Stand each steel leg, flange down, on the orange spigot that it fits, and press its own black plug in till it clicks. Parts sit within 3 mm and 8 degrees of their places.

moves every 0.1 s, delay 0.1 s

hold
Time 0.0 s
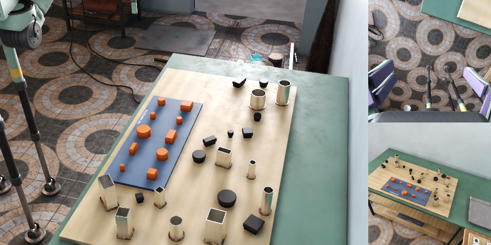C538 R451668648500600500500500400120e377637689

Re503504501
Re506512504
hold
hold
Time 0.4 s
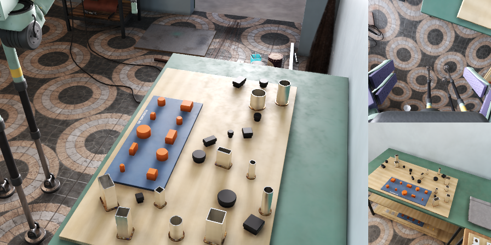C538 R451668648500600500500500400120e378639689

hold
hold
B505500497
B515499492
B528497485
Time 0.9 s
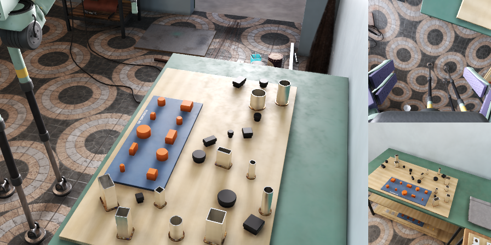C538 R452667648500600500500500400120e379640689

B540495478
B550494473
B558493469
B564493466
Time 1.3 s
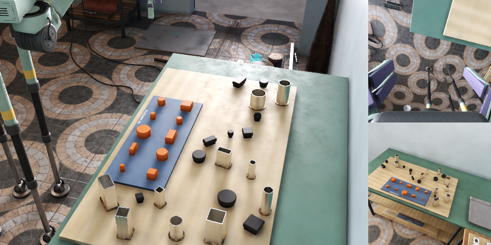C538 R468667637500600500495500400120e398640683

B567492463
B569491462
B566491463
B563492466
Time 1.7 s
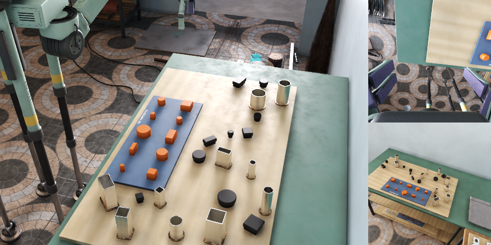C538 R498668615500600500484500401120e432640668

B557493469
B550495472
B542496476
B531497483
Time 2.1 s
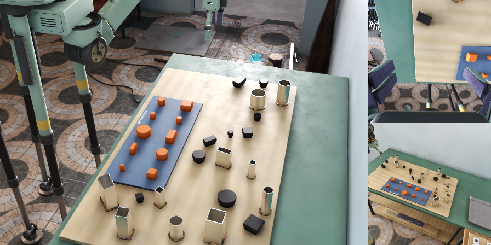C538 R523668591500600500474500403120e461640651

B519498490
hold
hold
hold
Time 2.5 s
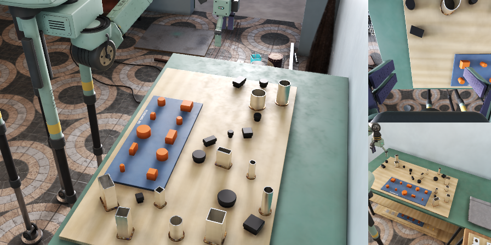C538 R529668584500600500472500404120e471640645

hold
hold
hold
R508500497500499500460
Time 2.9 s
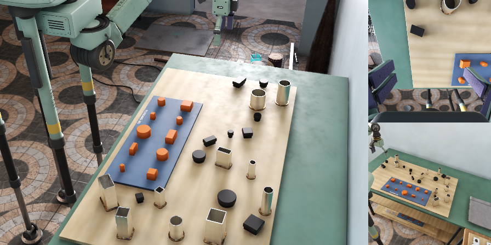C538 R529668585500600500472500404120e470640645

R518500493500498500460
R531500486500496500460
R540500483500494500500e527495471
R547500480500493500500e530495465
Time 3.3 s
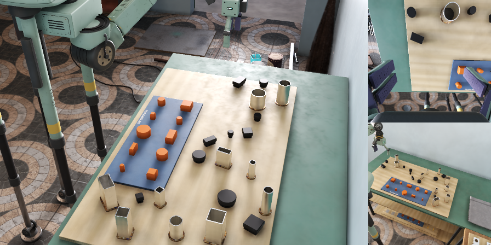C538 R538667581499600500476500403119e476640641

R549501479500493499460e530497462
R550502479500493498460e530500459
R549503480500494498460e528502457
R549508480500494499464e527505455
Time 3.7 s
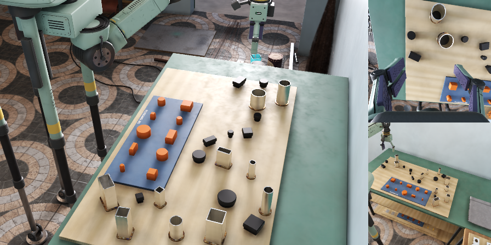C538 R558668573499600500485500401087e488639625

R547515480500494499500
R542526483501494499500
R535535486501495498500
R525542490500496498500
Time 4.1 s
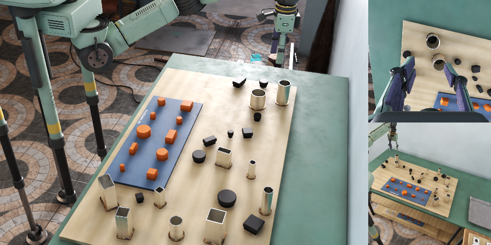C538 R576675566498600500493500400056e500643607

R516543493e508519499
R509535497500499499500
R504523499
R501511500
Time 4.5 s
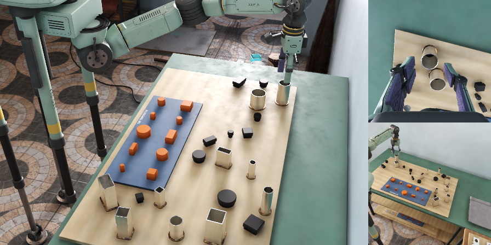C538 R582691564500600500496500400056e504650603

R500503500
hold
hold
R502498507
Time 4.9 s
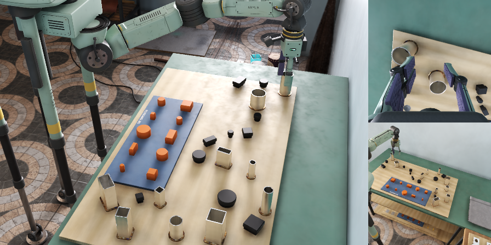C538 R582693563500600500496500400056e504652604

R505497515
R508497526
R511499531
R509502528
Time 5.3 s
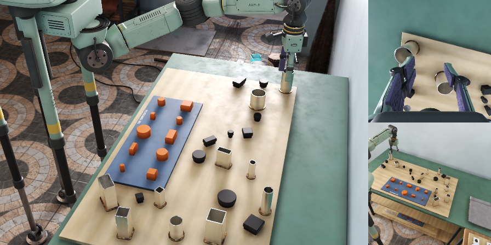C538 R584692571500600500496500400056e504652606

R506504518
hold
R501501502
hold
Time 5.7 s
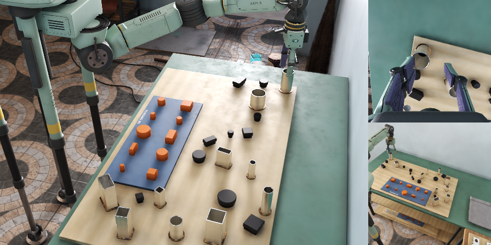C538 R586693578500600500496500400056e504653607

hold
R495497496500500500510e496494504
R487493491
R475492482
R465495475
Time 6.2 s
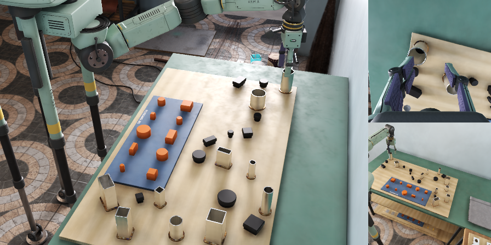C538 R583691575500600500496500400062e502651609

R460500471
R459503471e490496519
R463511474e492499515
R468519478e495504513
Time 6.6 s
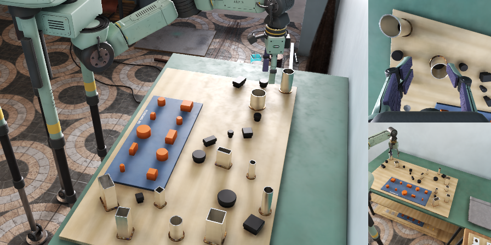C538 R567691563501600501496501400066e498649617

R480522486e499508508
R491518493
R497510498
hold
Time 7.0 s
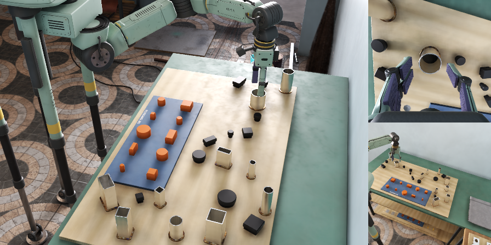C538 R560699558500600500496500400066e497651621

R500500500
hold
R500501500
R500506500
R500512499
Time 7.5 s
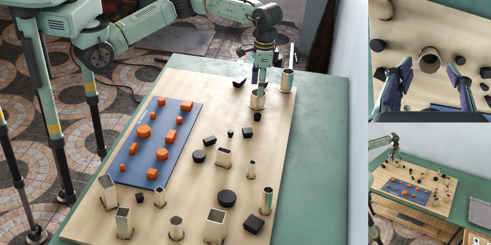C538 R560699558500600500496500400066e497652622

R500516500
R500516500500500500489
R500513500
R500510500
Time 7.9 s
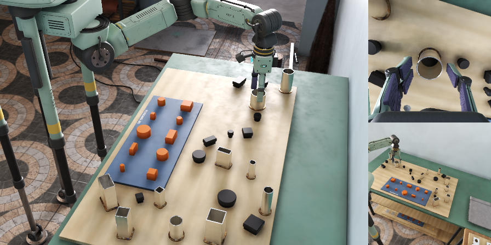C538 R560704558500600500496500400066e497655622

R500506500
hold
hold
R500500500500500500481
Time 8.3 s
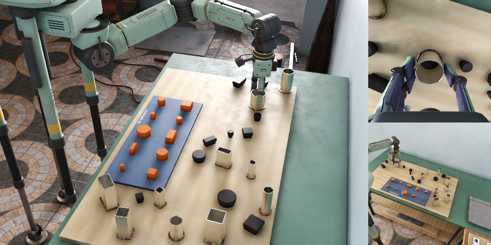C538 R560708558500600500496500400055e498657623

hold
hold
hold
hold
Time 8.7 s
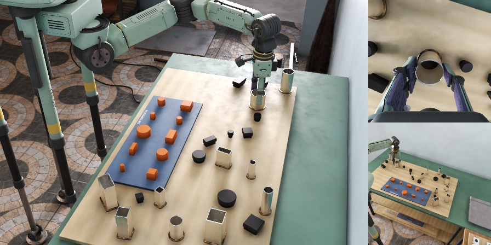C538 R560708558500600500496500400049e498657623

hold
R500498500
R499490500e498492499
R495481498e497486498
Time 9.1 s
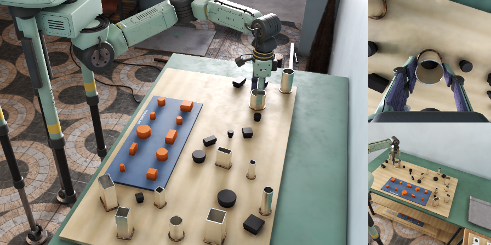C538 R560708558500600500496500400048e498657623

R483472493
R470468487
R460473483
R453482480e491486506
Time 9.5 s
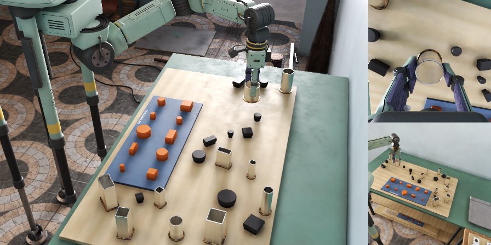C538 R552696554501600500496500400048e495651623

R450493479e492489506
R448497479e493490504
R448499478e495492502
R449499478e496491499
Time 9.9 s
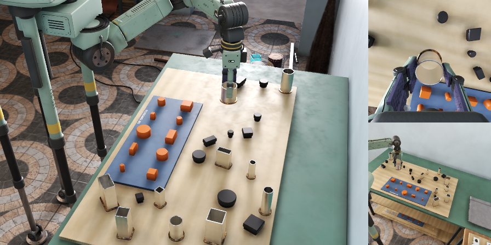C538 R531693546501600500496501400048e492645626

R448500478e499494497
R448500478e507506494
R449500478e509507491
R448501478e507499487
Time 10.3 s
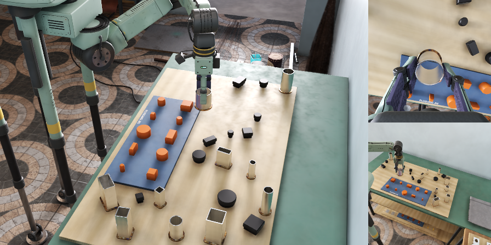C538 R511693536501600500496500400048e492643625

R448501478e506493484
R448501478e513503478
R448502477e514503474
R448503478e512499471
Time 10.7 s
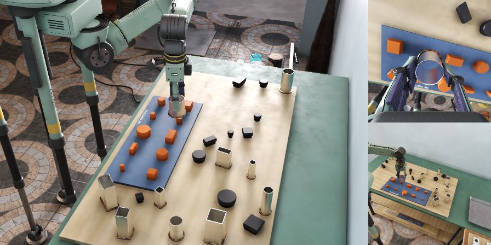C538 R492693528501600500496500400048e495643618

R449504479e514502466
R453506480e514504465
R467508485e510503472
R479508490e508506481
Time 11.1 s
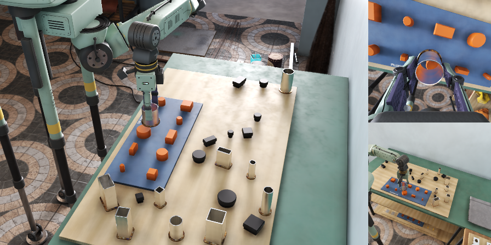C538 R470696519501600500496500400048e501644605

R491505496e506508491
hold
hold
hold
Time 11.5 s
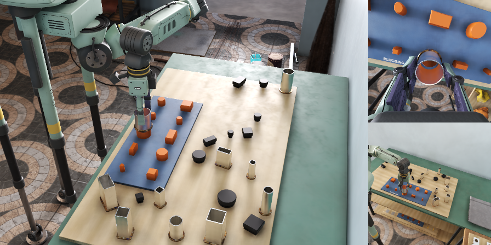C538 R467698517500600500496500400048e503645599

R500502499
R500504499
R499508500
R499510500
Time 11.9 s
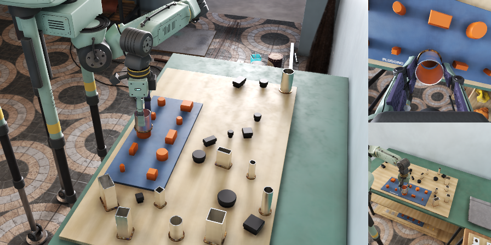C538 R467699517500600500496500400048e503646599

R500511500
R500511500
R500511500
R500509500
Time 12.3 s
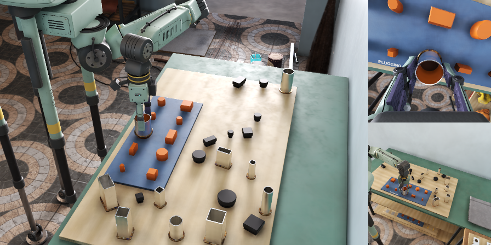C538 R467704517500600500496500400048e504648599

R500505500
hold
hold
R500500500500500500510
R500500500500500500506
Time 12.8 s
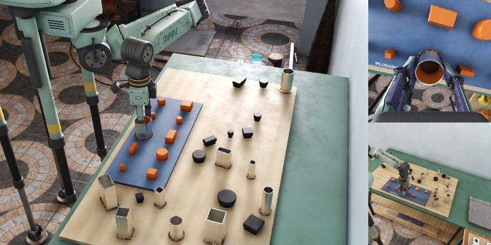C538 R467706517500600500496500400048e505649599

hold
hold
R500498500500500500506
R500491500
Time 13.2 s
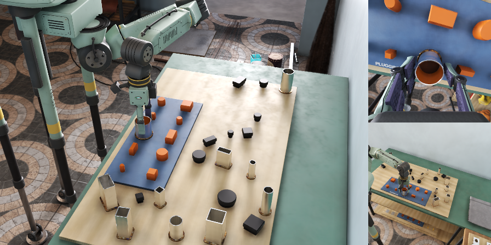C538 R467706517500600500496500400055e505649599

R500481499
R499469496500499500500
R497462489500497500505
R493471474500494500500e499486470
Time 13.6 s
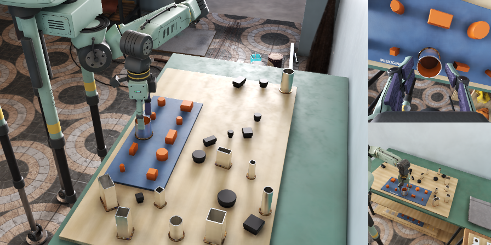C538 R467698516500600500497500400061e504646598

R489485459500491500500e503494452
R487496450500489500500e504502440
R486499447500488500500e501505438
R486501448500488500500
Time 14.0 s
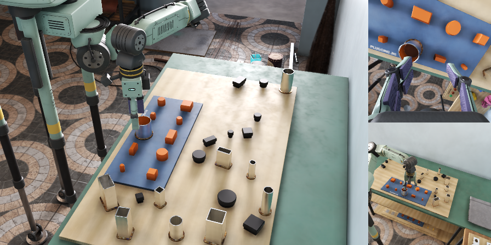C538 R463690501500600500508500400066e504642581

R486501448499488500500
R486500447499488500500
R486500446499488500500e487507447
R487501447499488500500e485510448
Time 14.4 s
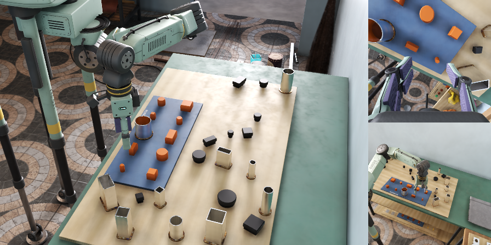C538 R458690480500600501525501403066e501641558

R487502447499488500500
R487502449499488499500
R487504452499489499500
R491507464499492499500
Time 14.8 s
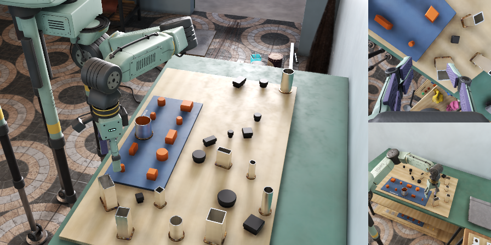C538 R453690461499600501539501408066e493644537

R495509478499495500500
R498507490
hold
R500500500
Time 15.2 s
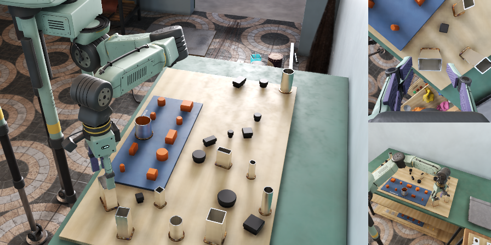C538 R450693448500600501548501413066e488646528

hold
hold
hold
R500506500
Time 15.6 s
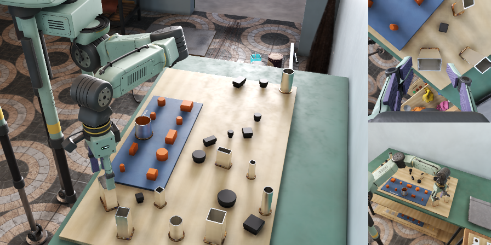C538 R450693448500600500548500412066e488646528

R499511500
R500515500e503505501
R500515500499500500489e503503502
R500513500
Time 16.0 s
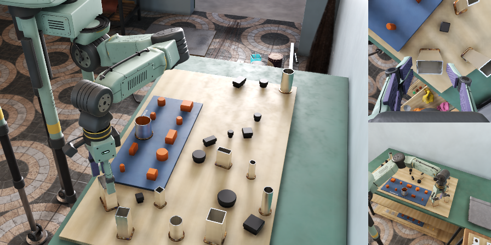C538 R449697448500600500548500412066e489647528

R500510500500500500500
hold
R500502500
hold
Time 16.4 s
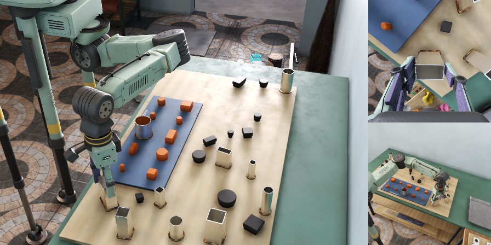C538 R450701448500600500548500412055e490649528

R500500500500500500482
hold
hold
hold
hold
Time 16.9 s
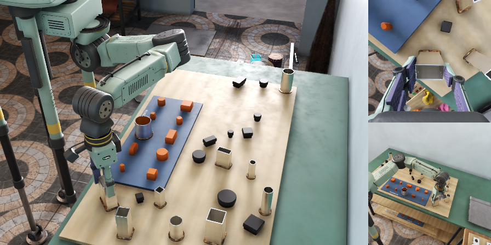C538 R449701448500600500548500412050e490649529

hold
R501494501
R502484502500501500500
R507472510500504500500
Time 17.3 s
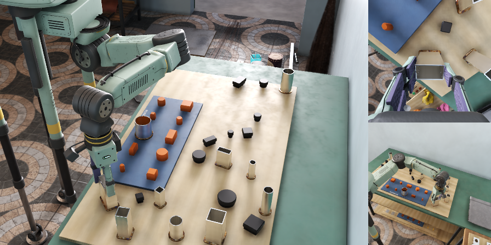C538 R450700448500600500548500412049e490648529

R514465523500508500500
R523469536500513500500e518487536
R529481545500516500500e523494544
R532492549501518500500e526502549
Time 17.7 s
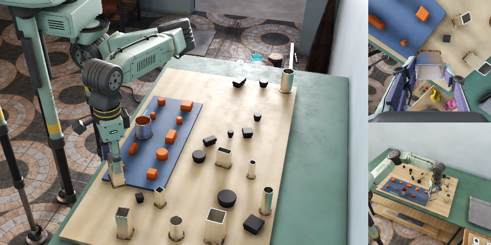C538 R455689456500600499539499408049e493644537

R532498551501518500500e525508550
R532500551501518500500e522510551
R533501551501518500500e520515552
R533501551501519500500e516516552
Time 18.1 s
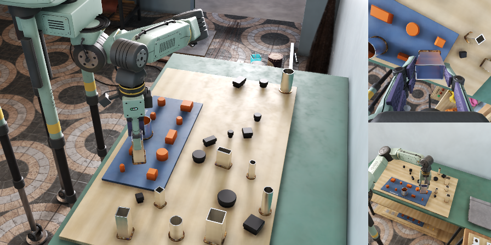C538 R467687477500600499515499401049e503646558

R532501550501518500500e510508555
R532503550501518500500e504502559
R532505550501518500500e499499561
R526508541501515500500e496499551
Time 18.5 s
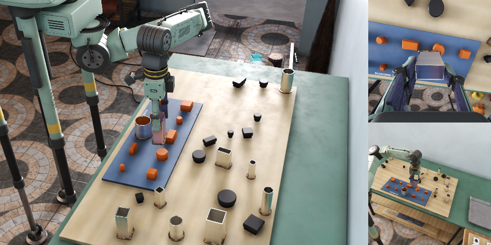C538 R480687498500600499489499401049e507650581

R518510528501510500500e497502535
R509509515501505500500
hold
R501500501
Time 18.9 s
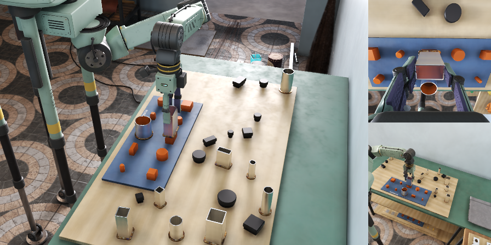C538 R488691510500600500473500404049e506651597

hold
hold
R500502500500501500500
R500505500
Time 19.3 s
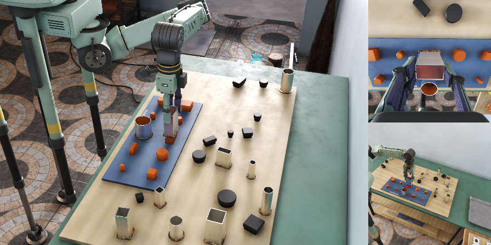C538 R488691511500600500473500404049e506651597

R500508500
R500510500
R500511500
R500511500
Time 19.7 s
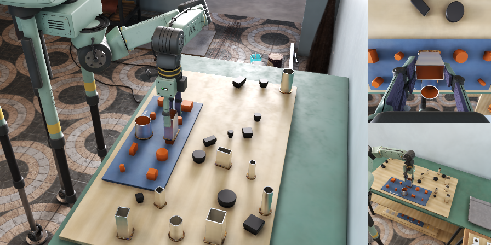C538 R488695511499600500472500404049e506653597

R500510500
R500508500
R500505500
hold
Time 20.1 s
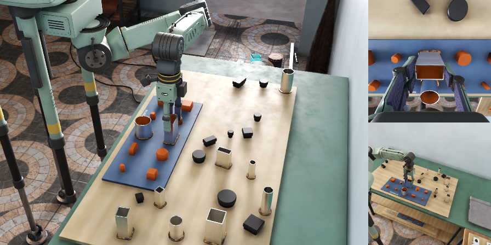C538 R488699511500600500472500404049e507655597

hold
R500501500500500500510
R500501500500500500505
hold
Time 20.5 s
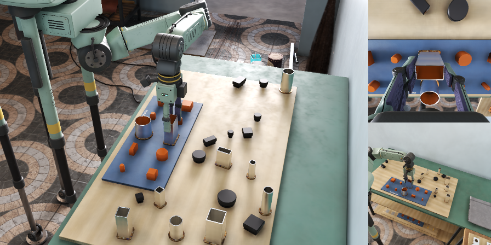C538 R488699511500600500472500404053e507656597

hold
R500498500500500500506
R500489500
R501478500500500500482
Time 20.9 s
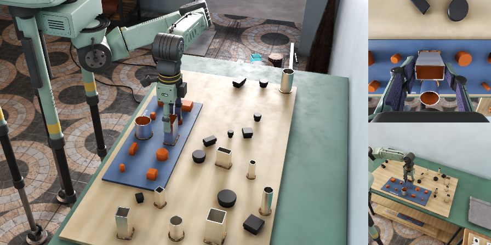C538 R488699511500600500472500404056e507656597

R503470498e496484497
R507469495500501500500e496483494
R520479486500503500500
R534491477500505500500
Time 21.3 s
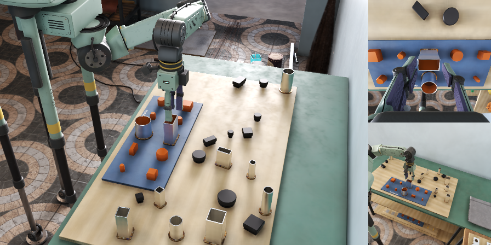C538 R490687509500600500471500404045e506650596

R544500470500506500500
R547502467500507499500e503503471
R549504465500507499500
R549508466500507499500
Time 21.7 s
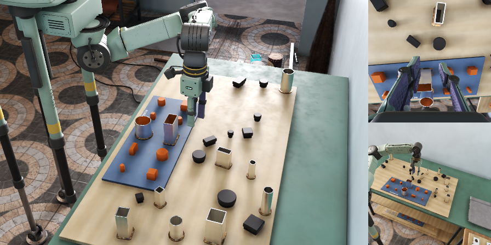C538 R508686498499600500463500407037e507651586

R546518469499506499500
R538527474499505499500e502513475
R525529483
R511523492499502499500
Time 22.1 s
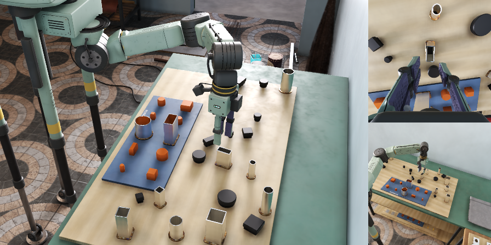C538 R526694486499600500456500410037e508655572

R504514498
R501506500500500499500
R500501500
hold
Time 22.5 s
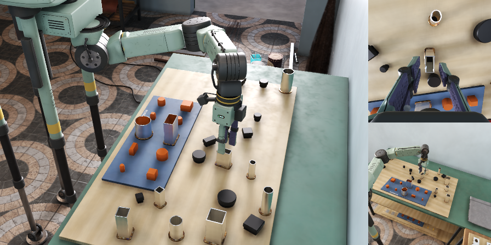C538 R527699485499600500455500411037e509659571

R500501500
R500506500
R499511500
R499515500
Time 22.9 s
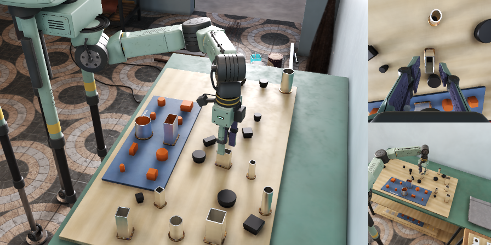C538 R527700485500600500455500411037e509659571

R500516500500500500488
R500515500
R500511500
hold
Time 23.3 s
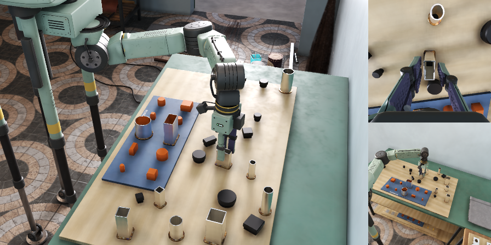C538 R527707485500600500455500411028e510662572

hold
R500500500
R500500500500500500483
hold
hold
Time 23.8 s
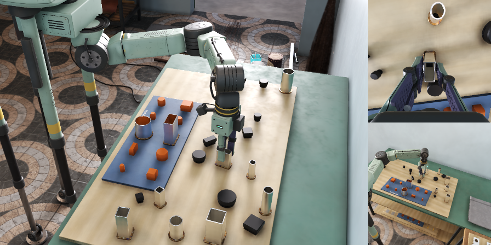C538 R527707485500600500455500411025e510663572

hold
hold
hold
R499494500
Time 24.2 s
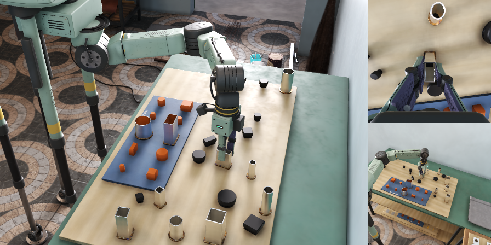C538 R527707485500600500455500411020e510663572

R498485500e498490499
R493472501500504500500e496482500
R485461503500510500500
R476459505500515500500e494476504
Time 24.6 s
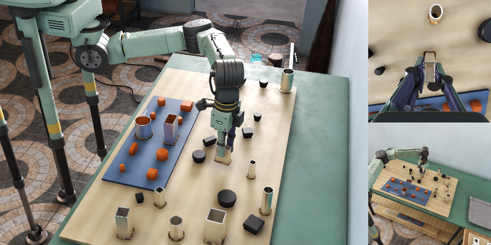C538 R526704485500600500455500411019e509660572

R471468506500518500500e493473508
R468478506500519500500e494478510
R468485506500519501500
R468490506500519501500
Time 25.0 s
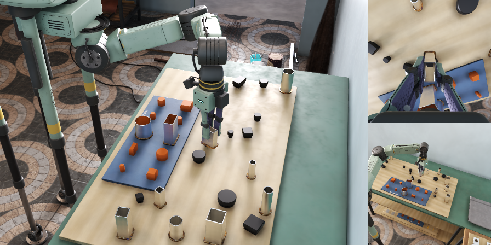C538 R515688487501600500434500425019e507650574

R469494506500519501500
R467495507501520500500
R467496507501520500500e500499502
R468498506500519500500e500499501
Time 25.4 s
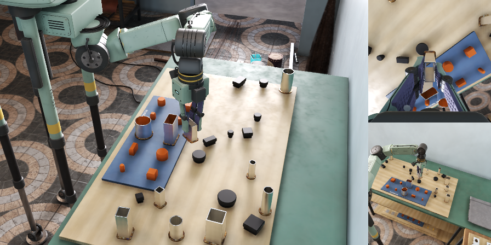C538 R501685489500600500416500446019e507650576

R469500506500519501500e500500500
R469501506500519501500
R468501506500520501500
R467502506500520500500
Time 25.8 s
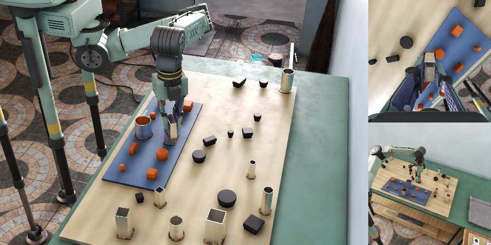C538 R490685492500600500405500468019e507650576

R467504506500520500500e498494499
R468506506501519500500e496487500
R468507506501519501500e497492497
R469512506500519501500
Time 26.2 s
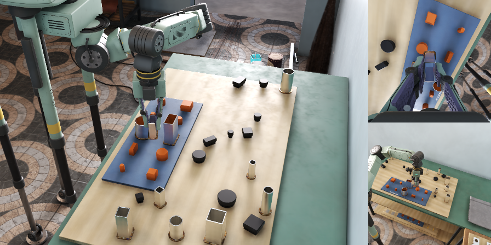C538 R475687494501600500400501499019e506648576

R470519506500518501500
R475522505500515500500
R485521502500509500500
R494515501500504501500
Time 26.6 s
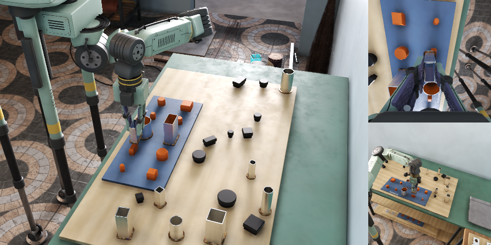C538 R464692496500600500402500522019e507651572

R498508500
R500502500500500500500
R500499500
hold
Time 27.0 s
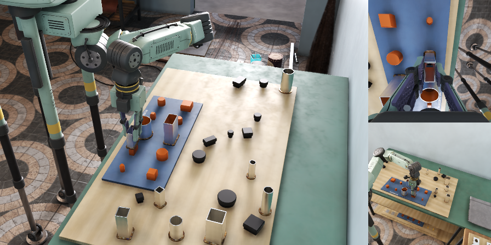C538 R461698496499600500404499528019e508654572

hold
R500502500
R500505500
R500508500
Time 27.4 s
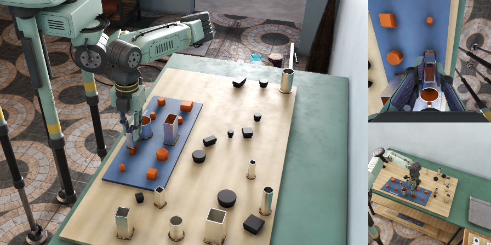C538 R461698496500600500404500527019e508654572

R500510500
R500511500e501502502
R501511500
R500510500
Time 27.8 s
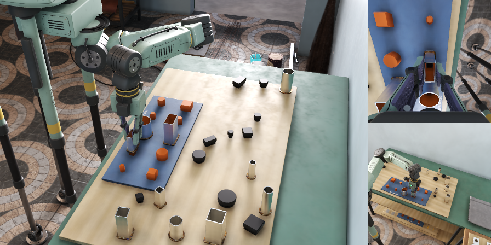C538 R461702496500600500404500527019e508656572

R500509500
hold
R500501500
hold
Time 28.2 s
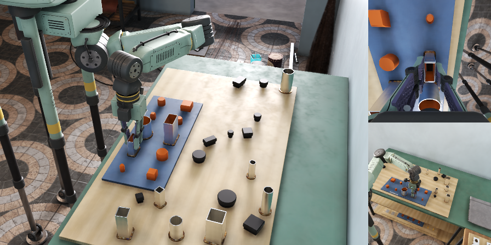C538 R461705496500600500404500527019e509657572

hold
R500500500500500500510
R500500500500500500505
hold
hold
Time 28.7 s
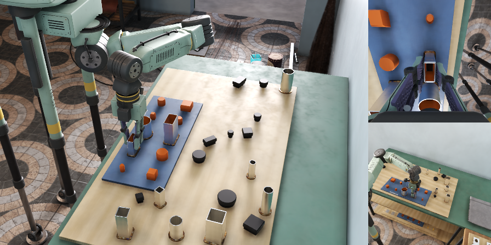C538 R461705496500600500404500527025e509657572

R500495500500500500506
R500486500
R501477499500499500500
R501472496500497500500
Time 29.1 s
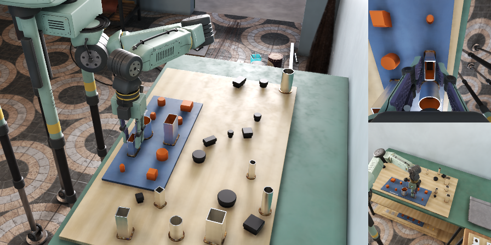C538 R461704496500600500404500527028e509656572

R504477490500493500506
R508488482500488500500e494486490
R511497475500484500500
R512500472500482500500
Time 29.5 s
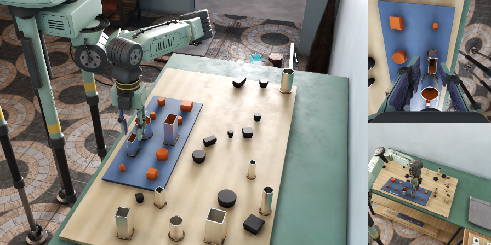C538 R463694493500600500402500518037e507651570

R512501472500481500500
R512500471500481500500
R513500470499481500500
R512500471499481499500
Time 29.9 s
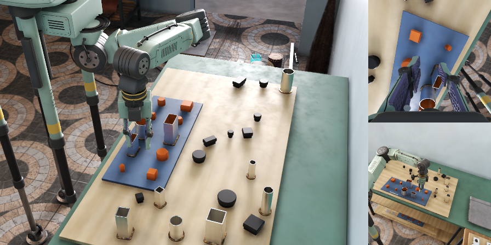C538 R468694481499600501400499491037e505648562

R512500471499481499500e492493481
R512500471500481500500e491493480
R513500470500481500500
R513500471499481499500
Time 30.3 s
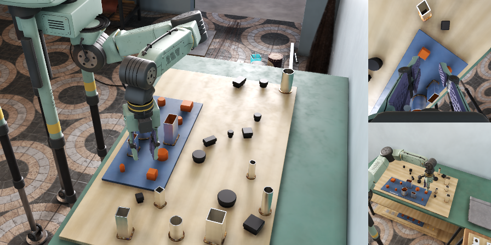C538 R473694469499600500406500465037e502646554

R512500471499481499500
R512501471499481500500
R512503471500481500500
R512506472500481499500
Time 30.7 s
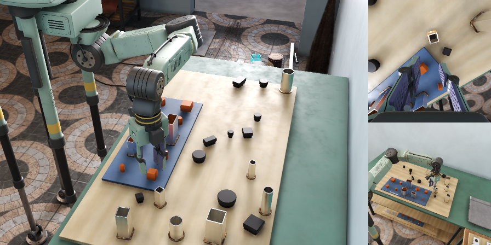C538 R478694457499600500419500441037e498646544

R510509477499485499500e491502483
R507511484499490500500
R504510492499495500500
hold
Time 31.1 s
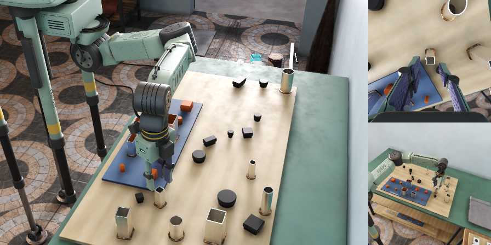C538 R483697448500600500433500426037e494648536

hold
hold
R500500500
R500503500500499500500
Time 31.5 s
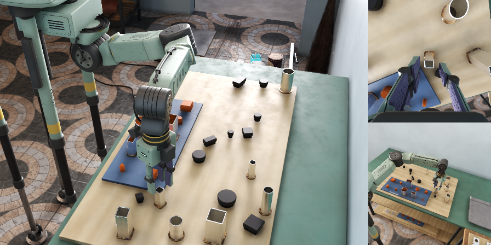C538 R483699447500600500435500424037e494648536

R500509500
R500514500
R501517500
R500515500500500500488
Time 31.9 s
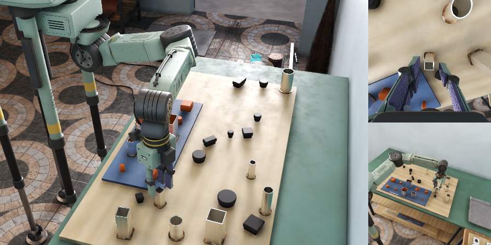C538 R483702447500600500436500423037e495650536

R500512500
R500508500
hold
hold
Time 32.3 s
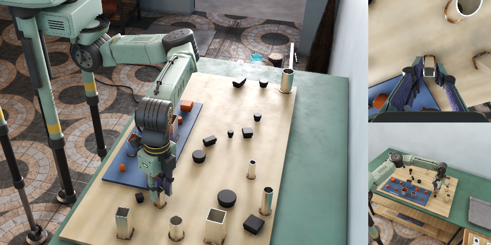C538 R483707447500600500436500423024e496653536

R500500500500500500483
hold
hold
hold
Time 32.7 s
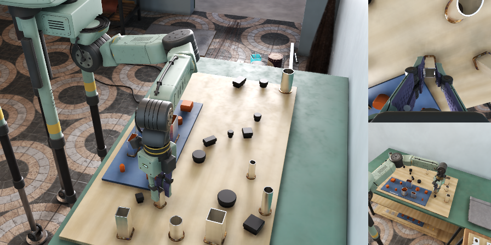C538 R483707447500600500436500423020e496653536

hold
hold
R500498500
R500490501e498492501
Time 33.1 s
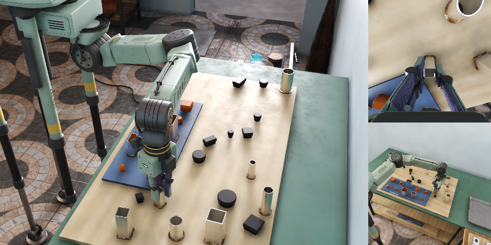C538 R483707447500600500436500423019e496653536

R499478503e497486503
R499464510500498500500e497480509
R498455519500497500500e499477516
R497455531500496500500e503475527
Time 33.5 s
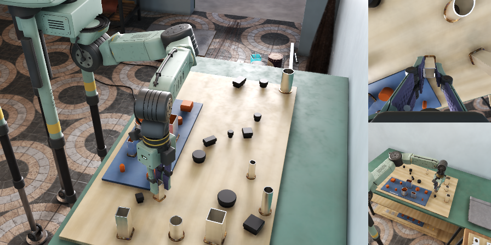C538 R483700448500600500436500423019e495648537

R496461540500495500500e508480534
R495471548501494500500e514493539
R495479553501493500500
R495486556501492501500
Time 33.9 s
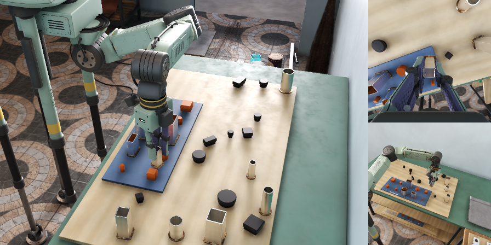C538 R481683463500600499442499419019e498640551

R494491556501492501500
R494495556501493501500
R494498558501493500500e504497553
R494500559501492501500e501498555
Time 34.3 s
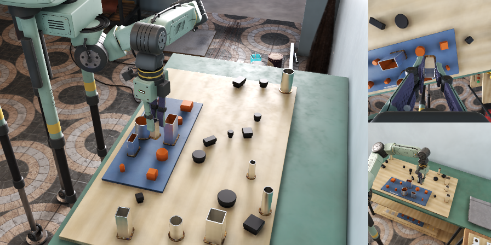C538 R478679486501600499451499413019e502639571

R494502558501492501500e499501555
R495506557501492501500e497506553
R495509556501493500500e495510553
R494514557501493501500e492514555
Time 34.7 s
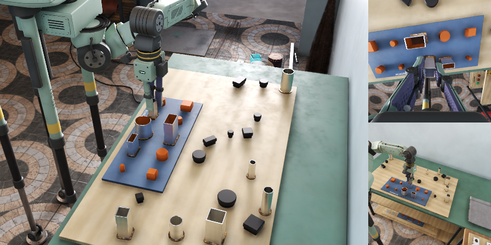C538 R476679507500600499459499409019e502639594

R495518554501493501500e489515554
R495528547501493501500e486514551
R496534537501495501500e487516542
R497532523501497500500
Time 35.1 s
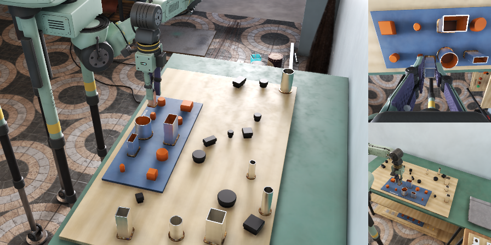C538 R474686529501600499469499405019e497645616

R499524511
R500512503
R500504501
hold
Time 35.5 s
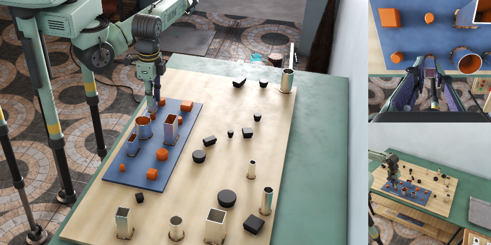C538 R472697537500600500472500404019e495650624

hold
R500502499
R500505499
R500508500
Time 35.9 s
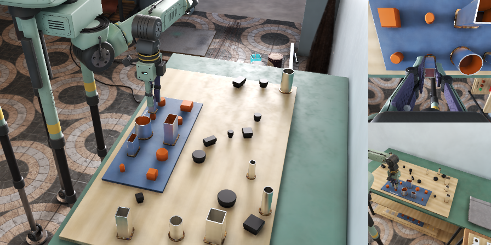C538 R472698537500600500472500404019e495650624

R500510500
R499511500
R499511500
R500511500
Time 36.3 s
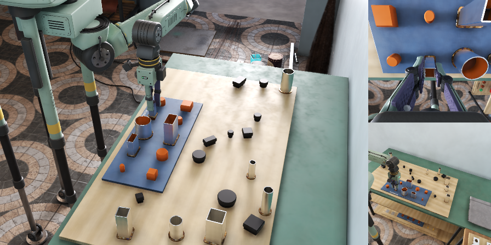C538 R472703537500600500473500404019e496652624

R500509500
R500505500
hold
hold
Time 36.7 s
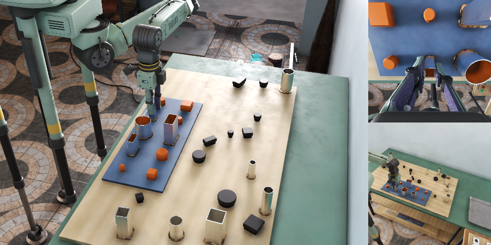C538 R472705537500600500472500404019e496653624

R500501500500500501510
R500501500500500501506
hold
hold
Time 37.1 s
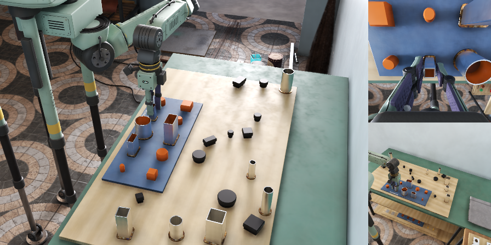C538 R472706537500600500473500404025e496654624

R500494500500500500505
R500484500
R501471500500499500530
R503459501
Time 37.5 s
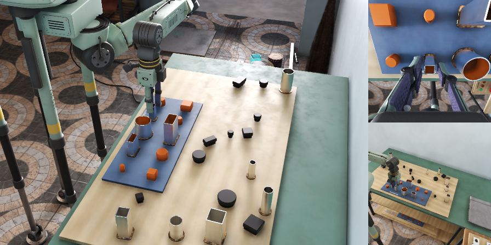C538 R472701537500600500473500404031e496653624

R514462505500499500500
R530476511500499500500
R544491517500498500500e490508521
R552498520500497500500e483500525
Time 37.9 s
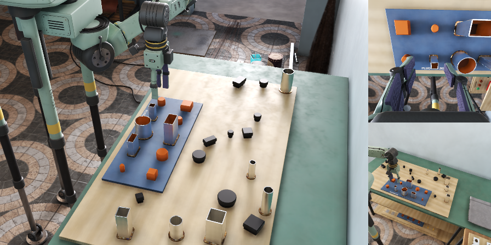C538 R480689540500600500474499403056e493650626

R555499520500496499500e483497522
R556500521501496499500e488499515
R556501521501496499500e488493511
R556501521500496499500e490493508
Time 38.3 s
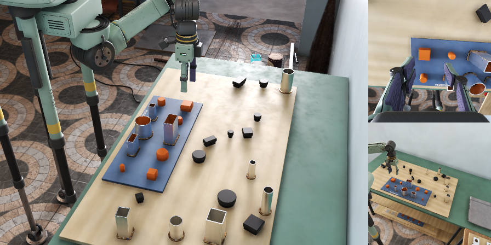C538 R502688549499600500479500402056e488651634

R557500521500497499500e497499503
R557501521500497499500e503505499
R557501520500496499500e506506496
R557501521500496499500e507505494
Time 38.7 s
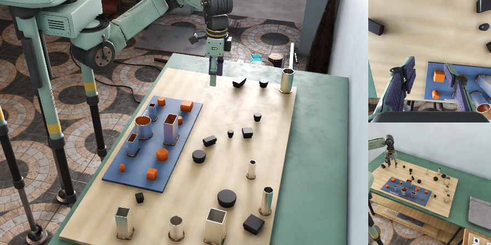C538 R525688558499600499484499401056e486650636

R556501520501497499500e509503490
R557501521501497498500e511502487
R556501521501496498500e512502485
R557502521500496499500e514502481
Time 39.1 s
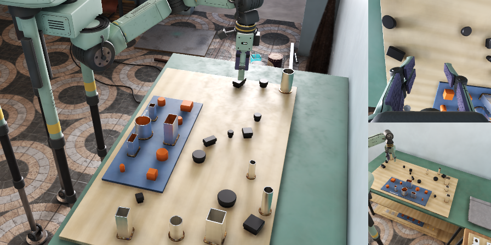C538 R548688567499600500489499401056e490652632

R556503520500496499500
R556503520501497498500
R557504520501497498500
R555506519501497499500
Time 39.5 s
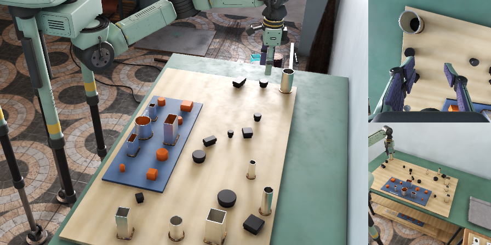C538 R571689576499600499494499400056e496653623

R546508516501497499500
R533509512501498498500
R519507507
R509504503501499498500
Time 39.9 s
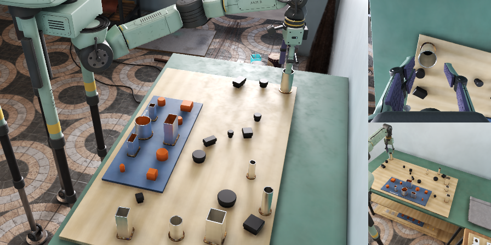C538 R587692582499600499497499400056e504655608

hold
hold
hold
R500505500
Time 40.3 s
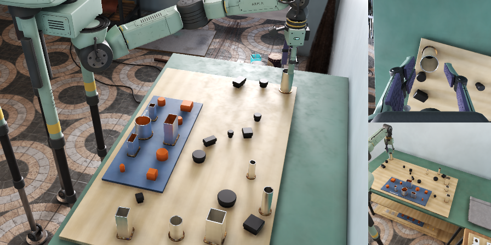C538 R588693582500600500498500400056e505656607

R500511500e499502505
R500516500
R500516500500500500489
R500513500
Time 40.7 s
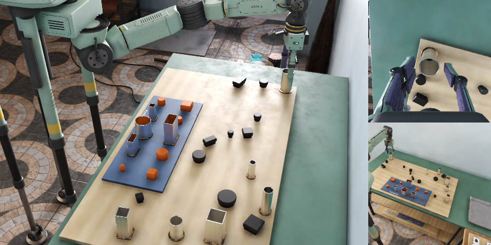C538 R588698582500600500498500400056e504657608

R500509500
R500505500
hold
hold
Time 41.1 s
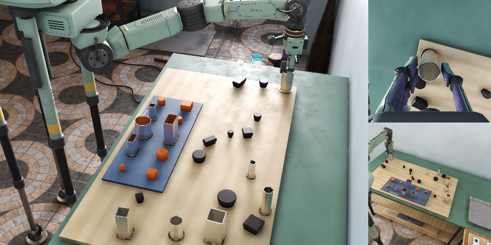C538 R588701582500600500498500400045e504659610

R500500500500500500481
hold
hold
hold
hold
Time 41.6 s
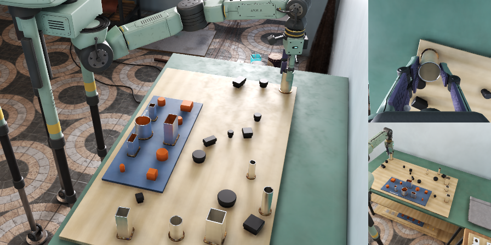C538 R588701582500600500498500400039e504659610

hold
R500494499
R498484498
R493471493
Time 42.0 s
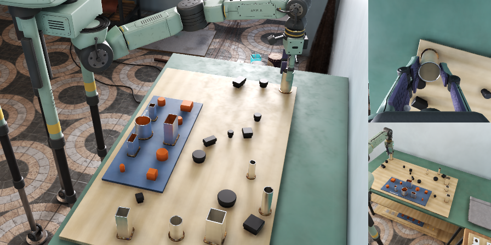C538 R588701582500600500498500400039e504659610

R485459487
R475457479e490476505
R466461472
R461471468
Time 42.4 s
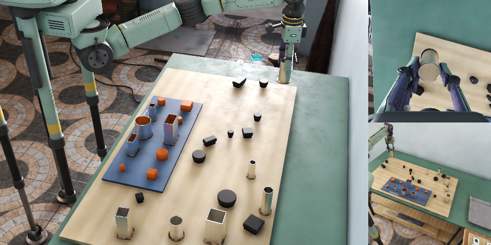C538 R583686577500600500498500400039e502652610

R458477465
R457483465e492490509
R456487463e493490506
R455491462e494491504
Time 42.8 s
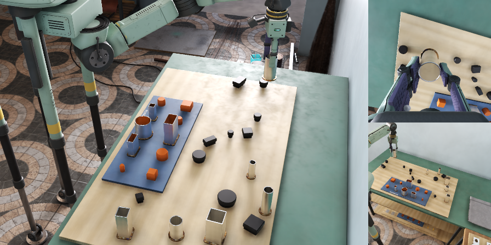C538 R568677565501600500498501400039e498646614

R454493461e496493501
R453494461e498493498
R453496460e500494494
R455498461e501494491
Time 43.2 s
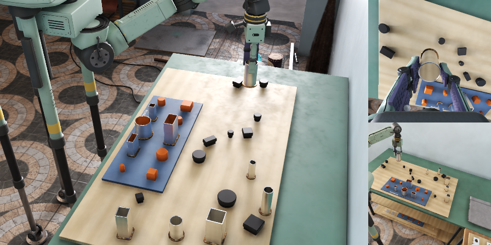C538 R550673549501600501498501400039e496643615

R454500461e501493488
R454500462e501492486
R453500460e502491482
R455499461e503491479
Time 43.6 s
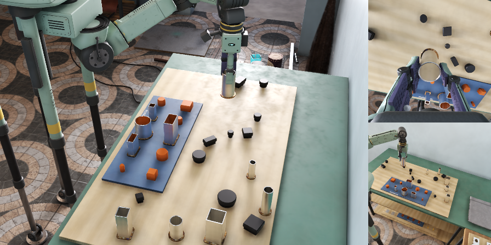C538 R529672531501600500498500400039e497639611

R454499461e503490476
R455500462e502490474
R455500462e506498469
R455500462e509504465
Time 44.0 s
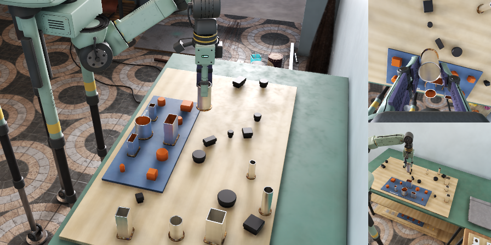C538 R513672517501600500498500400039e498635601

R455499461
R455503461e505502459
R457510464e506509459
R465523471
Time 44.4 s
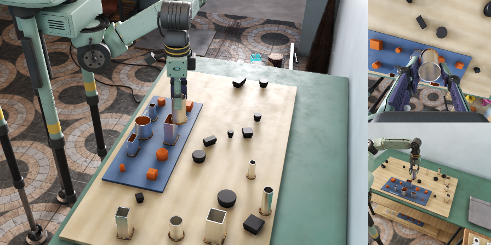C538 R493673499501600501498501400039e501635585

R479537482
R491541493
R498534498
R500520500
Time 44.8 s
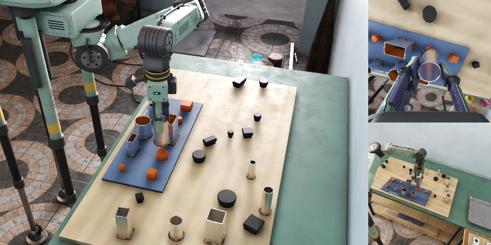C538 R482686490500600500498500400039e504642576

hold
hold
hold
hold
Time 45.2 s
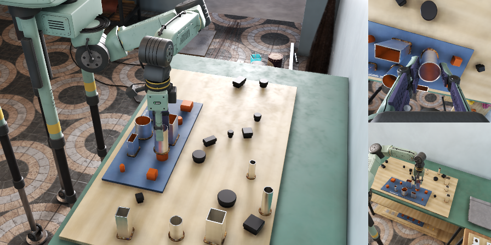C538 R482691490500600500498500400039e505644576

R501502500
R500505500
R500508501
R500509501
R500511500
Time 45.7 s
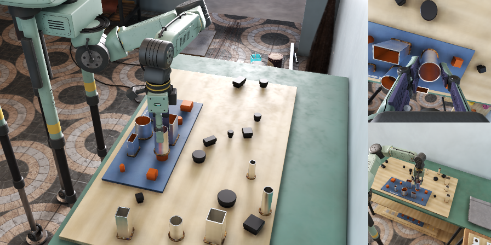C538 R482693490500600500498500400039e505645577

R500511500e501502501
R500511500
R500508500
R500505500
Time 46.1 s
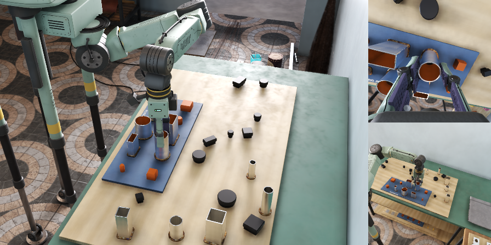C538 R482697490500600500498500400039e506647577

hold
hold
R500500500500500500510
R500500500500500500506
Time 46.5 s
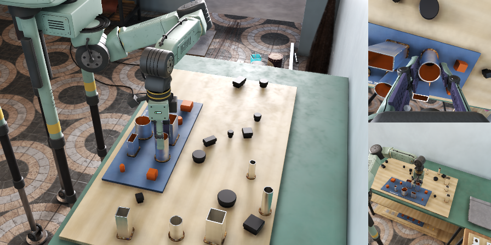C538 R482699490500600500498500400039e506647577

hold
hold
R499498500500500500505
R499488500
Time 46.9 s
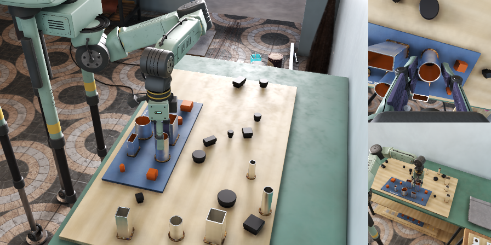C538 R482699490500600500498500400045e506647577

R500477500
R500473500
R500476500
R500486500
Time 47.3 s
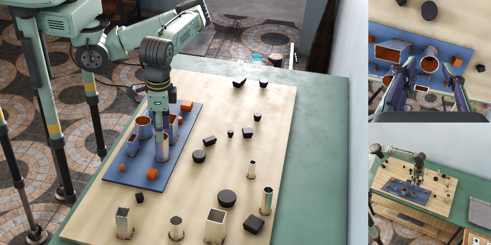C538 R482690490500600500498500400050e505645577

hold
R500500500
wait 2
B500497500
B500491500
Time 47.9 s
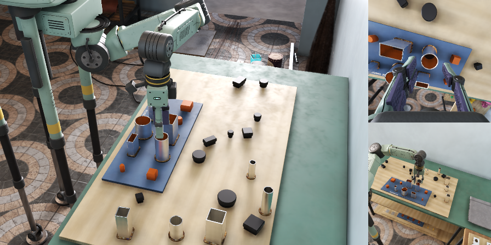C538 R482688490500600500498500400050e504643576

B501484500
B502477499
B503471499
B503466499
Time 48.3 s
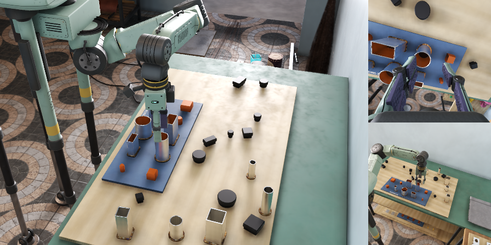C538 R481688485500600500498500400050e503643571

B503463499
B504460499
B504458499
B504457499
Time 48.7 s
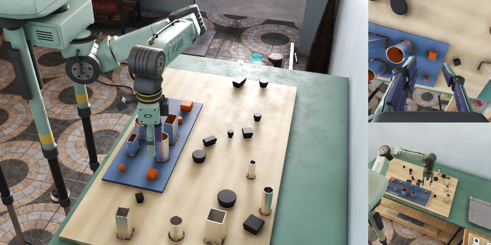C538 R478688470500600500497500400050e500643555

B503458499
B503459499
B504462499
B504465499
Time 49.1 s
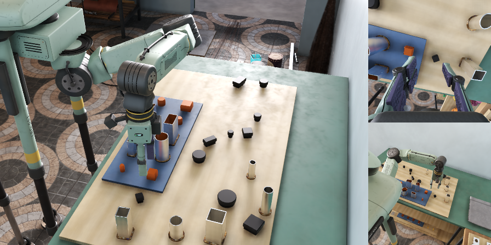C538 R474688452500600500497500400050e496643538

B503470499
B502475500
B501482500
B501488500
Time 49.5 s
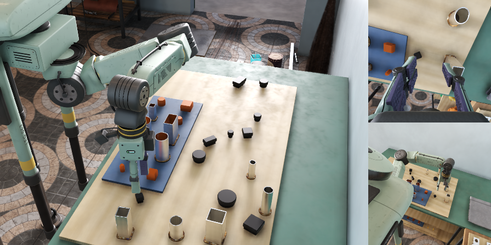C538 R471688439500600500497500400050e494643525

B501494499
hold
hold
hold
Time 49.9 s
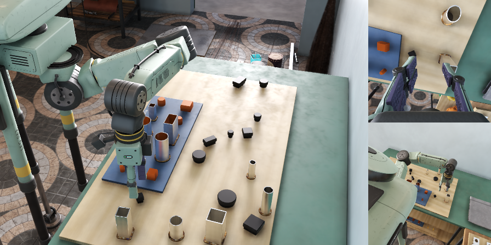C538 R470688435500600500497500400050e493643521

hold
hold
R496500493500502500496
R491500484500505500500
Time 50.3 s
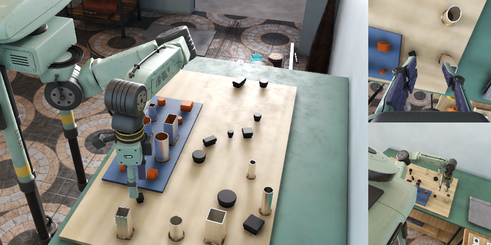C538 R470688435500600500497500400050e493643521

R485503473500509500500
R481507468500510500500
R486512476500508500500
R493513488
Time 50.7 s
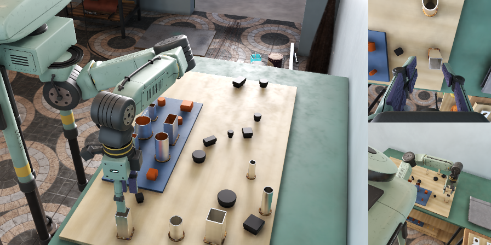C538 R464690424500600501485501401049e492644510

R498509496
hold
hold
hold
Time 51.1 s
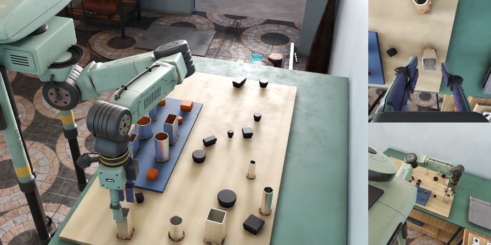C538 R463693423500600500483500401046e493646507

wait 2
R500506500500501500500e500499502
R500512500500502500500
R500515500
R500516500500500500489
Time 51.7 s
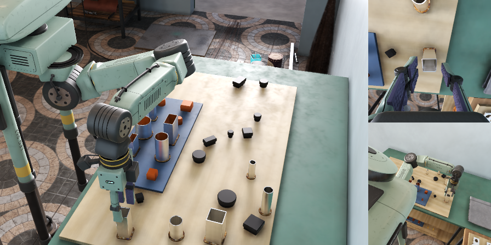C538 R463694423500600500482500402046e493646507

R500513500
R501510501
hold
R500502500
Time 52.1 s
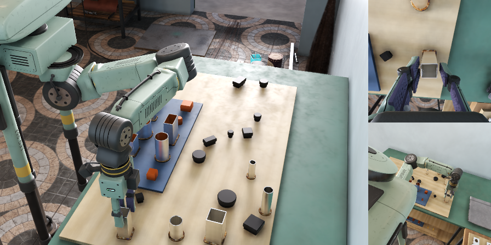C538 R463700422500600500482500402039e494649507

hold
R500500500500500500481
hold
hold
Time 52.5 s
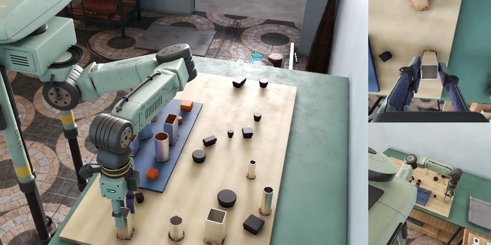C538 R463701423500600500482500402034e494649507

hold
hold
hold
R500495501
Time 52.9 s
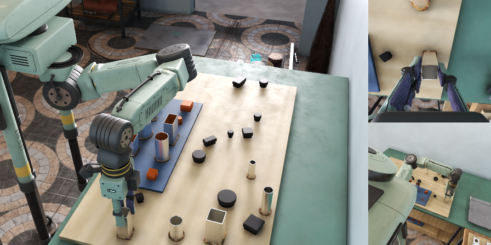C538 R463701423500600500482500402030e494649507

R501485503
R504474513500501500500
R508467527500502500500e500486528
R513471541500502500500e502489542
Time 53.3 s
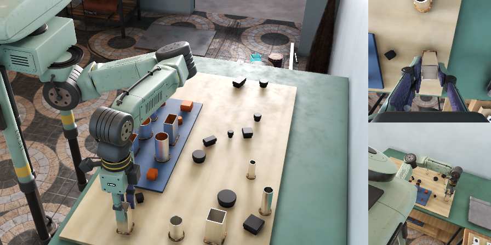C538 R464696425500600500481500402029e494647509

R515480551500503500500e504497551
R516490555500503500500e504505555
R517497556501503500500e502510557
R517502556501503501500e499514556
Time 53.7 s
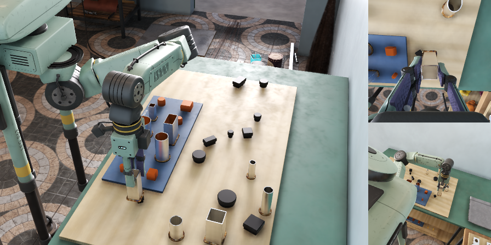C538 R469687444500600499477499403029e494646529

R517505555501503501500e495514557
R514508546501503500500e489504552
R509511532e488498537
R505510517501501500500e492498520
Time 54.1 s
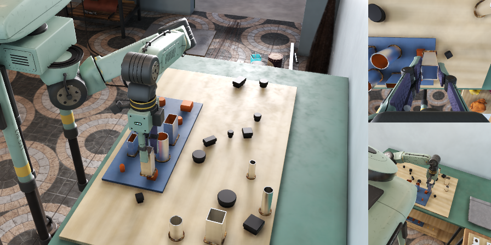C538 R476688466500600499474499404029e492650552

hold
hold
hold
R500503500
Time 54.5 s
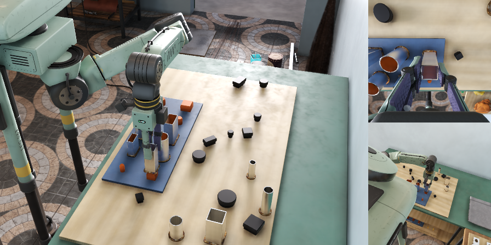C538 R477691470500600500473500404029e490650557

R500505500
R500508500
R500510500
R500511500
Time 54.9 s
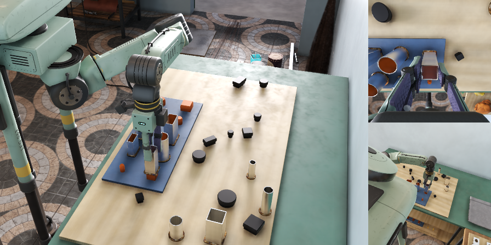C538 R477693470500600500473500404029e490651557

R500510500
R500510500
R500509500
R500505500
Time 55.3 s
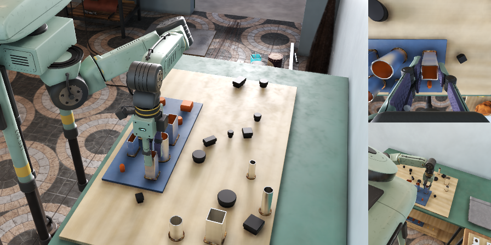C538 R477698470500600500473500404029e491653558

hold
hold
R500500500500500500510
R500500500500500500505
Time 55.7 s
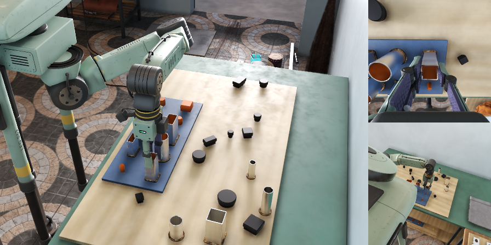C538 R477699470500600500473500404029e491654558

hold
hold
R500495500500500500505
R500484500
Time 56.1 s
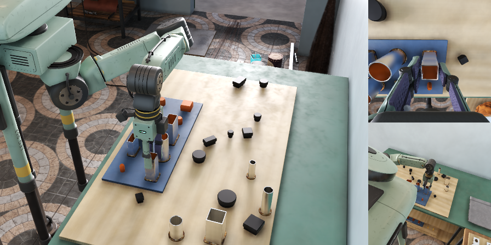C538 R477699470500600500473500404035e491654558

R501474498500501500521
R504469495
R512474485e500485484
R523487471e505490473
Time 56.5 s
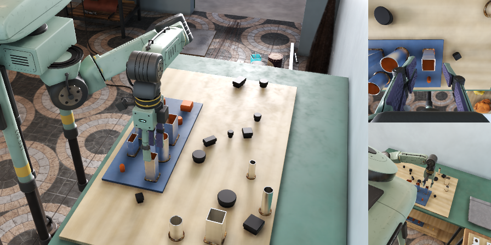C538 R477690469500600500472500404051e490650556

R532497460e509496463
R536501455500501500500e509499458
R538501454e507499456
R539501452500501499500
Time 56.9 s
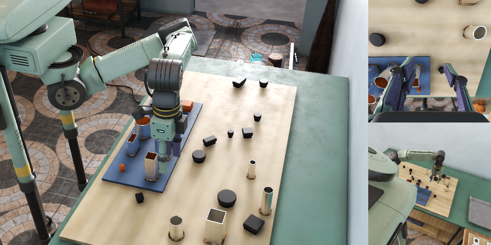C538 R489686455499600500471500404056e493647542

R538502453499501499500
R538503452499501499500
R538506453499501499500e498503451
R536509455
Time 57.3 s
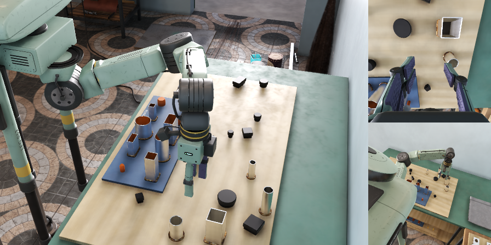C538 R507687434499600501470500405056e495649522

R531513463499501498500
R520516475
R510513488
R504507495
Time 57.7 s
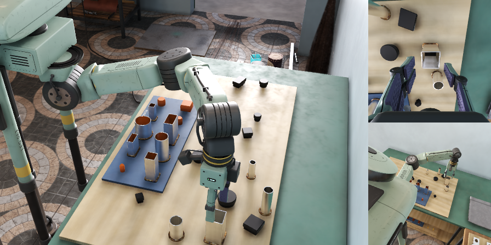C538 R518692421499600500469500405056e494651506

hold
hold
hold
R501505501
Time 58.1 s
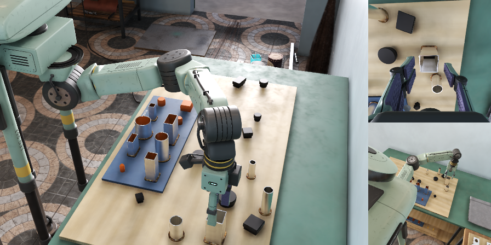C538 R518693420500600500469500405056e494652505

R501511501
R501516500
R500516500500500500489
R500513500
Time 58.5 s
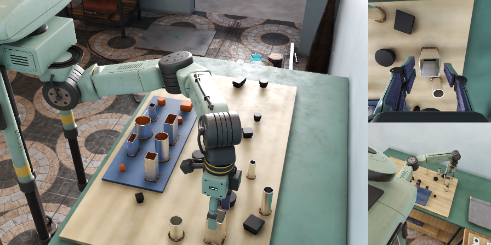C538 R518698420500600500469500405056e495655506

R500510500
R500506500
hold
hold
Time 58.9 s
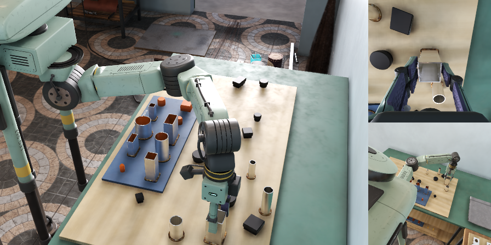C538 R518701420500600500469500405045e496657506

R500499500500500500481
hold
hold
hold
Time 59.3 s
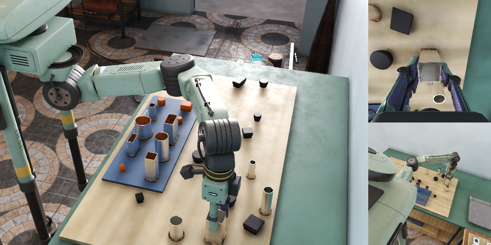C538 R518701420500600500469500405040e496657506

hold
hold
R500498500
R499490501e498491500
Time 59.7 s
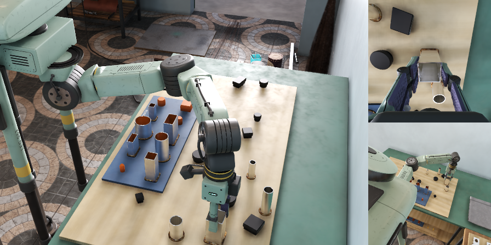C538 R518701420500600500469500405039e496657506

R499478505
R498465515
R497458526500499500500
R496460538e499480532
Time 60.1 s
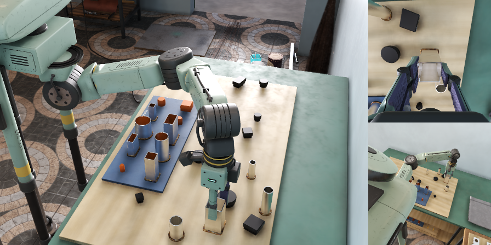C538 R518691424500600500469500405039e495652508

R494466547e499481543
R494476553e499487549
R493481556e497491552
R493487557e495496552
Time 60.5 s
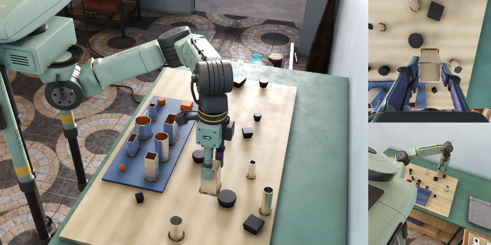C538 R515679443501600499470500405039e494645525

R493489557501499501500e493498552
R493492559e491501553
R493494558e488502551
R493497558
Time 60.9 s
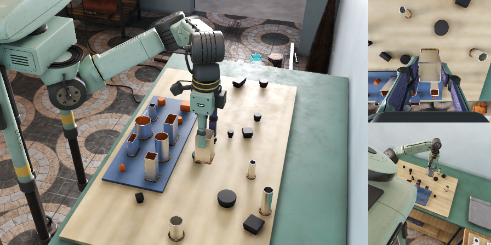C538 R512675467501600500471500404039e491644547

R493497559e478499553
R493499558e471494553
R493499558e470498550
R493500559500499500500e466499548
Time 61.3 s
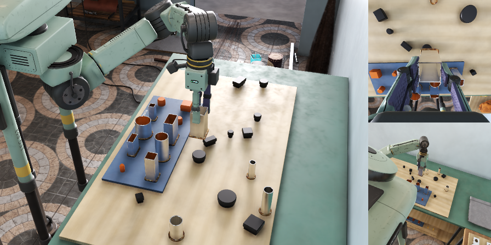C538 R508674490500600500471500404039e482644568

R493500560e461498547
R493499559e461502543
R493500558e460502538
R493502559501499501500e456501536
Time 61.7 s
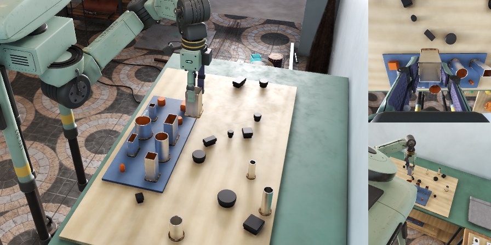C538 R505674514501600499471500404039e467645587

R492504558e452498532
R493509557e452500528
R494515555e455507526
R495525547e458507521
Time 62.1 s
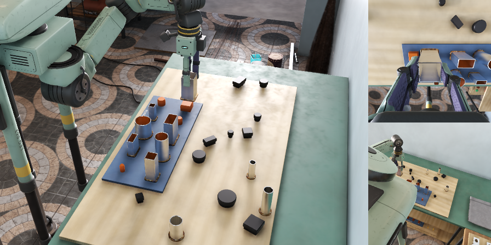C538 R502677538500600500472500404039e447645601

R495533537e466511517
R497531522e480512511
R499524509e492512507
R500513502
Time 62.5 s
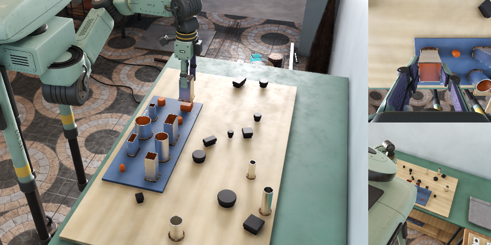C538 R500689551500600500472500404039e434650608

hold
hold
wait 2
R500501500500499500500
R501504500
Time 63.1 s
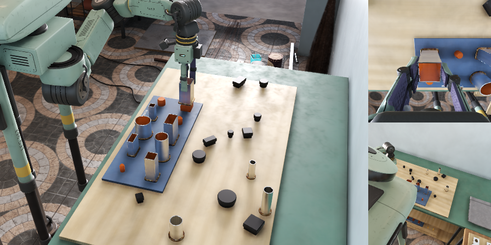C538 R500691552500600500472500404039e433652609

R500508500
R500510500
R500511500
R500511500
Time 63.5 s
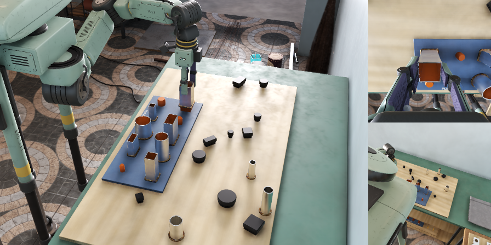C538 R500695552500600500473500404039e433653609

R500510500
R500508500
R500505500
hold
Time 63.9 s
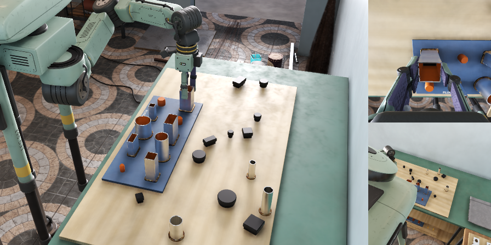C538 R500699552500600500473500404039e433656610

hold
R500501500500500500510
R500501500500500500505
hold
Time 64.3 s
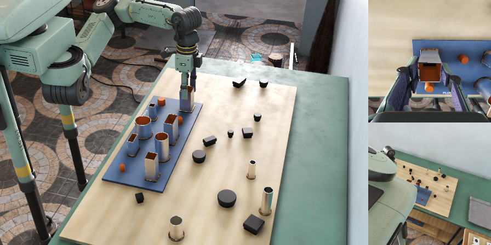C538 R500699552500600500473500404043e433656610

hold
R500494500500500500505
R500484500e499489497
R500473498e501484495
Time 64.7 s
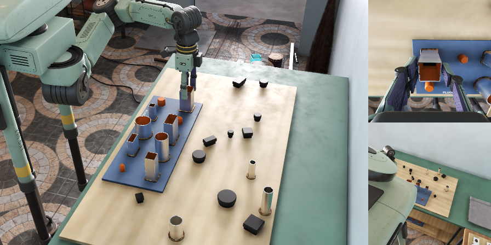C538 R500699552500600500473500404046e433656610

R502465495e505480492
R507469483500499500491e515480488
R515483468500498500500e528481483
R520495455500497500500e539483477
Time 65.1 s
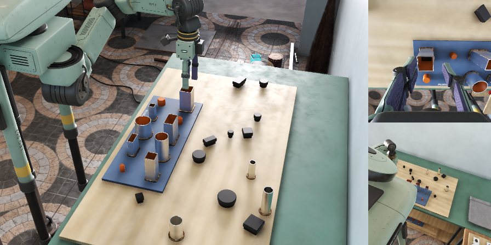C538 R502685547500600500474500403047e436648607

R523500449500497500500e542484473
R523500448500497500500e542485469
R524499446500496500500e542487466
R524500447499496499500e545499466
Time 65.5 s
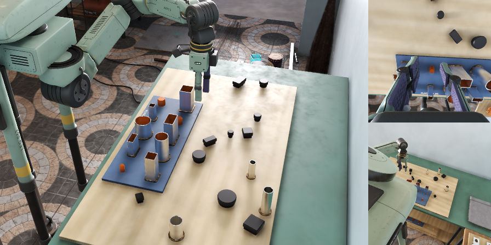C538 R512685527499600501478500402041e453641596

R524500447499497499500e546507464
R524501447499497499500
R524501447500496500500
R524500447500496499500
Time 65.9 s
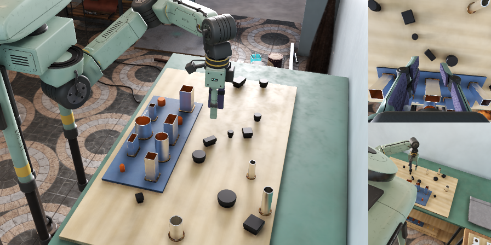C538 R522685505499600500483500401041e471641581

R524500447500497499500
R523501448499497499500e525498452
R524501447499497499500e522499449
R524502448499496499500e520502448
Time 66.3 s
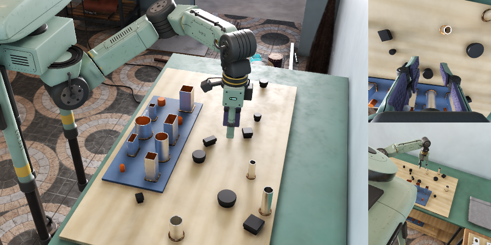C538 R532685483499600500488500401041e484641561

R524503448500496499500e518505445
R524504447500497499500e514506443
R524505447499497499500e511508440
R524508448499497499500e508511438
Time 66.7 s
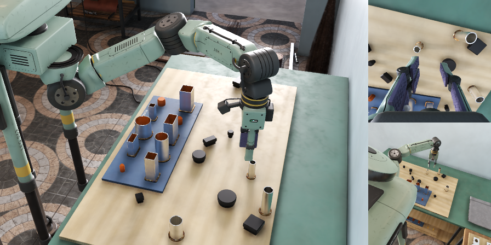C538 R542686462499600501493500400041e492642538

R524511450500497499500e503514437
R519514460500497499500
R513515474
R508512487
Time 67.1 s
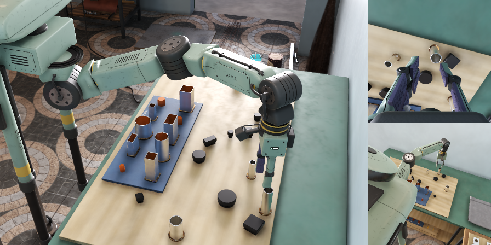C538 R550690443499600501497500400041e494647513

R504506496
hold
hold
hold
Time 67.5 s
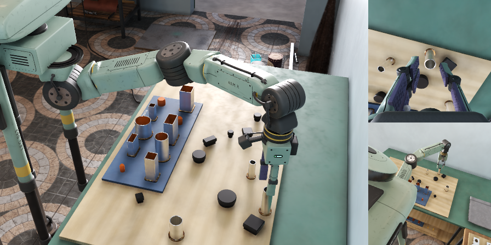C538 R552693441500600500497500400041e494649508

R500506499
R499512499
R499517499
R500516500500500500490
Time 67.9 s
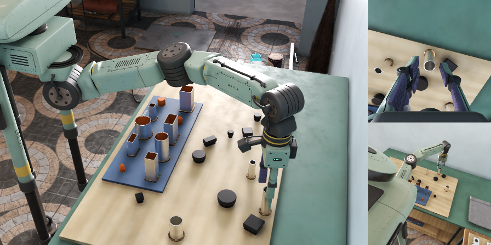C538 R551695441500600500497500400041e495650509

R500514501
R500510501
R500505500
hold
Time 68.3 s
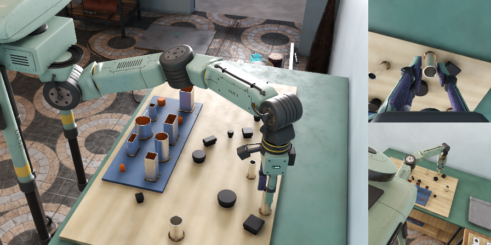C538 R551701441500600500497500400031e496653511

hold
R500500500500500500480
hold
hold
hold
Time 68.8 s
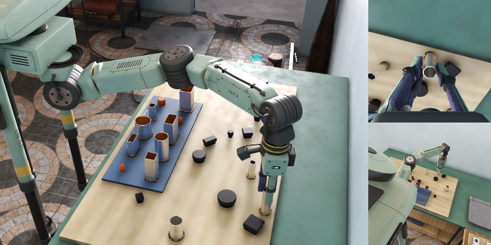C538 R551701441500600500497500400024e496653511

hold
hold
R499494500
R499484501
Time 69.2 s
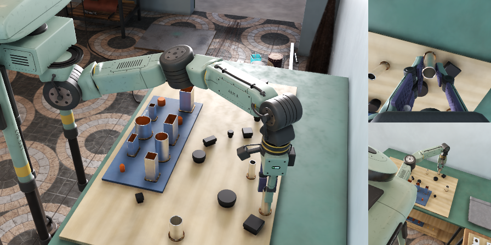C538 R551701441500600500497500400023e496653511

R496470506e494483504
R491459515e493475513
R485455526
R479459536
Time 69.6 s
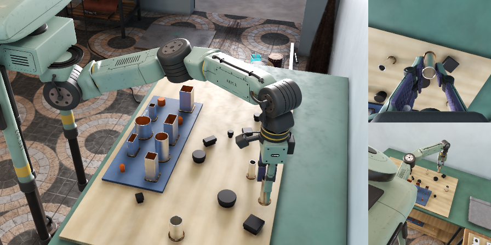C538 R550691444500600500497500400023e494647513

R474469543
R472478547e490481557
R470484549e487485558
R469488550e490498556
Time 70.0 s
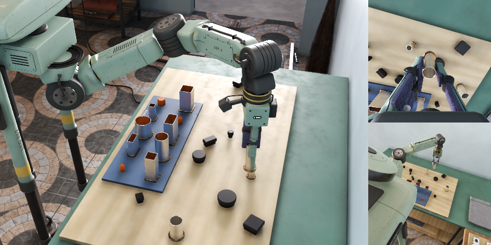C538 R540677460501600500497500400023e491638533

R469492551e489505556
R470496551e484504554
R470498550e479501552
R469499551e475502552
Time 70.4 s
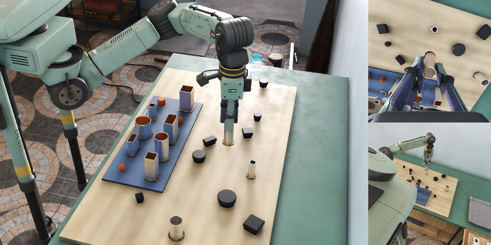C538 R527673480501600500497500400023e485638556

R469499552e472504551
R469500552e470507549
R469501551e468509546
R469502551e461505545
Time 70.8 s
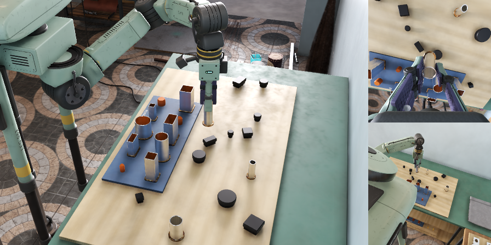C538 R514673500501600500497500400023e473639577

R470506550e458507543
R470512549e459514541
R474523543e464523537
R479534535e468525531
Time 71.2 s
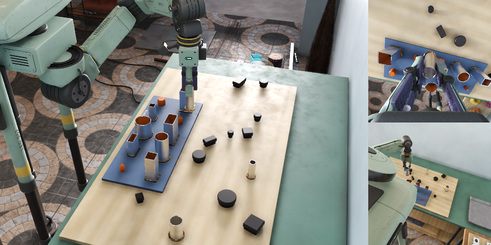C538 R502675518501600500497500400023e457643594

R486538525e473519523
R493530512e484511513
R497519504
hold
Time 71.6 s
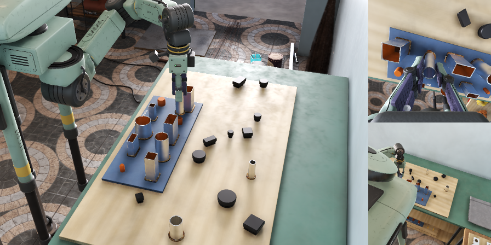C538 R494689531500600500497500400023e446650604

hold
hold
R500500500
hold
R501502500
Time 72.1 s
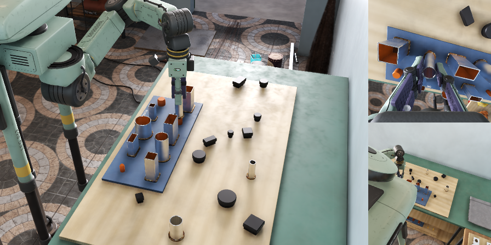C538 R494691531500600500497500400023e445651604

R501505500
R501508500
R500510500
R500511500
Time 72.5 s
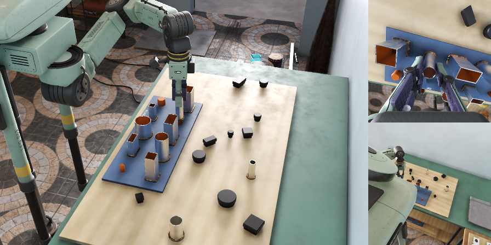C538 R494694531500600500497500400023e446652604

R500511500
R500511500
R500508500
R500505500
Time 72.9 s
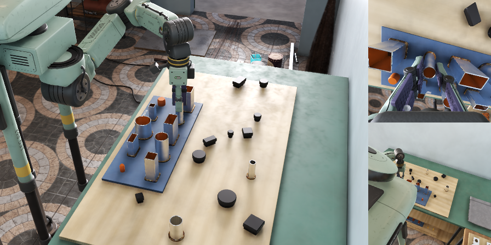C538 R494698531500600500497500400023e446655605

hold
hold
R500501500500500500510
R500501500500500500507
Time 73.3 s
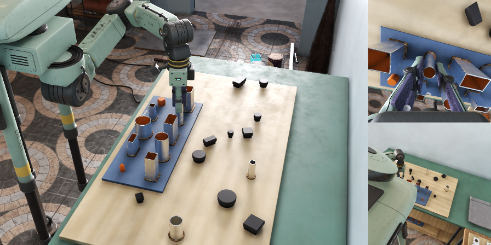C538 R494699531500600500497500400023e446656605

hold
hold
R500495500499500500504
R500486500
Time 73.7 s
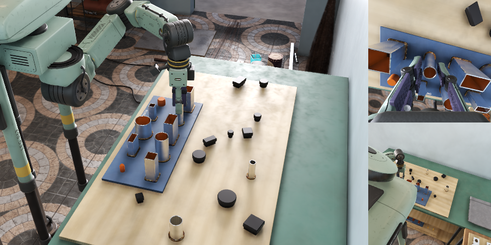C538 R494699531500600500497500400030e446656605

R501476499e499486496
R503468496
R510471488
R520484476
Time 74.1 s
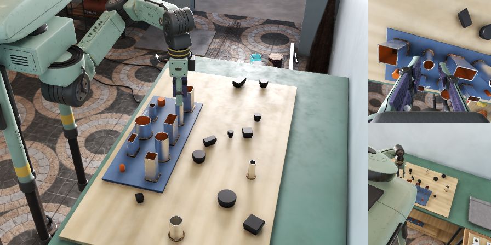C538 R495689530500600499497499400034e446651604

R529496466
R534500461e539487468
R536500458
R536501457
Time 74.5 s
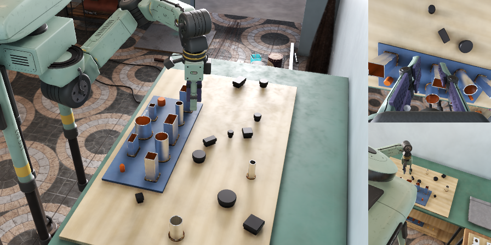C538 R505686519499600500497500400034e460646594

R536501457
R537501457e533495458
R536501458e529496458
R536503458e528499456
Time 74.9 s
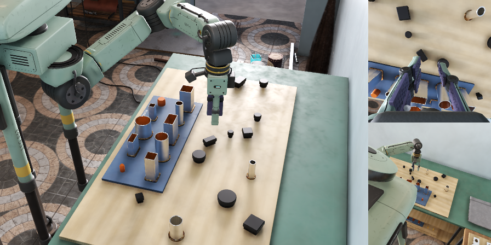C538 R522686499499600500497500400034e475643577

R536506458
R535509458
R534514460
R531521464e518511460
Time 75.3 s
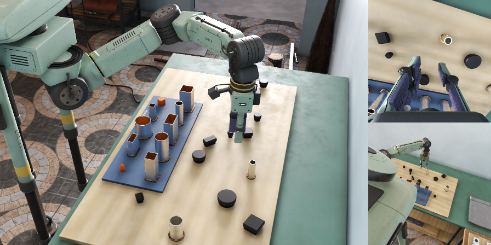C538 R537689482499600500497500400034e487644558

R524525473
R514523484
R506517495
R502508499
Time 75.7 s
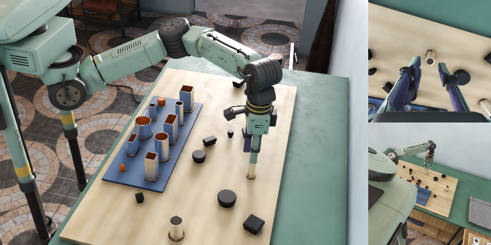C538 R545698473499600500497500400034e493649546

hold
hold
hold
R500506500
R500512499
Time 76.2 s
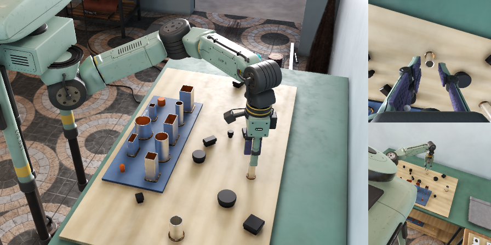C538 R546699473500600500497500400034e494650546

R500516499
R500516500500500500490
R500513501
R500510500
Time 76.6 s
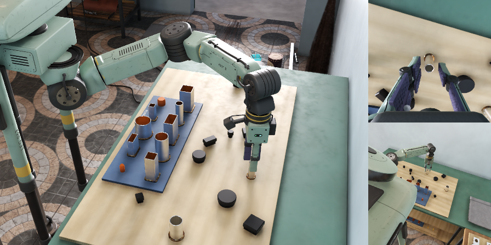C538 R546705473500600500497500400033e494653547

R500506500
hold
hold
R501499500500499500483
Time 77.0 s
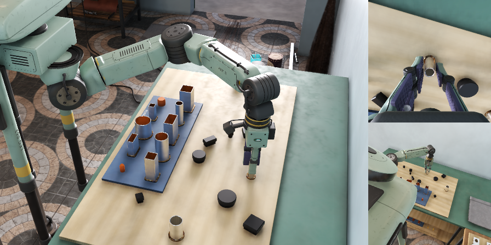C538 R545707473500600500497500400024e495655547

hold
hold
hold
hold
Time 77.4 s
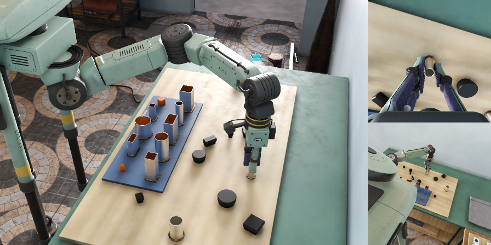C538 R546707473500600500498500400018e495655547

hold
R499498500e498495501
R499490500
R497478500
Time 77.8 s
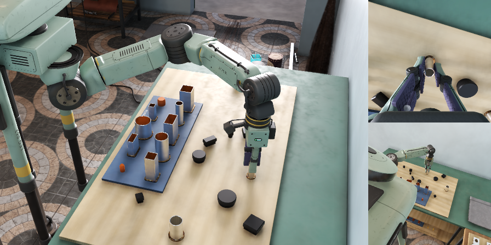C538 R546707473500600500498500400017e495654547

R490463500
R481453501e490475503
R469453502e487472508
R460460502e486475513
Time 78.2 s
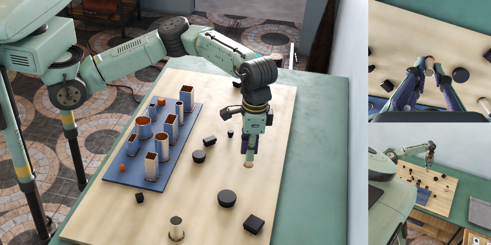C538 R542694473500600499498499400017e492647548

R451469502e485479517
R446478503e487486519
R441485503e493499519
R440490503e495503517
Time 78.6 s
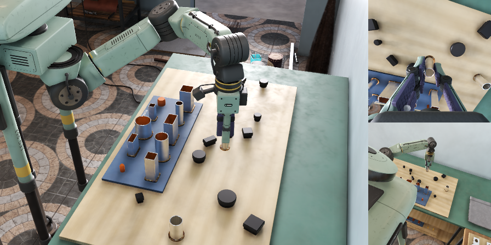C538 R523680473501600500498500400017e486638554

R440495504e493499515
R441498504e490493513
R440499503e490492511
R440501503e497501506
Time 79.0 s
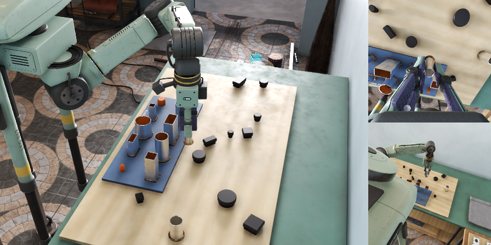C538 R499677474501600500498500400017e482637561

R439502503e503507502
R440504503
R442511503
R447521503501500501500e509510492
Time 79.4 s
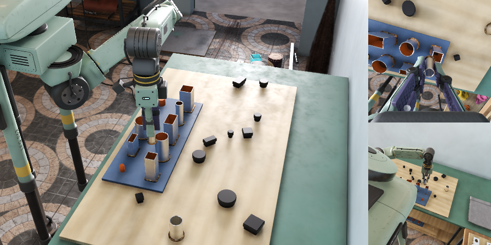C538 R474678475501600499498500400017e482638563

R458534502e515519491
R471542501
R484538500
R493526500
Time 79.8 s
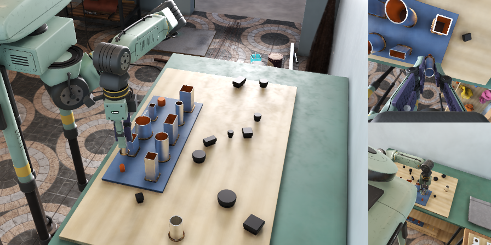C538 R458688476501600501498501400017e485642560

R498514500
hold
hold
hold
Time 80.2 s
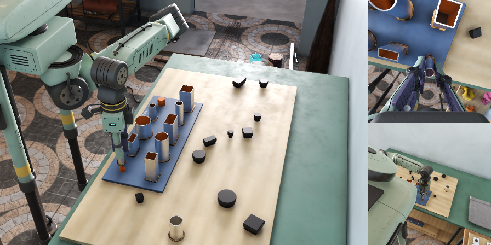C538 R455698476500600500498500400017e486644560

R500502500
R500505500
R500508500
R500510499
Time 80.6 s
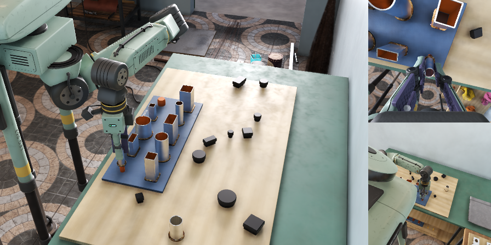C538 R455699476500600500498500400017e487645560

R500511500
R500511500
R500510500
R500509500
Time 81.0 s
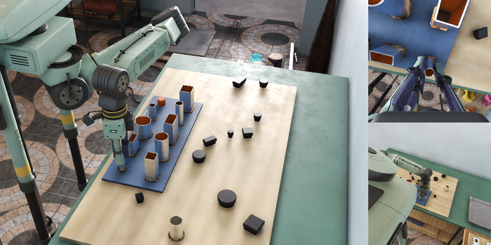C538 R455704476500600500498500400017e487646560

hold
hold
hold
R500500500500500500510
R500500500500500500507
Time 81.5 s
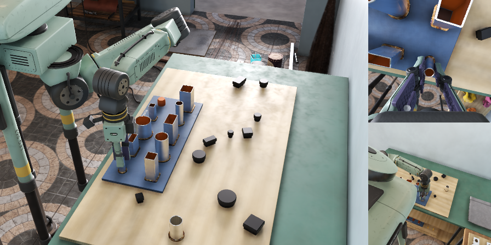C538 R455705476500600500498500400017e488647560

hold
hold
R500495500500500500505
R500486500
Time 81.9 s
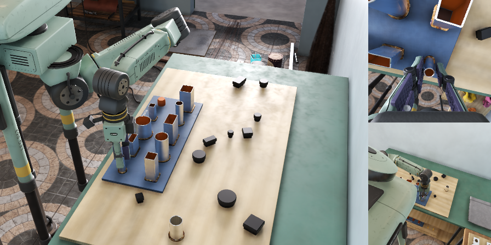C538 R455705476500600500498500400024e488647560

R502474498
R504462495
R510461486500500500519e496482489
R519470472
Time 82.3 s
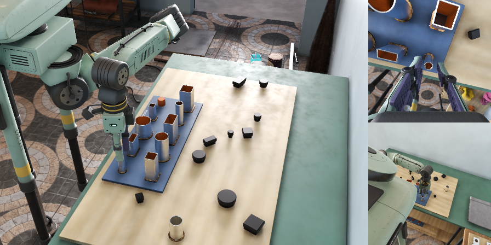C538 R456695475500600500498500400029e487644559

R527481460
R531492456e517509458
R532498455e518515456
R532502455
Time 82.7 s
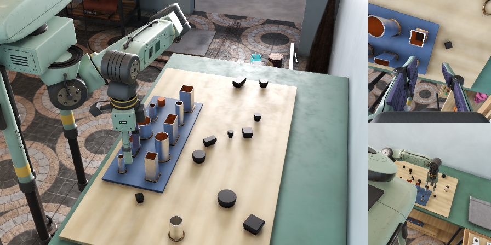C538 R466686461500600500498500400048e490641547

R532502455
R531502454
R532505453
R532509454e501505461
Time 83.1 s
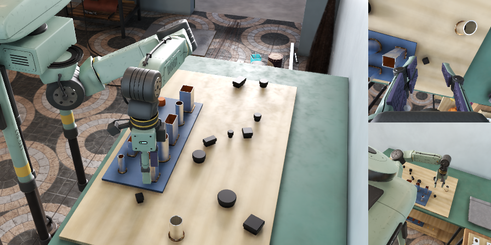C538 R477686446499600501498501400048e494644530

R530515458e500508465
R528522462e501512468
R520526472e502514477
R511524483
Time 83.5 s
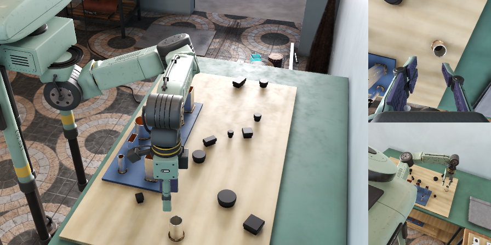C538 R491692426499600501498501400048e494647514

R504516494
R501508498
hold
hold
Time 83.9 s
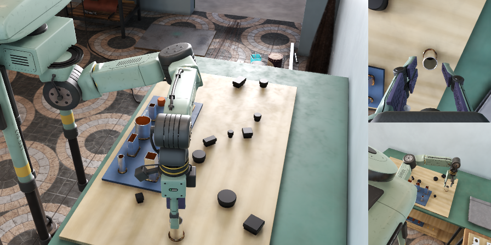C538 R494699422500600500498500400048e495651511

hold
R500506500
R501512500
R501516500
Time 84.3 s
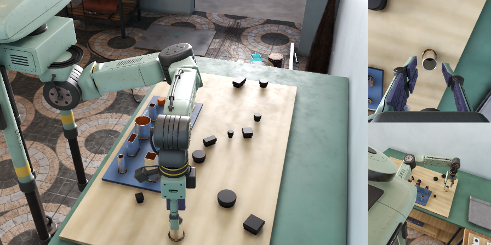C538 R494700422500600500498500400048e495651511

R500516500500500500489
R500514500
R500510500
R500505500
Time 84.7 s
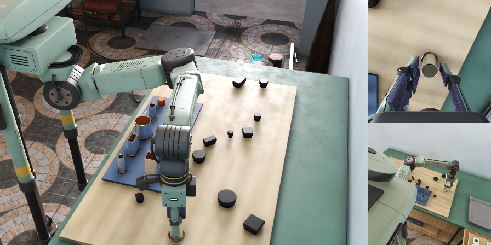C538 R495706422500600500498500400037e496655511

hold
hold
R500500500500500500481
hold
hold
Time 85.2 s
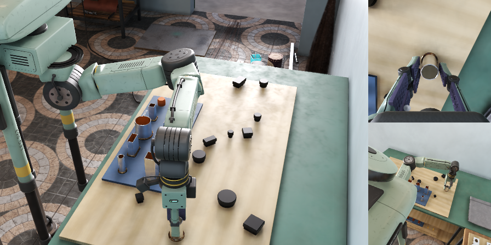C538 R495707422500600500498500400037e497655511

hold
hold
hold
R500494501
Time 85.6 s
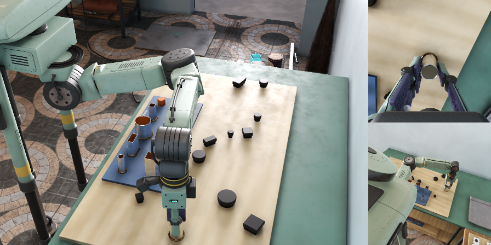C538 R495707422500600500498500400031e497655511

R500484502e497489503
R499471509e496483509
R498459520e496479518
R497457533e497480529
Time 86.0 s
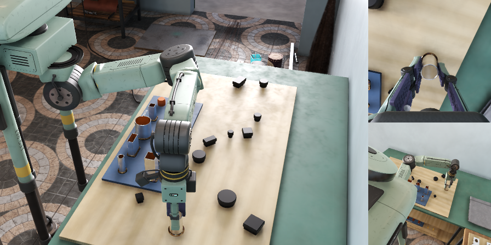C538 R494701423500600500498500400030e496652513

R495461544e497482539
R495471551e496486546
R495478555
R494483558
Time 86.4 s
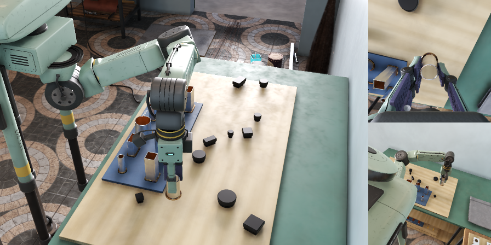C538 R492686439501600499498499400030e494644528

R494487559
R494491560e488502556
R494494560
R494495561
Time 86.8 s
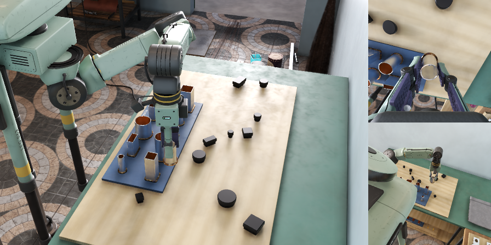C538 R490680463501600499498499400030e490644550

R494497561e475504557
R494499559e467499557
R494499559e464503555
R494500560e458503554
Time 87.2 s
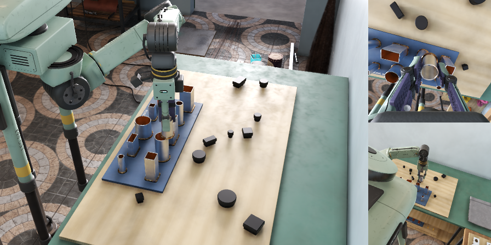C538 R487679487501600499498499400030e480646573

R494502561e448499554
R494503560e442498550
R494504560e438499544
R494506560e435502539
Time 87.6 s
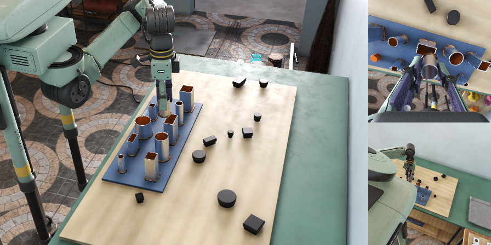C538 R484679512501600499498500400030e460647594

R494508559e436505532
R494510560e434506527
R494513559e434504520
R495520553e440506514
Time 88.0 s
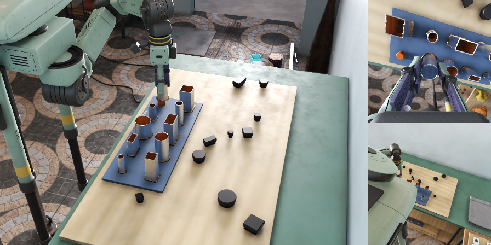C538 R481683536500600499498499400030e433649608

R496528548e445504508
R497530536e460508506
R497526521e478510504
R499518508
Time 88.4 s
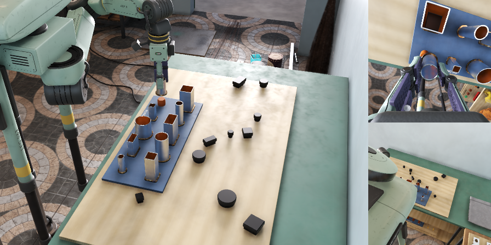C538 R479693556500600500498500400030e411651612

R500508502
hold
hold
hold
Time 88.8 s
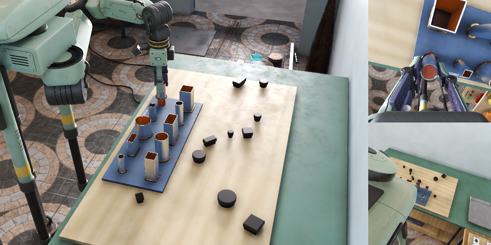C538 R478697558500600500498500400030e408654612

R500502499
R500505499
R500508500
R500510500
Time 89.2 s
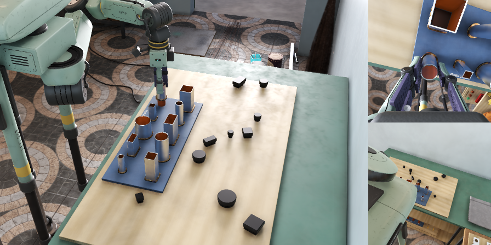C538 R478699558500600500498500400030e409654613

R500511500
R500512500
R500511500
R500509500
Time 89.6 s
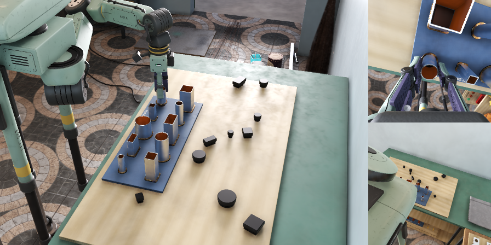C538 R478704558500600500498500400030e409657613

hold
hold
hold
R500501500500500500510
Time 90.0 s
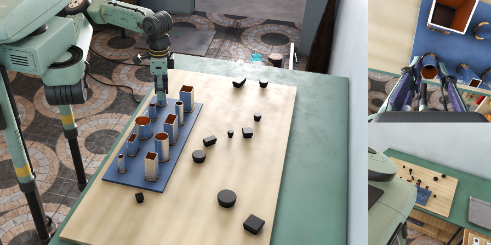C538 R478705558500600500498500400030e409658614

R500501500500500500507
hold
hold
R500494500500500500504
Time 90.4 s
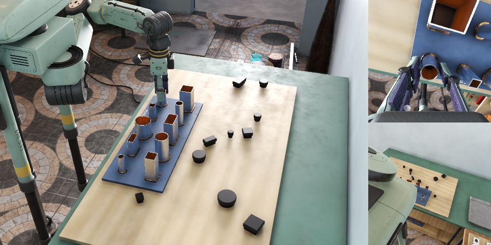C538 R478706558500600500498500400038e409658614

R500483500e500491498
R503469499e503483496
R508457498e509476493
R521458495e523474491
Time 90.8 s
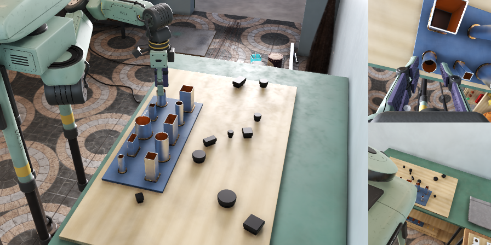C538 R479697557500600500498500400041e409655613

R539468490e539476489
R552482486e551480486
R557493484e554486484
R558498485e553491483
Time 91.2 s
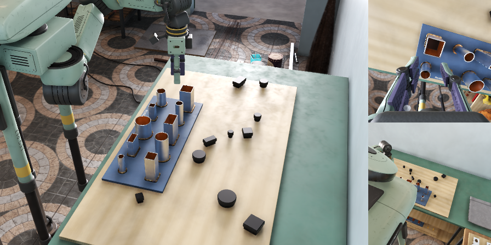C538 R495685554500600500498500400041e423645608

R560500485e552494480
R559501485e550497478
R558502484e549499475
R558505484e547502473
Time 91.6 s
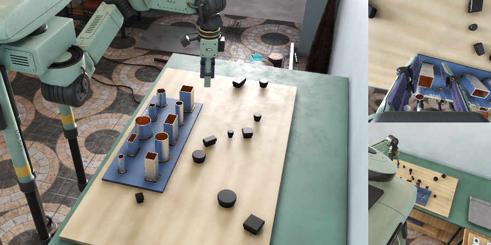C538 R519685548499600500498500400041e445642601

R558508484e545505471
R558514485e544509470
R556520486e541513470
R549530488e535518474
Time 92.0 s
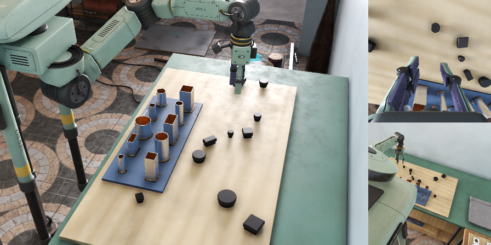C538 R540687542499600500498500400041e465644589

R540540490e528522480
R528542493e518522489
R514534496e509517497
R505522499e503510501
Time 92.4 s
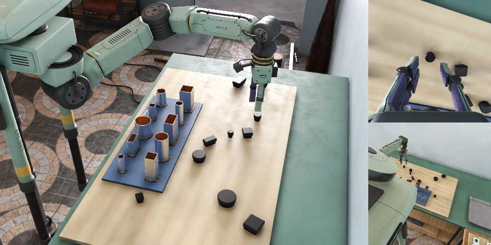C538 R557703538499600500498500400041e477652580

R501510500
hold
hold
hold
R500506499
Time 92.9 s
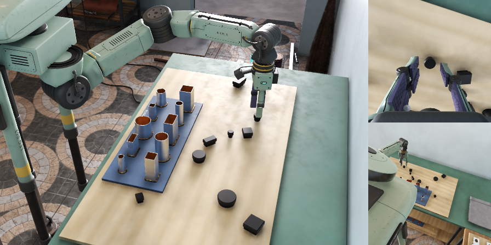C538 R558707538500600500498500400042e478655580

R500511499500500500489
R500513500
R500510500
R500506500
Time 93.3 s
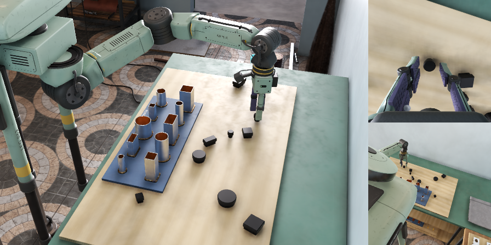C538 R558710538500600500498500400036e478656581

hold
hold
R500500500500500500480
hold
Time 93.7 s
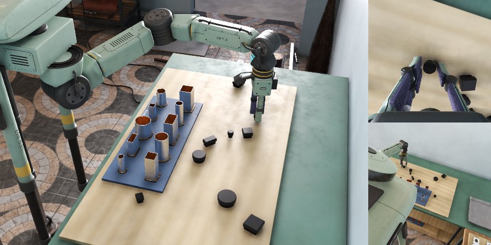C538 R558712538500600500498500400030e478657581

hold
hold
hold
hold
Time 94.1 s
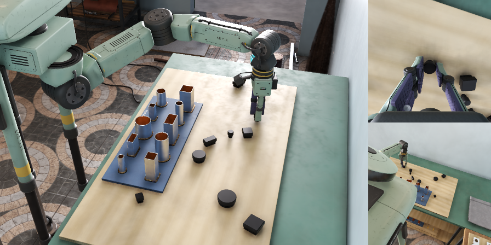C538 R558712538500600500498500400023e478657581

R500498500
R499489500
R497478500
R491464499e493481500
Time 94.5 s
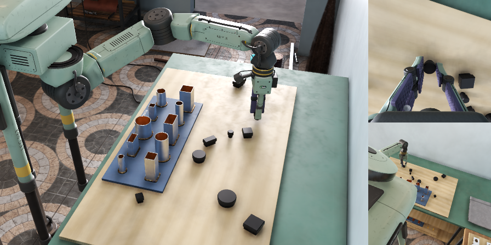C538 R557709538500600500498500400023e478657581

R483456498e487475503
R471454497e480473509
R460462497e475478515
R451473496e470481520
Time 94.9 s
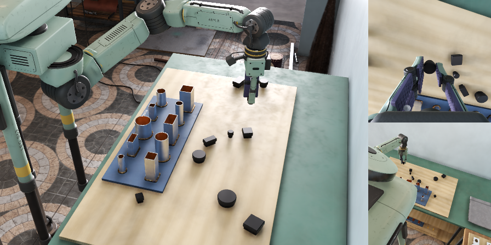C538 R549692537501600500498500400023e473648582

R446482495e467486523
R443491495e467491523
R443497495e467494522
R443500495e467496521
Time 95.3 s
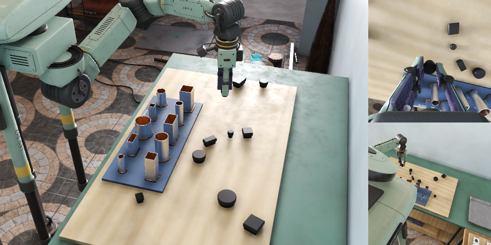C538 R527685535501600501498501400023e460641591

R442500494e472506521
R442502494e478516521
R446504495e478514519
R460506497e482507513
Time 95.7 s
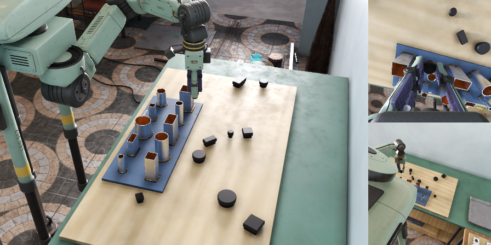C538 R503686532501600500498500400023e448643599

R474507497e488504508
R488505498499501501500e495503503
hold
hold
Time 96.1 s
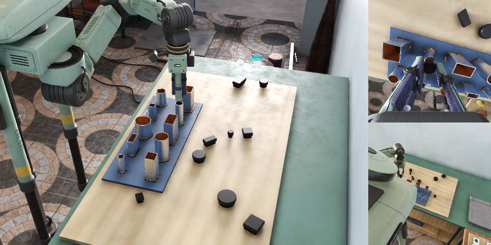C538 R494688531500600500497500400023e442645603

hold
R500503500
R500506500
R500509500
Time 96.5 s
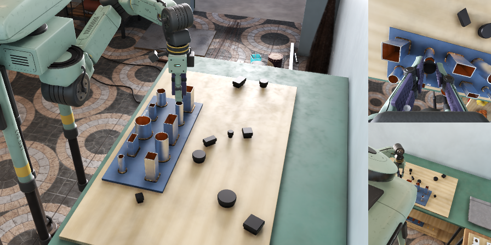C538 R494688531500600500497500400023e442645603

R500511500
R500512500
R500513500
R500512500
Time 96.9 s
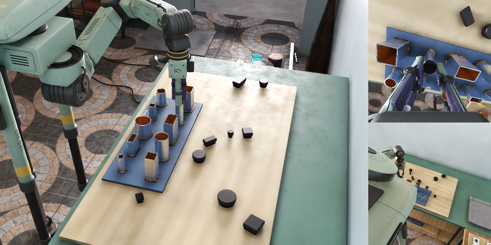C538 R494693531500600500497500400023e443647604

R500513500
hold
hold
hold
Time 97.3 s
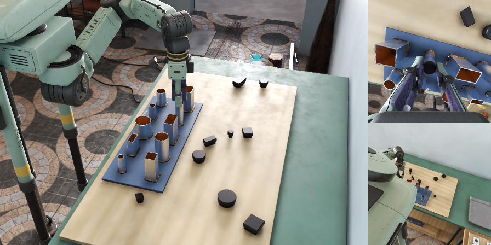C538 R494693531501600500497500400023e443648604

hold
R500506500
R500502500500500501510
R500501500500500501507
hold
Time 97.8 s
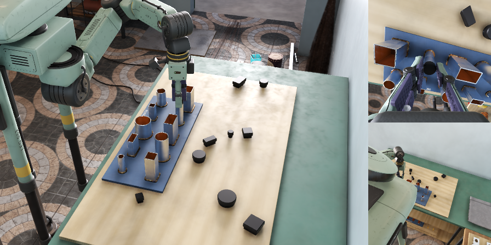C538 R494694531501600499498499400027e443648604

hold
R500497500500500500505
R500490500
R502481500e499488495
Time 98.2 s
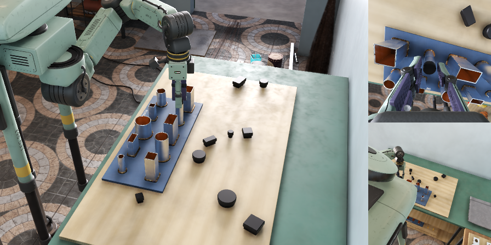C538 R494693531500600499497499400031e443648604

R511477497500499500500
R524477494500498500511
R539486489500498500500
R550495486500497500500e536492476
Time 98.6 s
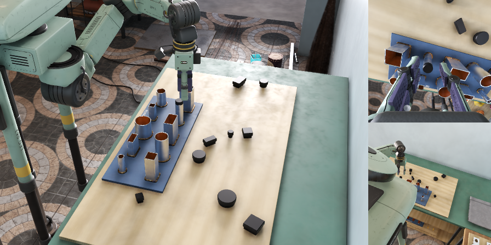C538 R501684530500600499499499400042e445643601

R555501485501497500500e538493472
R556502485501497500500e537497471
R555505485500497499500e536502471
R554510485500496499500e534506472
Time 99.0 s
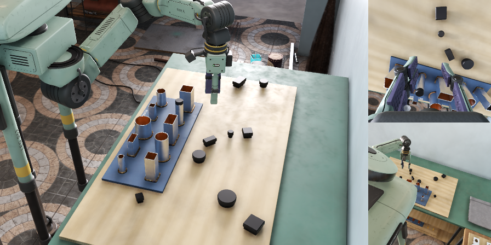C538 R523684524499600500503500400046e461641590

R551520487e532511474
R545529488500497498500e528516478
R535540491e522520485
R522545494e515522493
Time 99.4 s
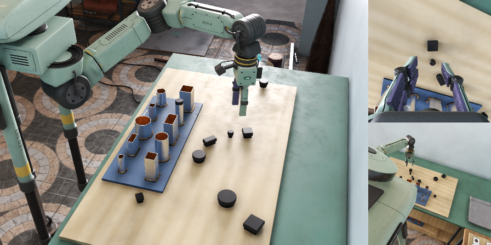C538 R543693519499600500508500400046e475645579

R512539497500499499500e509519499
R505527498e504513502
R501513500
hold
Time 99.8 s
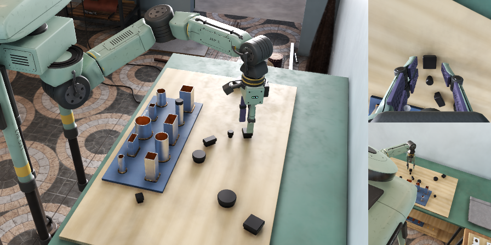C538 R547707518500600500509500400046e480652577

hold
hold
R500506500
R500511499500501500489
R500513500
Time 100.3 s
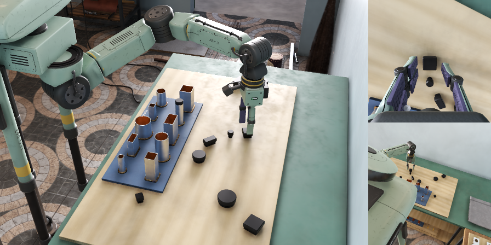C538 R547707518500600500509500400046e480653578

R500510500
hold
R500502499
hold
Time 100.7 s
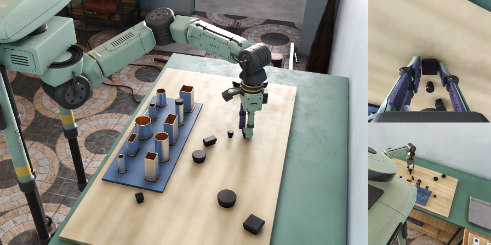C538 R547712518500600500508500400035e480656578

R500500500500500500481
hold
hold
hold
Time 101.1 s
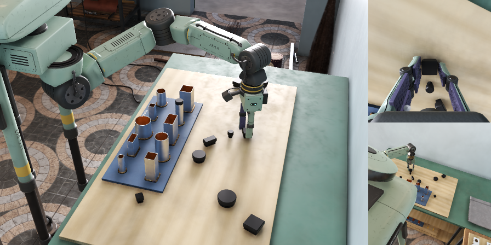C538 R547712518500600500508500400031e480656578

hold
hold
R499495499
R499486499
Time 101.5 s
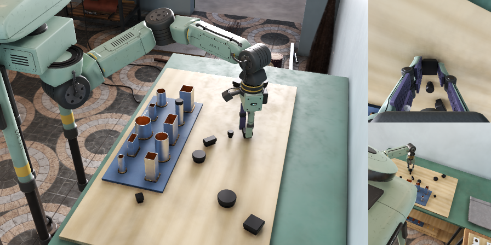C538 R547712518500600500508500400029e480656578

R495473497e496484497
R488460493500502500500e494477496
R479456487500503500500e493476496
R471460480500504500500e492479498
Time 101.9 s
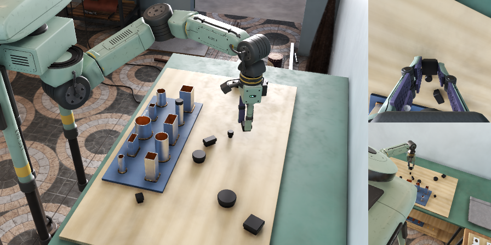C538 R546704517500600500508500400029e479650577

R463468475500505501500e492481498
R458476472500506501500e493484498
R455484471500507501500e494488499
R454490470500507501500e497492498
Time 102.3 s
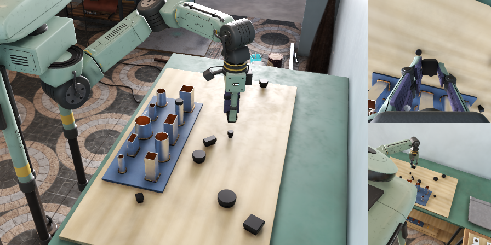C538 R531688506501600500501500400029e475642576

R453495470500507501500e506505496
R454498470500507501500e509508494
R454500469500507501500e507501491
R452500468499507501500
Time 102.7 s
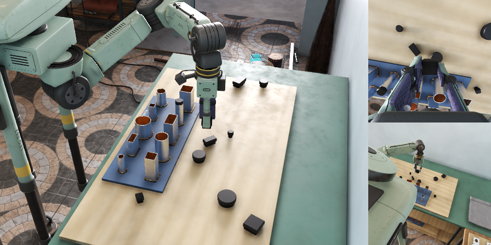C538 R512685494501600500491500400029e476641575

R452500469499507501500
R452501469500507501500e516506480
R454502469500507501500e518507476
R456504470500507501500
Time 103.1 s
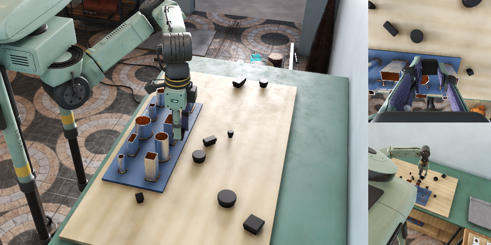C538 R495685483501600500482500402029e480640569

R462506475500505501500
R474508483499503501500
R487507491499502501500
R495504497
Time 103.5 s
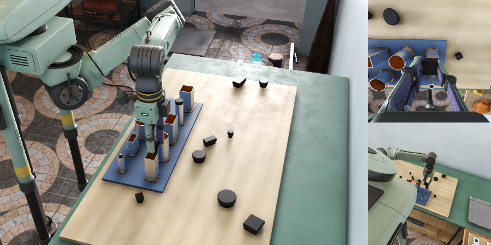C538 R478687471500600500474501404029e484640560

hold
R500500500
hold
R501501500
R501503500
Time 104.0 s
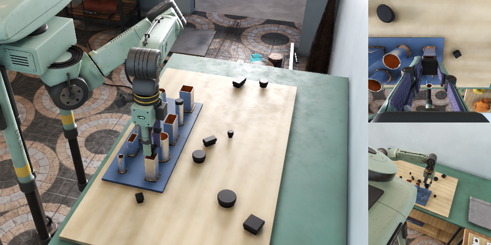C538 R477688470500600500473500404029e485640559

R500507500
R500510500e505509499
R500512500e507514499
R500513500e508516498
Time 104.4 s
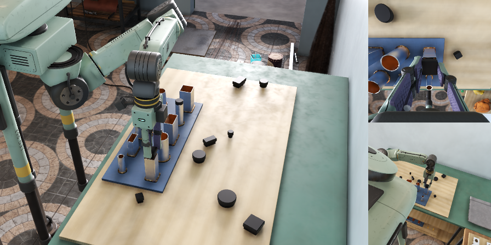C538 R477690470500600500473500404029e486642559

R500512500e507514498
R500512500
R500513500500500500500
R500514500
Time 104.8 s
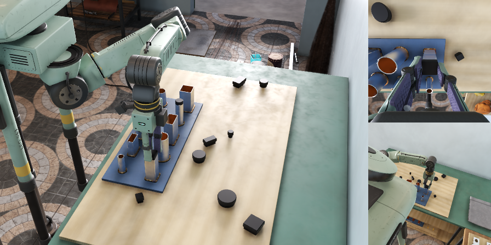C538 R477693470500600500473500404029e488646558

hold
hold
R500507500
R500502500501500501510
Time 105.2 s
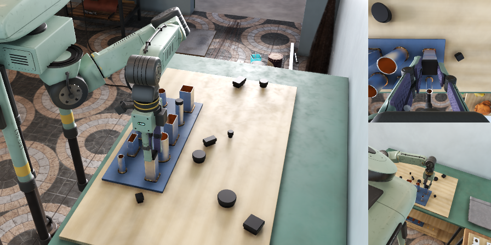C538 R477693470501600499473499404029e488646559

R500501500501500501506
R500499500
hold
R500498500500500500505
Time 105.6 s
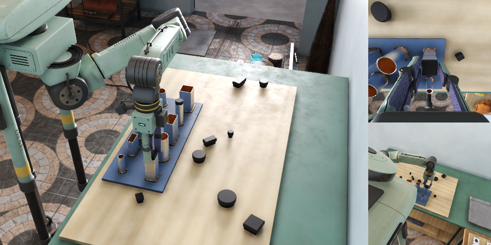C538 R477693470500600500473500404035e488647558

R500491500
R502484498
R512481491499502500500
R524484484500504500516
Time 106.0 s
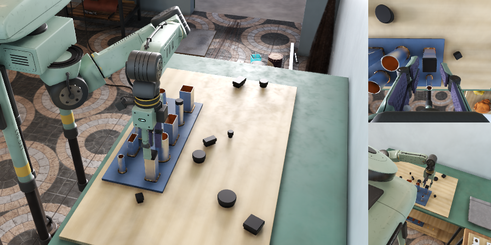C538 R477690470500600500473500404040e488645558

R535491477500506500500e507499477
R542497471500507500500e509502472
R546500469500508499500e510505469
R547501469500508499500e510507467
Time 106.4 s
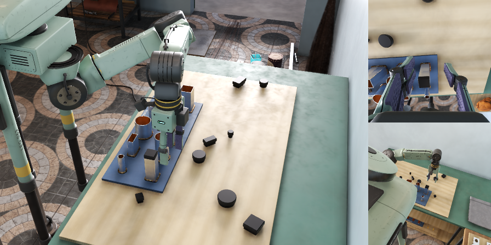C538 R492685460499600500464500407056e491645549

R546501469499508499500e508506467
R546501469499507499500e506504465
R546502469499507499500
R546504469500507499500
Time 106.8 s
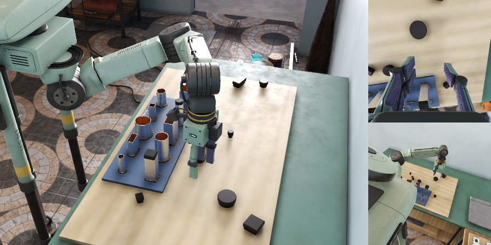C538 R511685447499600500455500411056e495647535

R546508469500508499500
R544512470499508498500e501508458
R543519471499507498500e499511459
R540525474499506498500e498513461
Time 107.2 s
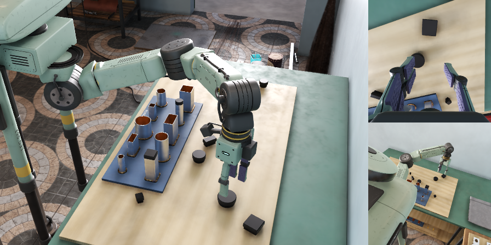C538 R530689435499600500445500416056e496651518

R532535479500505499500e498518470
R522539485500504499500e500519480
R513534491
R506524496
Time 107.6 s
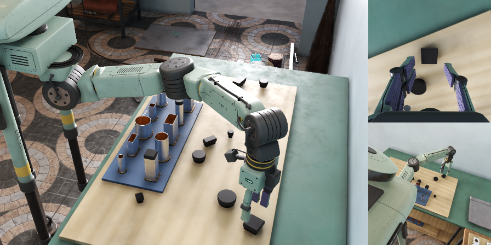C538 R541703428499600501440500420056e496658504

R502513499499500499500
hold
hold
hold
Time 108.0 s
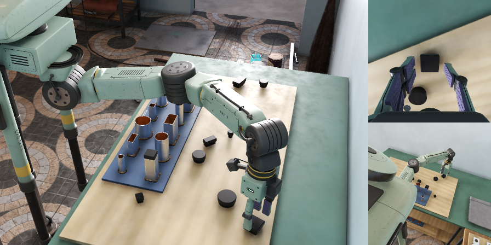C538 R542707427500600500440500420056e496661504

R500505500
R499510500500500499489
R500512500
R500509500500500500500
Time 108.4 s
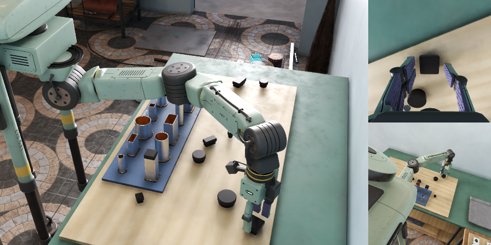C538 R542710427500600500440500420054e497662504

R500505500
hold
hold
R500500500500500500481
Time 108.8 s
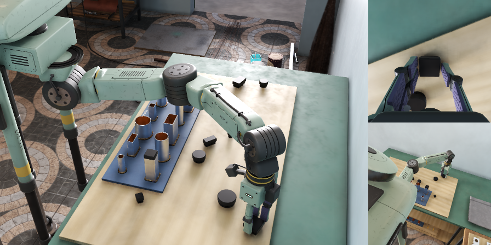C538 R542712427500600500440500420045e497663505

hold
hold
hold
hold
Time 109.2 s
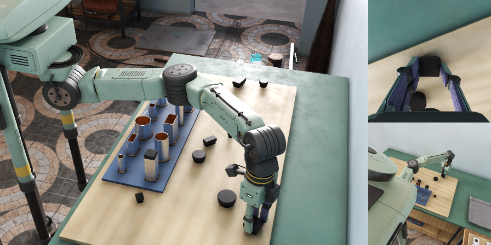C538 R542712427500600500440500420040e497663505

hold
R500499500
R500491501
R499479503
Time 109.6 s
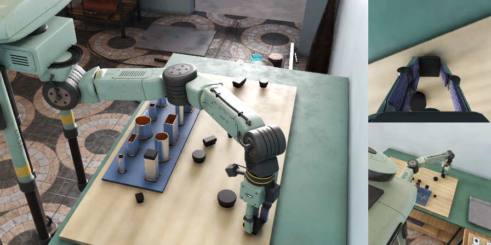C538 R542711427500600500440500420039e497663505

R496465510500499500500e498481508
R494457519500498500500e498476517
R491457530500497500500e500476529
R488462539500497501500e501480539
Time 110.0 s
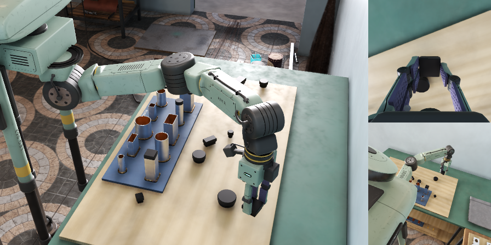C538 R541699431501600500441500419039e496657508

R485470546500496501500e501484548
R484477549501496501500e499489549
R484483551501496501500e496491552
R483486553501496501500e493493554
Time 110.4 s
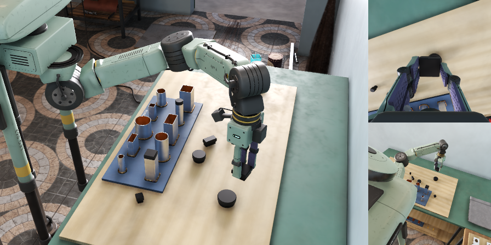C538 R534685451501600500446500416039e496650527

R483490554500495501500e491496554
R483493553500495501500e488499552
R483495554500495501500e485500552
R482497556501496501500e482501551
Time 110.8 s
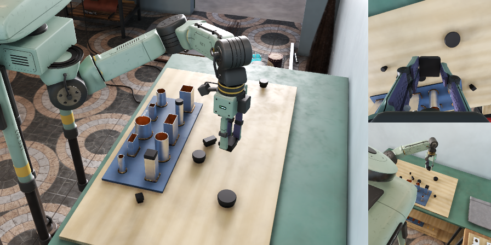C538 R527681473501600499451500413039e492648549

R482498556501496501500e480503550
R483500554501495501500e476502548
R483500554500495501500e467492548
R483500554500495501500e463492546
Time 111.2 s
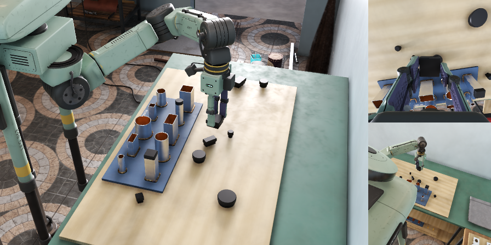C538 R519681495501600500457500410039e483648570

R482500555500496501500e463499544
R483501554500496501500e466508540
R484501554500495501500e460501537
R483501554500495501500e453495534
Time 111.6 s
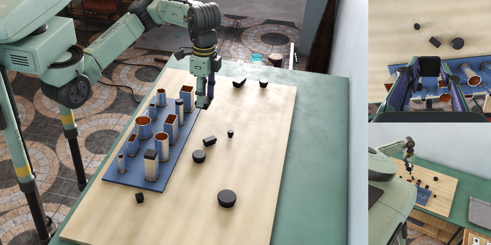C538 R512681517501600499463500407039e467648588

R483502554501496501500e454500532
R483504553501496500500e457507528
R484508551500496500500e452501524
R485512548500496501500e453502521
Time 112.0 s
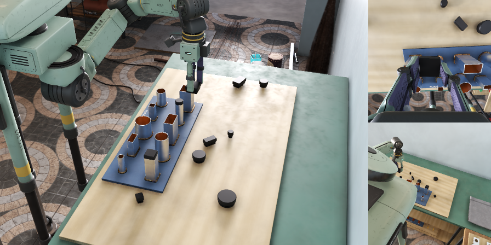C538 R504682539501600500469500405039e448648602

R489514533500497501500e468505514
R494515518
R498510507501499500500
hold
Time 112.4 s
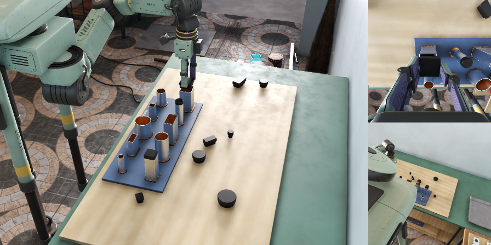C538 R500687551500600499472499404039e434650608

hold
hold
R500503500
R500506500
R500509500
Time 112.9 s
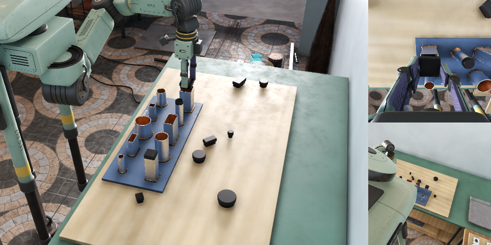C538 R500688552500600500473500404039e434651608

R500511499
R500512500
R500512500
R500511500
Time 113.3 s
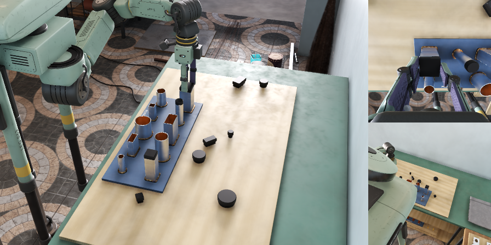C538 R500692551500600500473500404039e434653609

R500515500
hold
hold
R500514500
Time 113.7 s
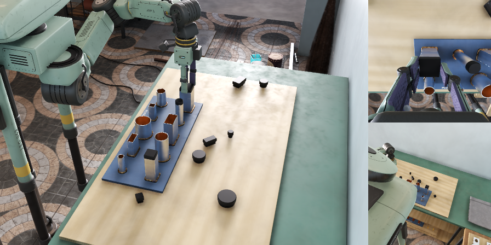C538 R500693551501600500473500404039e434654609

hold
R500513500
R500507500
R500502500500500501510
R500501500500500501506
R500500500
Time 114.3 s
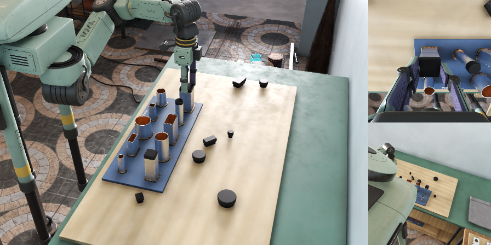C538 R500693551501600500473500404041e434654609

hold
R500498500500500500505
R500492500e499493498
R500484500e499489497
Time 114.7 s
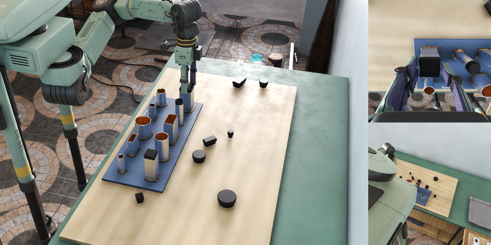C538 R500693551500600500473500404046e434654609

R500481500e500490497
R500483500e501491497
R500491500
R500496500
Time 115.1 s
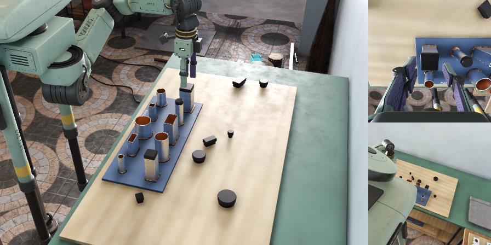C538 R500685551500600500473500404050e434650608

hold
hold
B500501500
B498505500
B496513500
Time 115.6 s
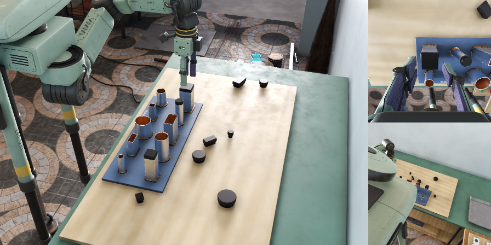C538 R500685552500600500473500404050e434649608

B493522500
B490530501
B488536501
B488538500
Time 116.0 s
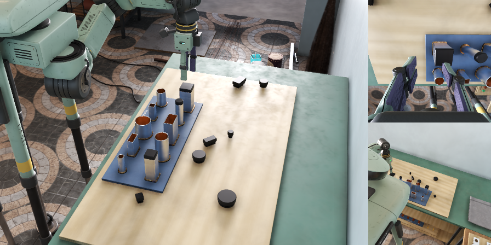C538 R500685562500600500473500404050e434649616

B488537500
B489535500
B491528501
B494521500
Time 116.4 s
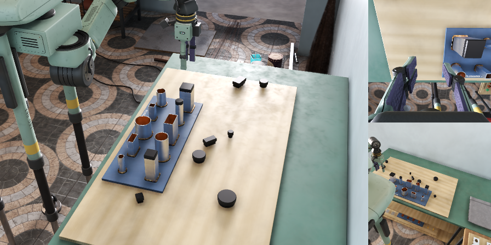C538 R499685576500600500473500404050e433649632

B496511500
hold
R500500499
hold
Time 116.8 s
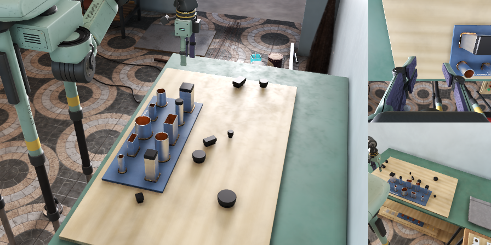C538 R499685583500600500473500404050e433650639

hold
hold
hold
R510500501500499500497
R523500502500498500500
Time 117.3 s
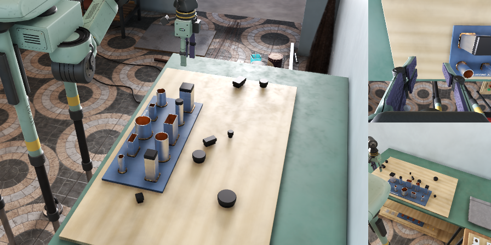C538 R499685582500600500473500404050e433649638

R539500503500496500500
R551500504500495500500e534495484
R558500505500494500500e538494480
R559500505500494500500e539496478
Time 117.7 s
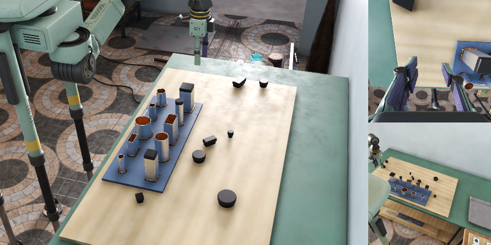C538 R514685584500600500478499403047e443649635

R559501506501494499500e539499476
R560502506501494499500e540501473
R560505505501493499500e538503471
R558508505500494498500e537505470
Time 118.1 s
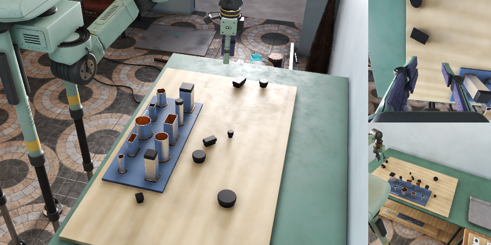C538 R537685586499600500486500401047e460648625

R557516505500494498500e537510468
R552524505501495499500e533514468
R542535503501496499500e528518474
R531541502501497498500e519522485
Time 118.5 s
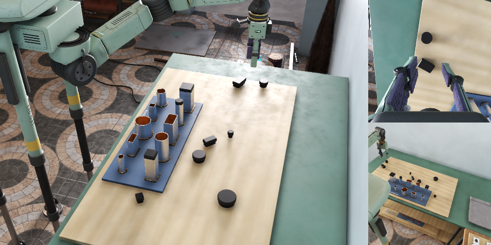C538 R560691589499600499494499400047e476652611

R518538502e511519495
R509527501500499499500
R502513501
R501505500
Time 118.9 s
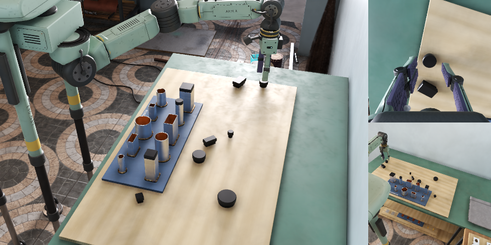C538 R569705589499600500497500400047e482659607

hold
R500500500
hold
R500505500
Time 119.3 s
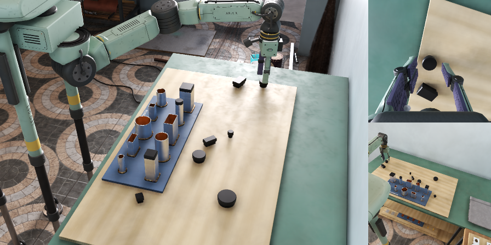C538 R569707589499600500497500400047e482660607

R500510499500500499490
R500513500
R500510500500500500500
R500505500
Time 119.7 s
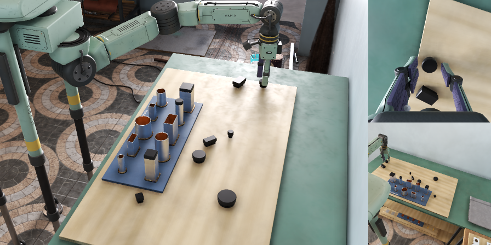C538 R569710589500600500497500400042e481662609

hold
R500500500
R500500500500500500481
hold
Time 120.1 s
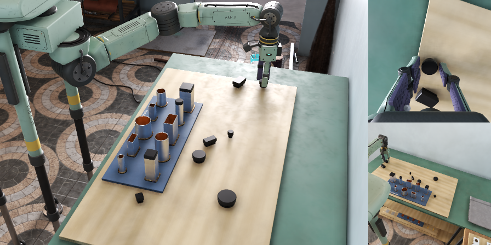C538 R569712589500600500497500400037e482662609

hold
hold
hold
hold
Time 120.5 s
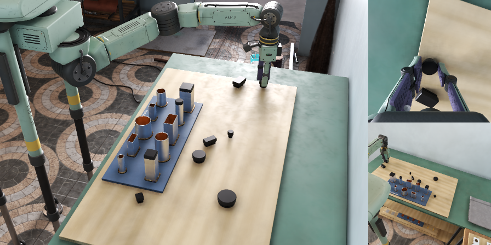C538 R569712589500600500497500400030e482662608

R499494500
R498484500
R494469498e496482499
R486457495e492476502
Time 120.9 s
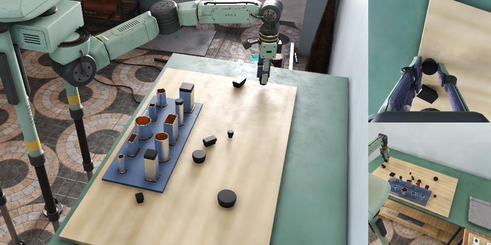C538 R569707589500600500497500400030e481661608

R475453492e484475510
R464458488e478477517
R456467486e473481522
R450475484e471485524
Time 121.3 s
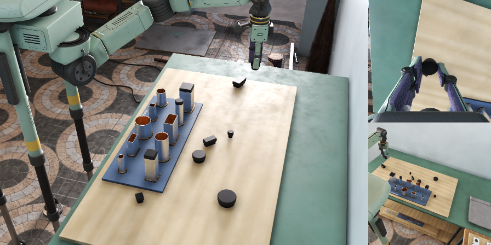C538 R557690585501600500497500400030e475651612

R445481482e468487525
R444488482e469490523
R444493481e470493521
R444497481e471495519
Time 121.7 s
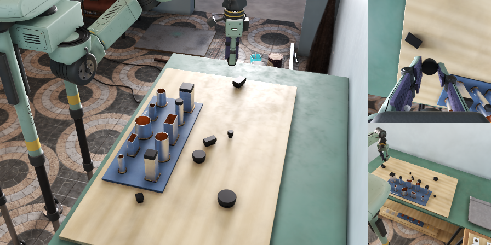C538 R535682578501600501497501400030e462645622

R443499481e472496516
R442500481e472497515
R442500481e474497513
R443500481e475496511
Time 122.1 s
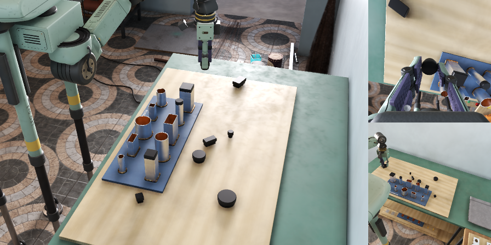C538 R512682570501600500497501400030e449643629

R443500481e476496509
R443501481e477496508
R447509482
R455522485
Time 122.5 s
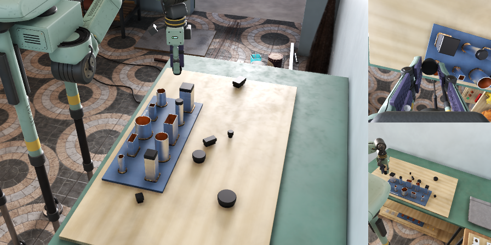C538 R489682562501600501497501400030e439641633

R469529489
R484528494
R495519498
hold
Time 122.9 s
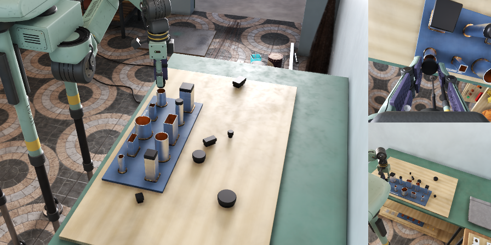C538 R478693558500600500497500400030e435644636

R500502500
hold
hold
R500503500
R500506500
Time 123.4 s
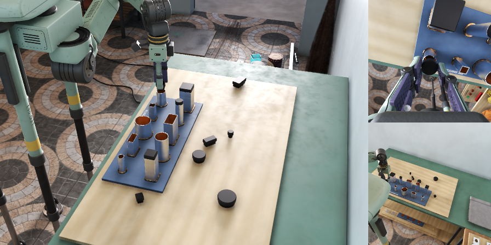C538 R478694558500600500497500400030e435646636

R501509500e499500500
R501510500
R500512500
R499513500
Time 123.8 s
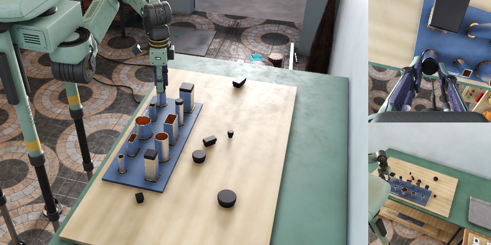C538 R478697558500600500497500400030e435646636

R500511500
R500514500
R500515500
hold
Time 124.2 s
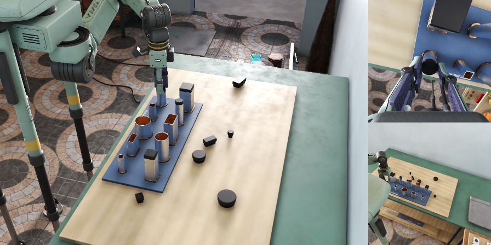C538 R478699558501600500497500400030e435647637

hold
hold
R500506500
R500501500500500501510
R499500500500500501507
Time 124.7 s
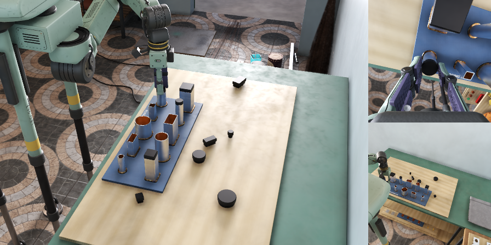C538 R478699558501600500498500400030e435647637

hold
hold
R501498500500500500505
R502491500
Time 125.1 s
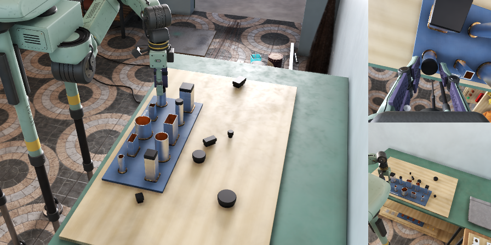C538 R478699558500600500498500400037e435647637

R504481502500501500500
R513470506500503500500e501490496
R524465511500506500524
R537471517501509500500
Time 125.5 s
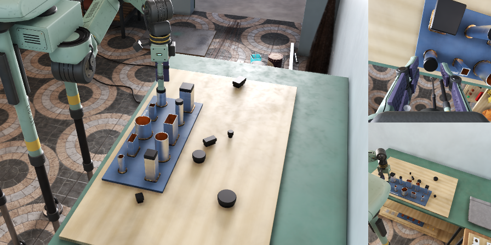C538 R480692559500600500496500400042e435645636

R544483521501512500500
R549493523500513500500e520511496
R551498523500513499500e520510495
R550501523500512499500e521510494
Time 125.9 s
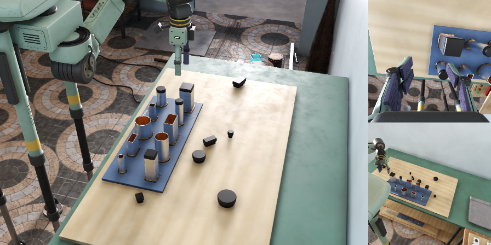C538 R497683567499600500480499402066e442647634

R551502524501513499500e521507492
R551504524501513499500e516495489
R551505524501513499500e517494488
R551508524501512499500e521502488
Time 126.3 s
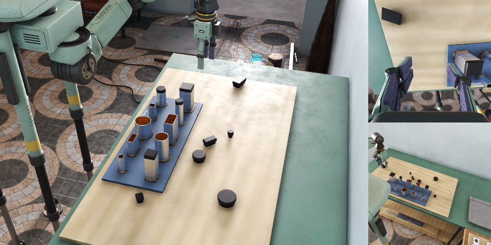C538 R517684577499600499463499407066e450649631

R550514523500512499500e524511489
R547523522500512499500e523516490
R541529519501511498500e520518492
R533538515501508498500e516521495
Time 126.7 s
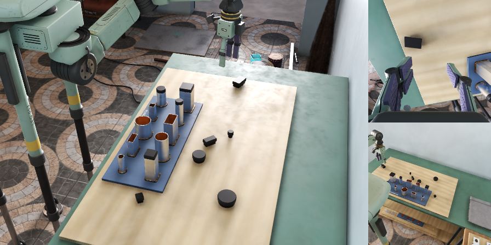C538 R535688585499600499450499413066e460651626

R523542511501505499500e509521499
R513538507500503499500
R506526503
R501512501
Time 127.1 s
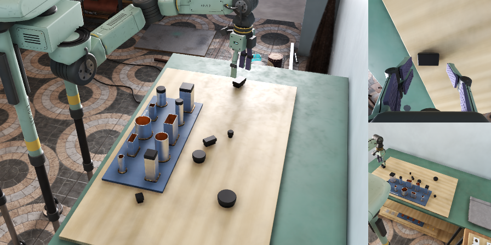C538 R547703591499600500441499419066e465660625

R500505500
hold
hold
R500505500501501500500
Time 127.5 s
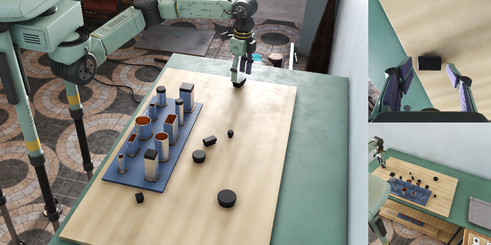C538 R547707592500600500441500420066e465662626

R500510500501501500489
R500512500
R500509500
hold
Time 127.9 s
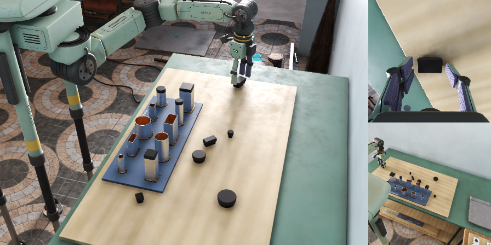C538 R547711592500600501440500420060e465663626

hold
R500500500
R500500500500500500481
hold
hold
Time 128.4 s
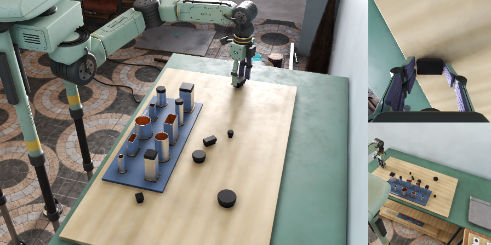C538 R547712592500600500440500420055e465664626

hold
hold
hold
R499494499
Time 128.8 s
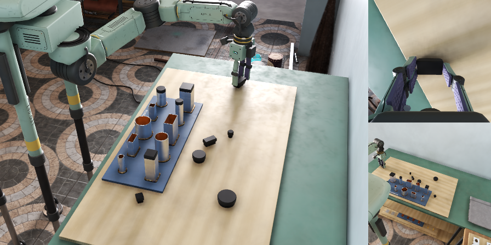C538 R547712592500600500440500420049e465664626

R499484499
R496470495500499500500e498483497
R492458489e497475495
R485452480500498500500e497473494
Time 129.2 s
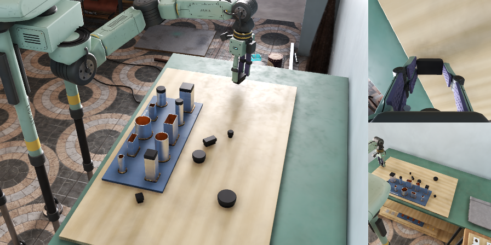C538 R547706591500600500440500420049e465661625

R479455471500496500500e496476495
R473463464500495501500e496479495
R469473460500495501500e496482496
R466481456499494501500e496484496
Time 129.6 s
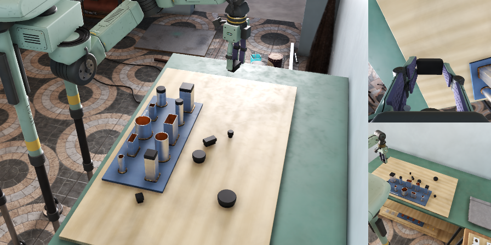C538 R539688580501600501444501417049e463650623

R465486453499494501500e498486495
R464491452499494501500e500488493
R464495452500494501500e501487492
R464498453500493500500e503487490
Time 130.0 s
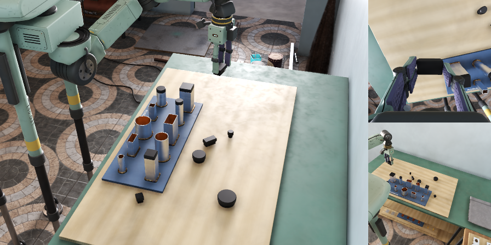C538 R525681561500600501451501413049e462644621

R464499452499493500500e505487488
R463500451499493501500e509489485
R464501451499494501500e517499483
R464502452499494501500e520500480
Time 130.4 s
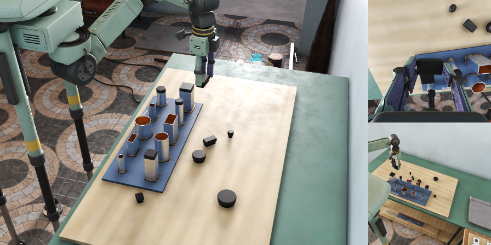C538 R511680541501600501460501408049e464638616

R465502452499494501500e523502476
R464505453499494501500e524502473
R466510454499494500500e522501471
R473514464500495500500e522508475
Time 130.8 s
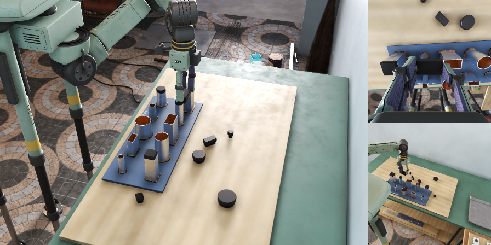C538 R496681521500600501468501405049e473639607

R483516478e519515483
R493514490499499501500
R498508497
hold
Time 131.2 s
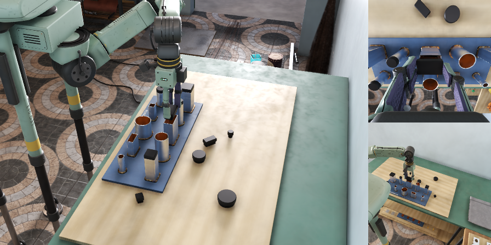C538 R488687511500600501472501404049e481642599

hold
hold
R500502500
R500505500
R501509500
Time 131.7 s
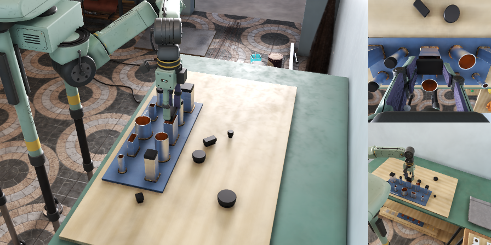C538 R488688511500600500472500404049e481643599

R500511500
R500512500
R500512500500500499500
R500511500
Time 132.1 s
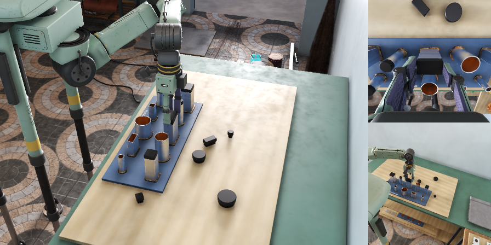C538 R488692511499600500472500404049e481645600

R500514500
R500515500
hold
hold
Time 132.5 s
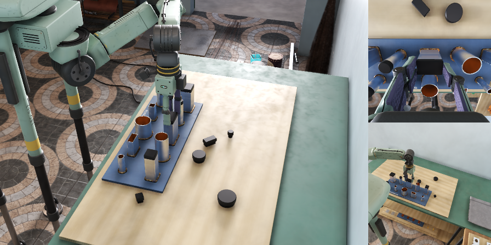C538 R488693511501600500472500404049e482645600

hold
R501507500
R500502500500500501510
R500500500500500501506
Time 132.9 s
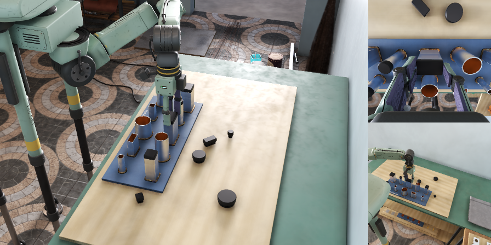C538 R488693511501600500472500404049e482645600

hold
hold
R500498500500500500505
R501491500e497492499
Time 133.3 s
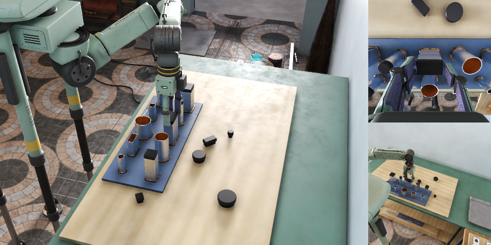C538 R488693511500600500472500404055e482646600

R502483499500501500500
R509481499500506500500
R517485498500512500496
R523492497500517500500
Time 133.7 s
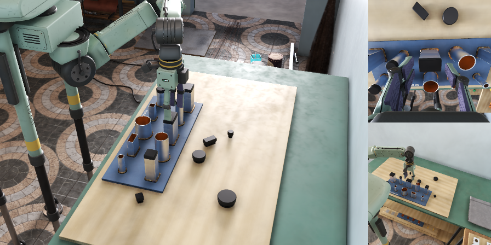C538 R491687510500600500467500406060e481643599

R525497496500519500500
R526500497500520500500
R527501497500520499500
R527503497500520499500e507509492
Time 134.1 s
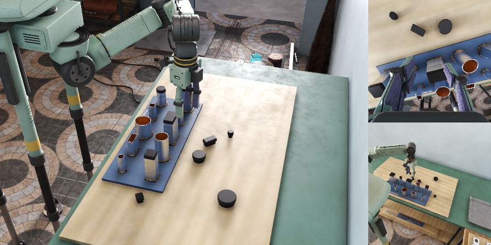C538 R501685509499600500443500418056e485648596

R527506496500520499500e506507492
R526514497500519500500e503501495
R525523497500519500500e503503496
R522536498500516499500e505513499
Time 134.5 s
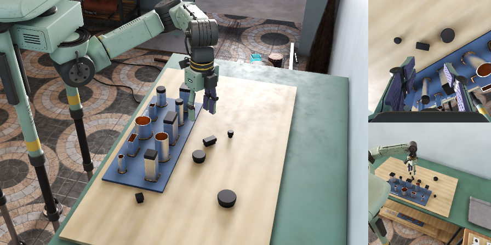C538 R510688508499600500425500434056e488651592

R516545498500513499500e507524501
R509540499e505522503
R503528499500503499500e502513503
R500513500e501507502
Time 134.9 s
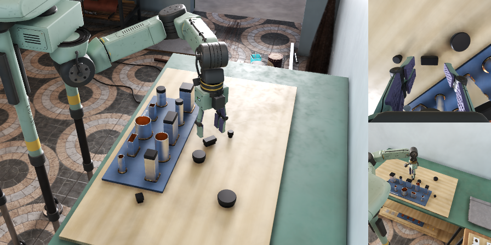C538 R518705508500600500414500449056e490658592

R500504500e500503502
Re500501501
hold
R500501500
R500505500
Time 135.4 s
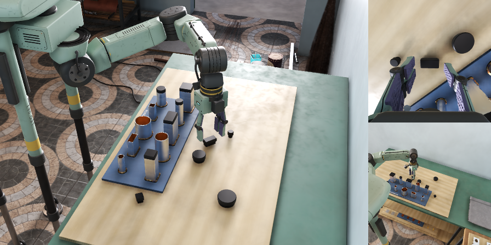C538 R518707508501600500414501450056e490659593

R500510500500499501489
R500511500
R500509500500500500500
R500505500
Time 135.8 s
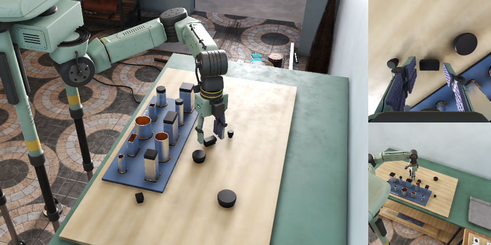C538 R518710508500600500414500449049e491661593

hold
hold
R500500500500500500481
hold
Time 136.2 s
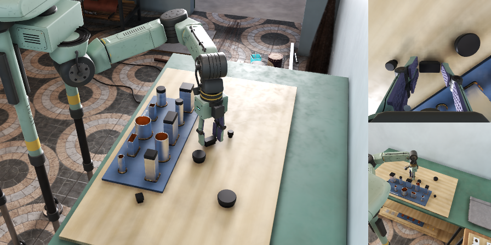C538 R518712508500600500414500449045e491662593

hold
hold
hold
hold
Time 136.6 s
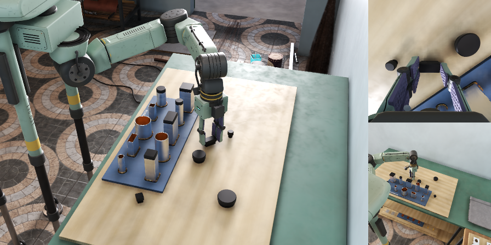C538 R518712508500600500414500449039e491662593

R500498500
R499490500
R498480500e498488498
R495465499500498500500e496480498
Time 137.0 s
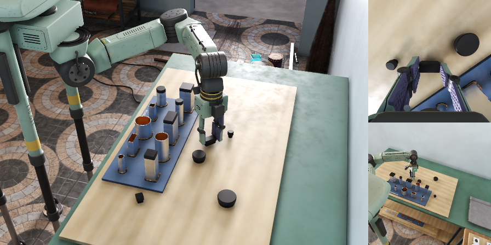C538 R518710508500600500414500449039e491661593

R491453498500496500500e495475496
R483449497500493500500e493471495
R474453495500490500500e492471496
R463461494500486501500e491472497
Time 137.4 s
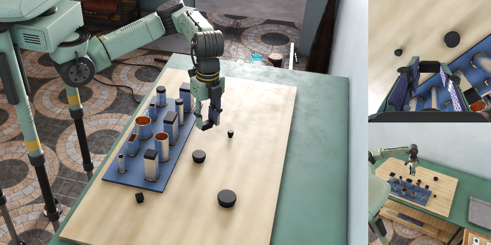C538 R514693507500600500417500445039e488652591

R456470492500484501500e490474498
R452482492500482501500e489476498
R450490491500481501500
R450497491500480501500e496489496
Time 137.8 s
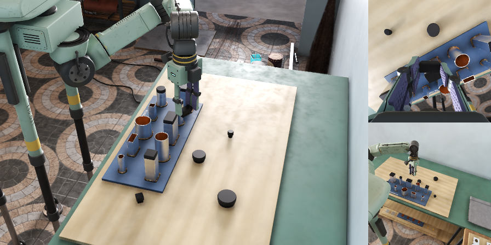C538 R497680504501600500431500428039e484641590

R450502491500480501500e501496492
R451508491500481501500e506503489
R451513491500482501500e509506486
R455524492500483501500e515516483
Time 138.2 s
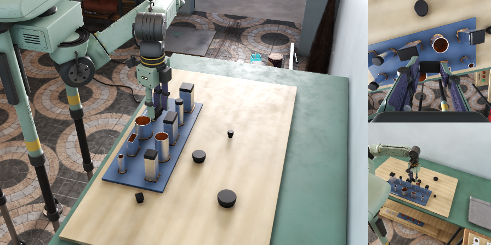C538 R477680500501600500453501412039e484637588

R464531493500486501500e512513485
R477530495499491501500e507510492
R490522498
R497512500
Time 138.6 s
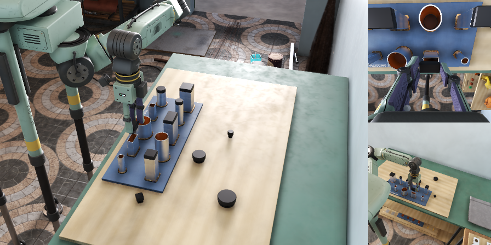C538 R461691496500600500472500404039e488641582

R500505500500500500500
hold
hold
R500502500
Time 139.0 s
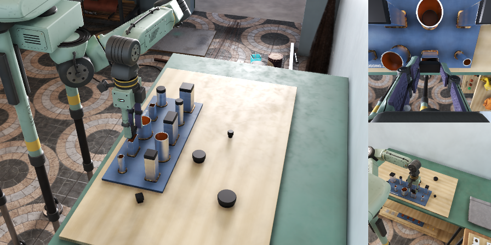C538 R461694496500600500472500404039e488642582

R500505500
R500509500
R500511500
R500512500
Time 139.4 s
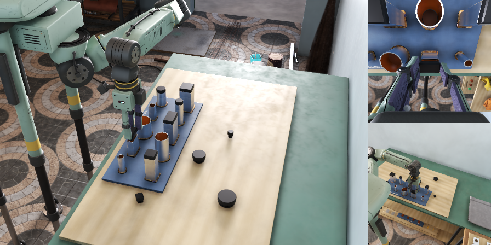C538 R461696496500600500472500404039e489643582

R500512500
R500512500
R500513500
R500514500
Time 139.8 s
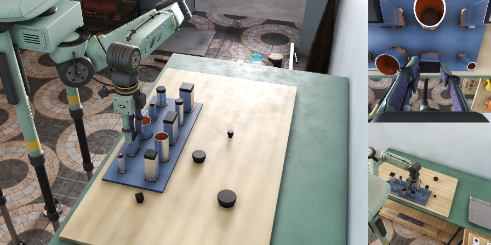C538 R461699496500600500472500404039e489644582

hold
hold
hold
R500506500
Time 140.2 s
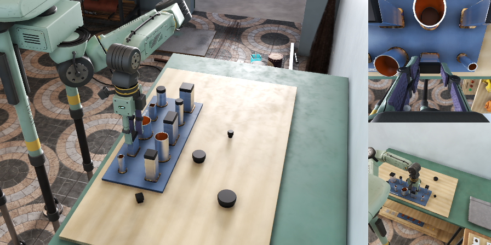C538 R461700496501600500472500404039e490645582

R500501500500499501510
R500500500500499501506
hold
hold
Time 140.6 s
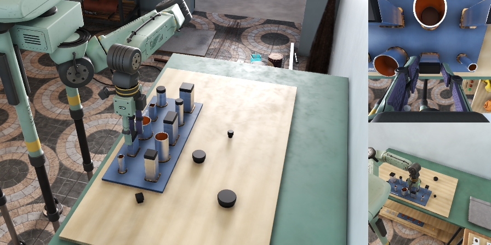C538 R461700496500600500473500404045e489645582

R500498500500500500505
R501491500
R503480500
R511467498500499500500
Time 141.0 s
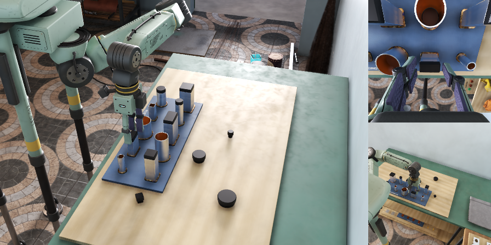C538 R461697496500600500473500404050e489645582

R522461496500497500506e493485501
R537470494500494500500
R548484493500493500500
R554496493501492500500
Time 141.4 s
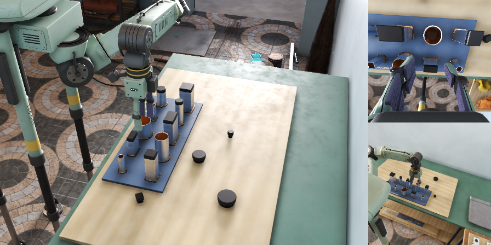C538 R472684495500600500479500402056e487640583

R557499492500492499500
R555502491500492499500e504503493
R554505492500492499500e504503491
R546519493500493499500e506509492
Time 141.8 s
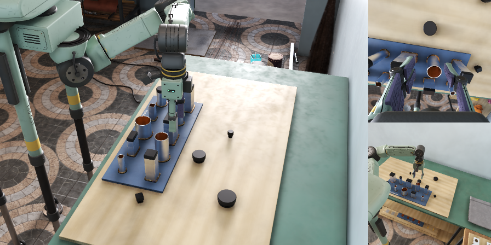C538 R495684492499600500490500401056e489643580

R538534495500494499500e508517495
R526545496500496499500e509522498
R514547497e508523501
R506539499e505518503
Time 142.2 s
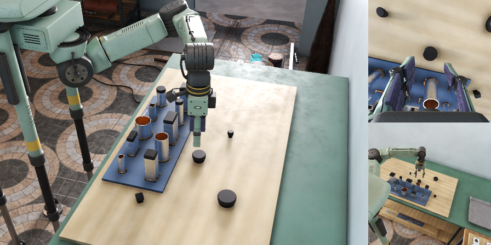C538 R508697490499600500497500400056e492648578

R502527500e503512503
R500513500e501505502
hold
hold
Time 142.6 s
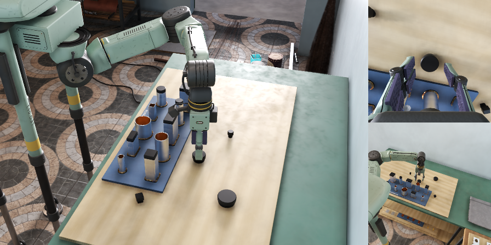C538 R509707490500600500497500400056e494654579

R500499500500499500500
hold
hold
R500506500
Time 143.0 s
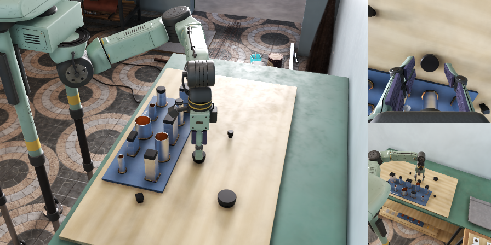C538 R509707490500600500498500400056e494654579

R500511500500500500489
R500512500
R500509500
R500505500
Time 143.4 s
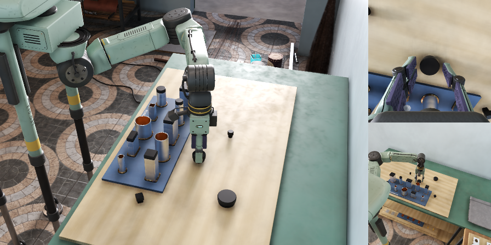C538 R509711490500600500498500400047e494655579

hold
hold
R500500500500500500481
hold
hold
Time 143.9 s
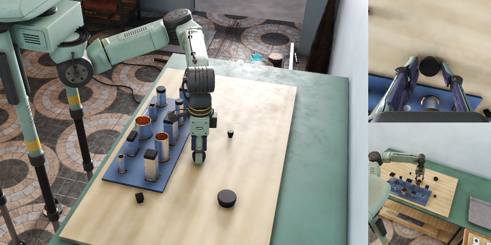C538 R509712490500600500498500400043e494656579

hold
hold
hold
R500496500
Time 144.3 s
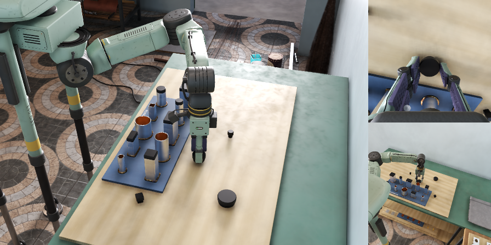C538 R509712490500600500498500400038e494656579

R500487500
R499474500
R496460500e494479499
R491453500e493476497
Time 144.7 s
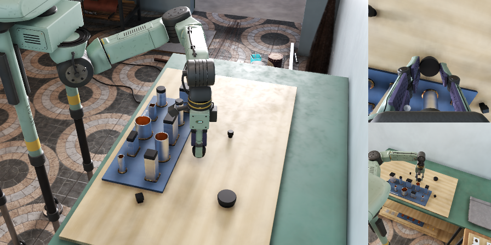C538 R509704490500600500498500400038e494654579

R485450500e491473497
R475459500
R462469501
R454485502
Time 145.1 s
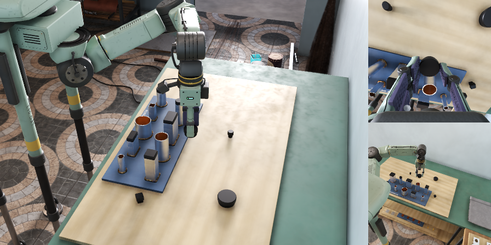C538 R501686490500600500498500400038e490644578

R452497501e495491504
R460507501e497495502
R476513500
R490512500
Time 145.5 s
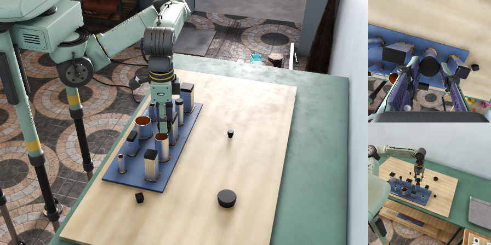C538 R484685490501600500498500400038e488640579

R497507500
hold
hold
hold
R501503500
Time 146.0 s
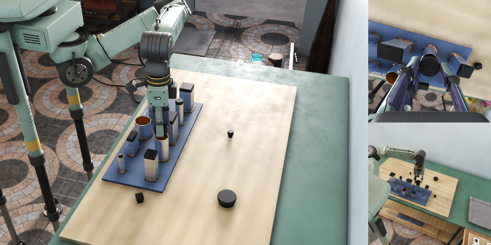C538 R482688490500600500498500400038e489641579

R501506500
R500509500
R500511500
R500512500
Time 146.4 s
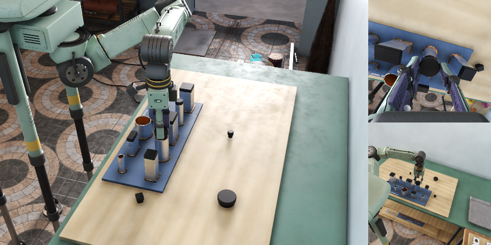C538 R483690490500600500498500400038e489642579

R500512500
R500511500
R500514500
R500515500
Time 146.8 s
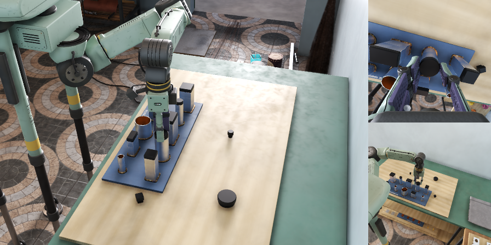C538 R482692490500600500498500400038e490643580

hold
hold
R500508500
R500502500500500501510
R500501500500500501507
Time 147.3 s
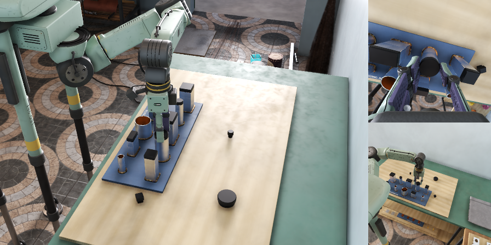C538 R482693490500600500498500400038e490643580

R500499500
hold
R500498500500500500505e498495500
R501490500
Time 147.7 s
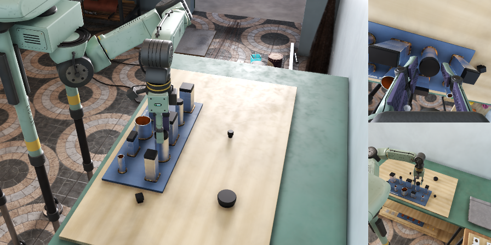C538 R482693490500600500498500400045e490644580

R503481498
R512479488
R524482476500500500516
R535489466
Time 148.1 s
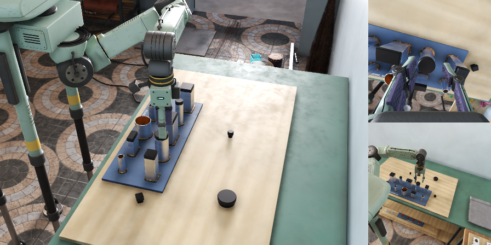C538 R486686487500600500498500400051e489641578

R540495461e506499460
R542500459e505501457
R544501458e504504454
R543505458e503509453
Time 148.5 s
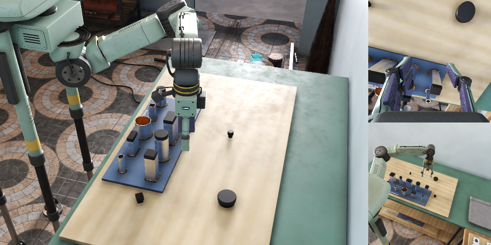C538 R502684472499600500498500400066e492641562

R542510459e501512452
R541519461e500516454
R538529464e500521457
R529540472e501523470
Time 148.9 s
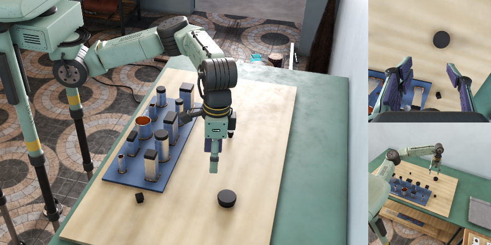C538 R520689456498600501498501400066e493646542

R520546480e503524481
R511540490e504519493
R505529495
R502515499
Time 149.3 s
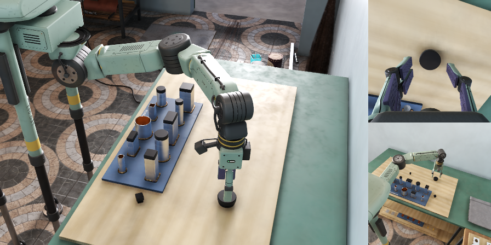C538 R527705449499600500498500400066e494655532

R500505500
hold
hold
R500505500
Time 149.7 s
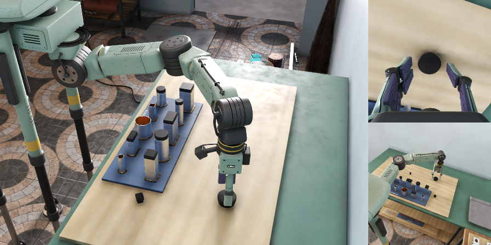C538 R527707449500600500498500400066e494656532

R500510500500500499489
R500512500
R500509500
R500505500
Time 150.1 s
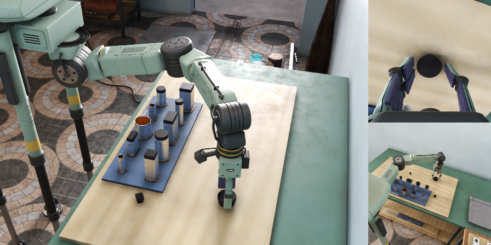C538 R527711449500600500498500400059e495658533

hold
hold
R500500500500500500481
hold
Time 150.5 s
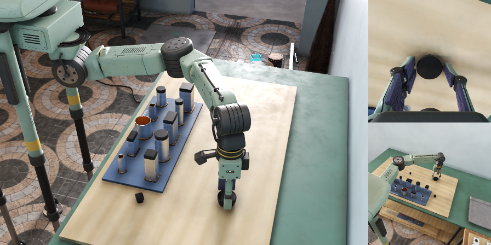C538 R527712449501600500498500400055e495659533

hold
hold
hold
hold
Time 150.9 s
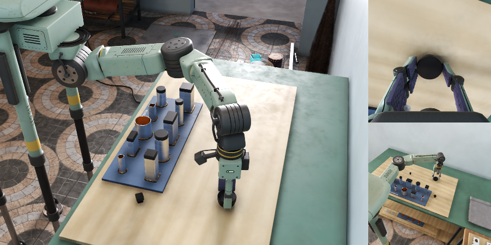C538 R527712449501600500498500400048e495659533

R500498500
R499490500
R498478502
R494464507e496480506
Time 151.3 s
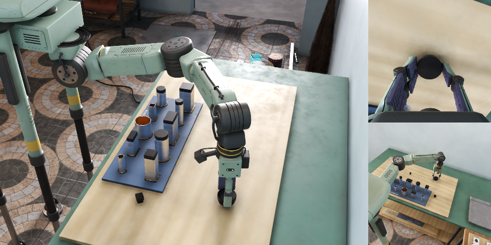C538 R527709449501600500498500400048e495658533

R489455514e496474512
R481454522e497473524
R475459530e499477533
R469469536e499480540
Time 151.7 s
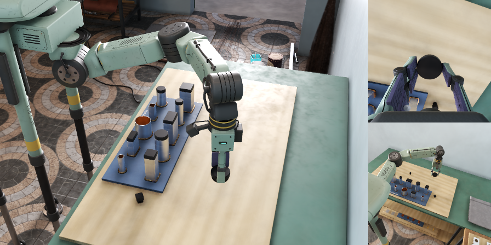C538 R521692455501600499498499400048e493649539

R466478540e498484544
R464485542e497488546
R464490543501501502500e496491546
R463495544e494493546
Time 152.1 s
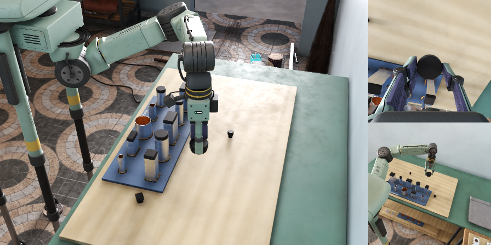C538 R507683471502600499498499400048e492642557

R462497545e492495546
R462499545e490497545
R462500544e489499544
R462501544e487500543
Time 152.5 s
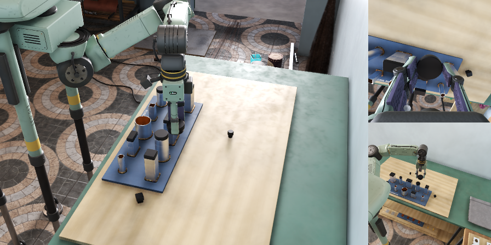C538 R491682489501600500497500400048e489639576

R462500544
R463501544
R463504544
R469516536
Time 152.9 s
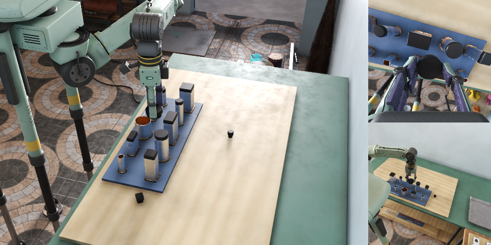C538 R475682507501600500497500400048e482640594

R477527527
R487530515
R495523506
R498513501
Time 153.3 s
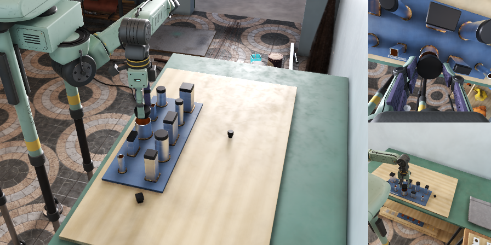C538 R467692517500600500497500400048e478646605

hold
hold
hold
R500503500
R500505500
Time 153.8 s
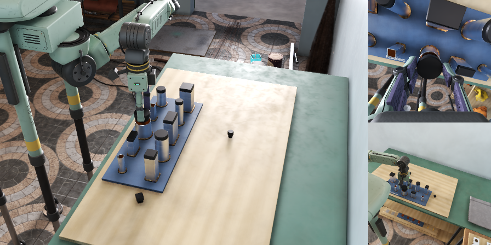C538 R467694517500600500497500400048e479647605

R500509500e499500502
R500511500
R500512500
R500512500
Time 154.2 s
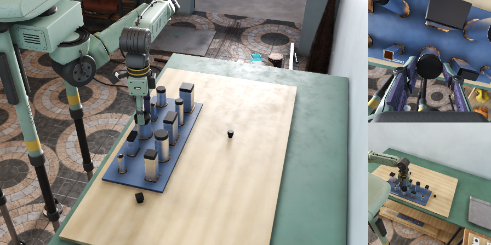C538 R467697517500600500497500400048e479647606

R500511500
R500513500
R500514500
hold
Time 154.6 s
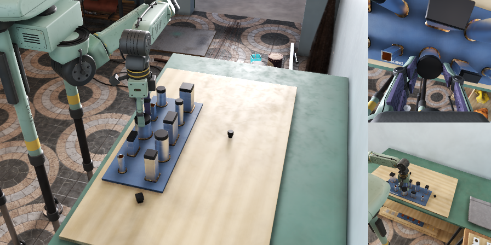C538 R467699517501600500497500400049e479648606

hold
hold
R500506500
R500501500500500500510
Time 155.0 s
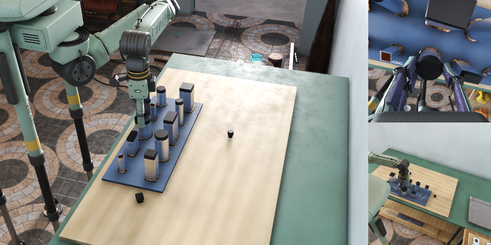C538 R467700517500600500497500400048e479649606

R500500500500500500507
hold
hold
R500498500500500500505
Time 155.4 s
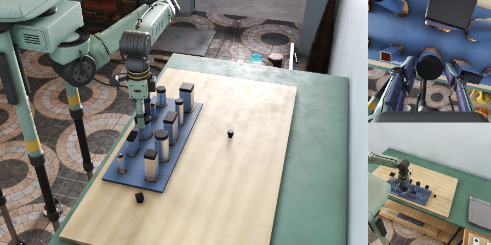C538 R467700517500600500497500400056e479649606

R500489500
R502478500
R509468500
R519464499500500500474
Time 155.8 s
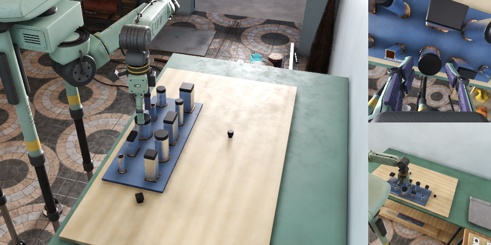C538 R467696517500600500497500400061e479647606

R535471499
R548484499e503501496
R558494499e506505495
R559499498e508507492
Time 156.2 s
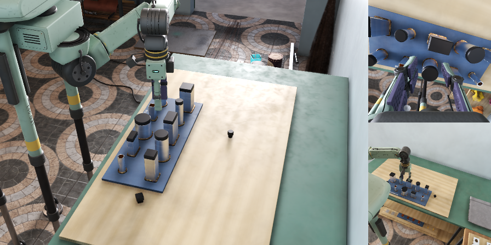C538 R483684517500600500497500400042e479646604

R559501498e510508490
R559503498e510507488
R559506499e511507486
R557511499e511509486
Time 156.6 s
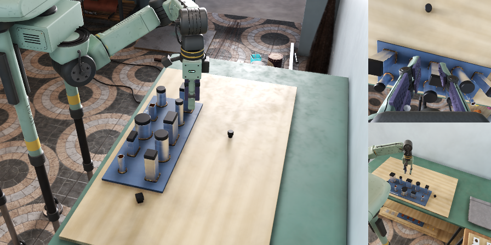C538 R507684516499600500497500400035e483649600

R555519498e512512485
R551528498e512517487
R540538499e510520492
R528544499e508522496
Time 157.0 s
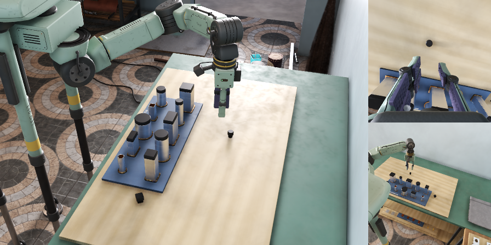C538 R526691516499600500497500400035e488654594

R516539500e505520500
R507529500e502513502
R501514500e501506501
hold
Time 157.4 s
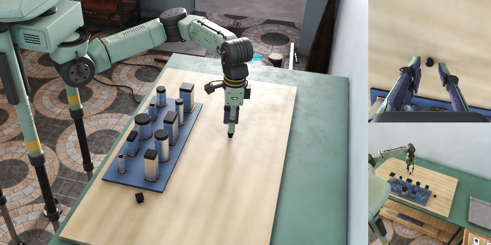C538 R534706516500600500497500400035e490661594

hold
hold
R500506500
R500511499500500500489
R500513500
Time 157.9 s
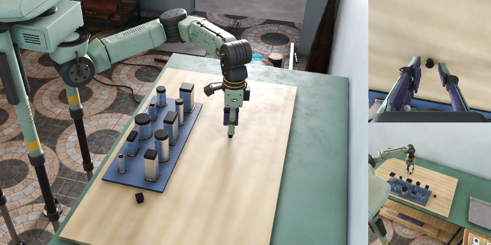C538 R534708516500600500497500400035e490662594

R500511500
R500506500
hold
hold
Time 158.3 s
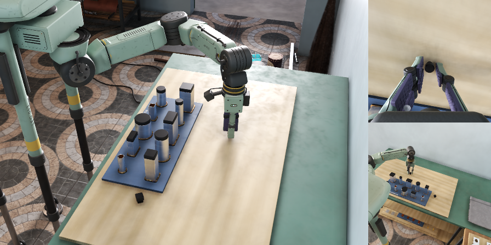C538 R534712516500600500497500400024e490665594

R500500500500500500484
hold
hold
hold
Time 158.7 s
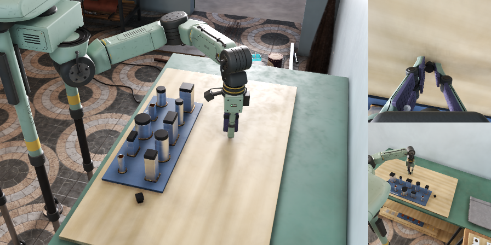C538 R534712516500600500497500400018e490665594

hold
hold
R500495500
R499486500
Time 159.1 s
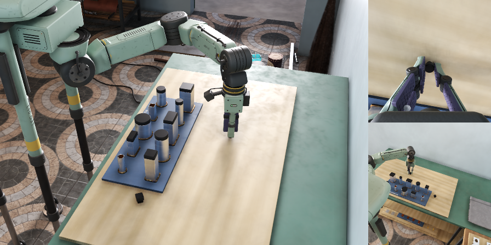C538 R534712516500600500497500400017e490665594

R495472498e498483497
R490460495e497477495
R481455490e497475493
R472457486e497477493
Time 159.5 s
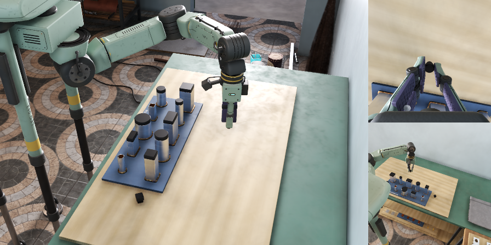C538 R532702515500600500497500400017e490659593

R464465482e497479492
R457472479e497482492
R453480478e498485491
R451486476e500488489
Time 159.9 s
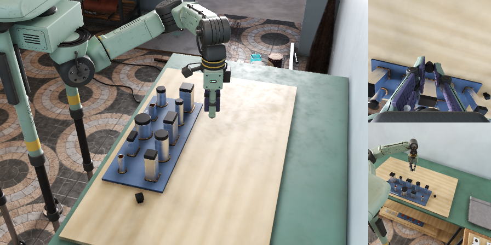C538 R519687508501600500497500400017e488650590

R451491476e500487487
R451496476
R449498475
R450500475
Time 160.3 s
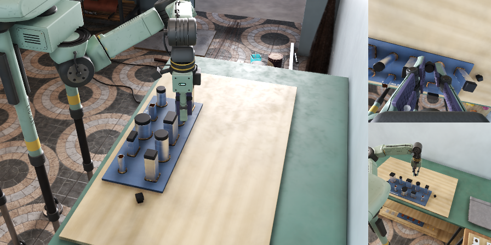C538 R496682497501600500497500400017e488644585

R450500475
R450500475e500486475
R450502475e504494470
R450505475e507503464
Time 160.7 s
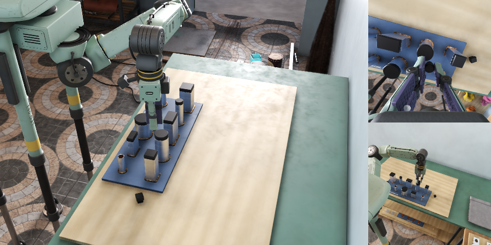C538 R475682486501600500497500400017e489639575

R454513477e506505465
R459522480e505505468
R470526486e509516473
R485524492e510522483
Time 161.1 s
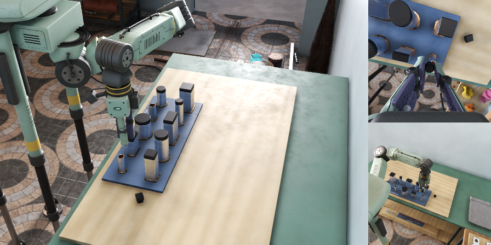C538 R457688477501600501497501400017e491640561

R495517497e507517493
R499508500
hold
hold
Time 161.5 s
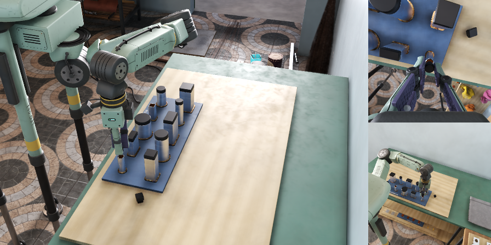C538 R455694476500600500497500400017e494646556

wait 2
R500502500
R500505500
R500509500
R500511500
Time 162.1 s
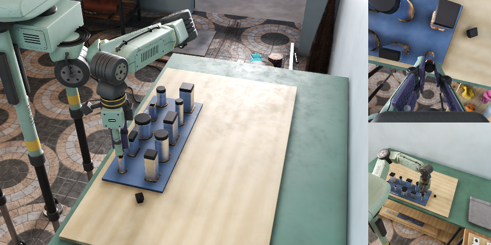C538 R455695476500600500497500400017e494647556

R500513500
R500513500
R500512500
R500514500
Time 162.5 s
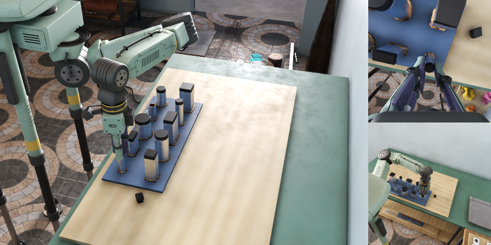C538 R455699476500600500497500400017e495648556

hold
R501513500
hold
hold
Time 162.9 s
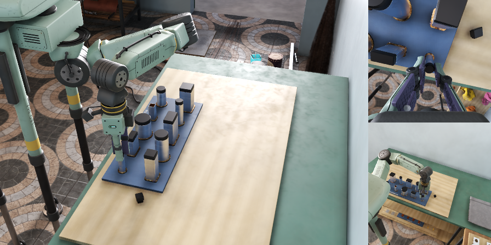C538 R455700476500600499497499400017e495649556

R501506500
R501501500500500500510
R500500500500500500507
hold
hold
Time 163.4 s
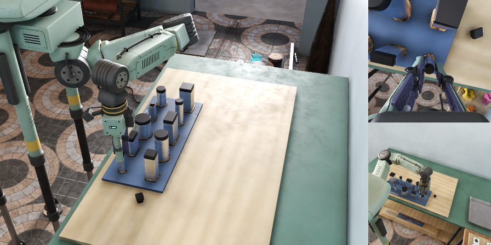C538 R455700476500600500497500400024e495649556

R501498500500500500505
R501491499
R501482498500499500500
R505470490500496500500
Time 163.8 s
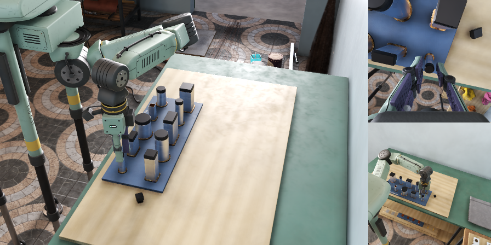C538 R455699476500600500497500400029e495649556

R510463481500492500507e491479487
R516470469500488500500e490480478
R520481460500485500500e491485471
R522494457500484500500e493493468
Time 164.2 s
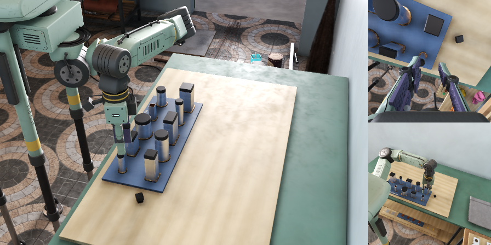C538 R458687471500600500505500400035e492642551

R521503459500485500500e494498470
R518520467500488500500e498506476
R513536477500491499500
R508547486499495499500
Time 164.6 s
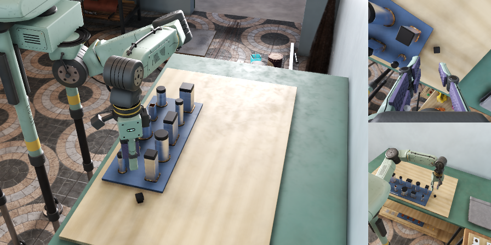C538 R467686453499600501527501404036e490640539

R504547493499497499500
R501537497
R500523499
R500511500
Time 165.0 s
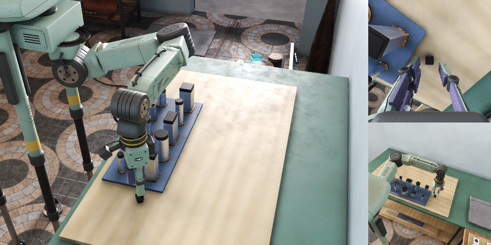C538 R470704449500600500533500405036e493649536

Re500499502
hold
hold
R500506500
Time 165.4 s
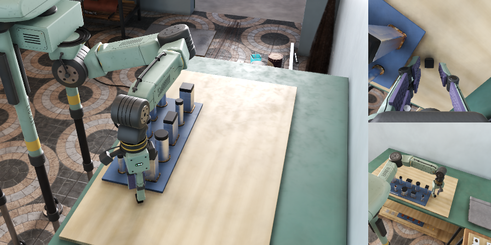C538 R470707449500600500532500405036e493649536

R500512500500499501489
R500514500
R500510500
R500505500
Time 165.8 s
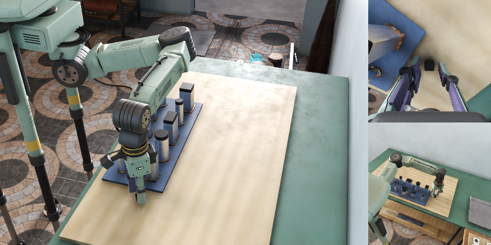C538 R470710449500600500533500406034e494651536

hold
hold
R500500500500500500483
hold
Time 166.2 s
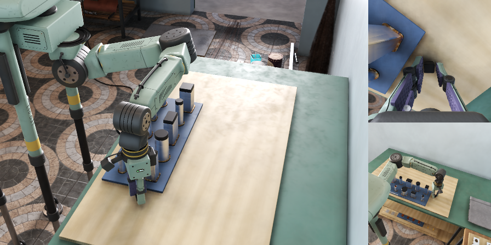C538 R470712449500600500533500406025e494652536

hold
hold
hold
hold
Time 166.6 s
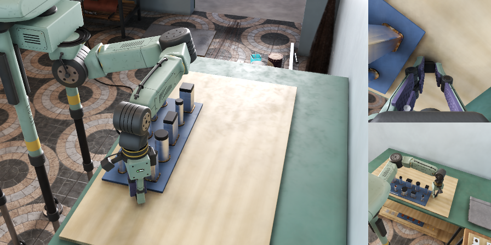C538 R470712449500600500533500406019e494652536

R499494500
R499484500
R500468500e494482501
R501453500
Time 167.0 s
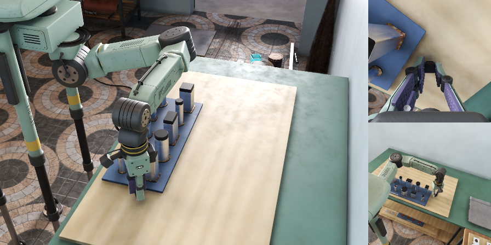C538 R470708449500600500533500406019e494651536

R501446506500501500500
R500445515500503500500
R501455530500506500500
R502468544501509500500e501488538
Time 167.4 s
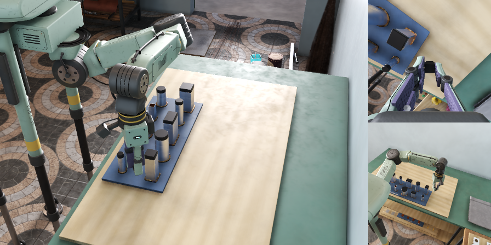C538 R470686453500600499531499405019e491642539

R503482553501511500500e503495548
R504492558501511500500e504503553
R504498560501512500500e504511554
R503501560501512500500e503516554
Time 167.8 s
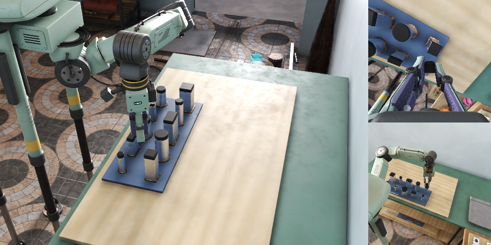C538 R471679475501600499516499401019e491640558

R503501560501512501500e500518554
R503502561501512501500e492512559
R503503561501512501500e484508561
R503505560501512500500e477506563
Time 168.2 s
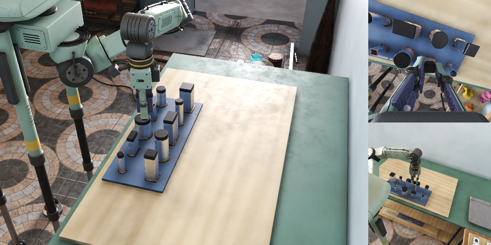C538 R471679499500600499499499400019e490646581

R503507560501512500500e467501565
R503511559501512500500e461503564
R503517557501511500500e458508560
R503525551501510501500e458512553
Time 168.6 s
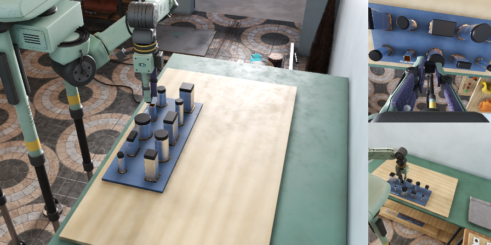C538 R472682523501600499482499402019e477647607

R502529539501508501500e463511542
R500526522501505500500e479511523
R500518508e493508509
hold
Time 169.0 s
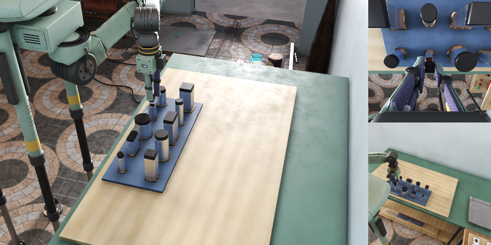C538 R472693537500600500473500404019e463653624

hold
R500500500
hold
R500502500
R500504500
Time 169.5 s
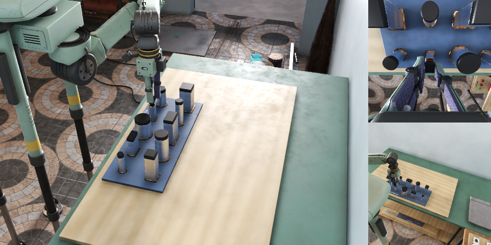C538 R473694537500600500473500404019e463653625

R500507500
R500510500
R500511500
R500512500
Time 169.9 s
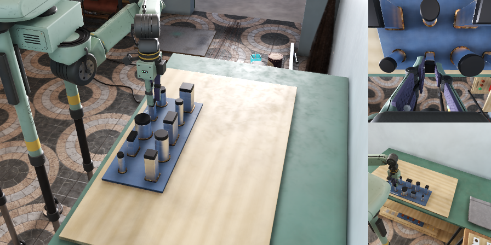C538 R473697537500600500473500404019e463655625

R500512500
R500513500
R500514500
hold
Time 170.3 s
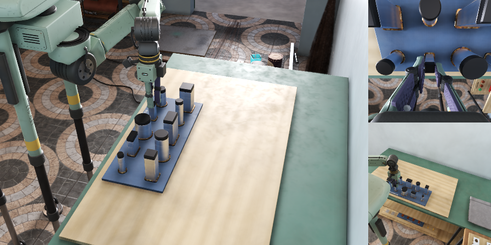C538 R473699537500600500473500404019e463656625

hold
hold
R500506500
R500502500500500501510
R500501500500500501506
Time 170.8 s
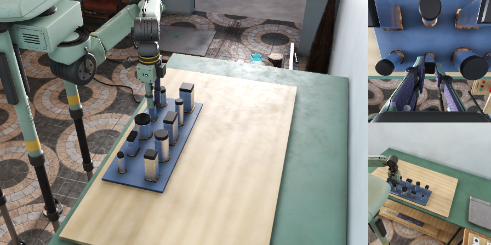C538 R473700537501600500473500404019e463657625

R500500500
hold
R500498500500500500505
R500493500
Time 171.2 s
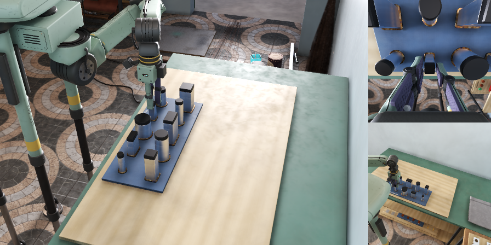C538 R473700537500600500473500404025e464657625

R500485500500500500540
R500472500500500500540
R500461500500500500540e497479495
R500457500500500500540e496477494
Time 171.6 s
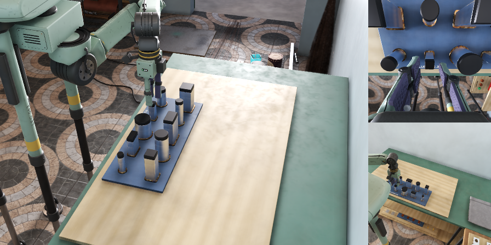C538 R473693537500600500473500404041e463654625

R500460500500500500536e496479494
R500470500
R500481500
R500491500
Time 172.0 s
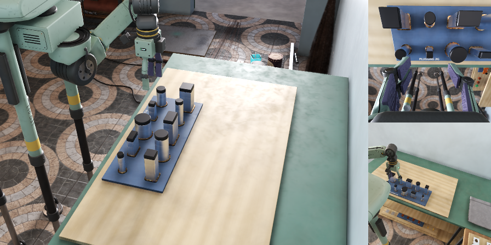C538 R473677537500600500473500404075e462646622

hold
hold
hold
hold
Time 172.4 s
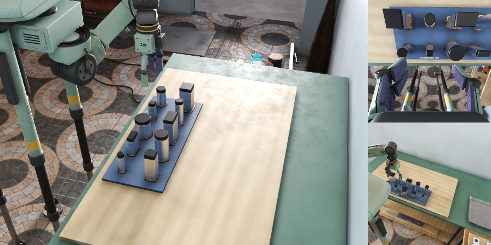C538 R473675537500600500473500404085e462645622

hold
hold
hold
hold
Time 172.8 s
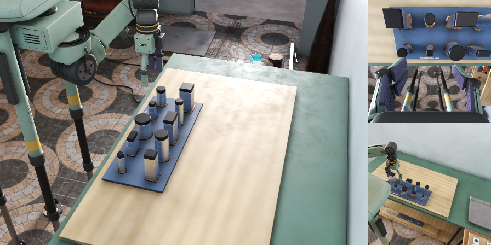C538 R473675537500600500473500404085e462645622

hold
hold
hold
hold
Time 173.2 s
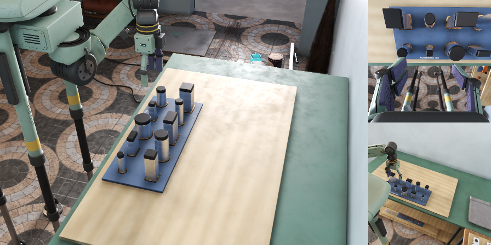C538 R473675537500600500473500404085e462645622

done
